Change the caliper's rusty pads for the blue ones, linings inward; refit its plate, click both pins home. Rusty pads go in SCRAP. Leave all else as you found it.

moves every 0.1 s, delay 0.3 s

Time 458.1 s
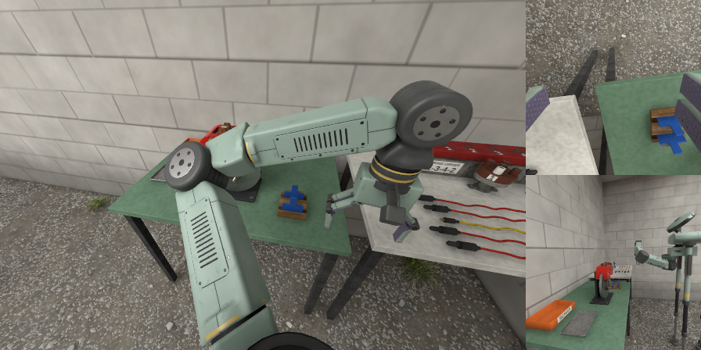C538 R551579311500600500406500534120e468551324

hold
B500502501
B500507504
B499515509
B499522513
B499528517
B499533520
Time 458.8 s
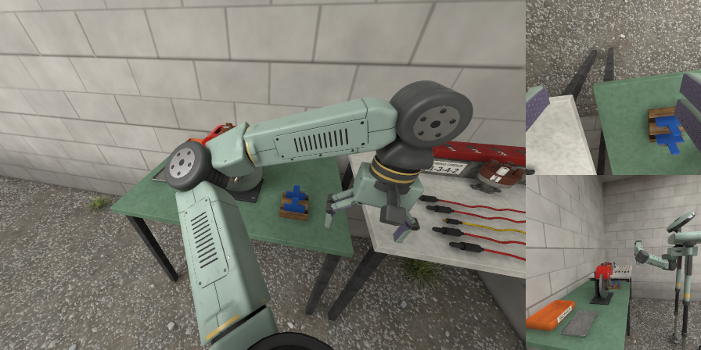C538 R551579311500600500406500534120e469551324

B498538522
B498540524
B498541525
B498540524
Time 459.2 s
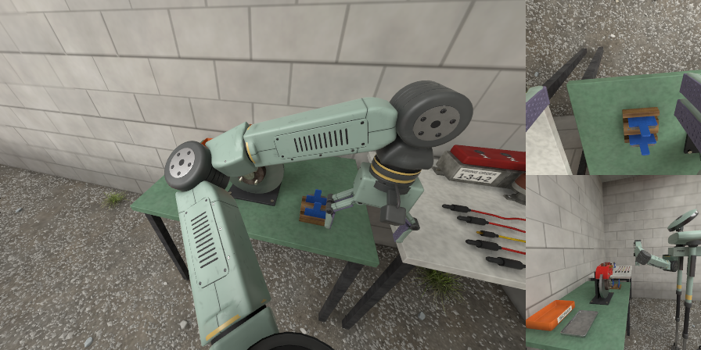C538 R551579311500600500406500534120e471551323

B498538523
B498535521
B499530518
B499525515
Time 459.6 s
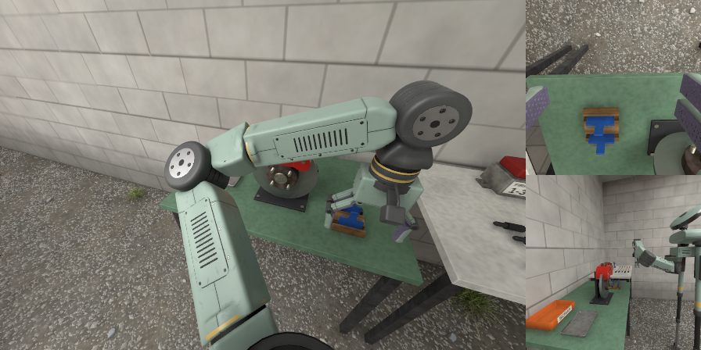C538 R551579311500600500406500534120e471551323

B499518511
B499511507
B500504503
hold
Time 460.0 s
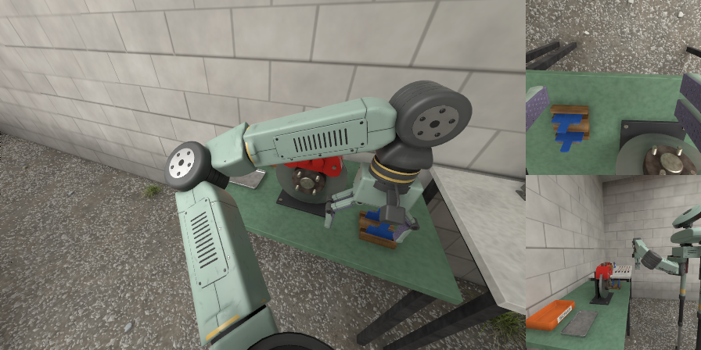C538 R551579311500600500406500534120e470551323

hold
hold
hold
R500499500
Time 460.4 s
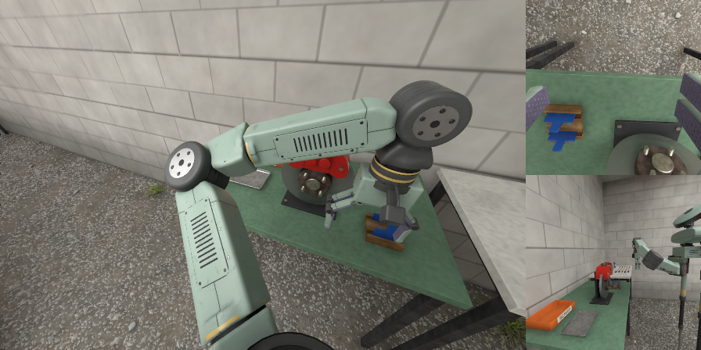C538 R551579311500600500406500534120e468551324

R500494500e500494500
R500486500e500486500
R500480500e500480500
R500480500e500480500
R500485500e500484500
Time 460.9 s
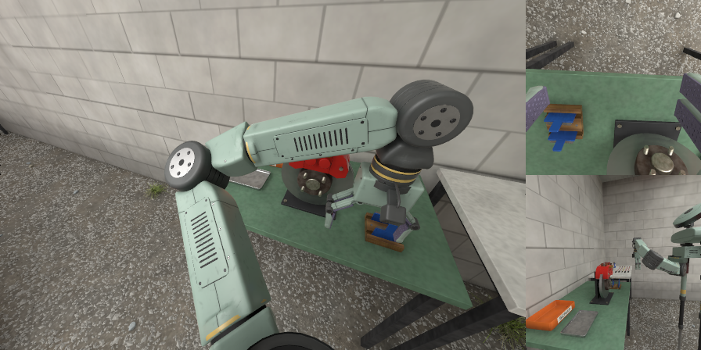C538 R551579311500600500406500534120e468551324

R500492500e500491500
hold
R500500500
hold
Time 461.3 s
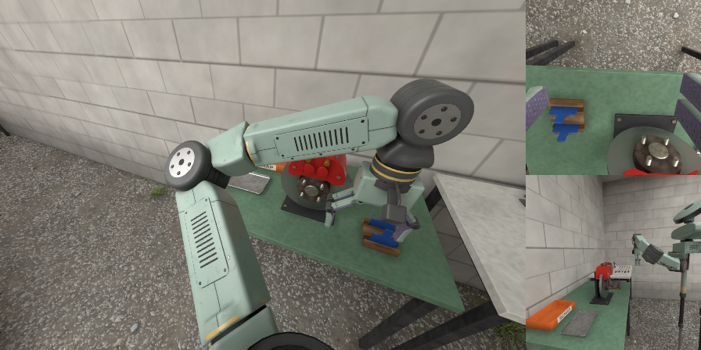C538 R551578311500600500406500534120e468550324

hold
R498498508500500500460e494494495
R495497518500501500460e487487489
R491494531500501500460e482480483
R488492540500501500500e485484485
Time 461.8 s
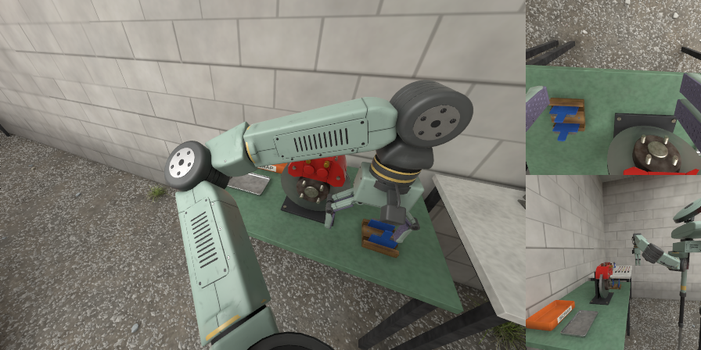C538 R551579311500600500406500534120e468551324

R487490546e488485486
R486490549501501500460e493490491
R485490550501501500460e498497497
R485490551501502500460e502503503
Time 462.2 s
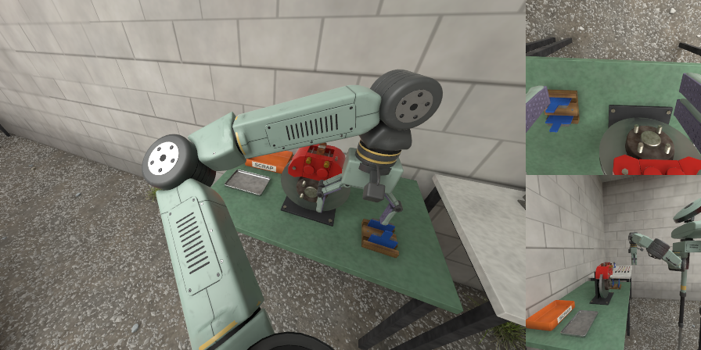C538 R548577322500600499406500535117e462545318

R486491549501502500460e506503505
R487491548501501500460
R488492542501501500460
R490493535501501501464
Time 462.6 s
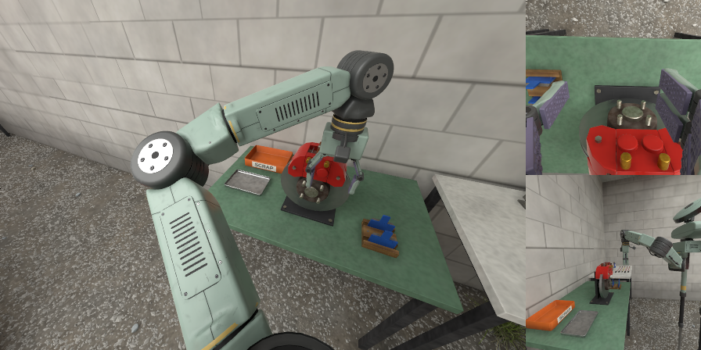C538 R542573341500600499407501536089e461543317

R493495524
R497497515
R499499508
R500500504
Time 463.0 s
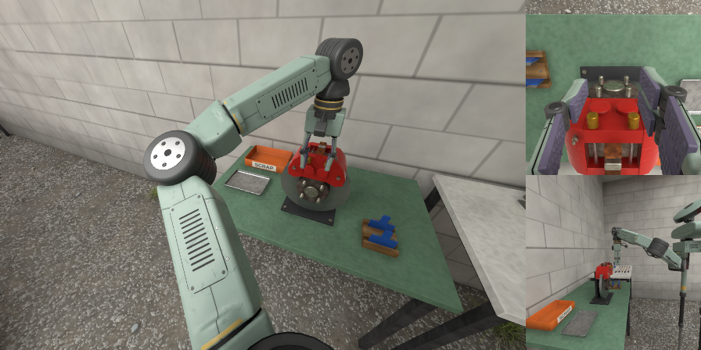C538 R536569361500600499408501538048e465544319

R500500501
hold
hold
R500503508
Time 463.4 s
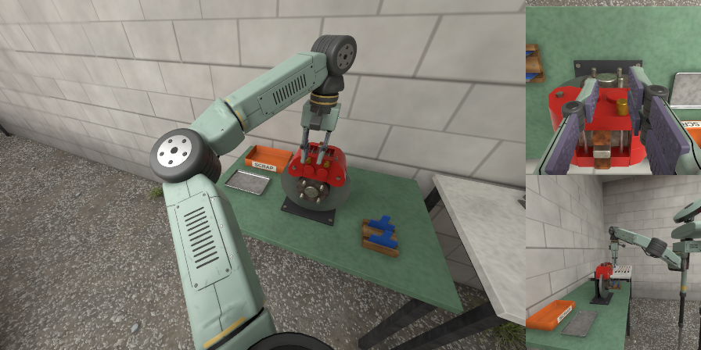C538 R535568365500600500408500538030e466544320

R499507516500500499500
R499514518
R500517515
R501515509e500502501
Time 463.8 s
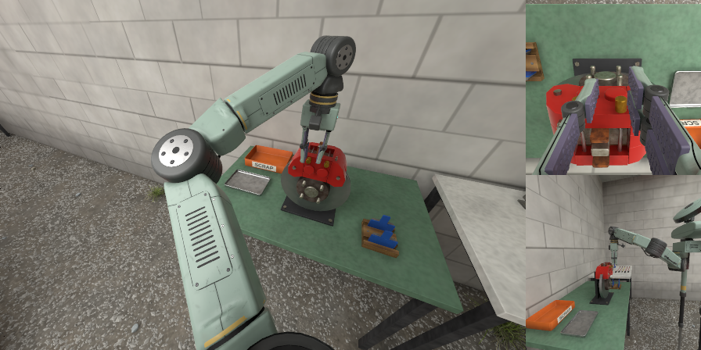C538 R535569368500600500408500538030e467544320

R501511504e498497498
R500506501e497494496
R500503501e498494496
hold
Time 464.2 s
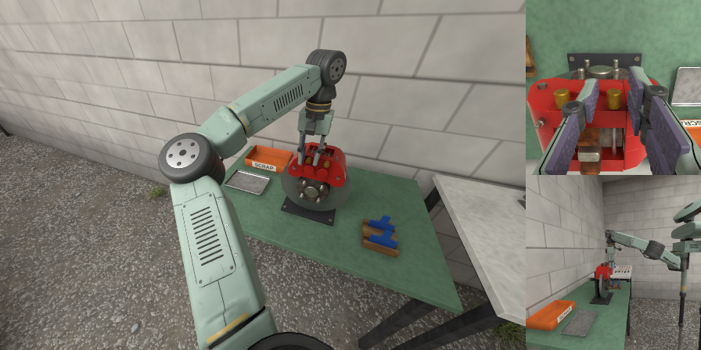C538 R535575373500600500408501539030e468547322

hold
R500500500
hold
R500500500500500500470
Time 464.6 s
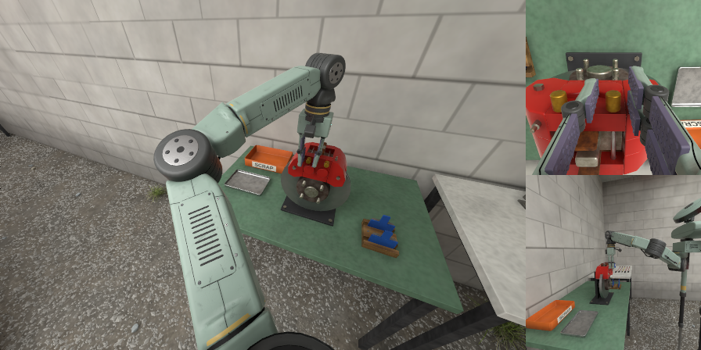C538 R535576373500600500408500538030e467544321

hold
hold
hold
hold
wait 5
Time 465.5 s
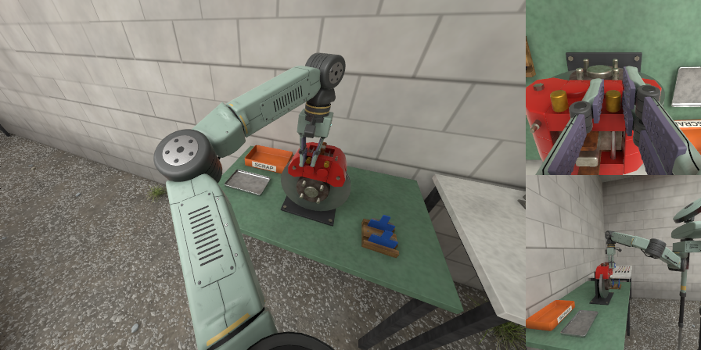C538 R535576373500600500408500538016e467544321

hold
hold
R500500498
R497500492
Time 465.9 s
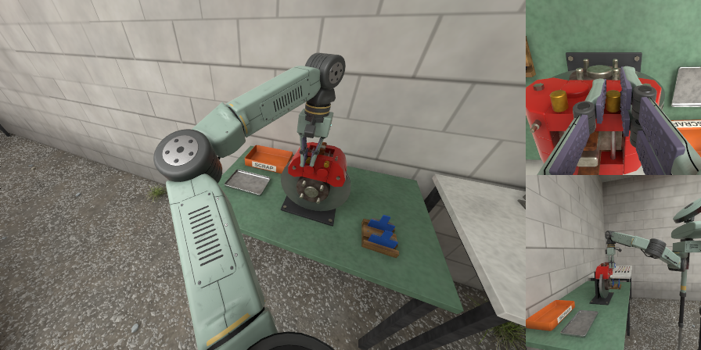C538 R535576373500600500408500538014e467544321

R493499484
R489499474
R488499470
R488501469501501500500
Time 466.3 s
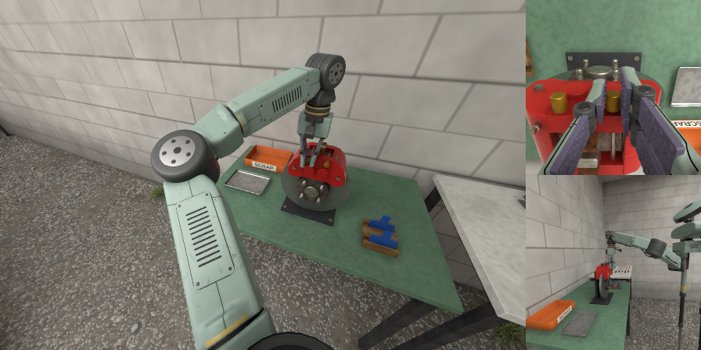C538 R534577372501600501407500538014e466544320

R488503471502501499500
R490504476504501498500
R494504484504501498500
R497503493502500498500
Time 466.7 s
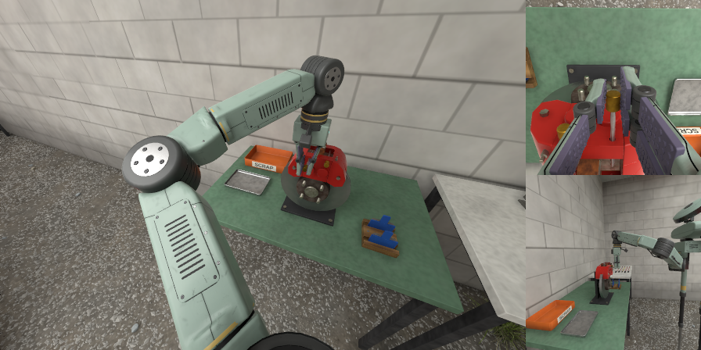C538 R530577361501600503407500538014e458545315

R499502497501500499500
hold
R500500499
hold
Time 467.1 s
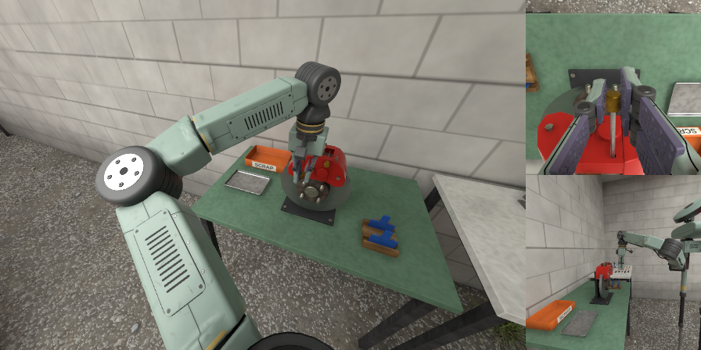C538 R527578356504600508408500538014e450546310

hold
hold
R500500500500500500516
hold
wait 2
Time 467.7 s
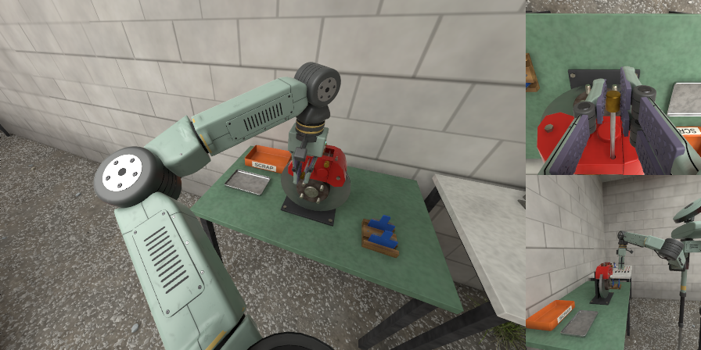C538 R527579355504600508408500538014e450547310

hold
hold
R500498500499500500500
R500490499497500501500
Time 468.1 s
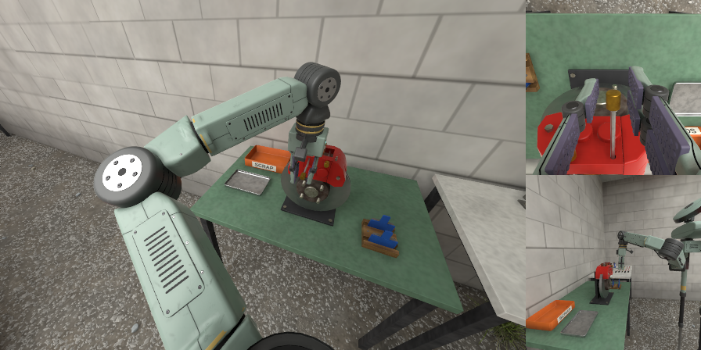C538 R527579355504600508408500538030e450547310

R500482498496500502500
R504478501495500503500
R511480505495500503500
R524489514
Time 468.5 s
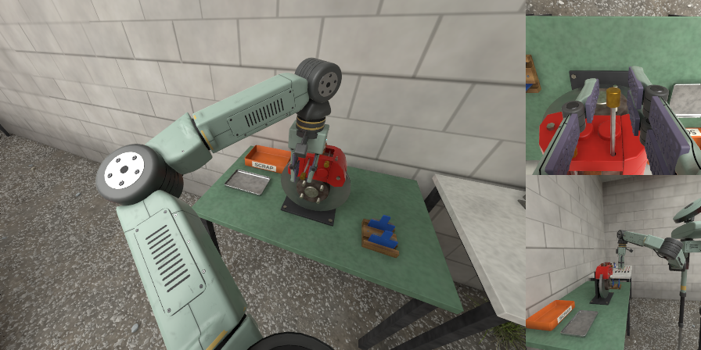C538 R527576355503600506408501538030e451546310

R534497521
R538501524500500500500
R535503522e535496516
R525509516
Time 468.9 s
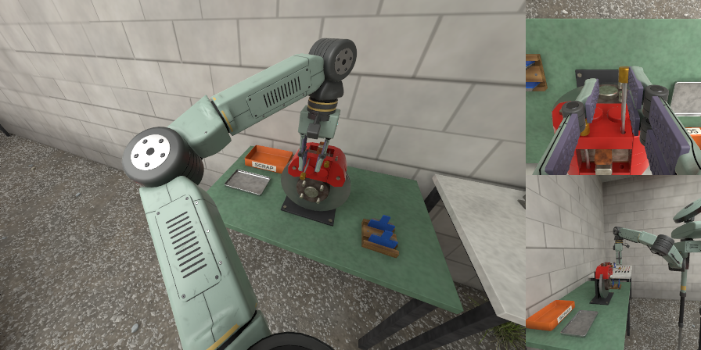C538 R532569358500600500408500538030e460541315

R514515509
R506516505
R502513502
R500508501
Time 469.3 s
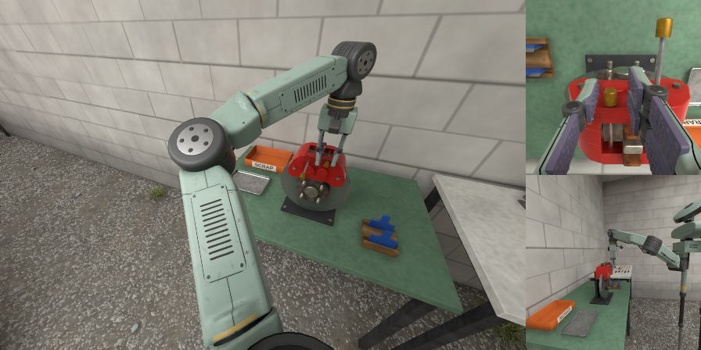C538 R547572367500600499408500538030e474540322

R499504501
hold
hold
hold
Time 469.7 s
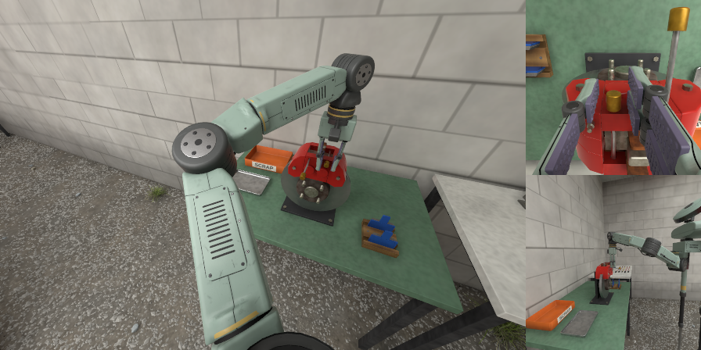C538 R548576368500600500408500538030e474542323

R500500500500500500470
hold
hold
hold
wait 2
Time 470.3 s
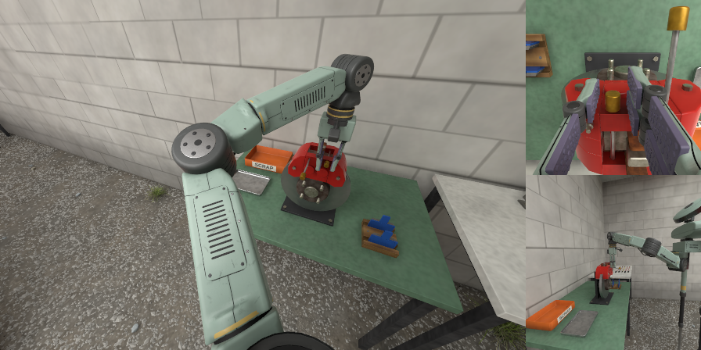C538 R547577368500600500408500538029e474542323

hold
hold
hold
hold
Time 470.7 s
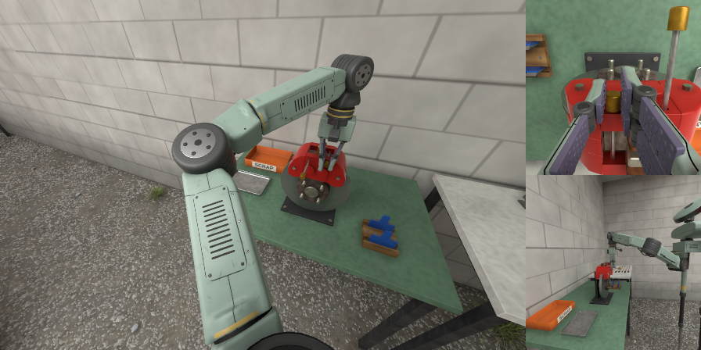C538 R547577368500600500408500538014e474542323

R499500496
R496499488
R492499478
R489498471
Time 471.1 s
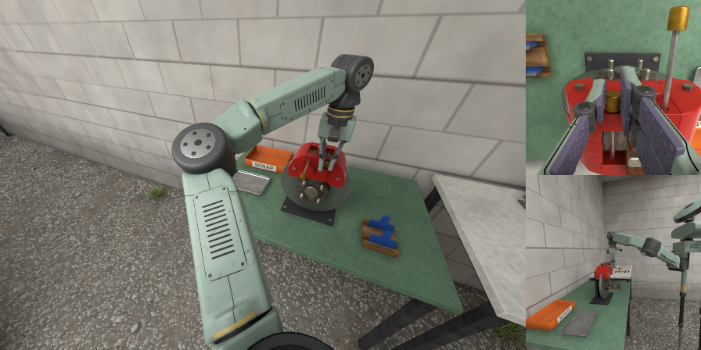C538 R547577368500600500408500538014e474542323

R488499469500501500500
R488502469501501499500
R490503472503501498500
R492504479504501498500
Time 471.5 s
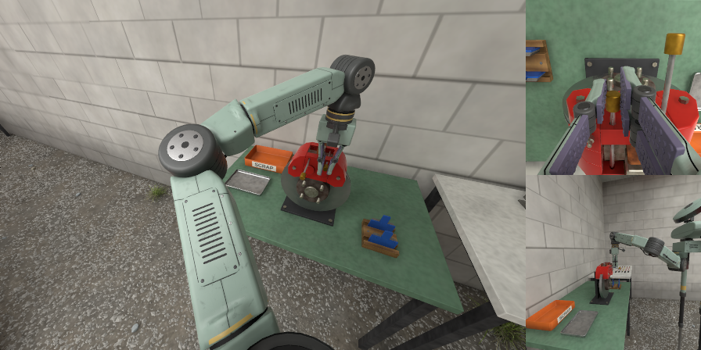C538 R545577362500600501407500537014e469542320

R496504489503500498500
R498503494502500499500
hold
hold
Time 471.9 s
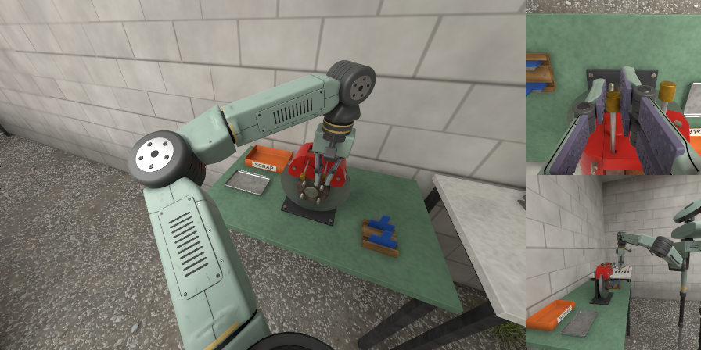C538 R541578352502600506408500538014e459543315

hold
R500500500500501500524
hold
hold
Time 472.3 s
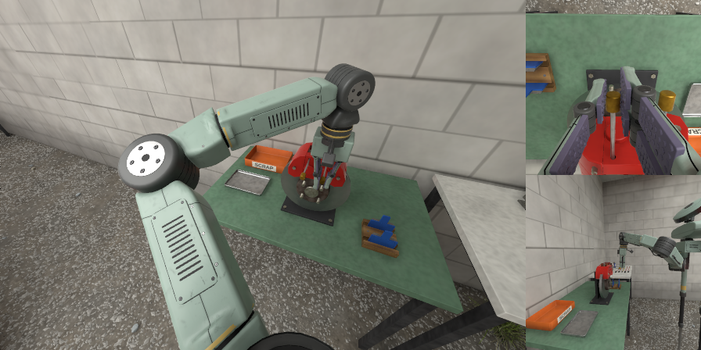C538 R540579350503600508407500538014e457543314

hold
hold
hold
R500499500499500500500
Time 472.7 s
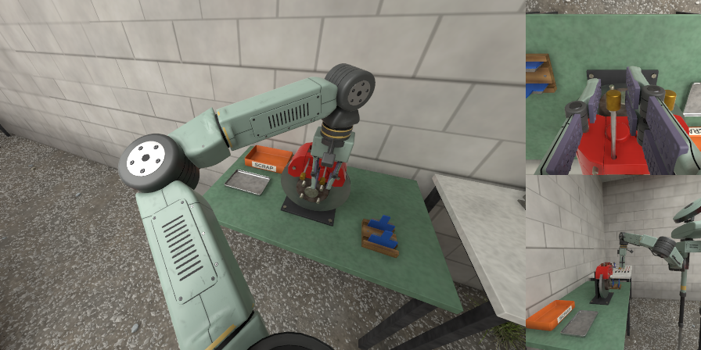C538 R540579350503600508408500538030e457543314

R500492500498500501500
R500484501496500502500
R501478507495500502500
R503478515495500502500
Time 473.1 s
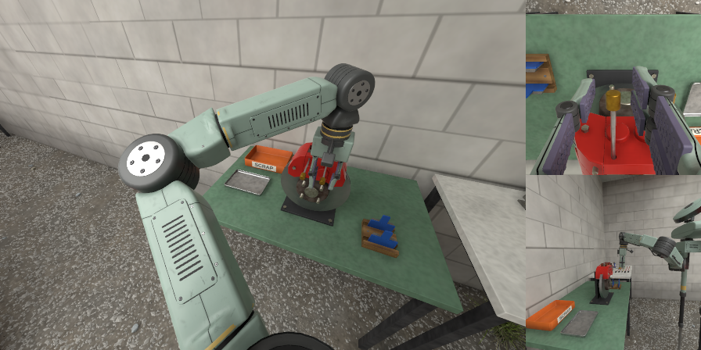C538 R540578350503600508408500538038e457543314

R504482529e523490508
R506488541e526493511
R506491548e531496514
R508492550
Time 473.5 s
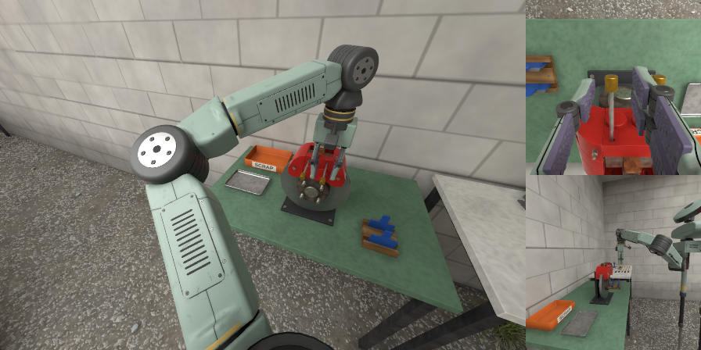C538 R541570353501600501408500538038e463540316

R510495548
R512498542
R511505533
R509511523
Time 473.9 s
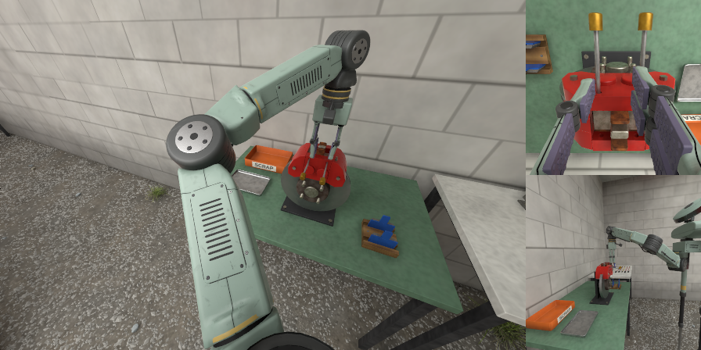C538 R543566372500600499408501538038e476538322

R505513512
R502511504
R500507501
R499504501500500500500
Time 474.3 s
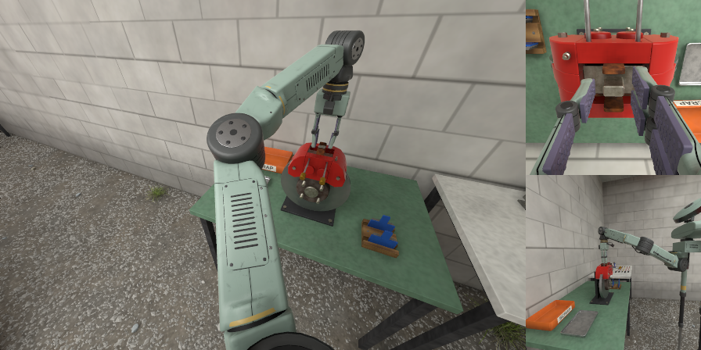C538 R547567386500600499408500538038e489540326

hold
hold
hold
R500500500500500500462
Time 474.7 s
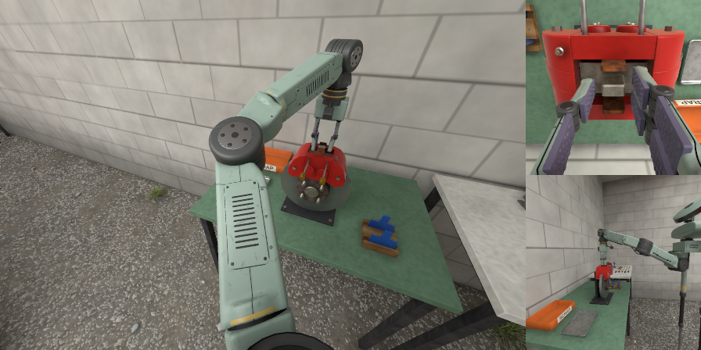C538 R548570387500600500408500538038e489541327

hold
hold
hold
hold
hold
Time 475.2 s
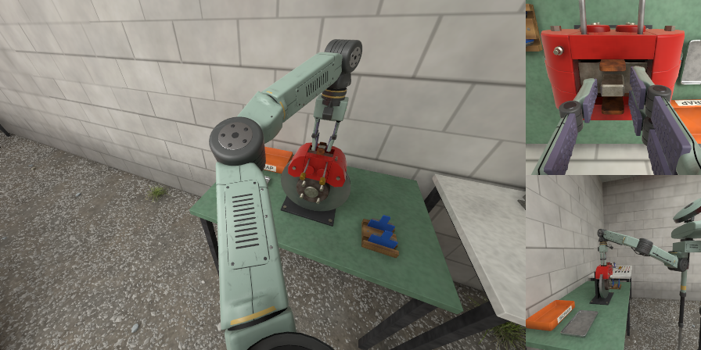C538 R548571387500600500408500538030e489541327

hold
hold
R500495499
R501485499
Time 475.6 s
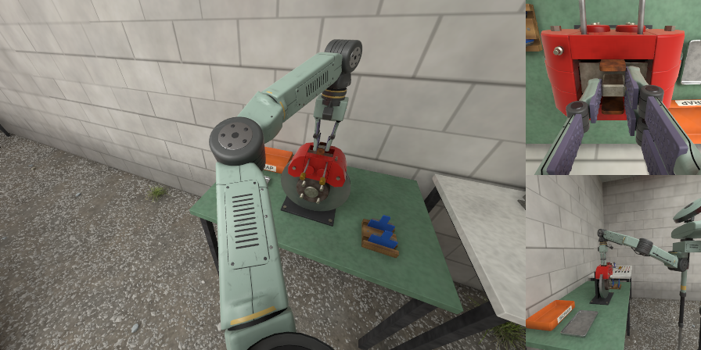C538 R548571387500600500408500538024e489541327

R500477500
R499473500500499500500
R492479497
R480488494
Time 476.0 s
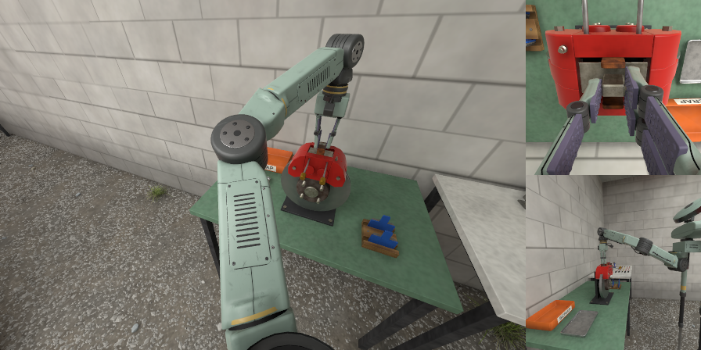C538 R548567387500600500408500539023e490540327

R466498490
R454500487
R448501484
R446502483
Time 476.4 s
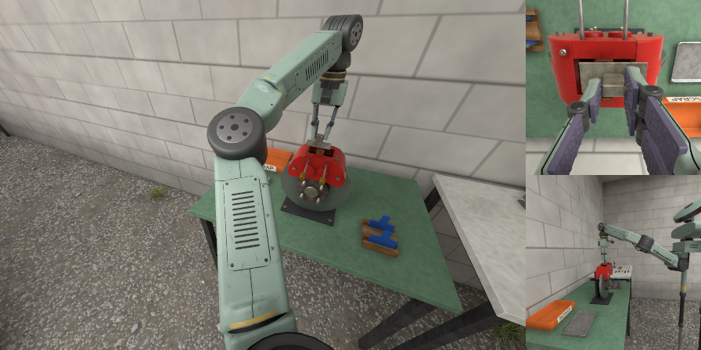C538 R542560385500600500407500538023e489536325

R446507484
R447514485
R454525486
R462537487
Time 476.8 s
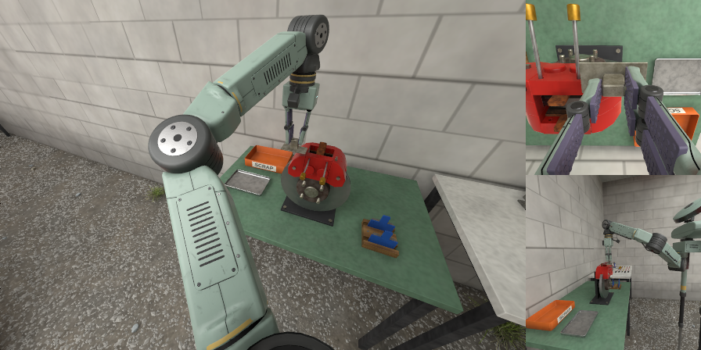C538 R521560379500600501407500538023e469537318

R474545490e468522484
R484551494
R492554496
R497557497
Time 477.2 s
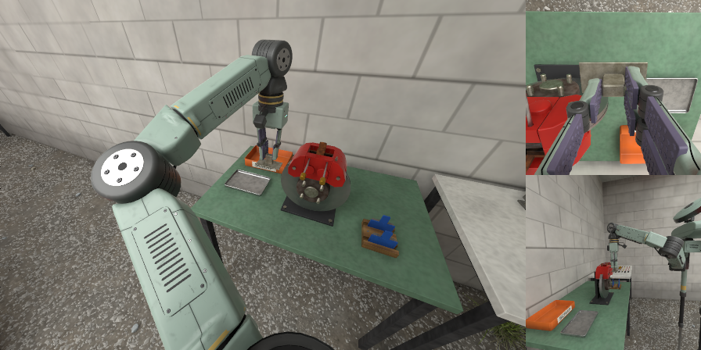C538 R503573373500600500407500538023e451544309

R501555498
R502554498
R502555498
R501557499
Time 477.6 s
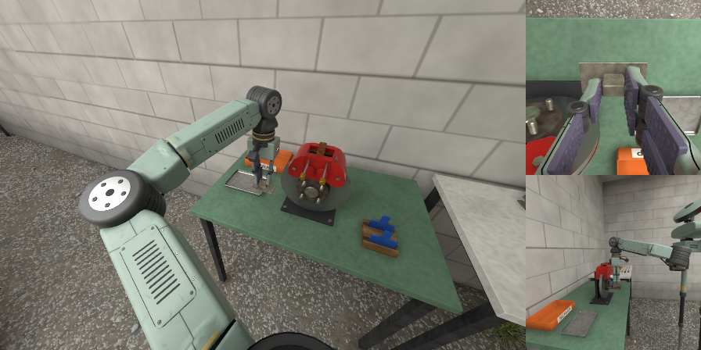C538 R499594371500600500407500538023e442555306

R501554499
R501549498
R501542498
R501532499
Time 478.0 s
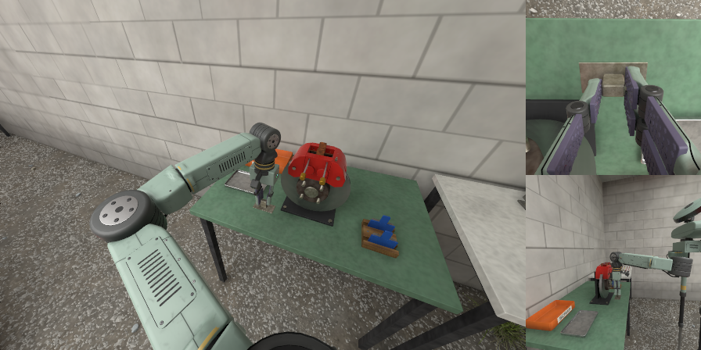C538 R500620371500600499407500538023e439567306

R501523500
R500516500
R500510500
R500504500
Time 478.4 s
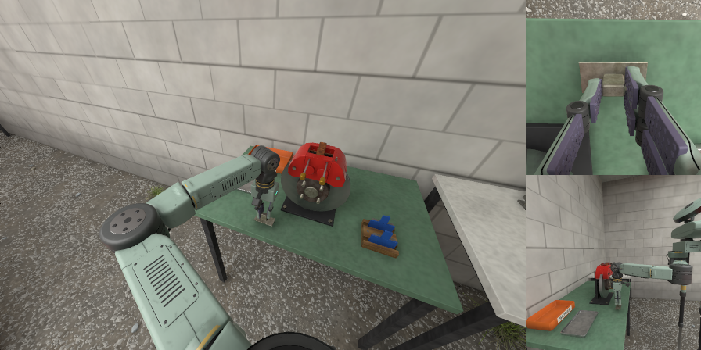C538 R501636370500600500407500538023e438576305

hold
hold
R500500500500500500511
hold
hold
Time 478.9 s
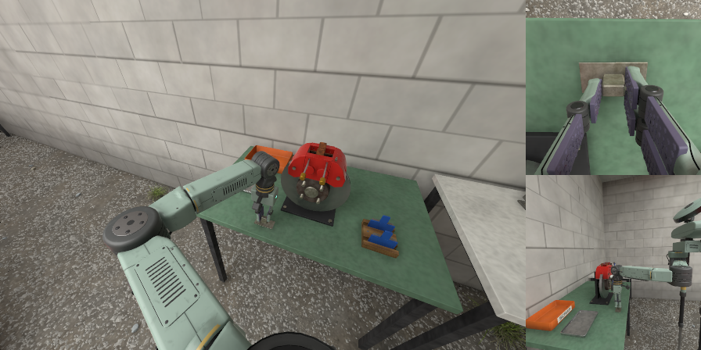C538 R501641370500600500407500538023e438579305

hold
hold
hold
R500495500
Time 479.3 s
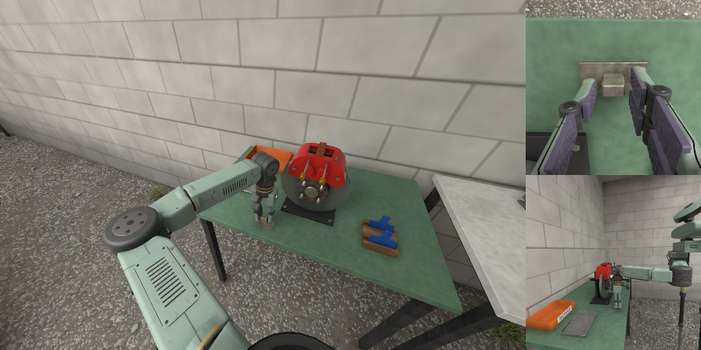C538 R501641370500600500407500538034e438579305

R500485500
R500471500500496500500
R501458502500489500500
R501449503500482500500
R502445504500478500500
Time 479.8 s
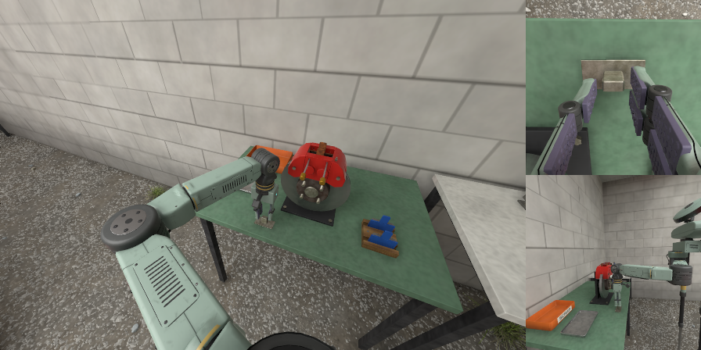C538 R501636370500600500407500537035e438577305

R501444504500475500500
R501443504500474500500
R501444504500475500500
R502444504500475500500
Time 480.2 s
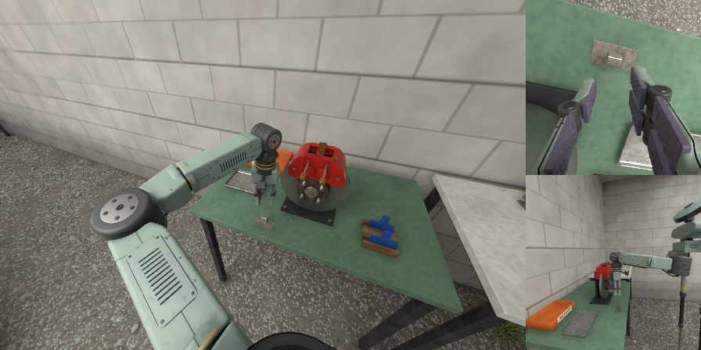C538 R501615371500600500401500511034e439567306

R504445504499474500500
R507445505499473500500
R513447506500471500500
R521452507500469500500
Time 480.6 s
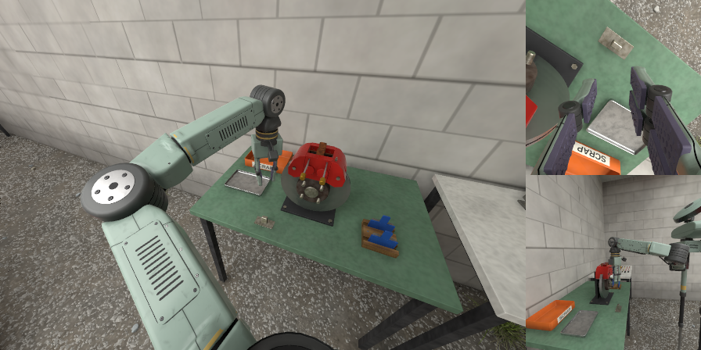C538 R502590373500600500404500473034e443553307

R530463509500469500500
R541476511500470500500
R549489512500472501500
R553497512501475501500
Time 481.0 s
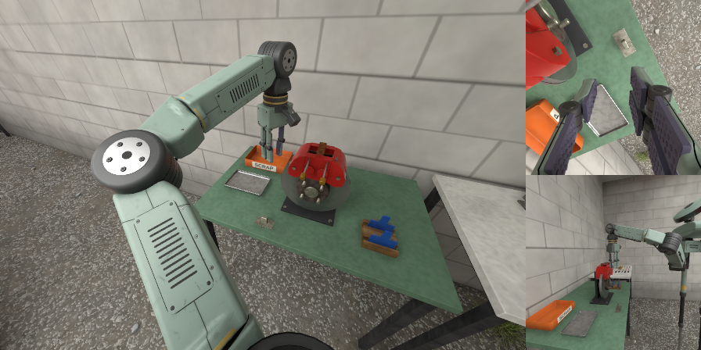C538 R509569376501600500424500435034e453539309

R553501509501480500500
R551502505501487499500
R542506503
R528513501500499500500
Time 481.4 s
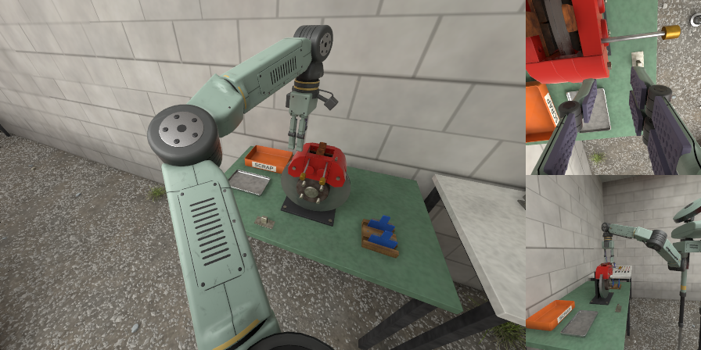C538 R529564381499600500455500411034e471533316

R516516500
R506516500
R501511500
R499506500
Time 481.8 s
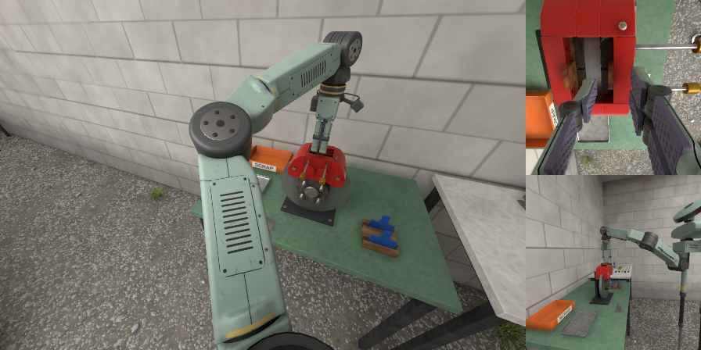C538 R544567382500600500462500408034e483533321

R500502500
hold
R500500500
hold
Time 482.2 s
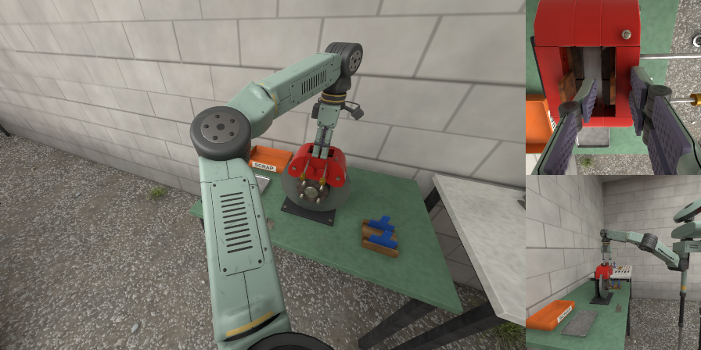C538 R546572382500600500462500408034e483535322

hold
R500500500500500500466
hold
hold
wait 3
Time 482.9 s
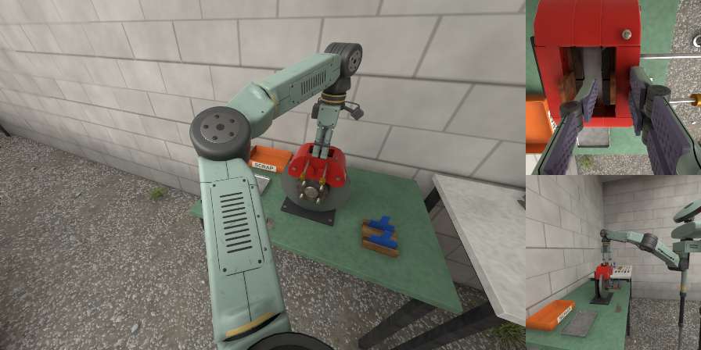C538 R546572382500600500462500408031e482535322

hold
hold
hold
hold
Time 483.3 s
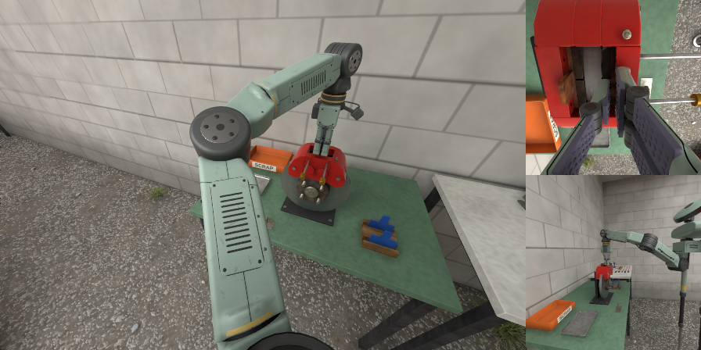C538 R546572382500600500462500408005e482535322

R500495500
R500486501
R500473500
R500461500501500500500
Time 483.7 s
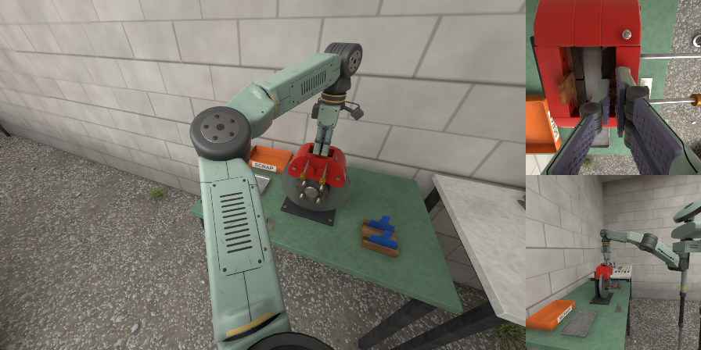C538 R546572382500600500462500408005e482535322

R499460500
R497468501
R488480506
R474490512
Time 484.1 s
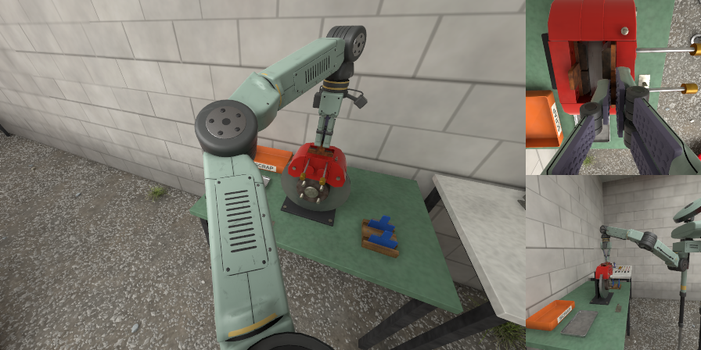C538 R546562382500600500462500408005e486531321

R465496515
R463498516
R470499513
R478499509
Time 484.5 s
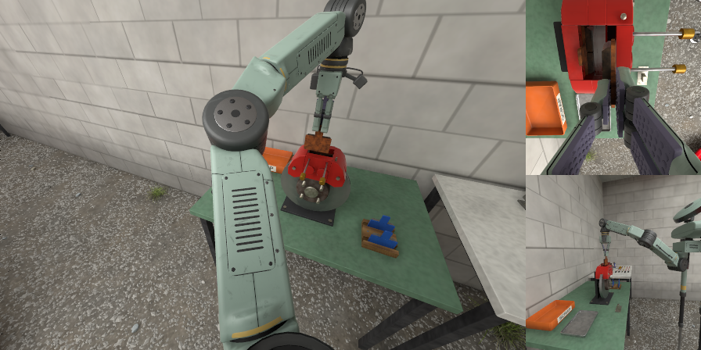C538 R540552384500600500462500408005e489528320

R487499506
R495499502
hold
hold
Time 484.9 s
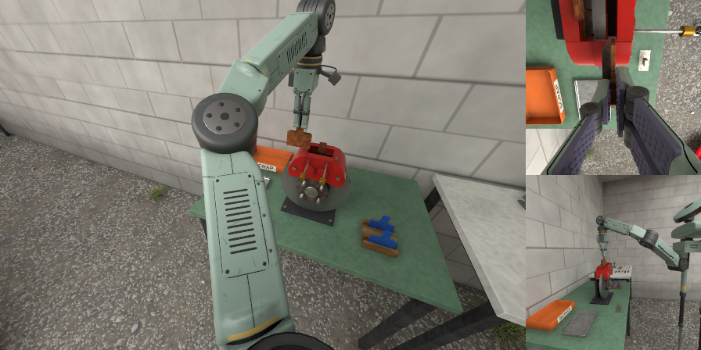C538 R527552390500600500462500408005e485529320

hold
hold
hold
hold
hold
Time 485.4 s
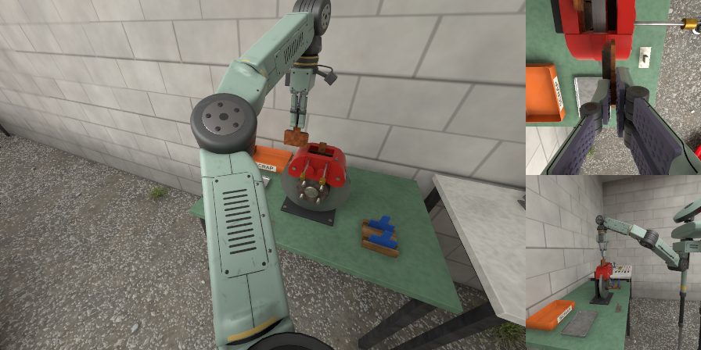C538 R526552390500600500462500408005e485530320

B502501500
B508507500
R500499500 B516515500
B525523500
B532529500
B537534500
B541537500
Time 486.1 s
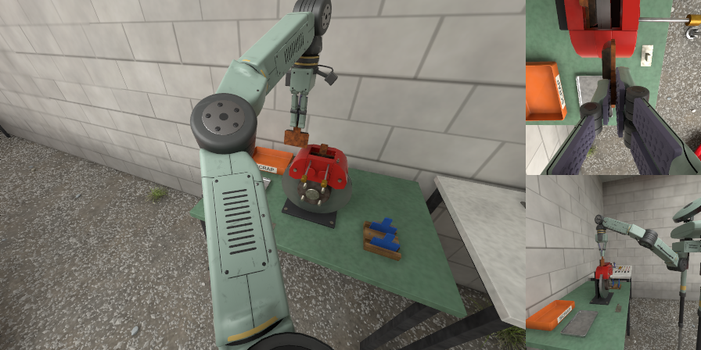C537 R526552390500600501462500408005e485530320

B543539500
B542539499
B541537499
B537534500
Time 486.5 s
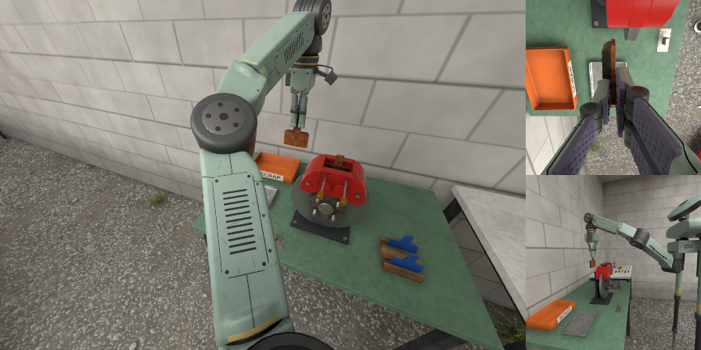C538 R526552390500600500462500408005e485529320

B532529500
B525523500
B518516500
R501498499 B509508500
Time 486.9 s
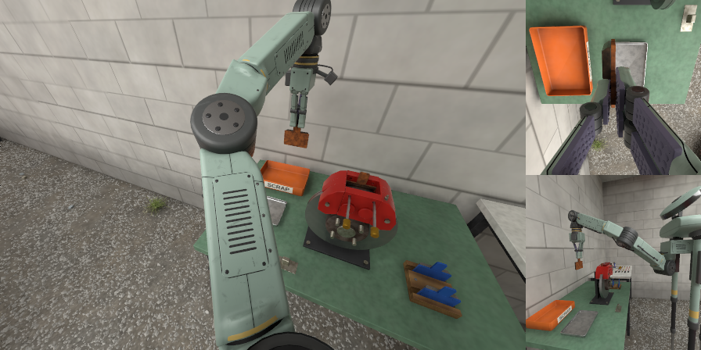C538 R526552390500600500462500408005e485529320

hold
hold
hold
hold
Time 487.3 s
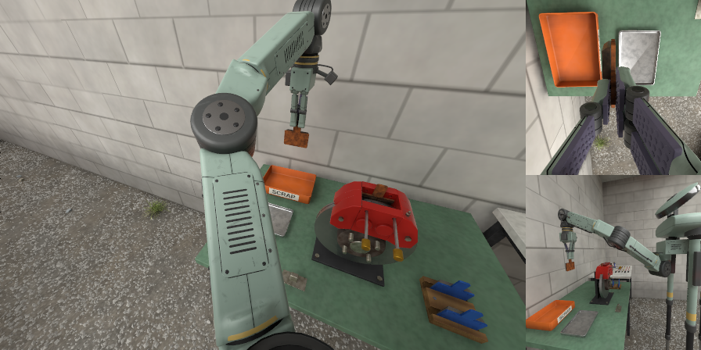C538 R526552390500600500462500408005e485529319

hold
hold
hold
R500501501
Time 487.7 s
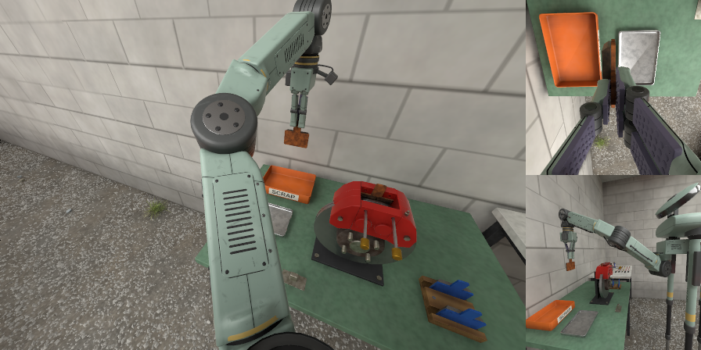C538 R526552390500600500462500408005e485529320

R498508504
R497517508
R494531514
R493541519
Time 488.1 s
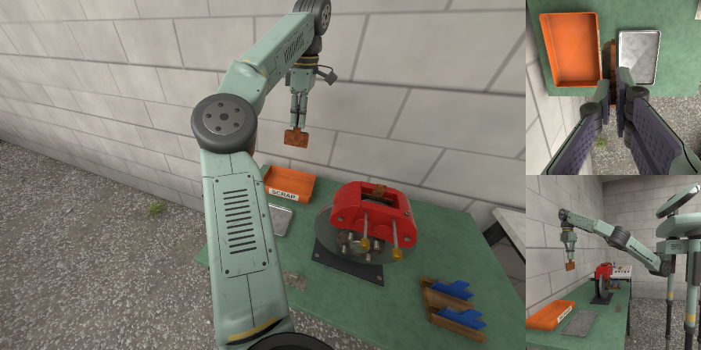C538 R526553391500600500462500408005e485530320

R492547522
R492548523
R492548523
R491549523
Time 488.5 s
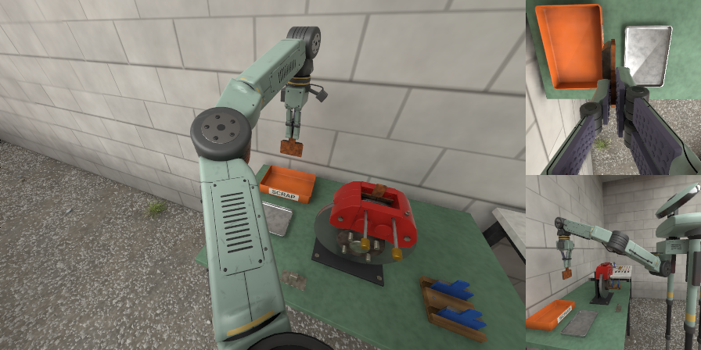C538 R524564396500600500462500408005e482535323

R492548522
R492548522
R492549523
R492548522
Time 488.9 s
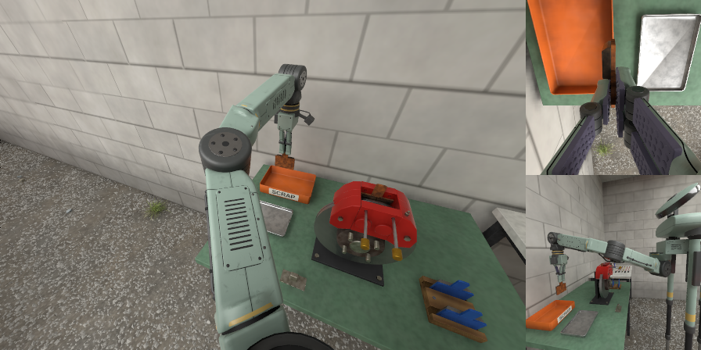C538 R520588407500600500462500408005e482546327

R494548517
R496547511
R498538506
R500529502
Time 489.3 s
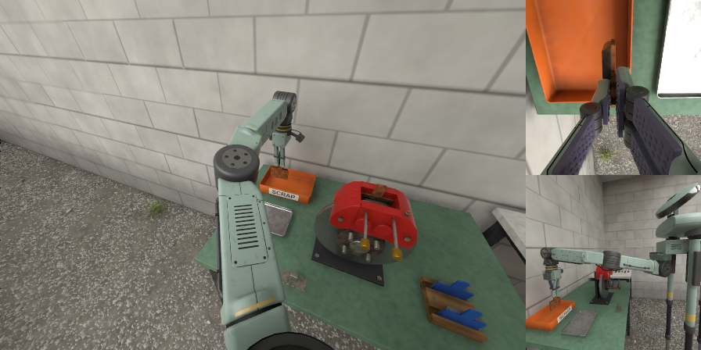C538 R517610416500600500462500408005e485558332

R500520500
R500514499
R500507500
hold
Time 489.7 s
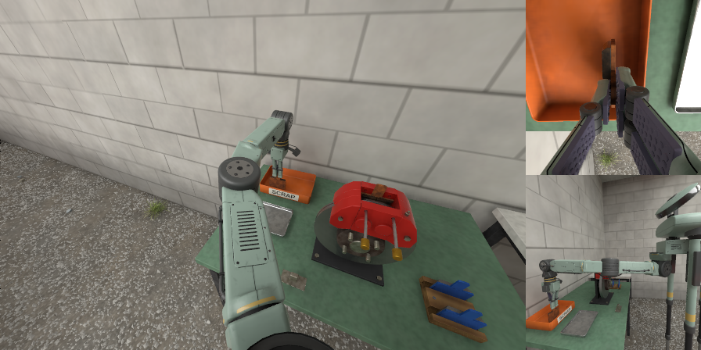C538 R516625418500600500462500408005e485567333

hold
R500501500500500500520
hold
hold
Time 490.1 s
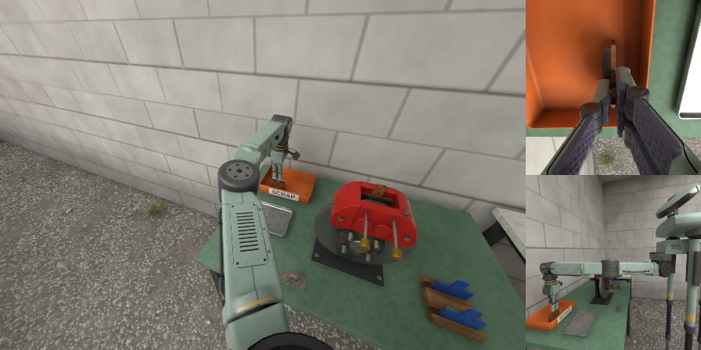C538 R516628418500600500462500408005e485569334

hold
hold
hold
R500495500
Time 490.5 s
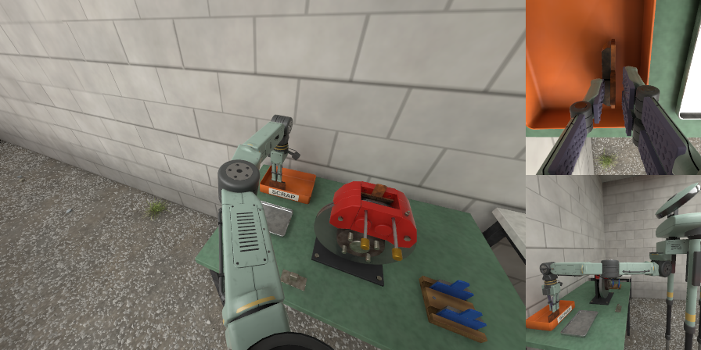C538 R516628418500600500462500408023e485569333

R500486500
R502476496
R505467489
R509461481
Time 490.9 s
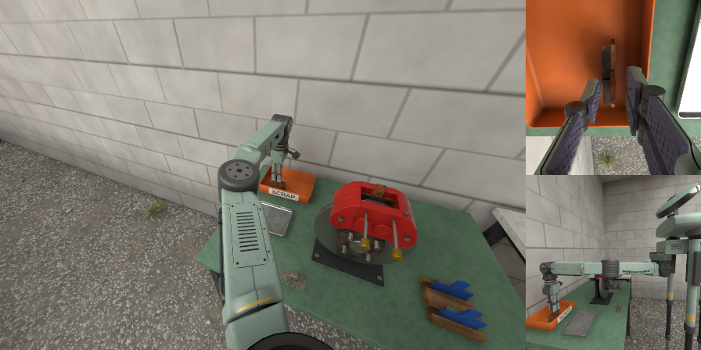C538 R516627418500600500462500408026e485568333

R512458474
R514459470
R515459469
R516459468
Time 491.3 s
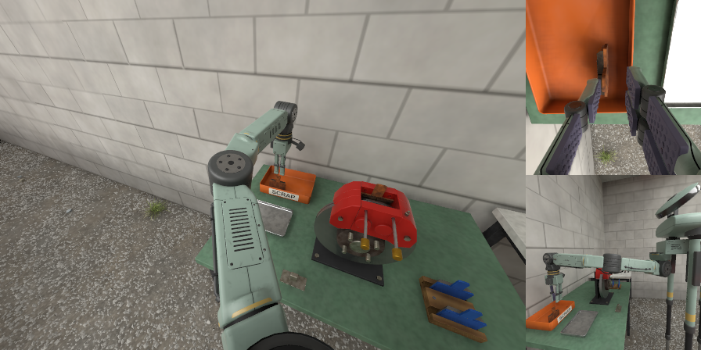C538 R519613413500600501462501408026e482561332

R515459469
R516458469
R516459468
R517461467
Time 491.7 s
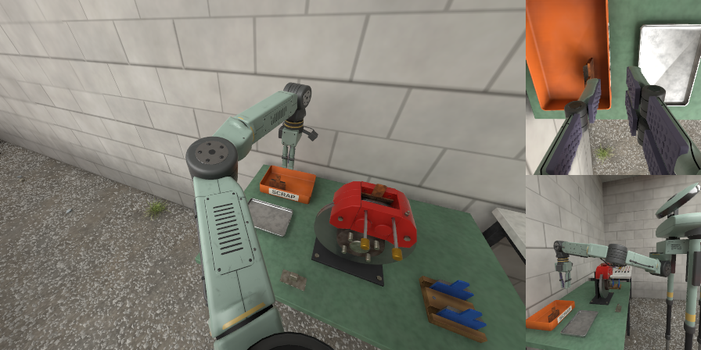C538 R525595400500600501462501408026e475551327

R519462466
R522465464
R525470462
R528476460e505480491
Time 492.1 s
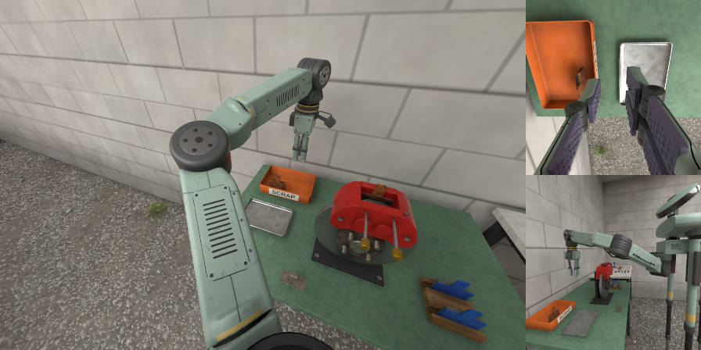C538 R532578386500600501462501408026e473541322

R530483460e506490497
R533489459e508500503
R534496460
R535500460
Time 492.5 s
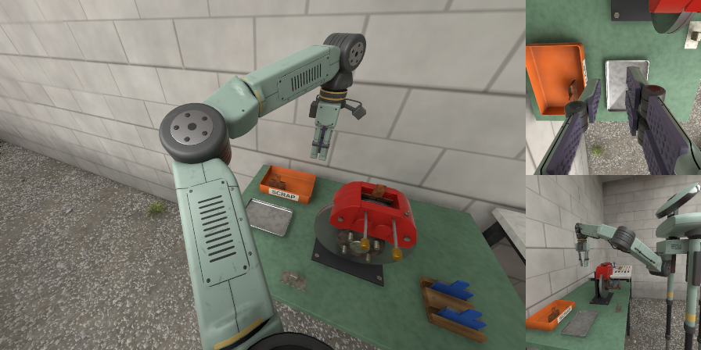C538 R543566370500600501462501408026e474533318

R536500459e516500506
R536501462e519506510
R533502468e521504509
R527507475
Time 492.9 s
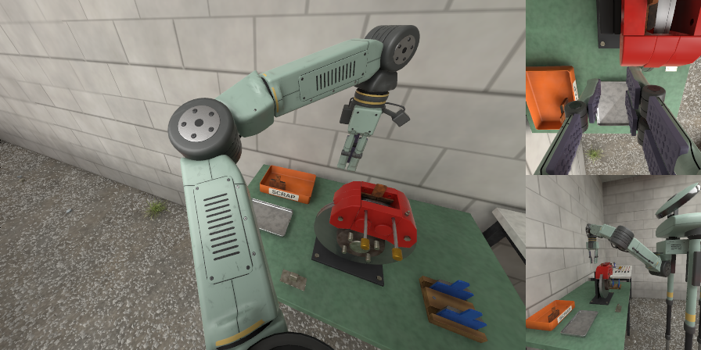C538 R556564355500600501462500408026e478531318

R519512483
R510516492
R504514498
R501510499
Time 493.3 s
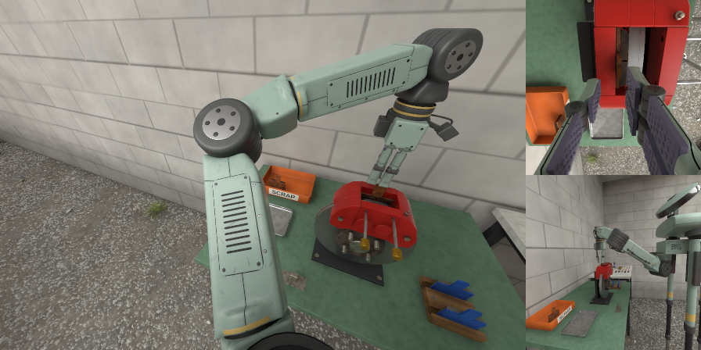C538 R571566340499600501462500408026e486532322

R500506500
hold
hold
hold
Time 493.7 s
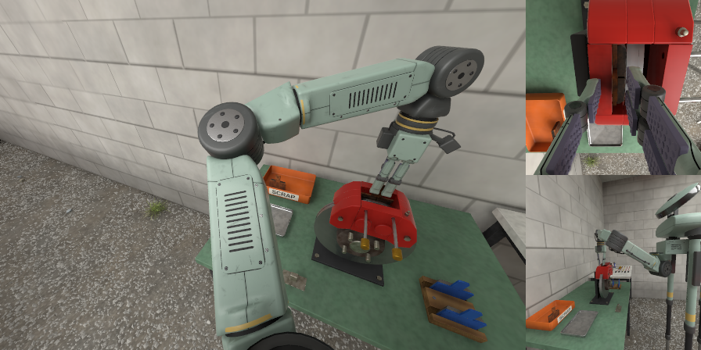C538 R573571338500600500462500408026e487534323

R500500500500500500474
hold
hold
hold
hold
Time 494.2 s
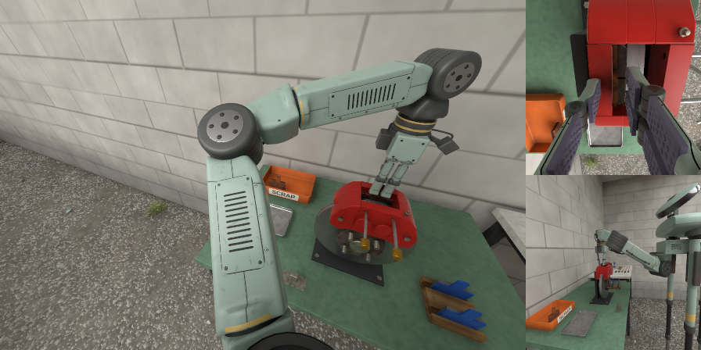C538 R573572339500600500462500408025e487534323

hold
hold
hold
R500498501
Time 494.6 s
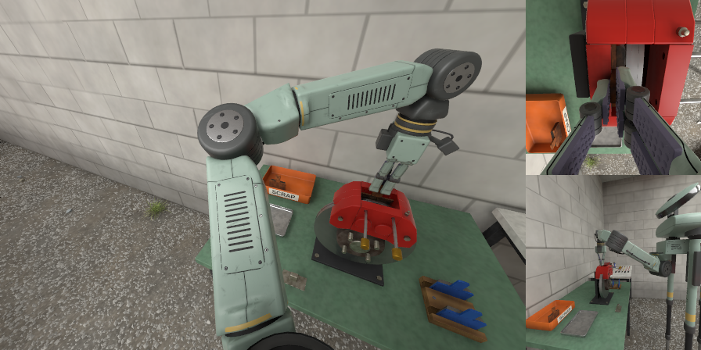C538 R573572338500600500462500408005e487534323

R500489500
R500478499
R500465499
R499458500
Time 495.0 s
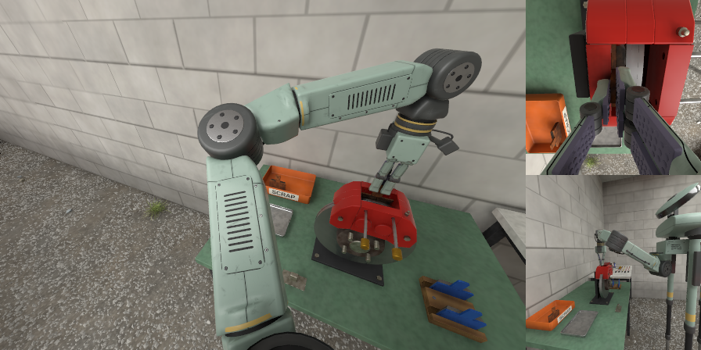C538 R572572338500600500462500408005e487534323

R497463502
R493475505
R480487514
R469495523
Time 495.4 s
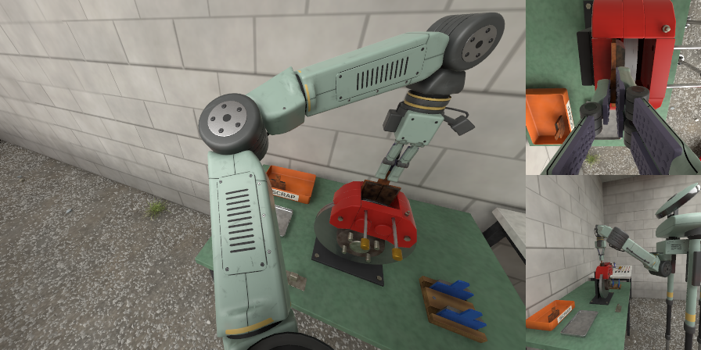C538 R572562338500600500462500408005e489529320

R462500533
R462502540
R468505545
R475508549
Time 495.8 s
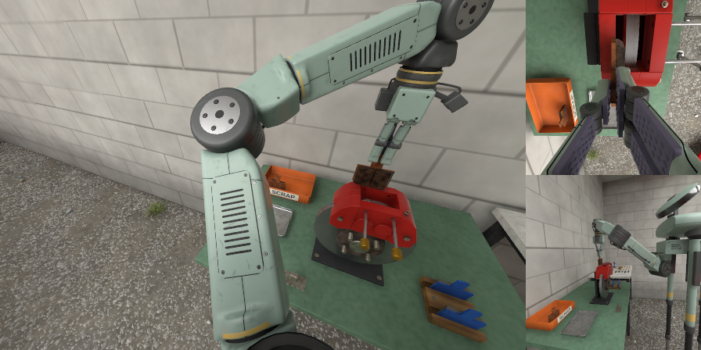C538 R565552344500600500462500408005e486528319

R477511552
R479513551
R481519549
R485527547
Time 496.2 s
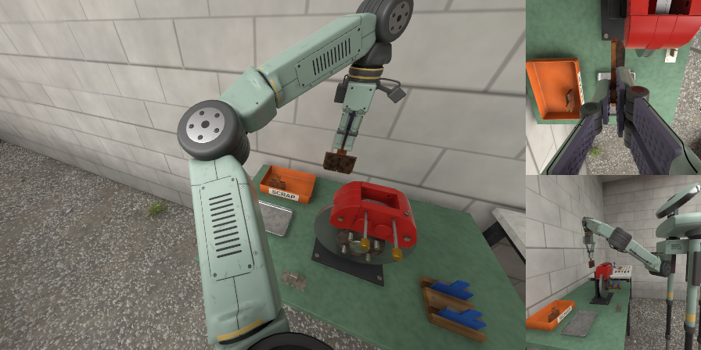C538 R550555362500600500462500408005e481533320

R489537542
R493544535
R496549529
R498551525
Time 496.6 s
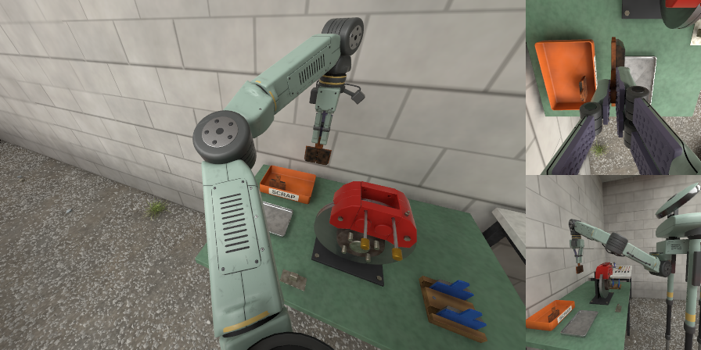C538 R543561381500600499462500408005e484538325

R499553523
R499552523
R499552524
R500551523
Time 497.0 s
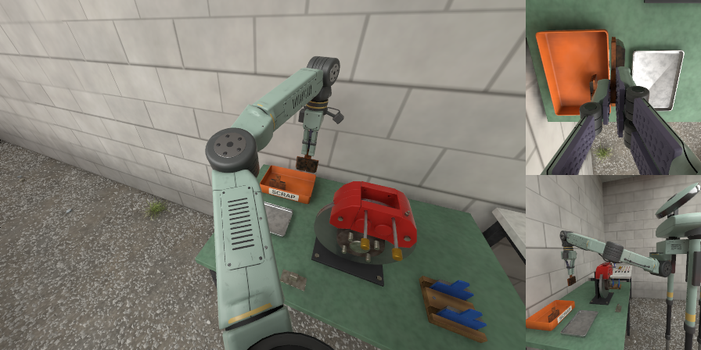C538 R539583396500600500462500407005e485549329

R500553518
R500550513
R500543507
R501532502
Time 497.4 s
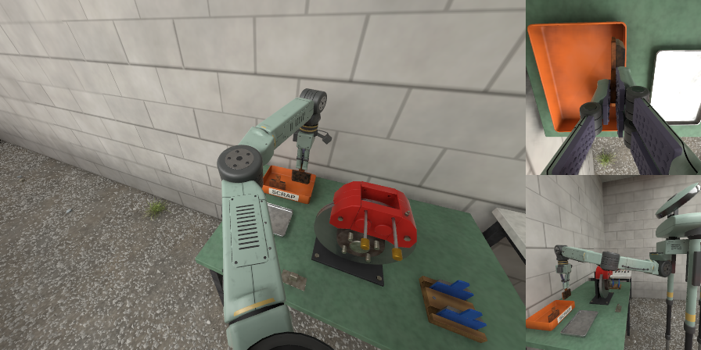C538 R538606406500600500462500408005e488560333

R500521499
R500514499
R500507500
R501502500
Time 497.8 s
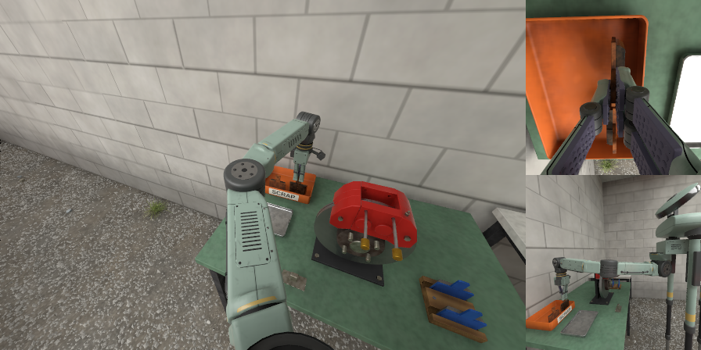C538 R538624410500600500462500408005e489569334

hold
hold
R500500500500500499524
hold
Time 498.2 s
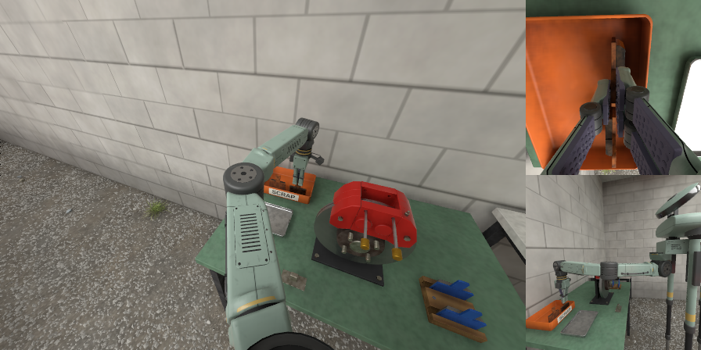C538 R538628410500600500462500408005e488571334

hold
hold
hold
hold
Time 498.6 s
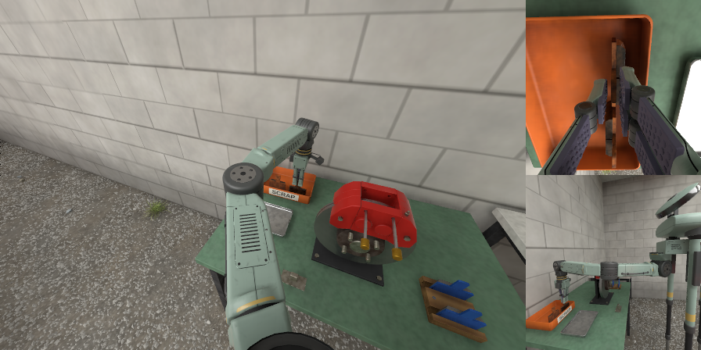C538 R538628410500600500462500407016e488571334

R500495500
R500486500
R502474497
R504463491
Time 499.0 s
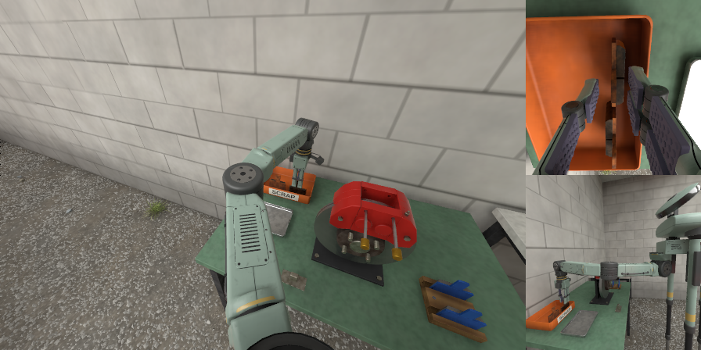C538 R538628410500600500462500407030e488571334

R506455484
R508451479
R509452476
R510453476
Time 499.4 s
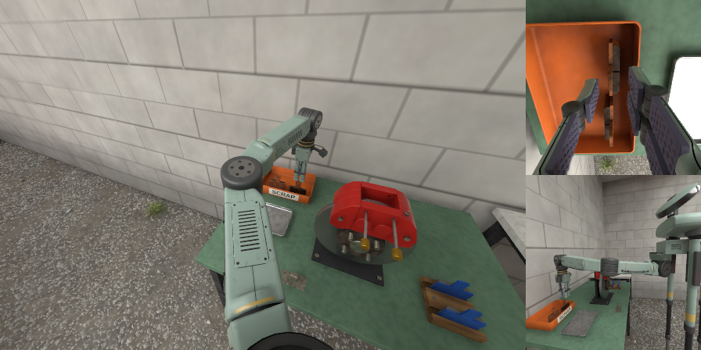C538 R539619408500600500462501408030e488566334

R510452476
R510451476
R510452475
R510453476
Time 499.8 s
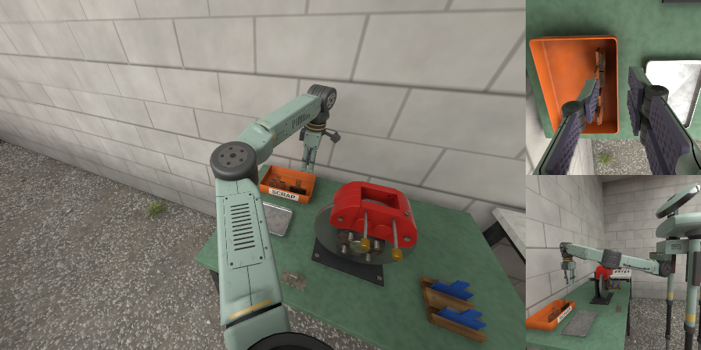C538 R543596397500600501462501408030e485556331

R510456478
R509462481
R506471485
R504480490
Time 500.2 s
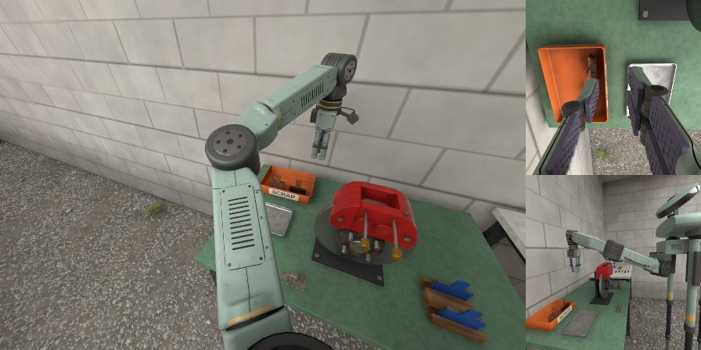C538 R547578388500600501462501408030e486545328

R503488494
hold
hold
hold
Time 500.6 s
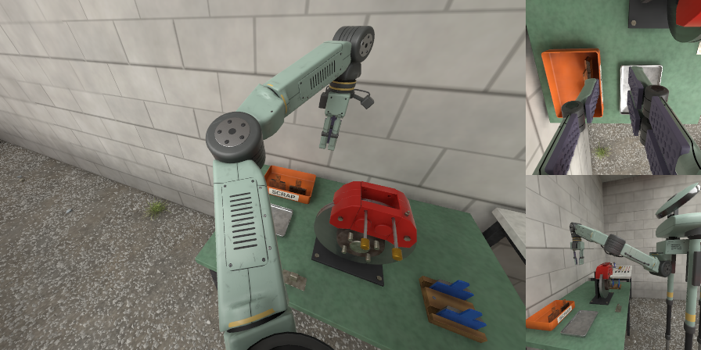C538 R550564382500600501462501408030e488538326

hold
hold
hold
R499501500
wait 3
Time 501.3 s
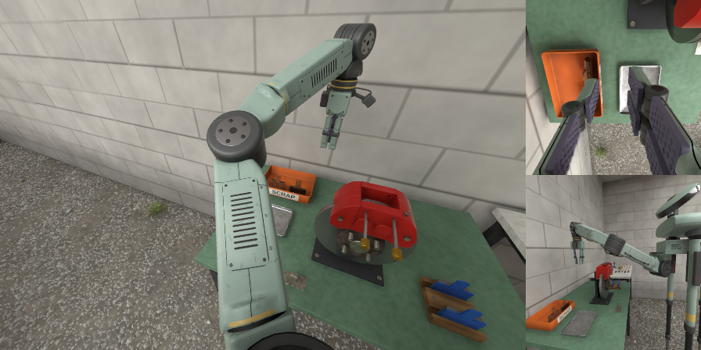C538 R550563381500600500462500408030e489538325

B498498500
B491492500
B482484500
R501498498 B472477500
B465470500
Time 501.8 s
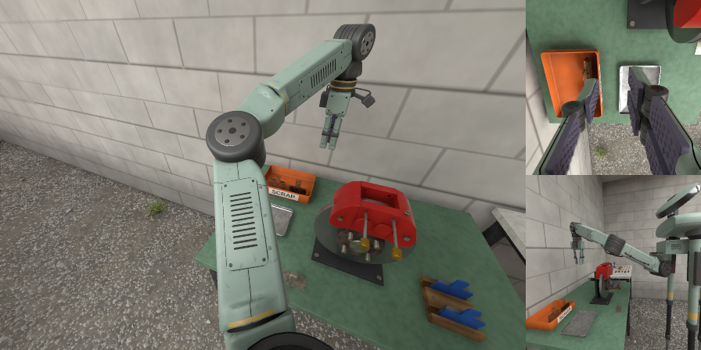C538 R550564381500600500462500407030e488538326

B459465500
B455461500
B454461500
B455461500
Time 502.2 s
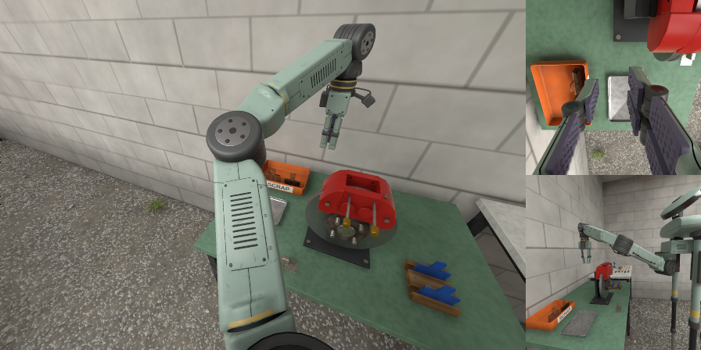C538 R550564381500600500462500408030e488538328

B459465500
B465470500
B471475500
B479482500
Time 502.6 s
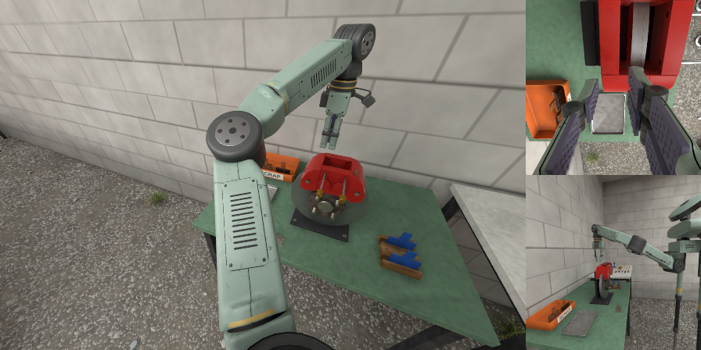C538 R550563381500600500462501408030e487538329

B489490500
hold
hold
hold
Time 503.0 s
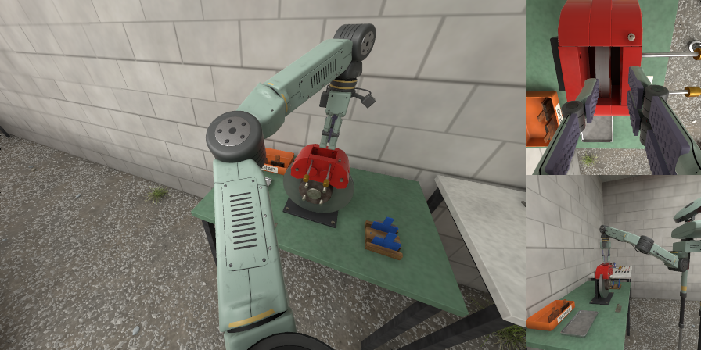C537 R550563381500600501462501408030e488538326

hold
hold
hold
hold
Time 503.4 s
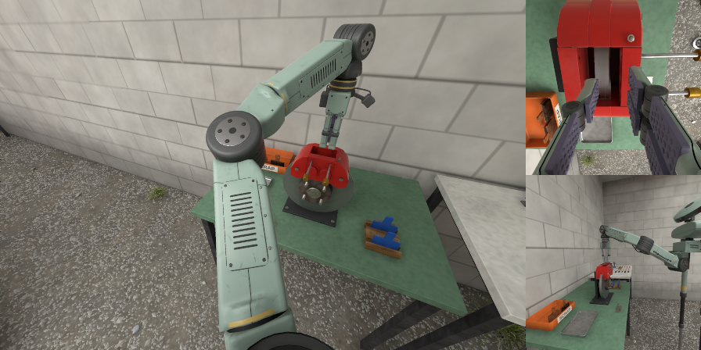C538 R550563381500600500462500407030e488538325

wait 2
R501500500
R509500496
R519500492
R533500487
R543501483
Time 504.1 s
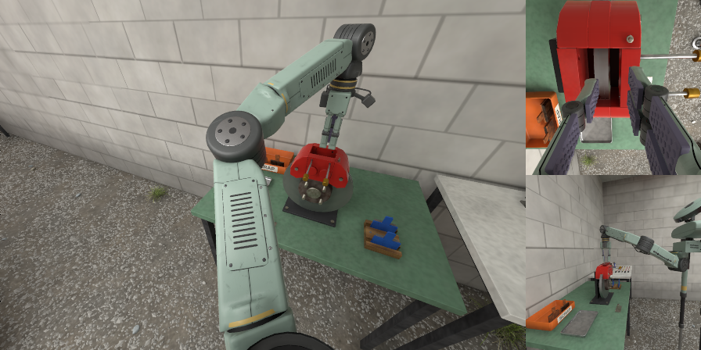C538 R550563381500600500462500408030e489538325

R549501480
R552503479
R551507480
R550514480
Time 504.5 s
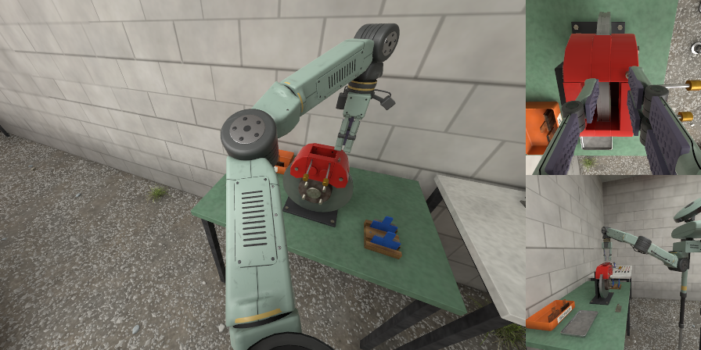C538 R563564376500600500462500407030e496537326

R546522482
R541530484
R536538487
R530544489500499500500
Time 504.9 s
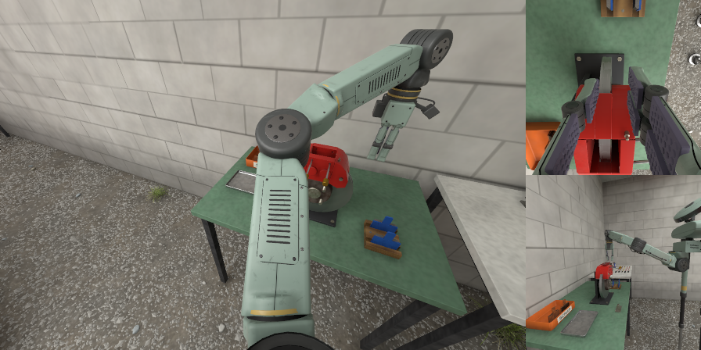C538 R585567368500600500462500408030e511538327

R523548492
R519552493
R516552495
R516551494
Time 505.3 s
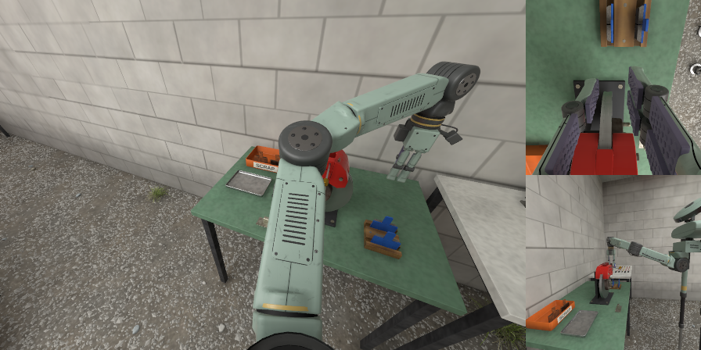C538 R600582362499600500463500407030e520545329

R514546495
R511539496
R506526498
R503516499
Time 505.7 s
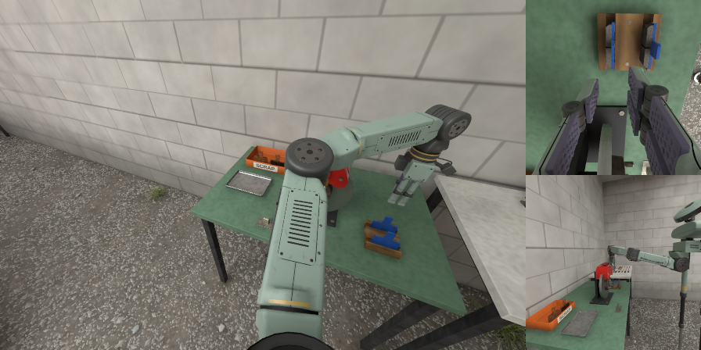C538 R608604359499600500463500407030e523555332

R501508500
R500504500
R500501500
R500500500
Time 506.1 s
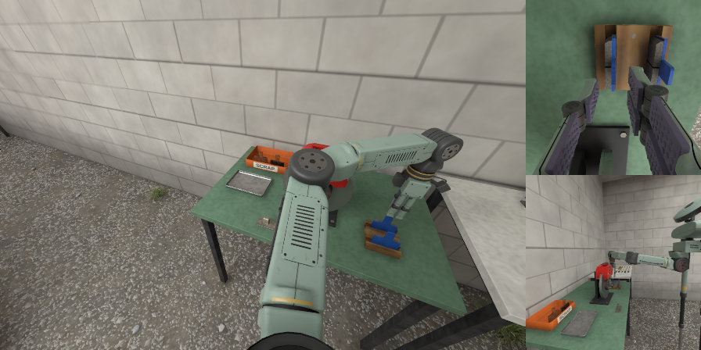C538 R611617358500600500463500407030e525561333

hold
hold
R500506500
R500513500500501499500
R500518500
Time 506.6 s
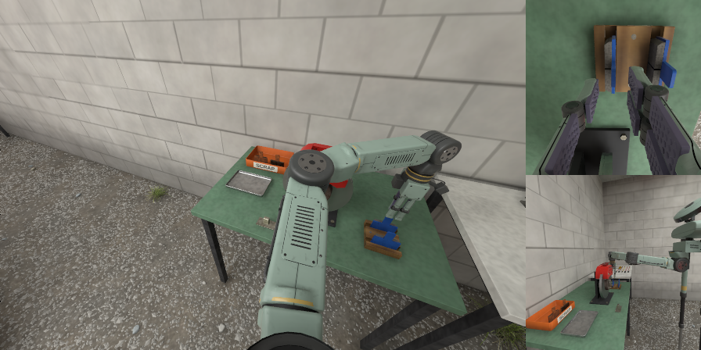C538 R611618358500600500463500407030e525562333

R500517501
R500514500499500500500
R500510500
R500505500
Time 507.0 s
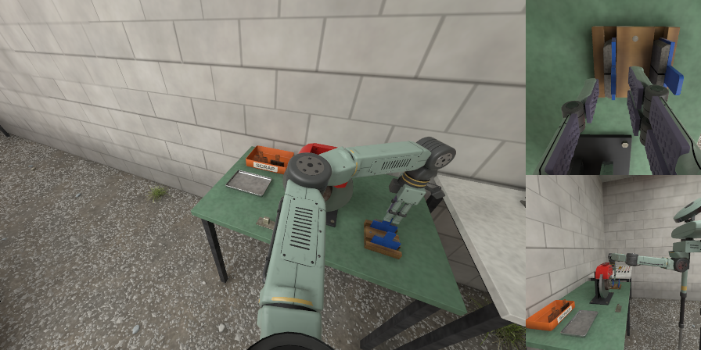C538 R611623358500600500462500407030e524564333

R499503500
hold
hold
hold
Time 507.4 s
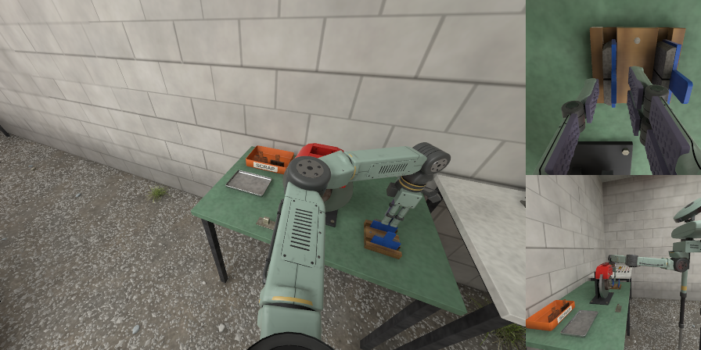C538 R611627358500600499462500407030e524566334

R500500500500500500470
hold
hold
hold
hold
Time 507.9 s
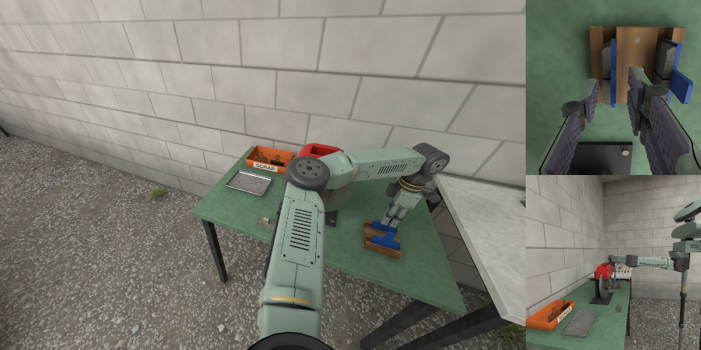C538 R611627358500600499462500407029e524566334

hold
hold
hold
hold
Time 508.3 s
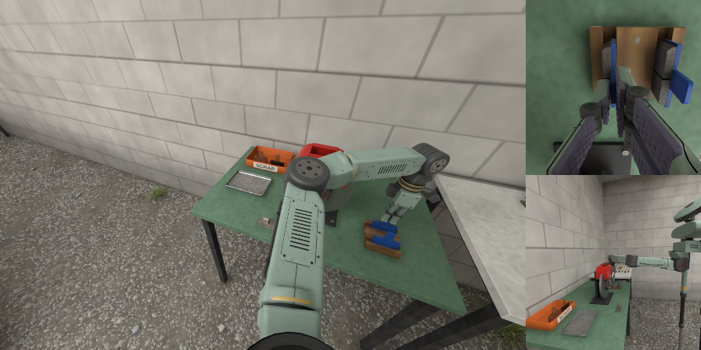C538 R611627358500600499462500407005e524566334

hold
R500494500
R500484500
R500475500501498500500
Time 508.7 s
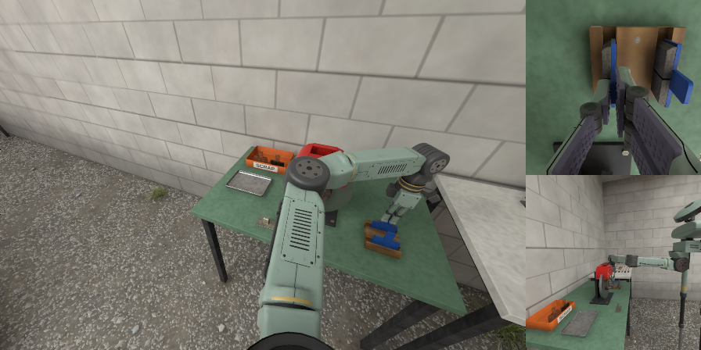C538 R611627358500600499462500407005e524566334

R498469501501494500500
R496468502500487500500
R492470503500477500500
R490471504500469500500
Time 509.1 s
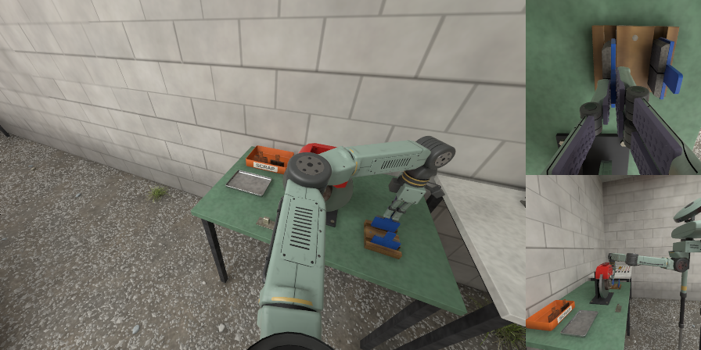C538 R611620358500600500464500407005e524564333

R488467504500464500500
R487466504500462500500
R487466504500461501500
R487466505500460501500
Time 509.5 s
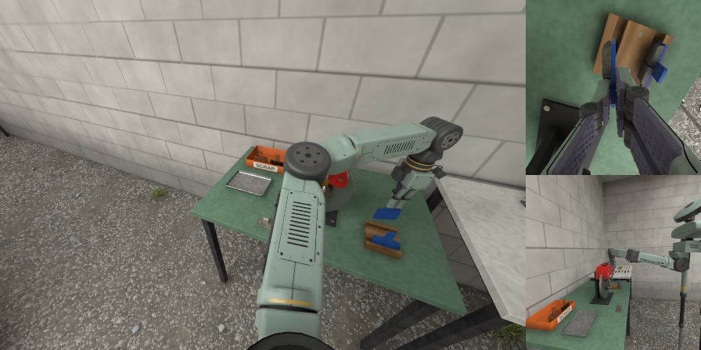C538 R608607360500600500500500400005e522556332

R487465505500460500500
R487465505500461500500
R487465504500461500500
R487466504501461500500
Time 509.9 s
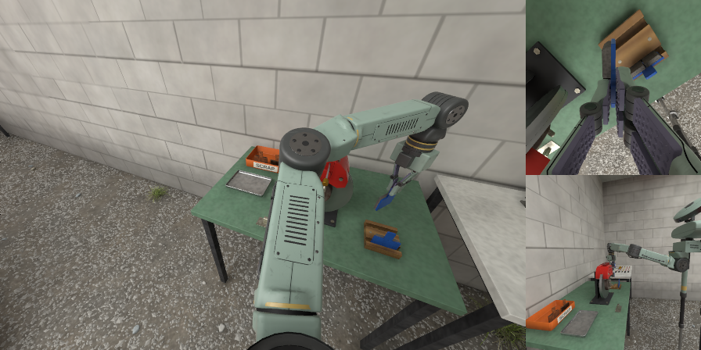C538 R602593361500600500555500416005e519548330

R487466505501460500500
R487466505500461500500
R487465505500460500500
R486467505500460501500
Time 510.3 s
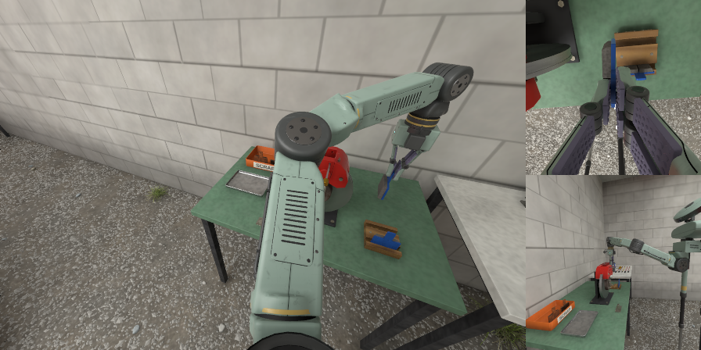C538 R597580363500600500589500454005e516539327

R484470507500461500500
R481474510500461500500e497494497
R478478514500460500500e496498499
R476483517500460500500
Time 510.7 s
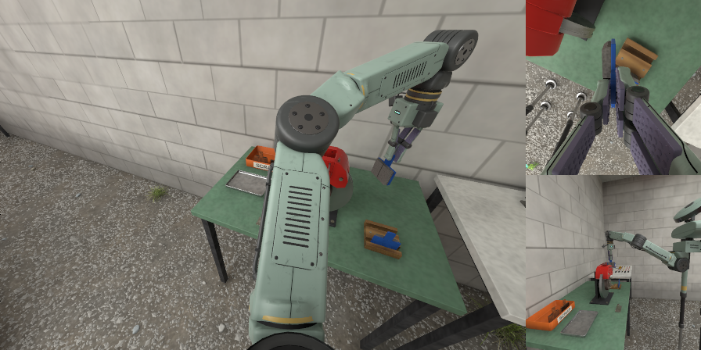C538 R591565366500600500598500518005e516531323

R474486518500461501500
R474489517500466501500
R475491517500470500500
R471495520500478500500
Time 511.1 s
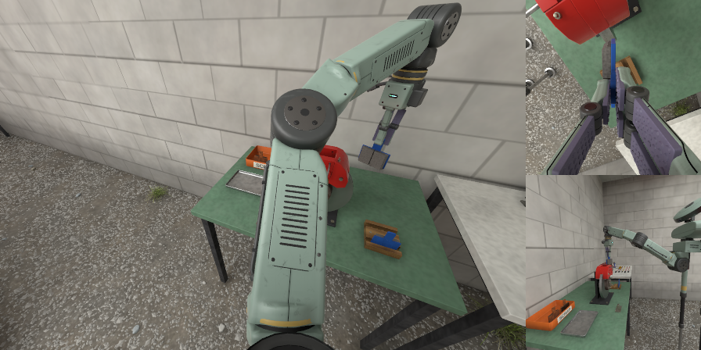C538 R581556372500600500573500569005e514528321

R463497525500487500500
R460499527501494500500
R461500526
R469500520
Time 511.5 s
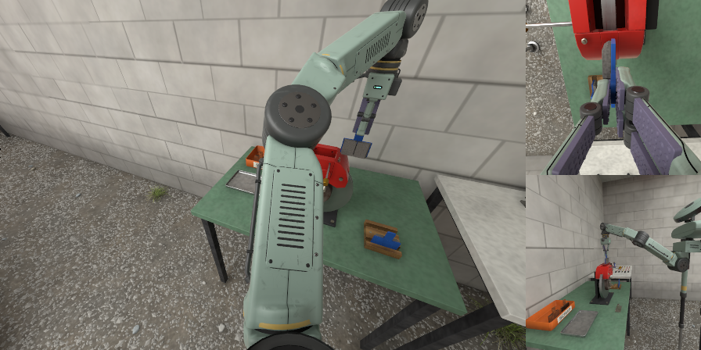C538 R569553380500600499541500591005e511527321

R479500513
R489500506
R495499503
hold
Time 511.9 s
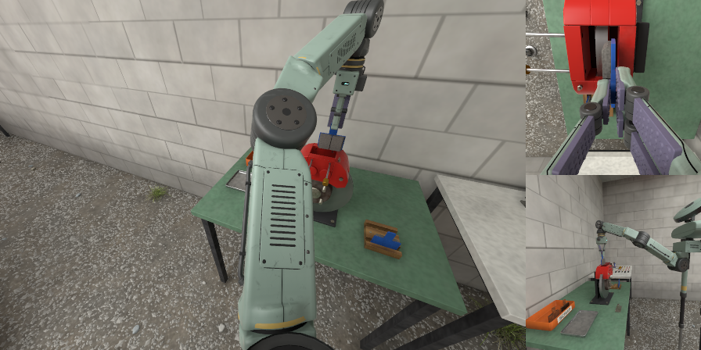C538 R555553389500600500538500593005e506528322

hold
hold
R500505500
R500510500501499500500
R501513501502499500500
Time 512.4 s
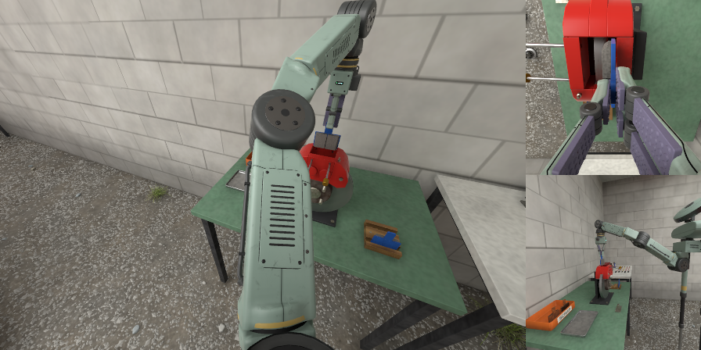C538 R552553391500600500538500592005e506529322

R502514502
R501518501
R501522501
R500524500e487511506
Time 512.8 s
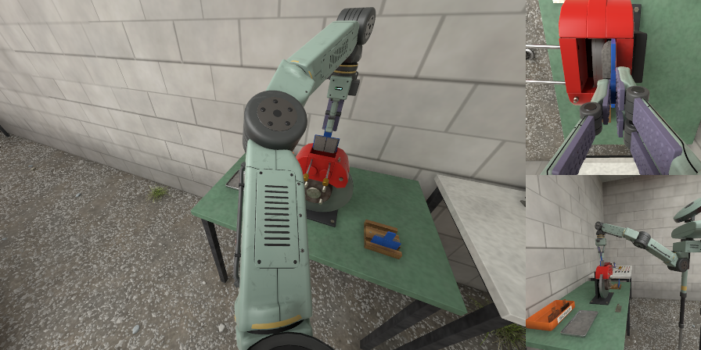C538 R552556391500600502537499593005e502529322

R500522500e488511505
R500518500
R500512500
R500506500
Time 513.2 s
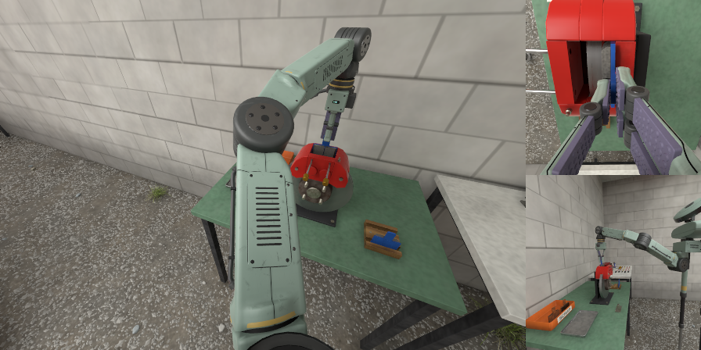C538 R552565392500600502537498593005e498533324

hold
hold
R500501500500500500524
hold
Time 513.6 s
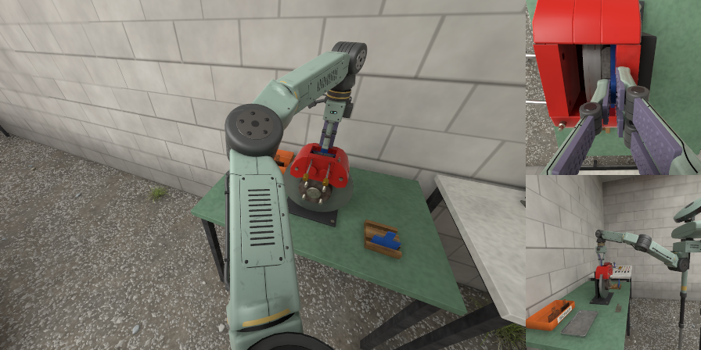C538 R552572392500600502537498593005e495535325

hold
hold
hold
hold
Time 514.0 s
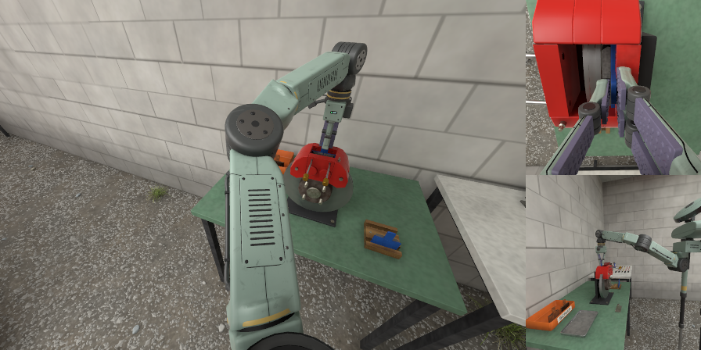C538 R553572392500600502537498593010e495535325

R500495500499500500500
R500485500
R504480497499503500500
R509482492499509500500
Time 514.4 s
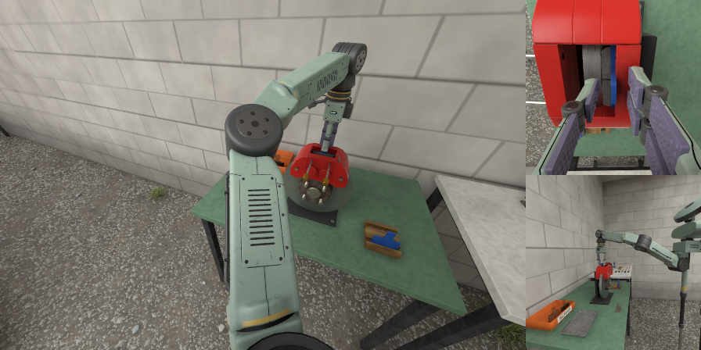C538 R552572392500600502537498593030e495535325

R516488486499518500500
R524494479499527500500
R530498473500533500500
R534500469500538500500
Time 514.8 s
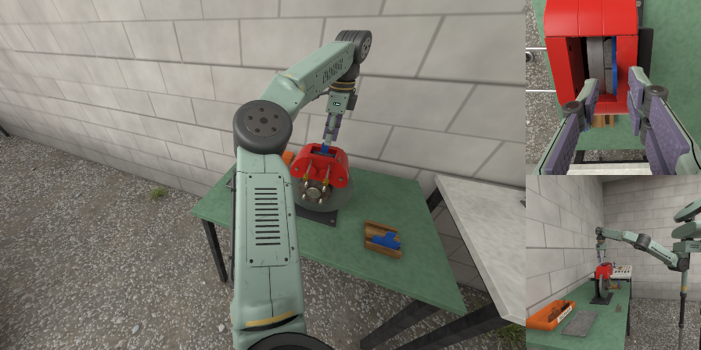C538 R554565390500600501543499590030e499533324

R535500469500539500500
R535500469500539500500
R536501468500540500500
R533503470500539500500
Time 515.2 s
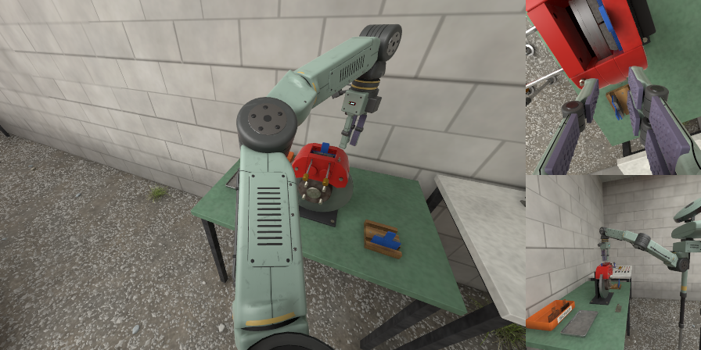C538 R566564379500600500579500561030e501532324

R532506471499540500500
R529511474499539500500
R526517476499539500500
R522523479500539500500
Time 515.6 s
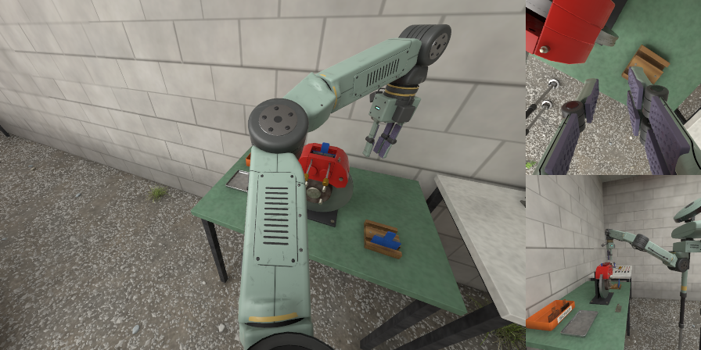C538 R581564366500600501600500508030e507533325

R519529481500539500500
R515534484500539500500
R513540486499540499500
R511543488499539499500
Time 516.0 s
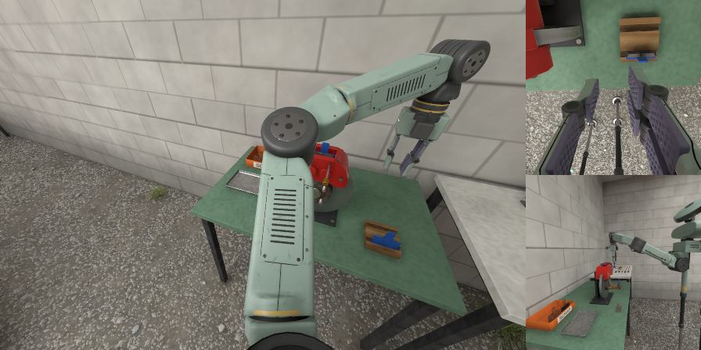C538 R592571356499600500587501451030e512538327

R511544488500539500500
R510544488500540500500
R510543488500539500500
R509541489500536500500
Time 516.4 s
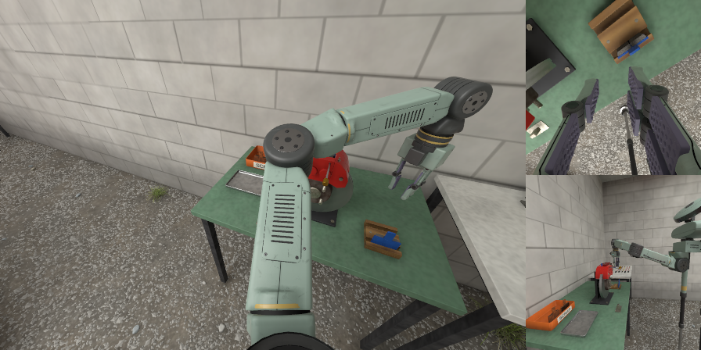C538 R598587350500600500547500412030e513547331

R509538490500533500500
R508529492500526499500
R504522495500518500500
R502516498500510500500
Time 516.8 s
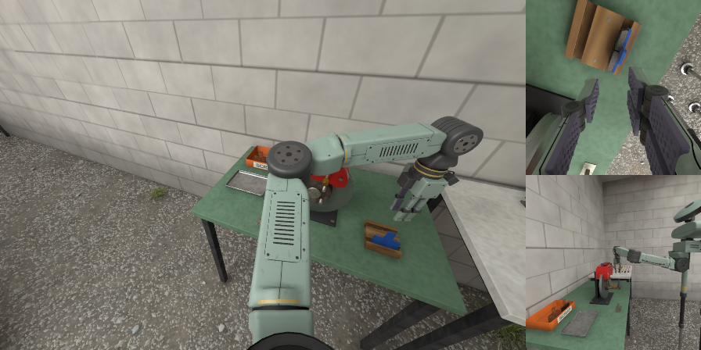C538 R603606345499600500492500400030e514558334

R501511499
R500505500
R500502500
hold
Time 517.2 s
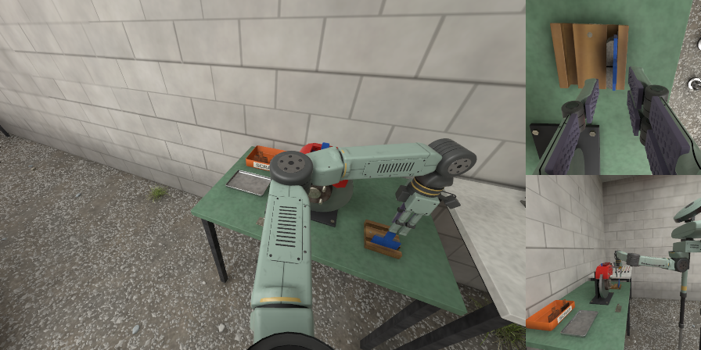C538 R605616342500600501463500407030e515564335

hold
hold
R499506500499501500500
R499513500499502500500
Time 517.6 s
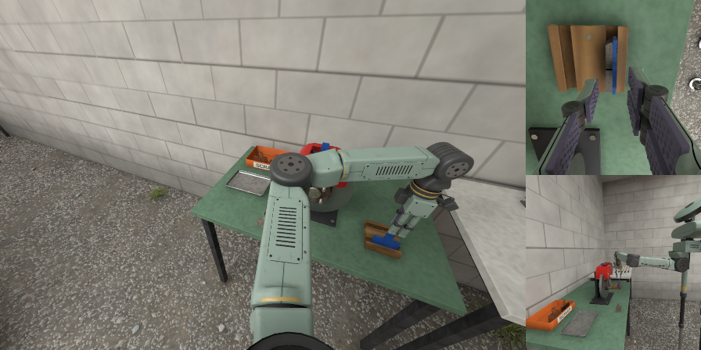C538 R605618342500600500463500407030e515565335

R499517500
R499517500
R499514500
R500510500
R500505500
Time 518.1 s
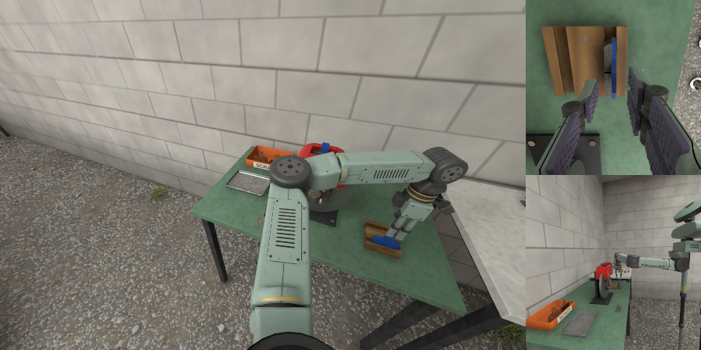C538 R605622342500600499462500408030e515567335

R500503500
R500501500
hold
hold
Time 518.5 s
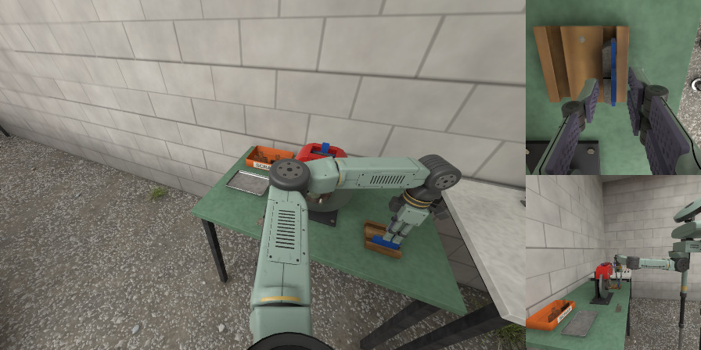C538 R605627342500600500462499408030e515569336

R500500500500501500470
hold
hold
hold
hold
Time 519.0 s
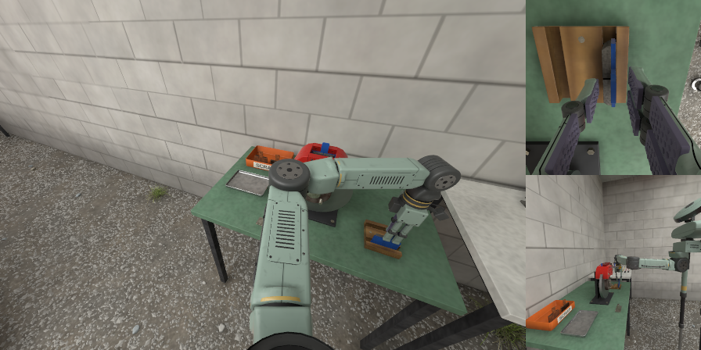C538 R605627342500600500462500408030e515569336

hold
hold
hold
hold
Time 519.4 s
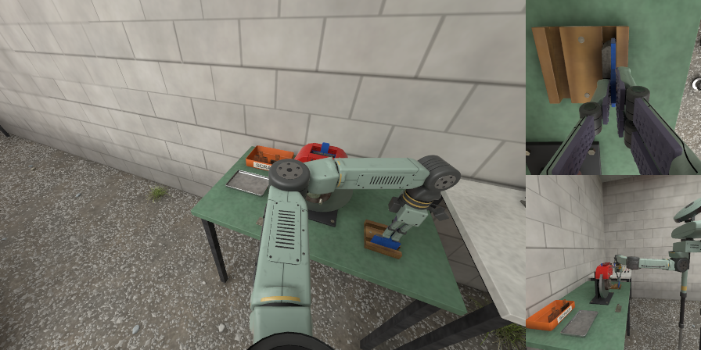C538 R605627342500600500461500408005e515569336

hold
R500495500
R500486500
R499473501
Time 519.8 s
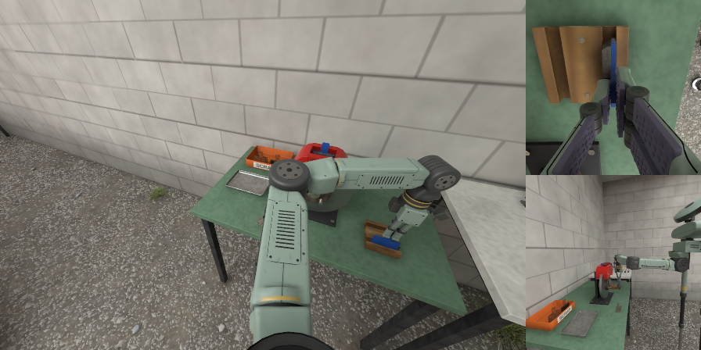C538 R605627342500600500461500408005e515569336

R497461504
R492454509501499500500
R488451513
R486450516e494481497
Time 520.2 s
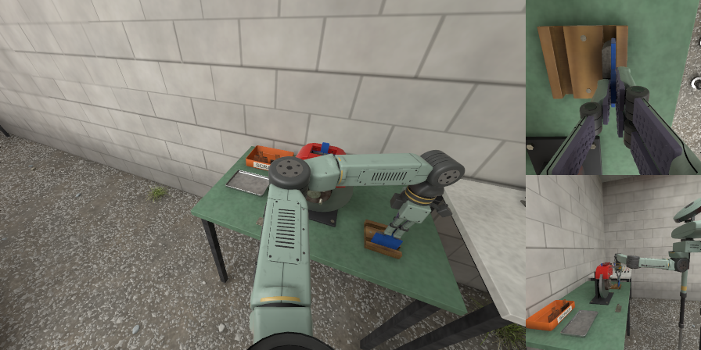C538 R604624342500600499461499408005e515567335

R486451516e495481496
R485450517
R485450516
R485450516
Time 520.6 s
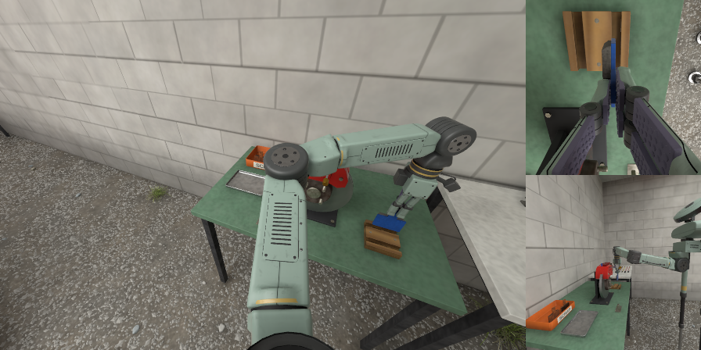C538 R601604346500600500462500408005e512558334

R486451517
R484453518
R481454519
R476459522
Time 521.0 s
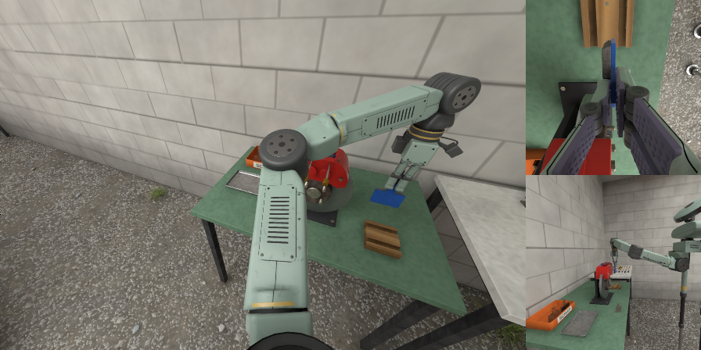C538 R594581354500600500462500408005e511548331

R470466525
R463473528500499500500e488483492
R458481528e482484492
R456489525e477490495
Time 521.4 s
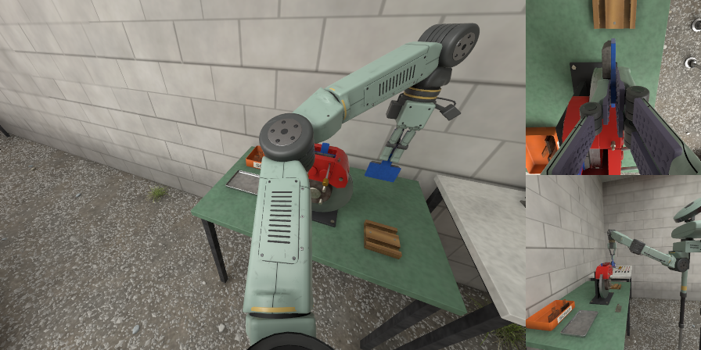C538 R585562362500600500462500408005e511539328

R453495522e471496496
R454499518e471499497
R459501514e474500497
R468500511
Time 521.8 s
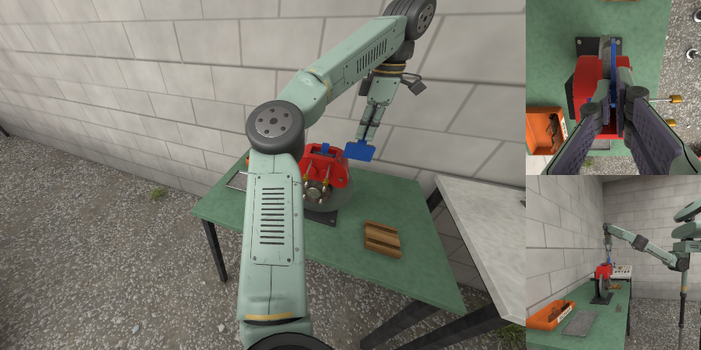C538 R568553374501600500462500407005e504533325

R480500507
R489500503
R495499501
R498499501
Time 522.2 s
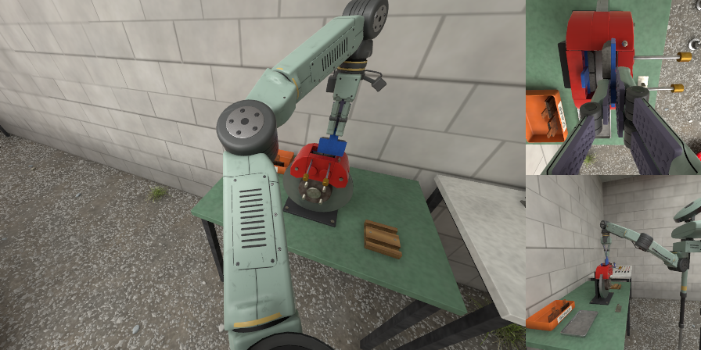C538 R551553380501600500462500407005e493533324

hold
hold
hold
R500504499500500501500
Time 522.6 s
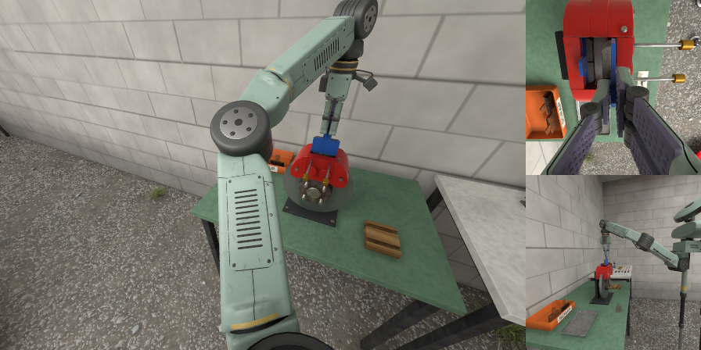C538 R548554381500600500462500407005e492533323

R500509498499500501500
R499513498498500501500
R499515497
R499518498
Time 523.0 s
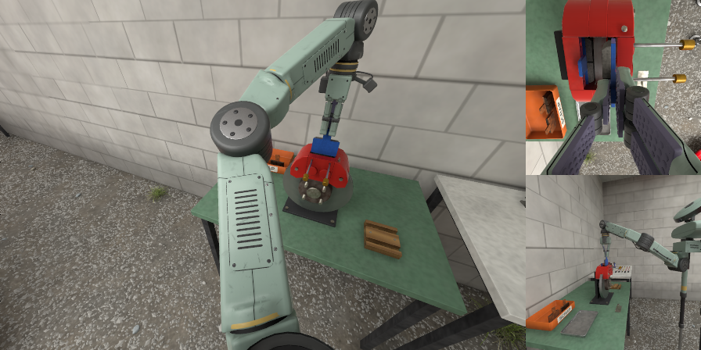C538 R548555381499600500462500407005e491533324

R499521499
R500523499
R500523499
R500517499
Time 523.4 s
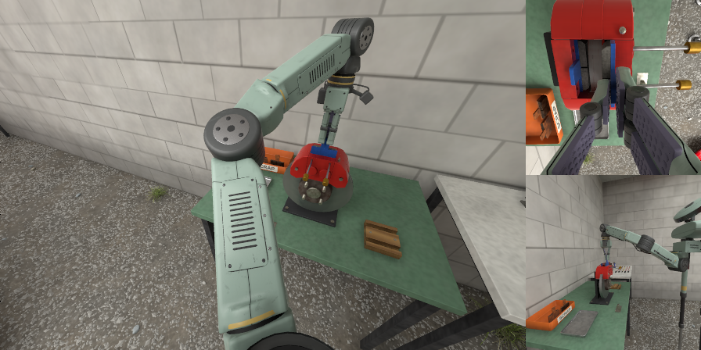C538 R548562380499600499462498407005e488537325

R500511499
R500505499
hold
hold
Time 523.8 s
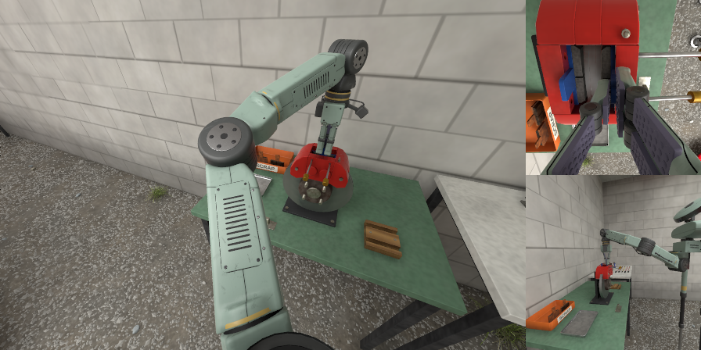C538 R548571380499600499462498407005e484541326

R500500499500500500538
hold
hold
hold
hold
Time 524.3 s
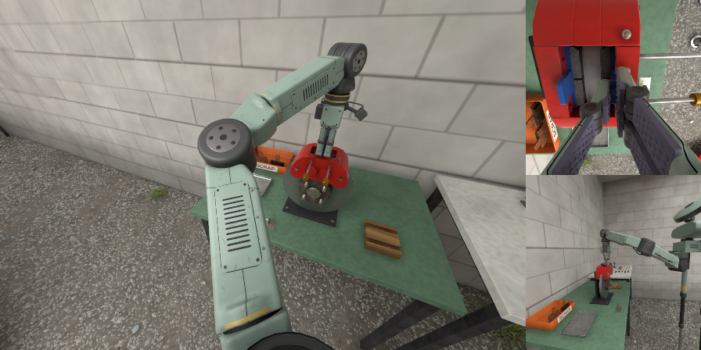C538 R548572380499600499462498407005e484542326

hold
hold
hold
R500498500
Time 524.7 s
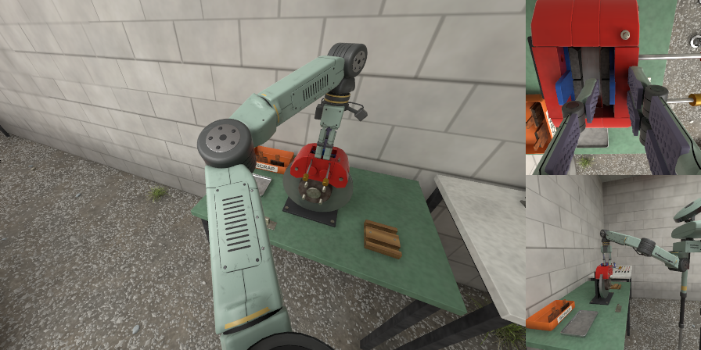C538 R548572380499600499462498407034e484542326

R500490500
R498482500501501499500
R490480498501505499500
R478484497501509499500
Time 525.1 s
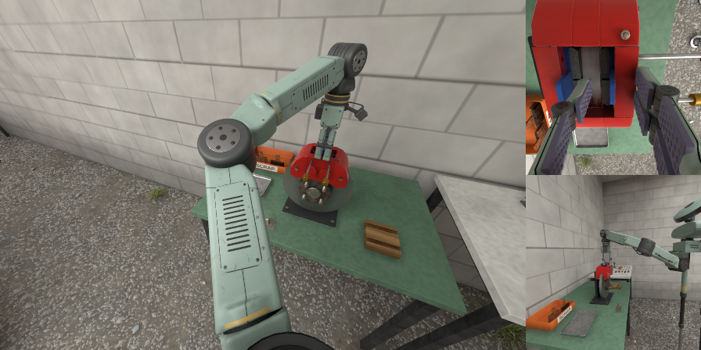C538 R548572380499600499462498407044e484542326

R463491495501515500500
R451497492500520500500
R446501491499522500500
R444505491499524500500e456504479
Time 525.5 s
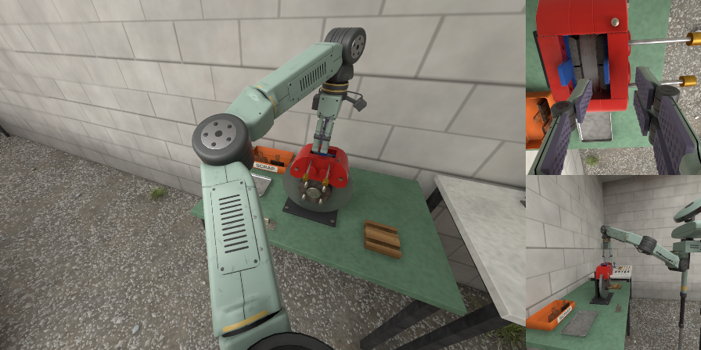C538 R543564380500600500456500410044e481539324

R447513491500527500500e457504476
R450523490500531501500e458511477
R462536491499531501500e464514479
R472547493499531500500e469520484
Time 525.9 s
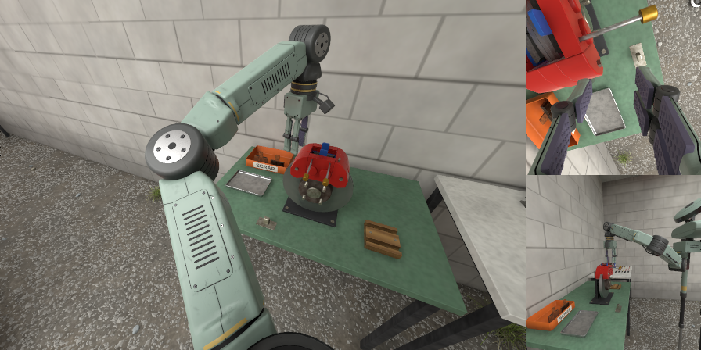C538 R522564376500600500430501428044e464541317

R483554494499529500500e476521488
R492556496500526500500e482519491
R498558496500525500500e487522496
R500556496500524500500
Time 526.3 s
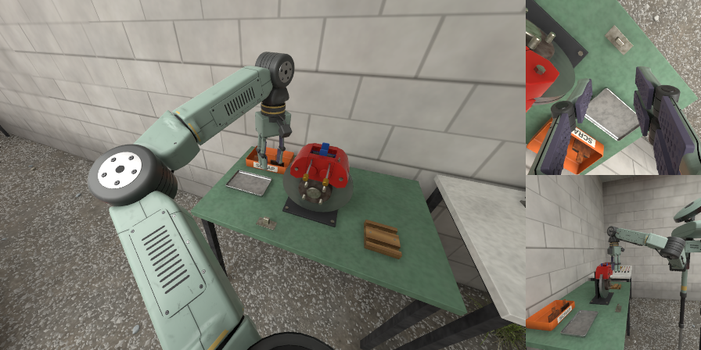C538 R506576372500600500408500461044e447547308

R501558496500524500500
R501557497500523500500
R500552497500521500500
R500543497500518500500
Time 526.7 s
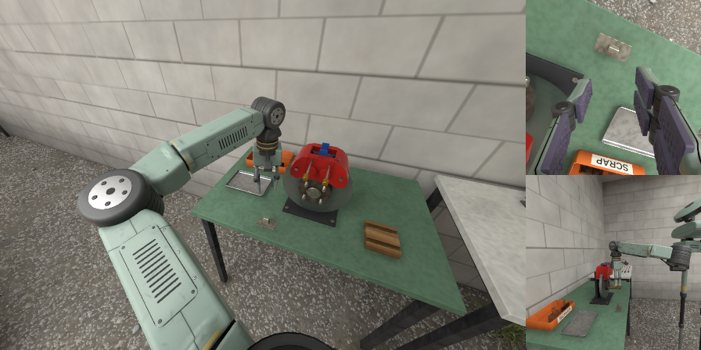C538 R502603370500600500400500503044e441557306

R500530498500511500500
R500519499500505500500
R500509500
R500504500
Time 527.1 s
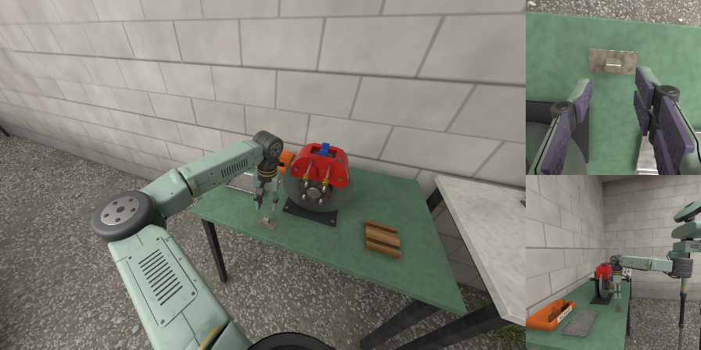C538 R502625369500600500406500534044e438569306

R500501500
hold
hold
hold
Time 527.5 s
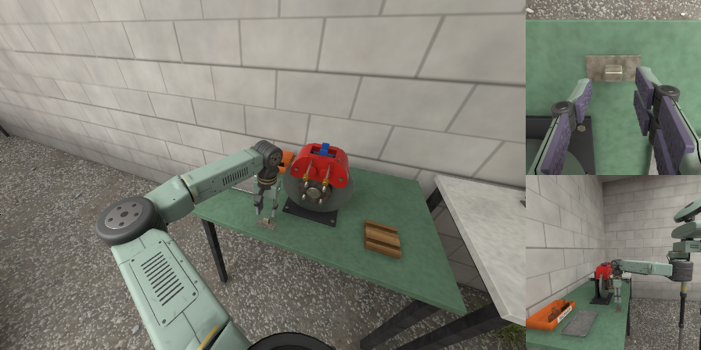C538 R502630369500600500408500538044e438572305

hold
R501507501
R501515501
R500519501
R500518500
R500514500
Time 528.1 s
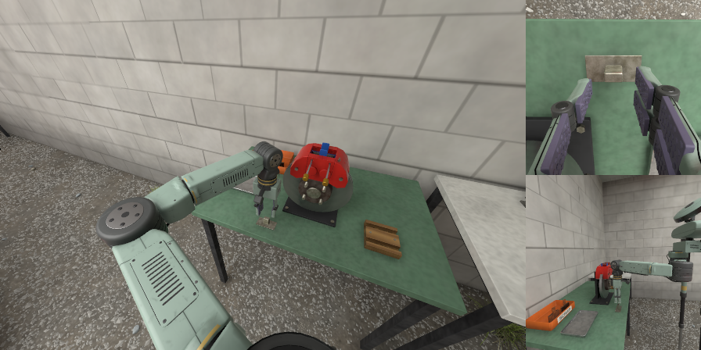C538 R503632369500600500407500538044e438572306

R500511500
R500507500
R500504500
hold
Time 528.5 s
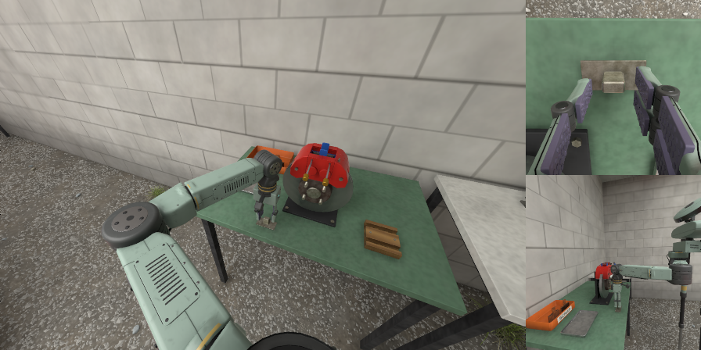C538 R503639369500600500407500538044e438576306

hold
hold
R500499500500499500460
R500500500500499500460
R500500500500500500460
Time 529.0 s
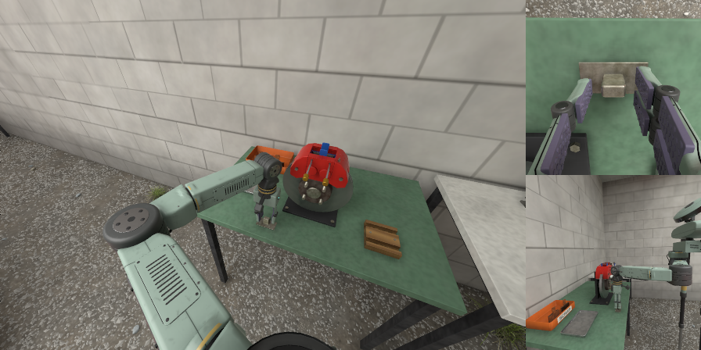C538 R503641369500600500407500538044e438577306

R500500500500501500462
hold
hold
hold
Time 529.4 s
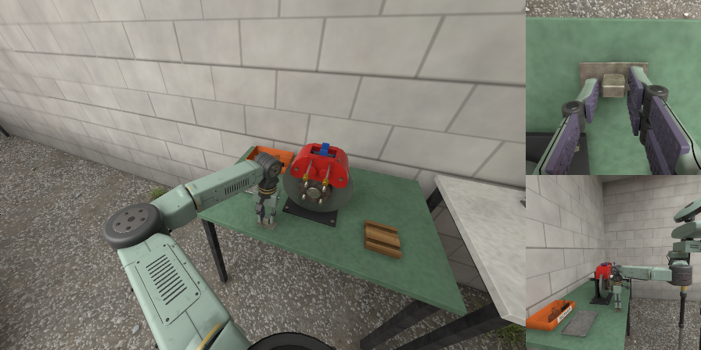C538 R503641369500600500407500537026e438577306

hold
hold
hold
R500495500
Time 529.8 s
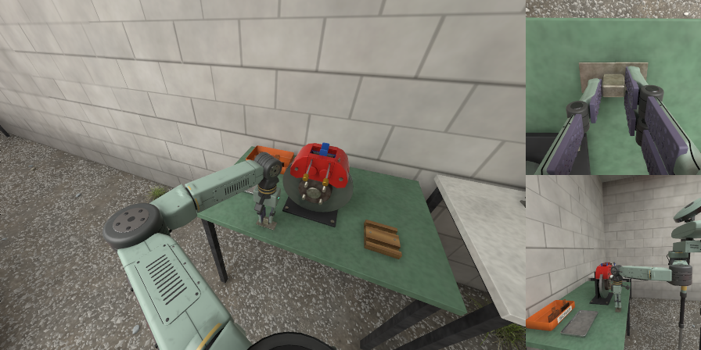C538 R503641369500600500407500538024e438577306

R500486500
R500472501
R500459501
R501450502
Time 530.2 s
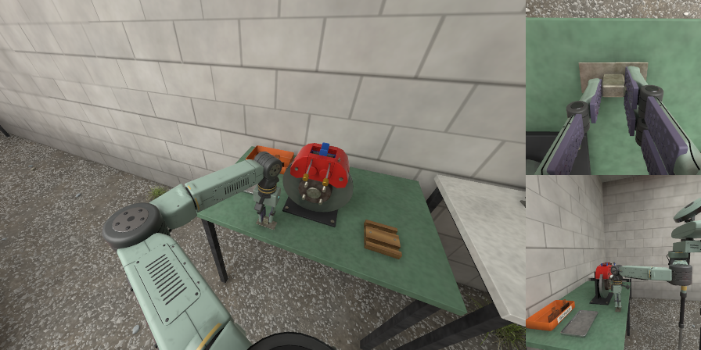C538 R503640369500600500407500538023e438577306

R501447502
R501446502
R501445502
R501446502
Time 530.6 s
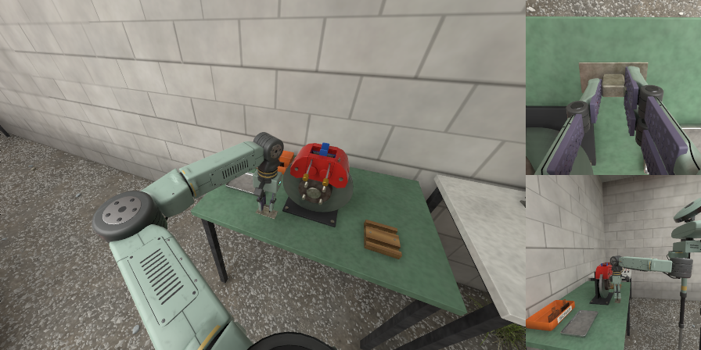C538 R503624370500600500407500538023e439568306

R501445503
R502446503
R502447503
R507448504
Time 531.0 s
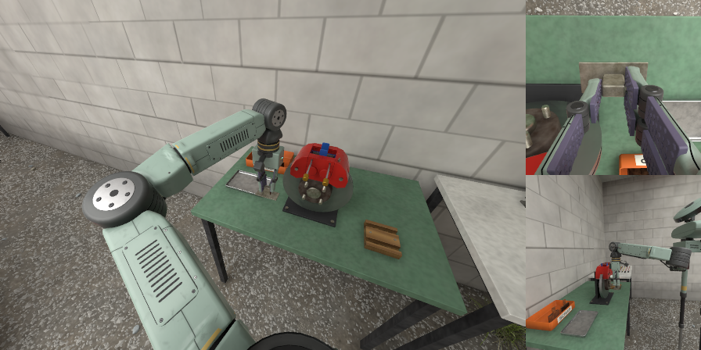C538 R503598371500600500407500538023e442557306

R513449505
R523454508
R533462511
R542473514
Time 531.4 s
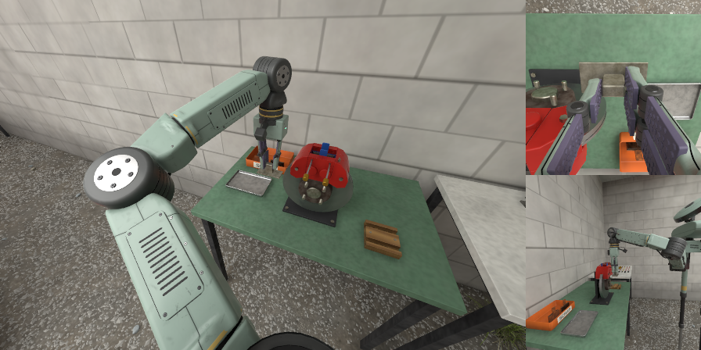C538 R505575372501600500407501538023e448546308

R548484515
R552492516
R553498516
R548500514
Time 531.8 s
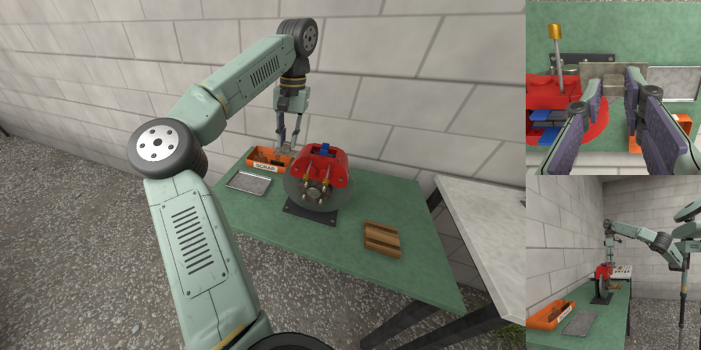C538 R520561377500600499407501538023e463537314

R543501513
R532501510
R521501506
R511501504
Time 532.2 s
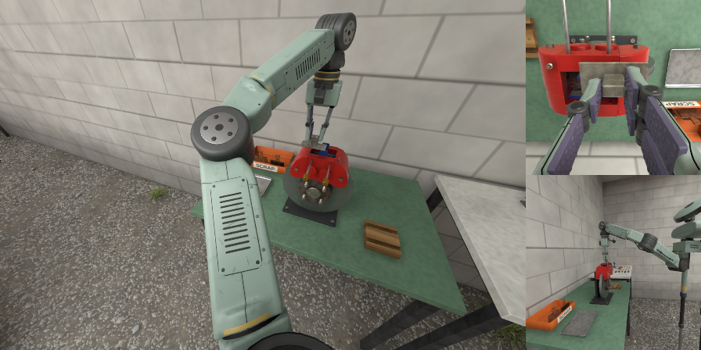C538 R541559383500600499407500538023e483535323

R505500502
R502500501
hold
hold
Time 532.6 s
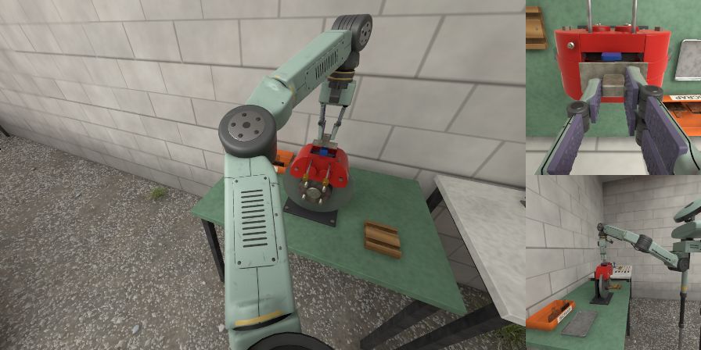C538 R550560386500600500407500538023e494535325

R499504501
R500509501
R500514501
R500515500
R500517500
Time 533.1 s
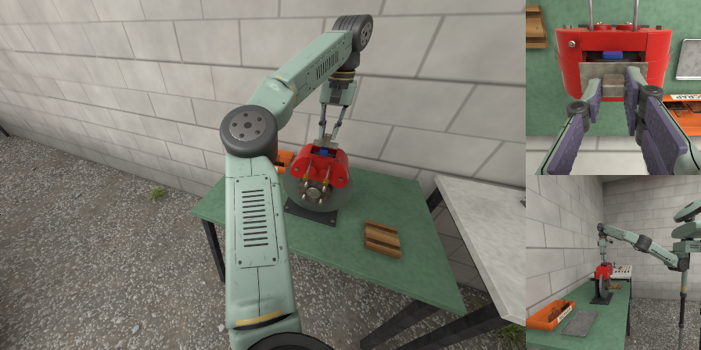C538 R550560386500600500407500538023e494536325

R500518500
R500515500
R500510499
R500505500
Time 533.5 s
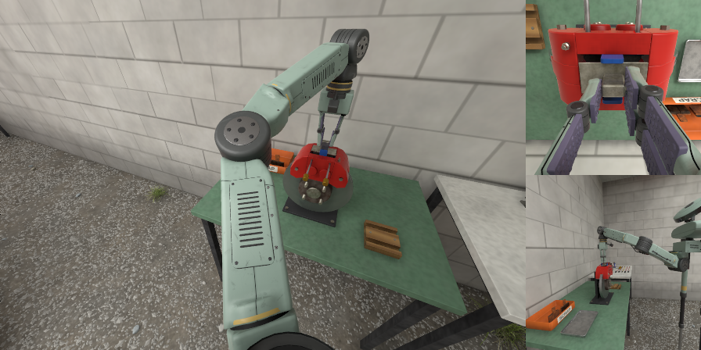C538 R550567386500600500407500538023e491539326

hold
hold
R499501500500500500510
hold
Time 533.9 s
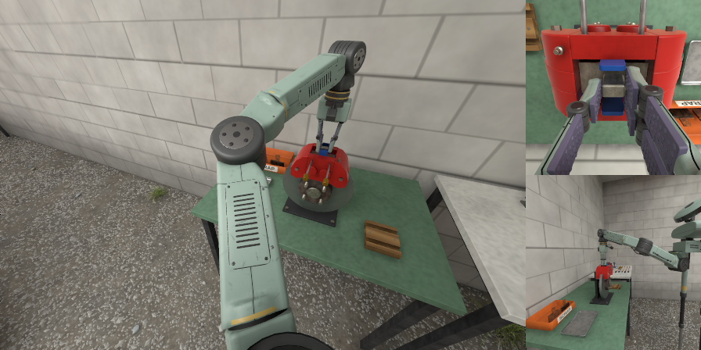C538 R550571386500600500407500538023e489541327

R500501500
hold
R500495500
R500487500
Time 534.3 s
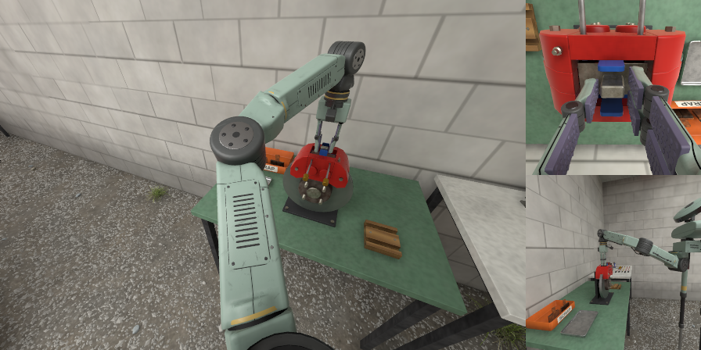C538 R550571386500600500407500538034e489541327

R499484493
R497490483501500500500
R493498471502500499500
R490505458503500499500
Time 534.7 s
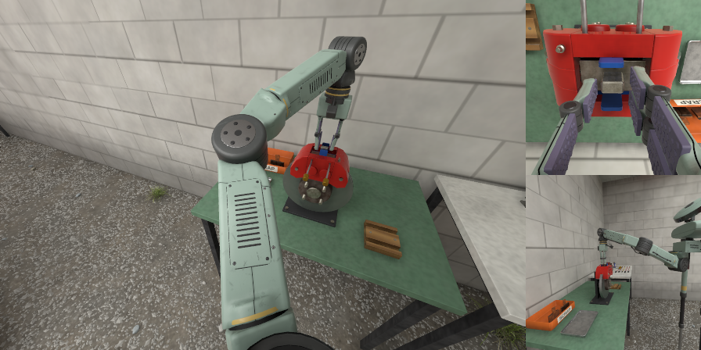C538 R550568386500600500407500538033e490540327

R489509449503500499500e454497482
R488510446503500499500e456498480
R489510450502500499500e462500481
R491510456501500498500e470502484
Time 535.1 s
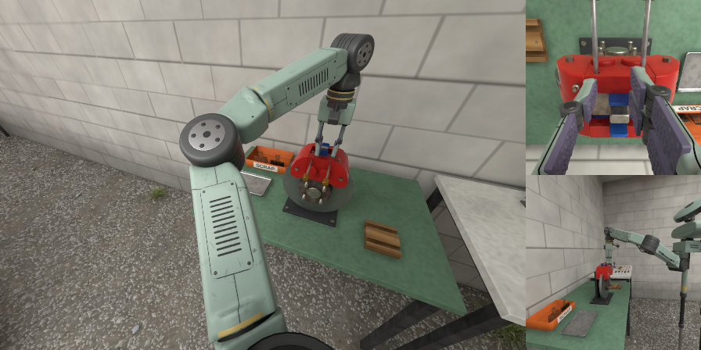C538 R547568372501600504407499538033e478538323

R494512467
R496515482500500499500
R499516493
R500515498
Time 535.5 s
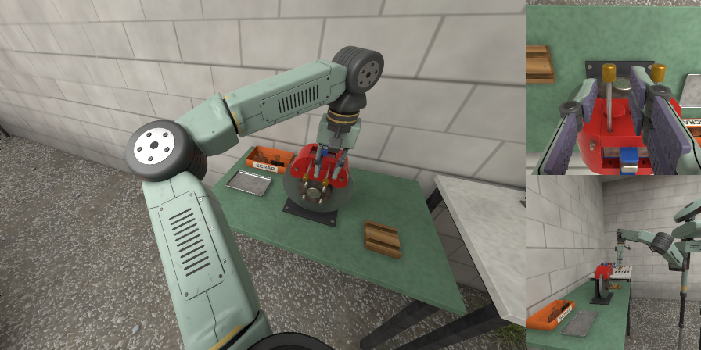C538 R543572354503600508407499538033e462538314

R500510501
R500506501
hold
hold
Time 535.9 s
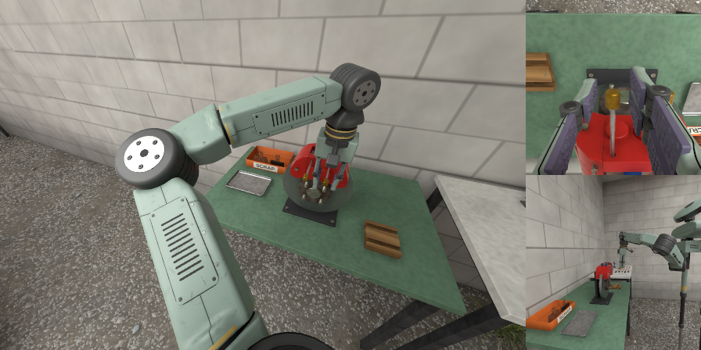C538 R542579349504600508407500538033e458541313

R500500500
hold
hold
R500500500500500500467
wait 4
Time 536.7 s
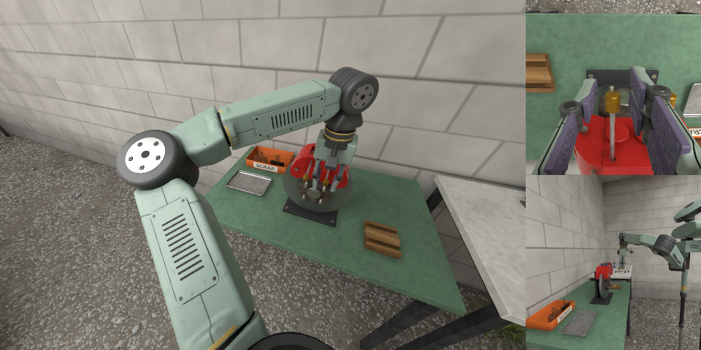C538 R542580349504600508407500538033e458541314

hold
hold
hold
hold
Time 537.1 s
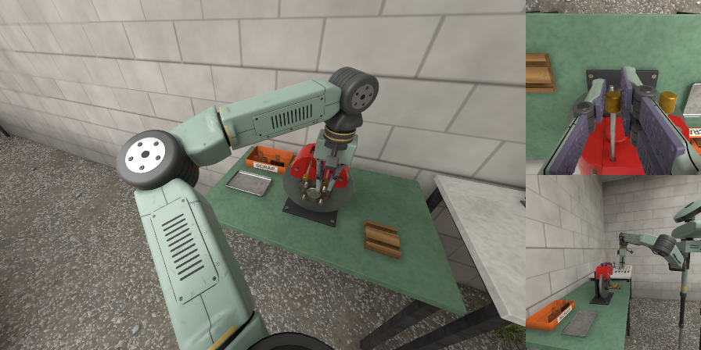C538 R542580349504600508407500538015e458541314

hold
R500498501498500501500
R501495503495500502500
R503493506494500503500
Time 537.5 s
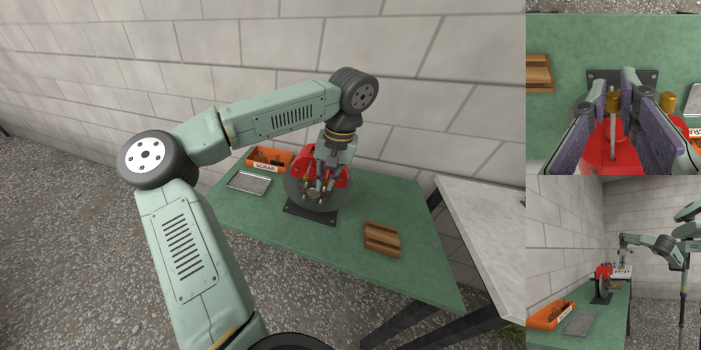C538 R542580349504600508407500538014e458541314

R505494510495500503500
R506496513
R506498515
R506500515
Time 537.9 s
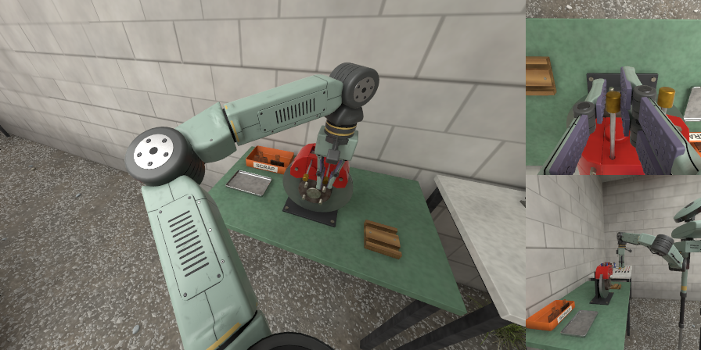C538 R543578350501600502407500538014e461541315

R507500515
R506500512
hold
R502501505
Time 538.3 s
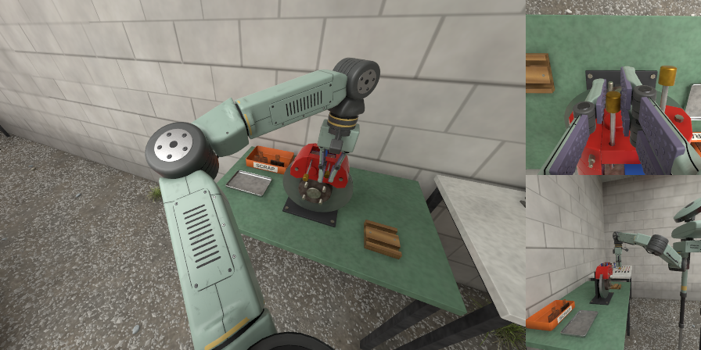C538 R545577356499600499407500537014e467540319

hold
hold
R502500504501501499510
R502500503501501500508
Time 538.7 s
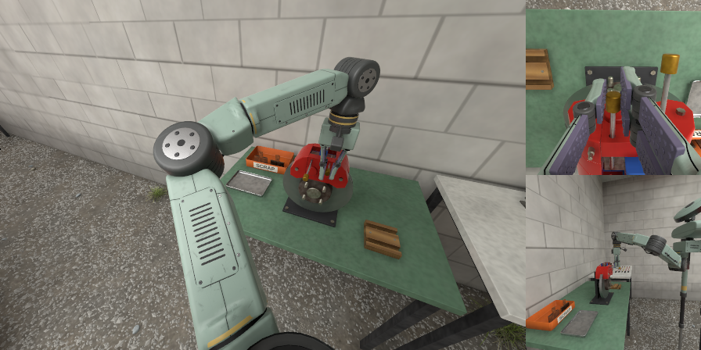C538 R546577358499600499407499537014e469540320

R501501501500500500500
R500500500
R498500496
R496501490
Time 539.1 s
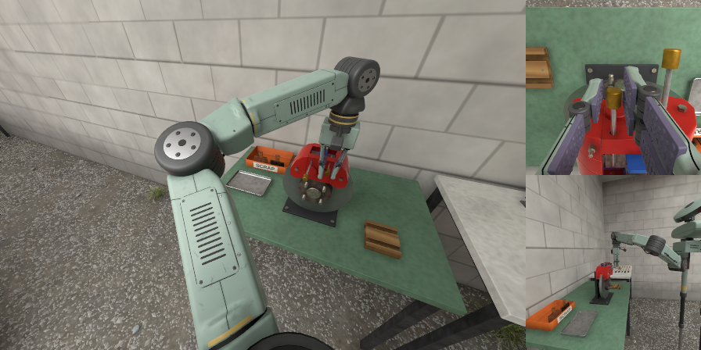C538 R546577359499600500408499538023e469540320

R495501485
R497501484
R502501488
R509500494
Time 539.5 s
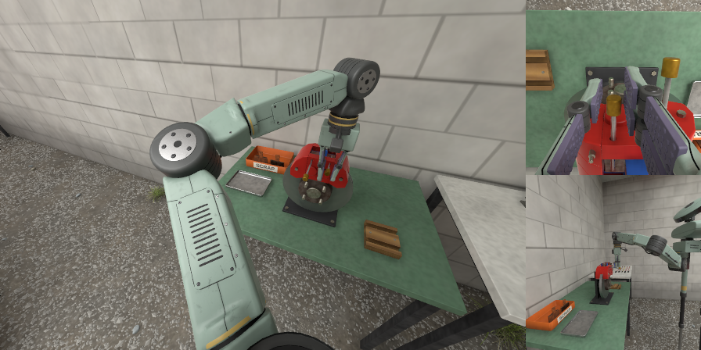C538 R545577356500600500407500538022e468541319

R512500502
R511500512
R509500519500500499500e512499505
R510500525
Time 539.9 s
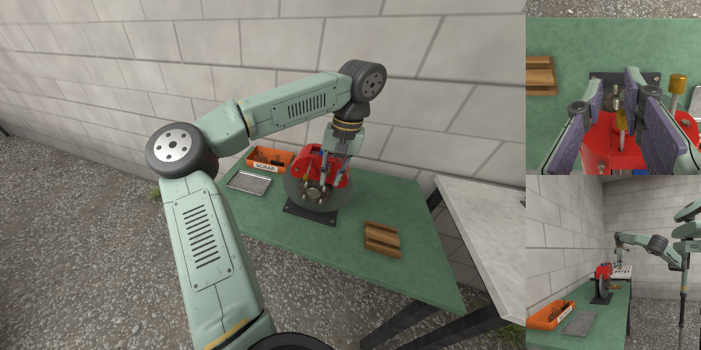C538 R547577352500600500407500538022e466540318

R509501524
R508501520
R506501515
hold
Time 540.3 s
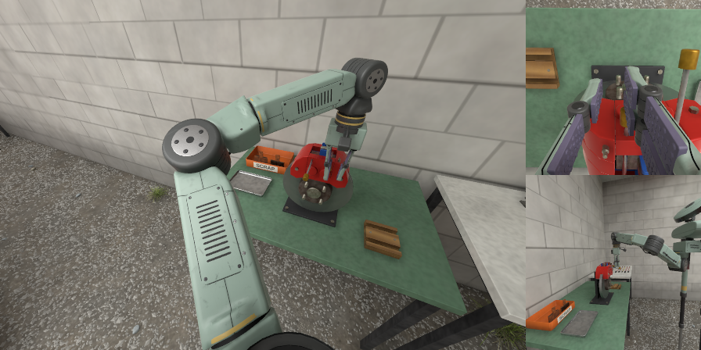C538 R551577359500600498407500537022e472540321

R501500504
R499500498
R494495496
R488486497
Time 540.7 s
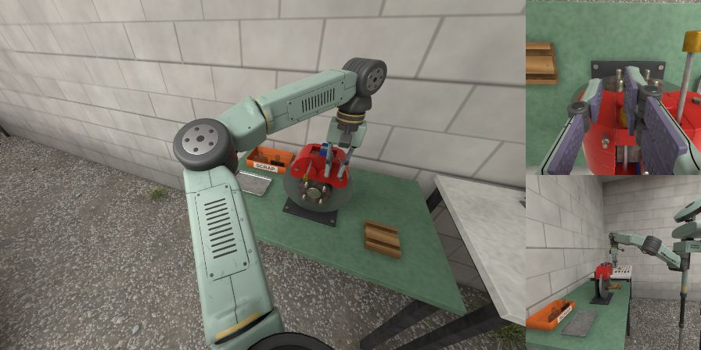C537 R552577362499600498407500537022e475540323

R488484499
R493492500
hold
hold
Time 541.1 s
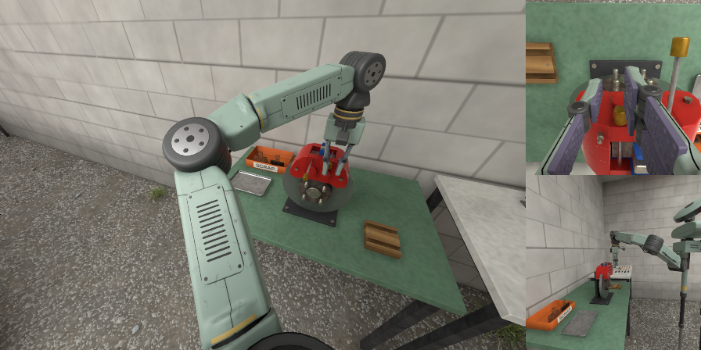C538 R549574360500600500407500538022e472539321

hold
R500500500500500500511
hold
hold
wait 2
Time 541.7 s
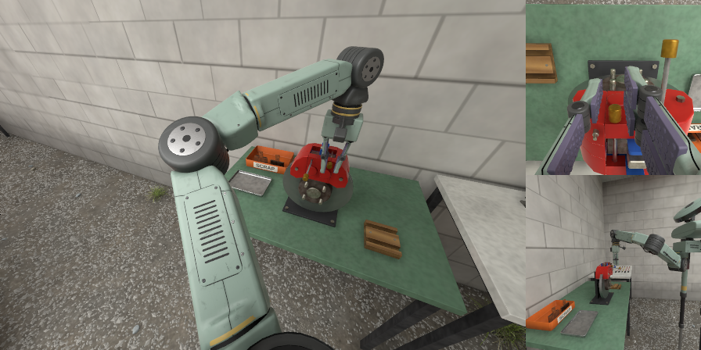C538 R548573360500600500407500538023e471538320

hold
R497500498501500500500
R490499495502500500500
R479498491503500499500
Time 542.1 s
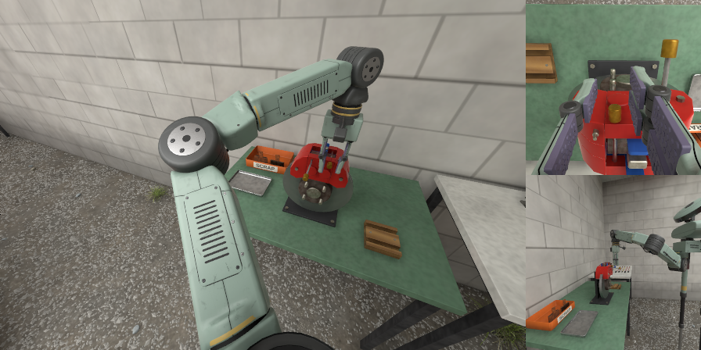C538 R548573360500600500407500538033e471538320

R467499488504500498500
R464501488504500498500
R468503490504500499500
R479507494503500499500
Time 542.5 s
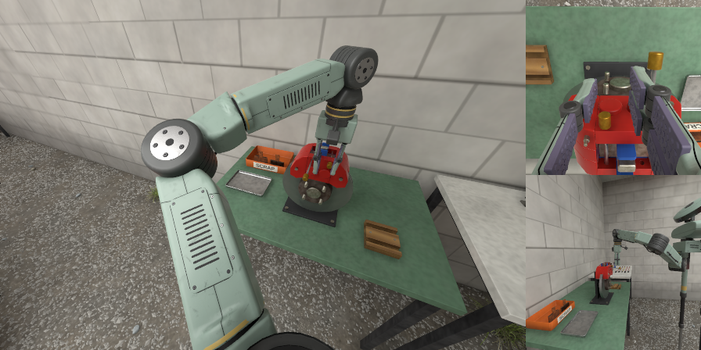C538 R543572358501600503407500538033e466538317

R489513497
R496515499
R499513501
R500508501
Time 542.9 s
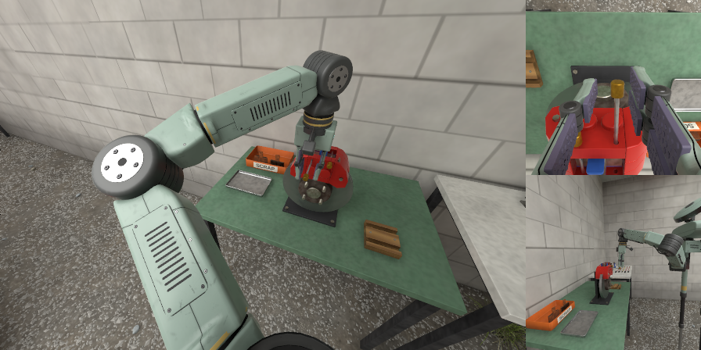C538 R530574354503600509407500538033e452541309

R500505501
hold
hold
hold
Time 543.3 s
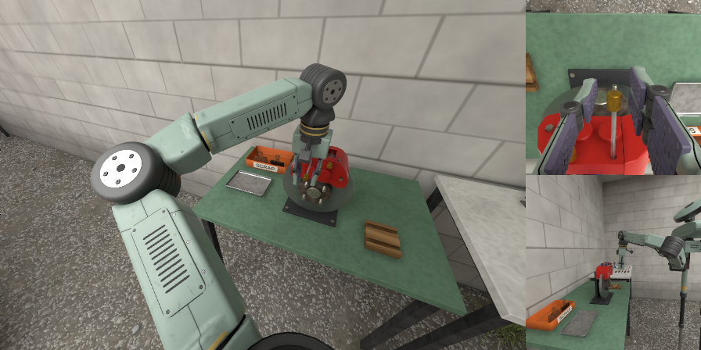C538 R529579354503600509407500538033e450544309

R500500500500500500467
Re500496498
hold
hold
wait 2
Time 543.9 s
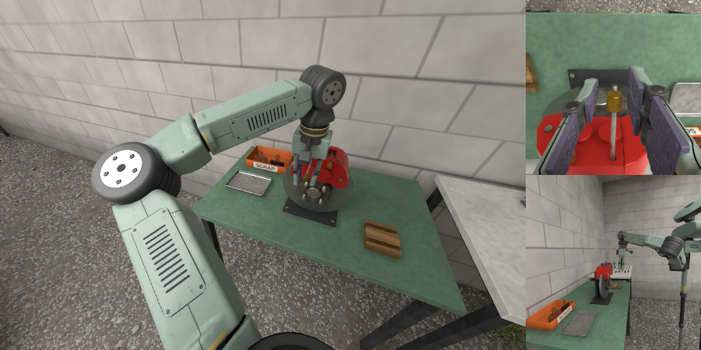C538 R529580354503600509407500538028e450544309

hold
hold
hold
hold
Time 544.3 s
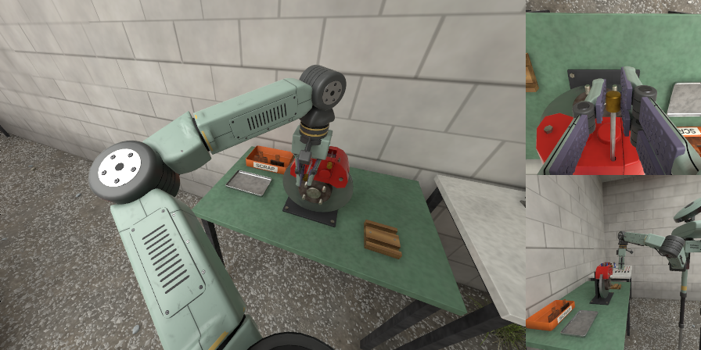C538 R529580354503600509407500538015e450544309

R501499501499501501500
R501495503496501502500
R503493506494501502500
R505494510494500502500
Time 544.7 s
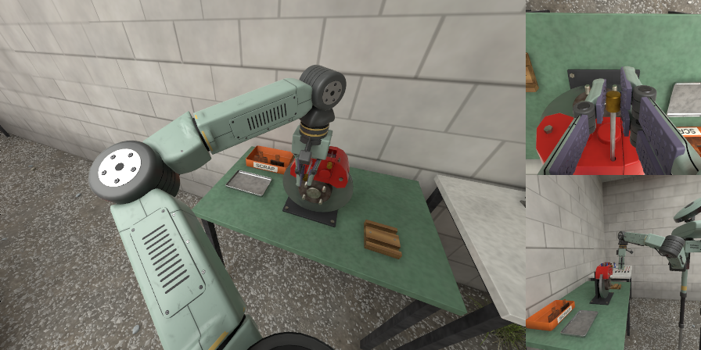C538 R529580354503600509407500538014e450544309

R506497513496500502500
R506498516
R506499516
R507500515
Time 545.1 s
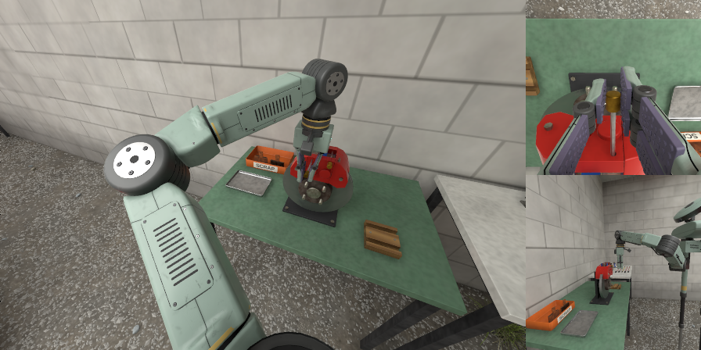C538 R530577357501600501407500538014e455542312

R506501512
hold
hold
hold
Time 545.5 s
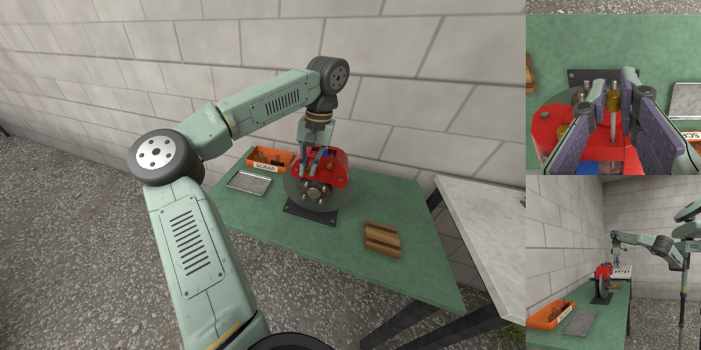C538 R533577362499600499407500538014e461542316

R501500502501501499510
R501500502501501499508
hold
hold
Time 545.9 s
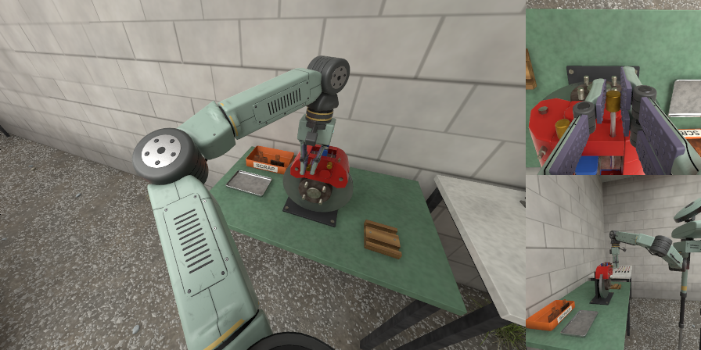C538 R533577364499600499407499538014e462542317

R498501497
R496501490
R496501485500499500500
R497501485
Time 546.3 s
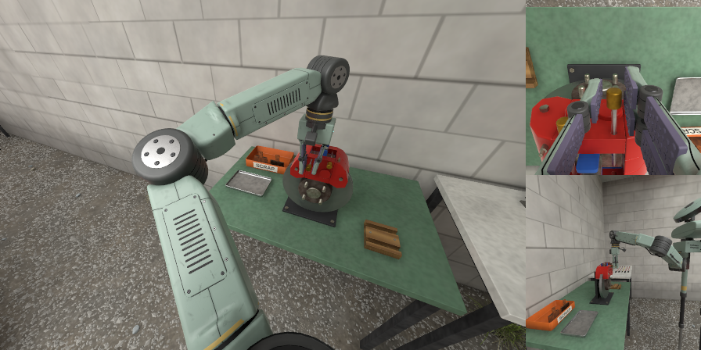C538 R533577364500600500408500538022e462542316

R502501489
R508501494
R512500502
R511500512
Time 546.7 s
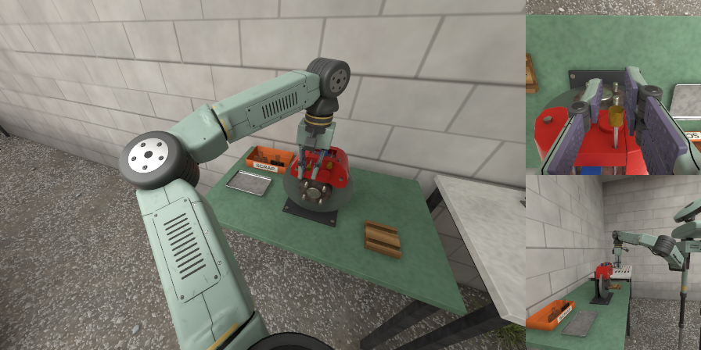C538 R532577359500600500407500538023e458542314

R509500519
R510500524
R510501523
R508500519
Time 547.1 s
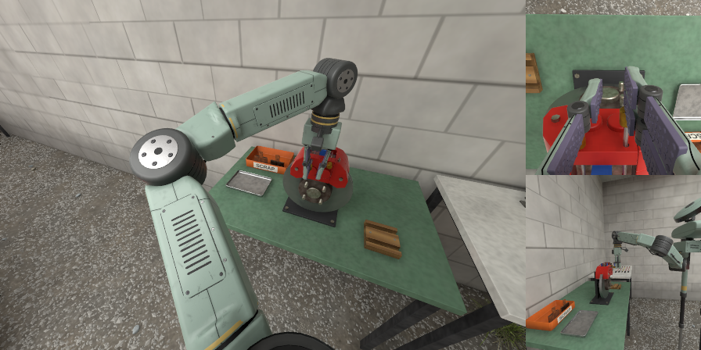C538 R536577360499600499407500537023e461542316

R506500514
hold
R502500504
R499500498
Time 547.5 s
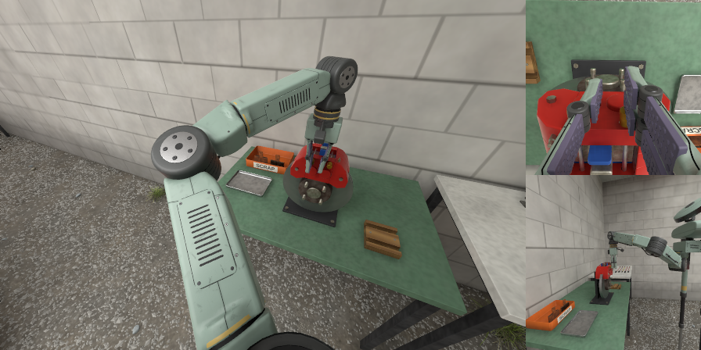C538 R539577367499600498407500537023e467542320

R495495496
R488486496
R488484499
hold
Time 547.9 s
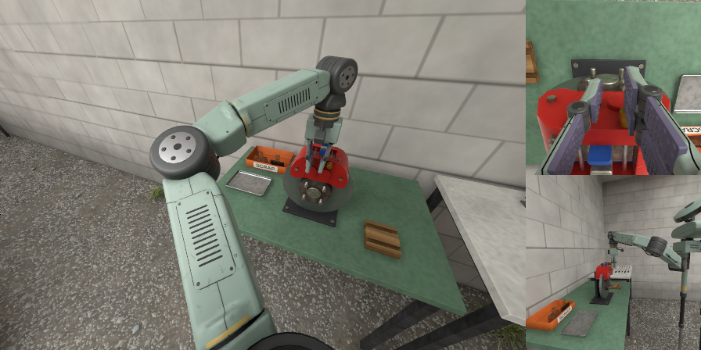C538 R538577366499600499407500537023e467542319

hold
R500500500
hold
hold
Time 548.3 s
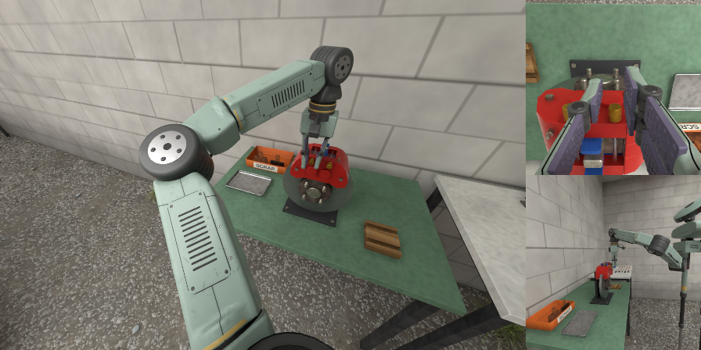C538 R535573366500600500407500538023e464541317

R500500500500500500523
hold
hold
hold
hold
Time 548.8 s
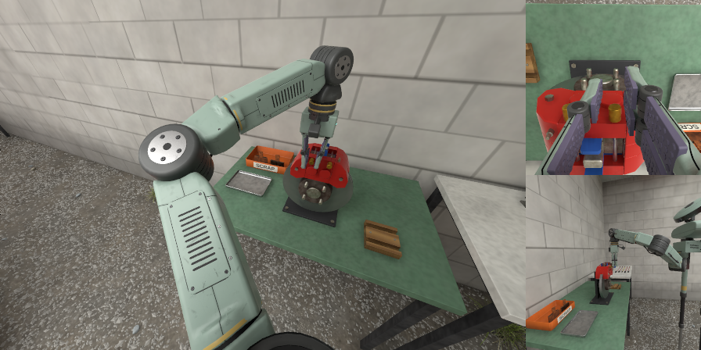C538 R535573366500600500407500538023e464540317

hold
R500499500
R499492498
R497484495
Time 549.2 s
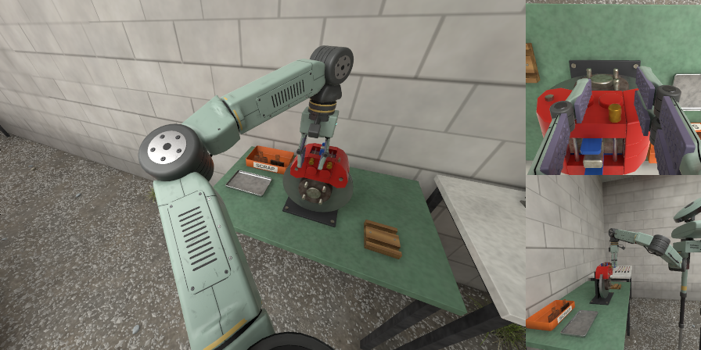C538 R535573366500600500407500538046e464540317

R490480489e493488489
R483482483
R476487479
R474494478
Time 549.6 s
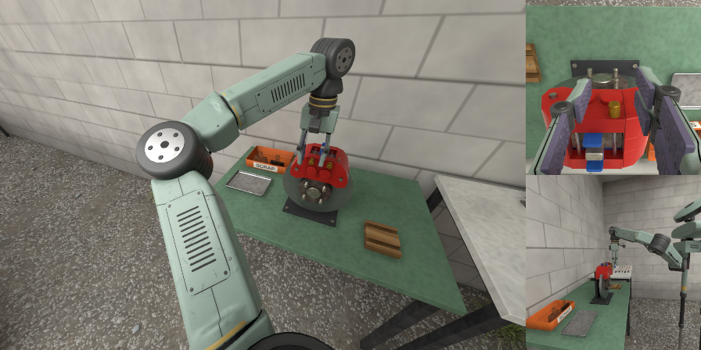C538 R534568364500600500407500538046e464539316

R479497483
R486498488
hold
R498500499
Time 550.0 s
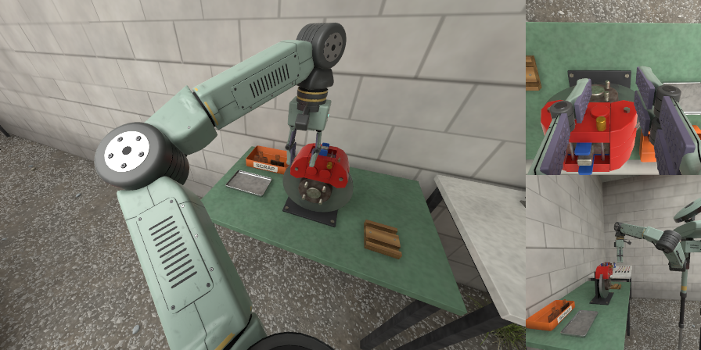C538 R524564355500600501407500538046e456536309

hold
hold
hold
hold
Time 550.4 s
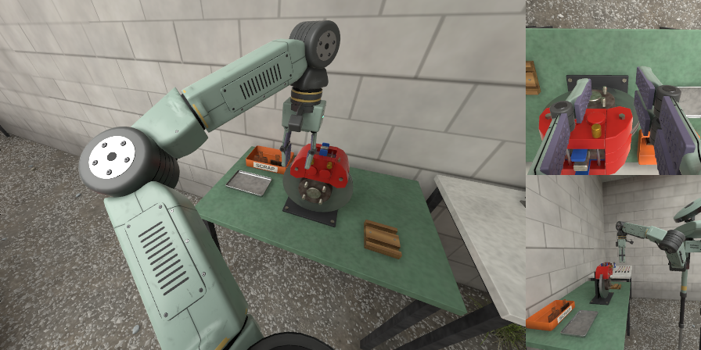C538 R522563353500600500407500538046e452537307

hold
hold
hold
hold
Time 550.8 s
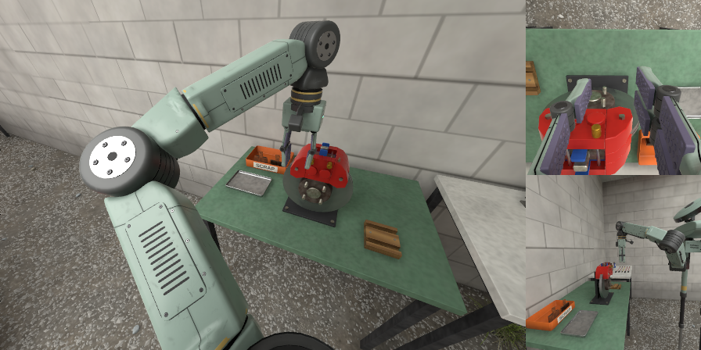C538 R522563353500600500407500538046e453537307

hold
hold
hold
hold
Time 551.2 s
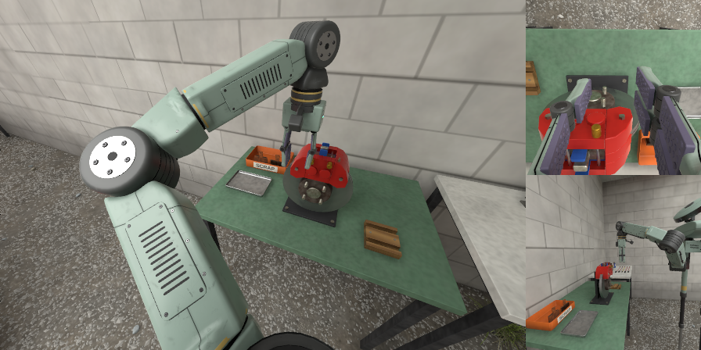C538 R522563353500600500407500538046e453537307

done
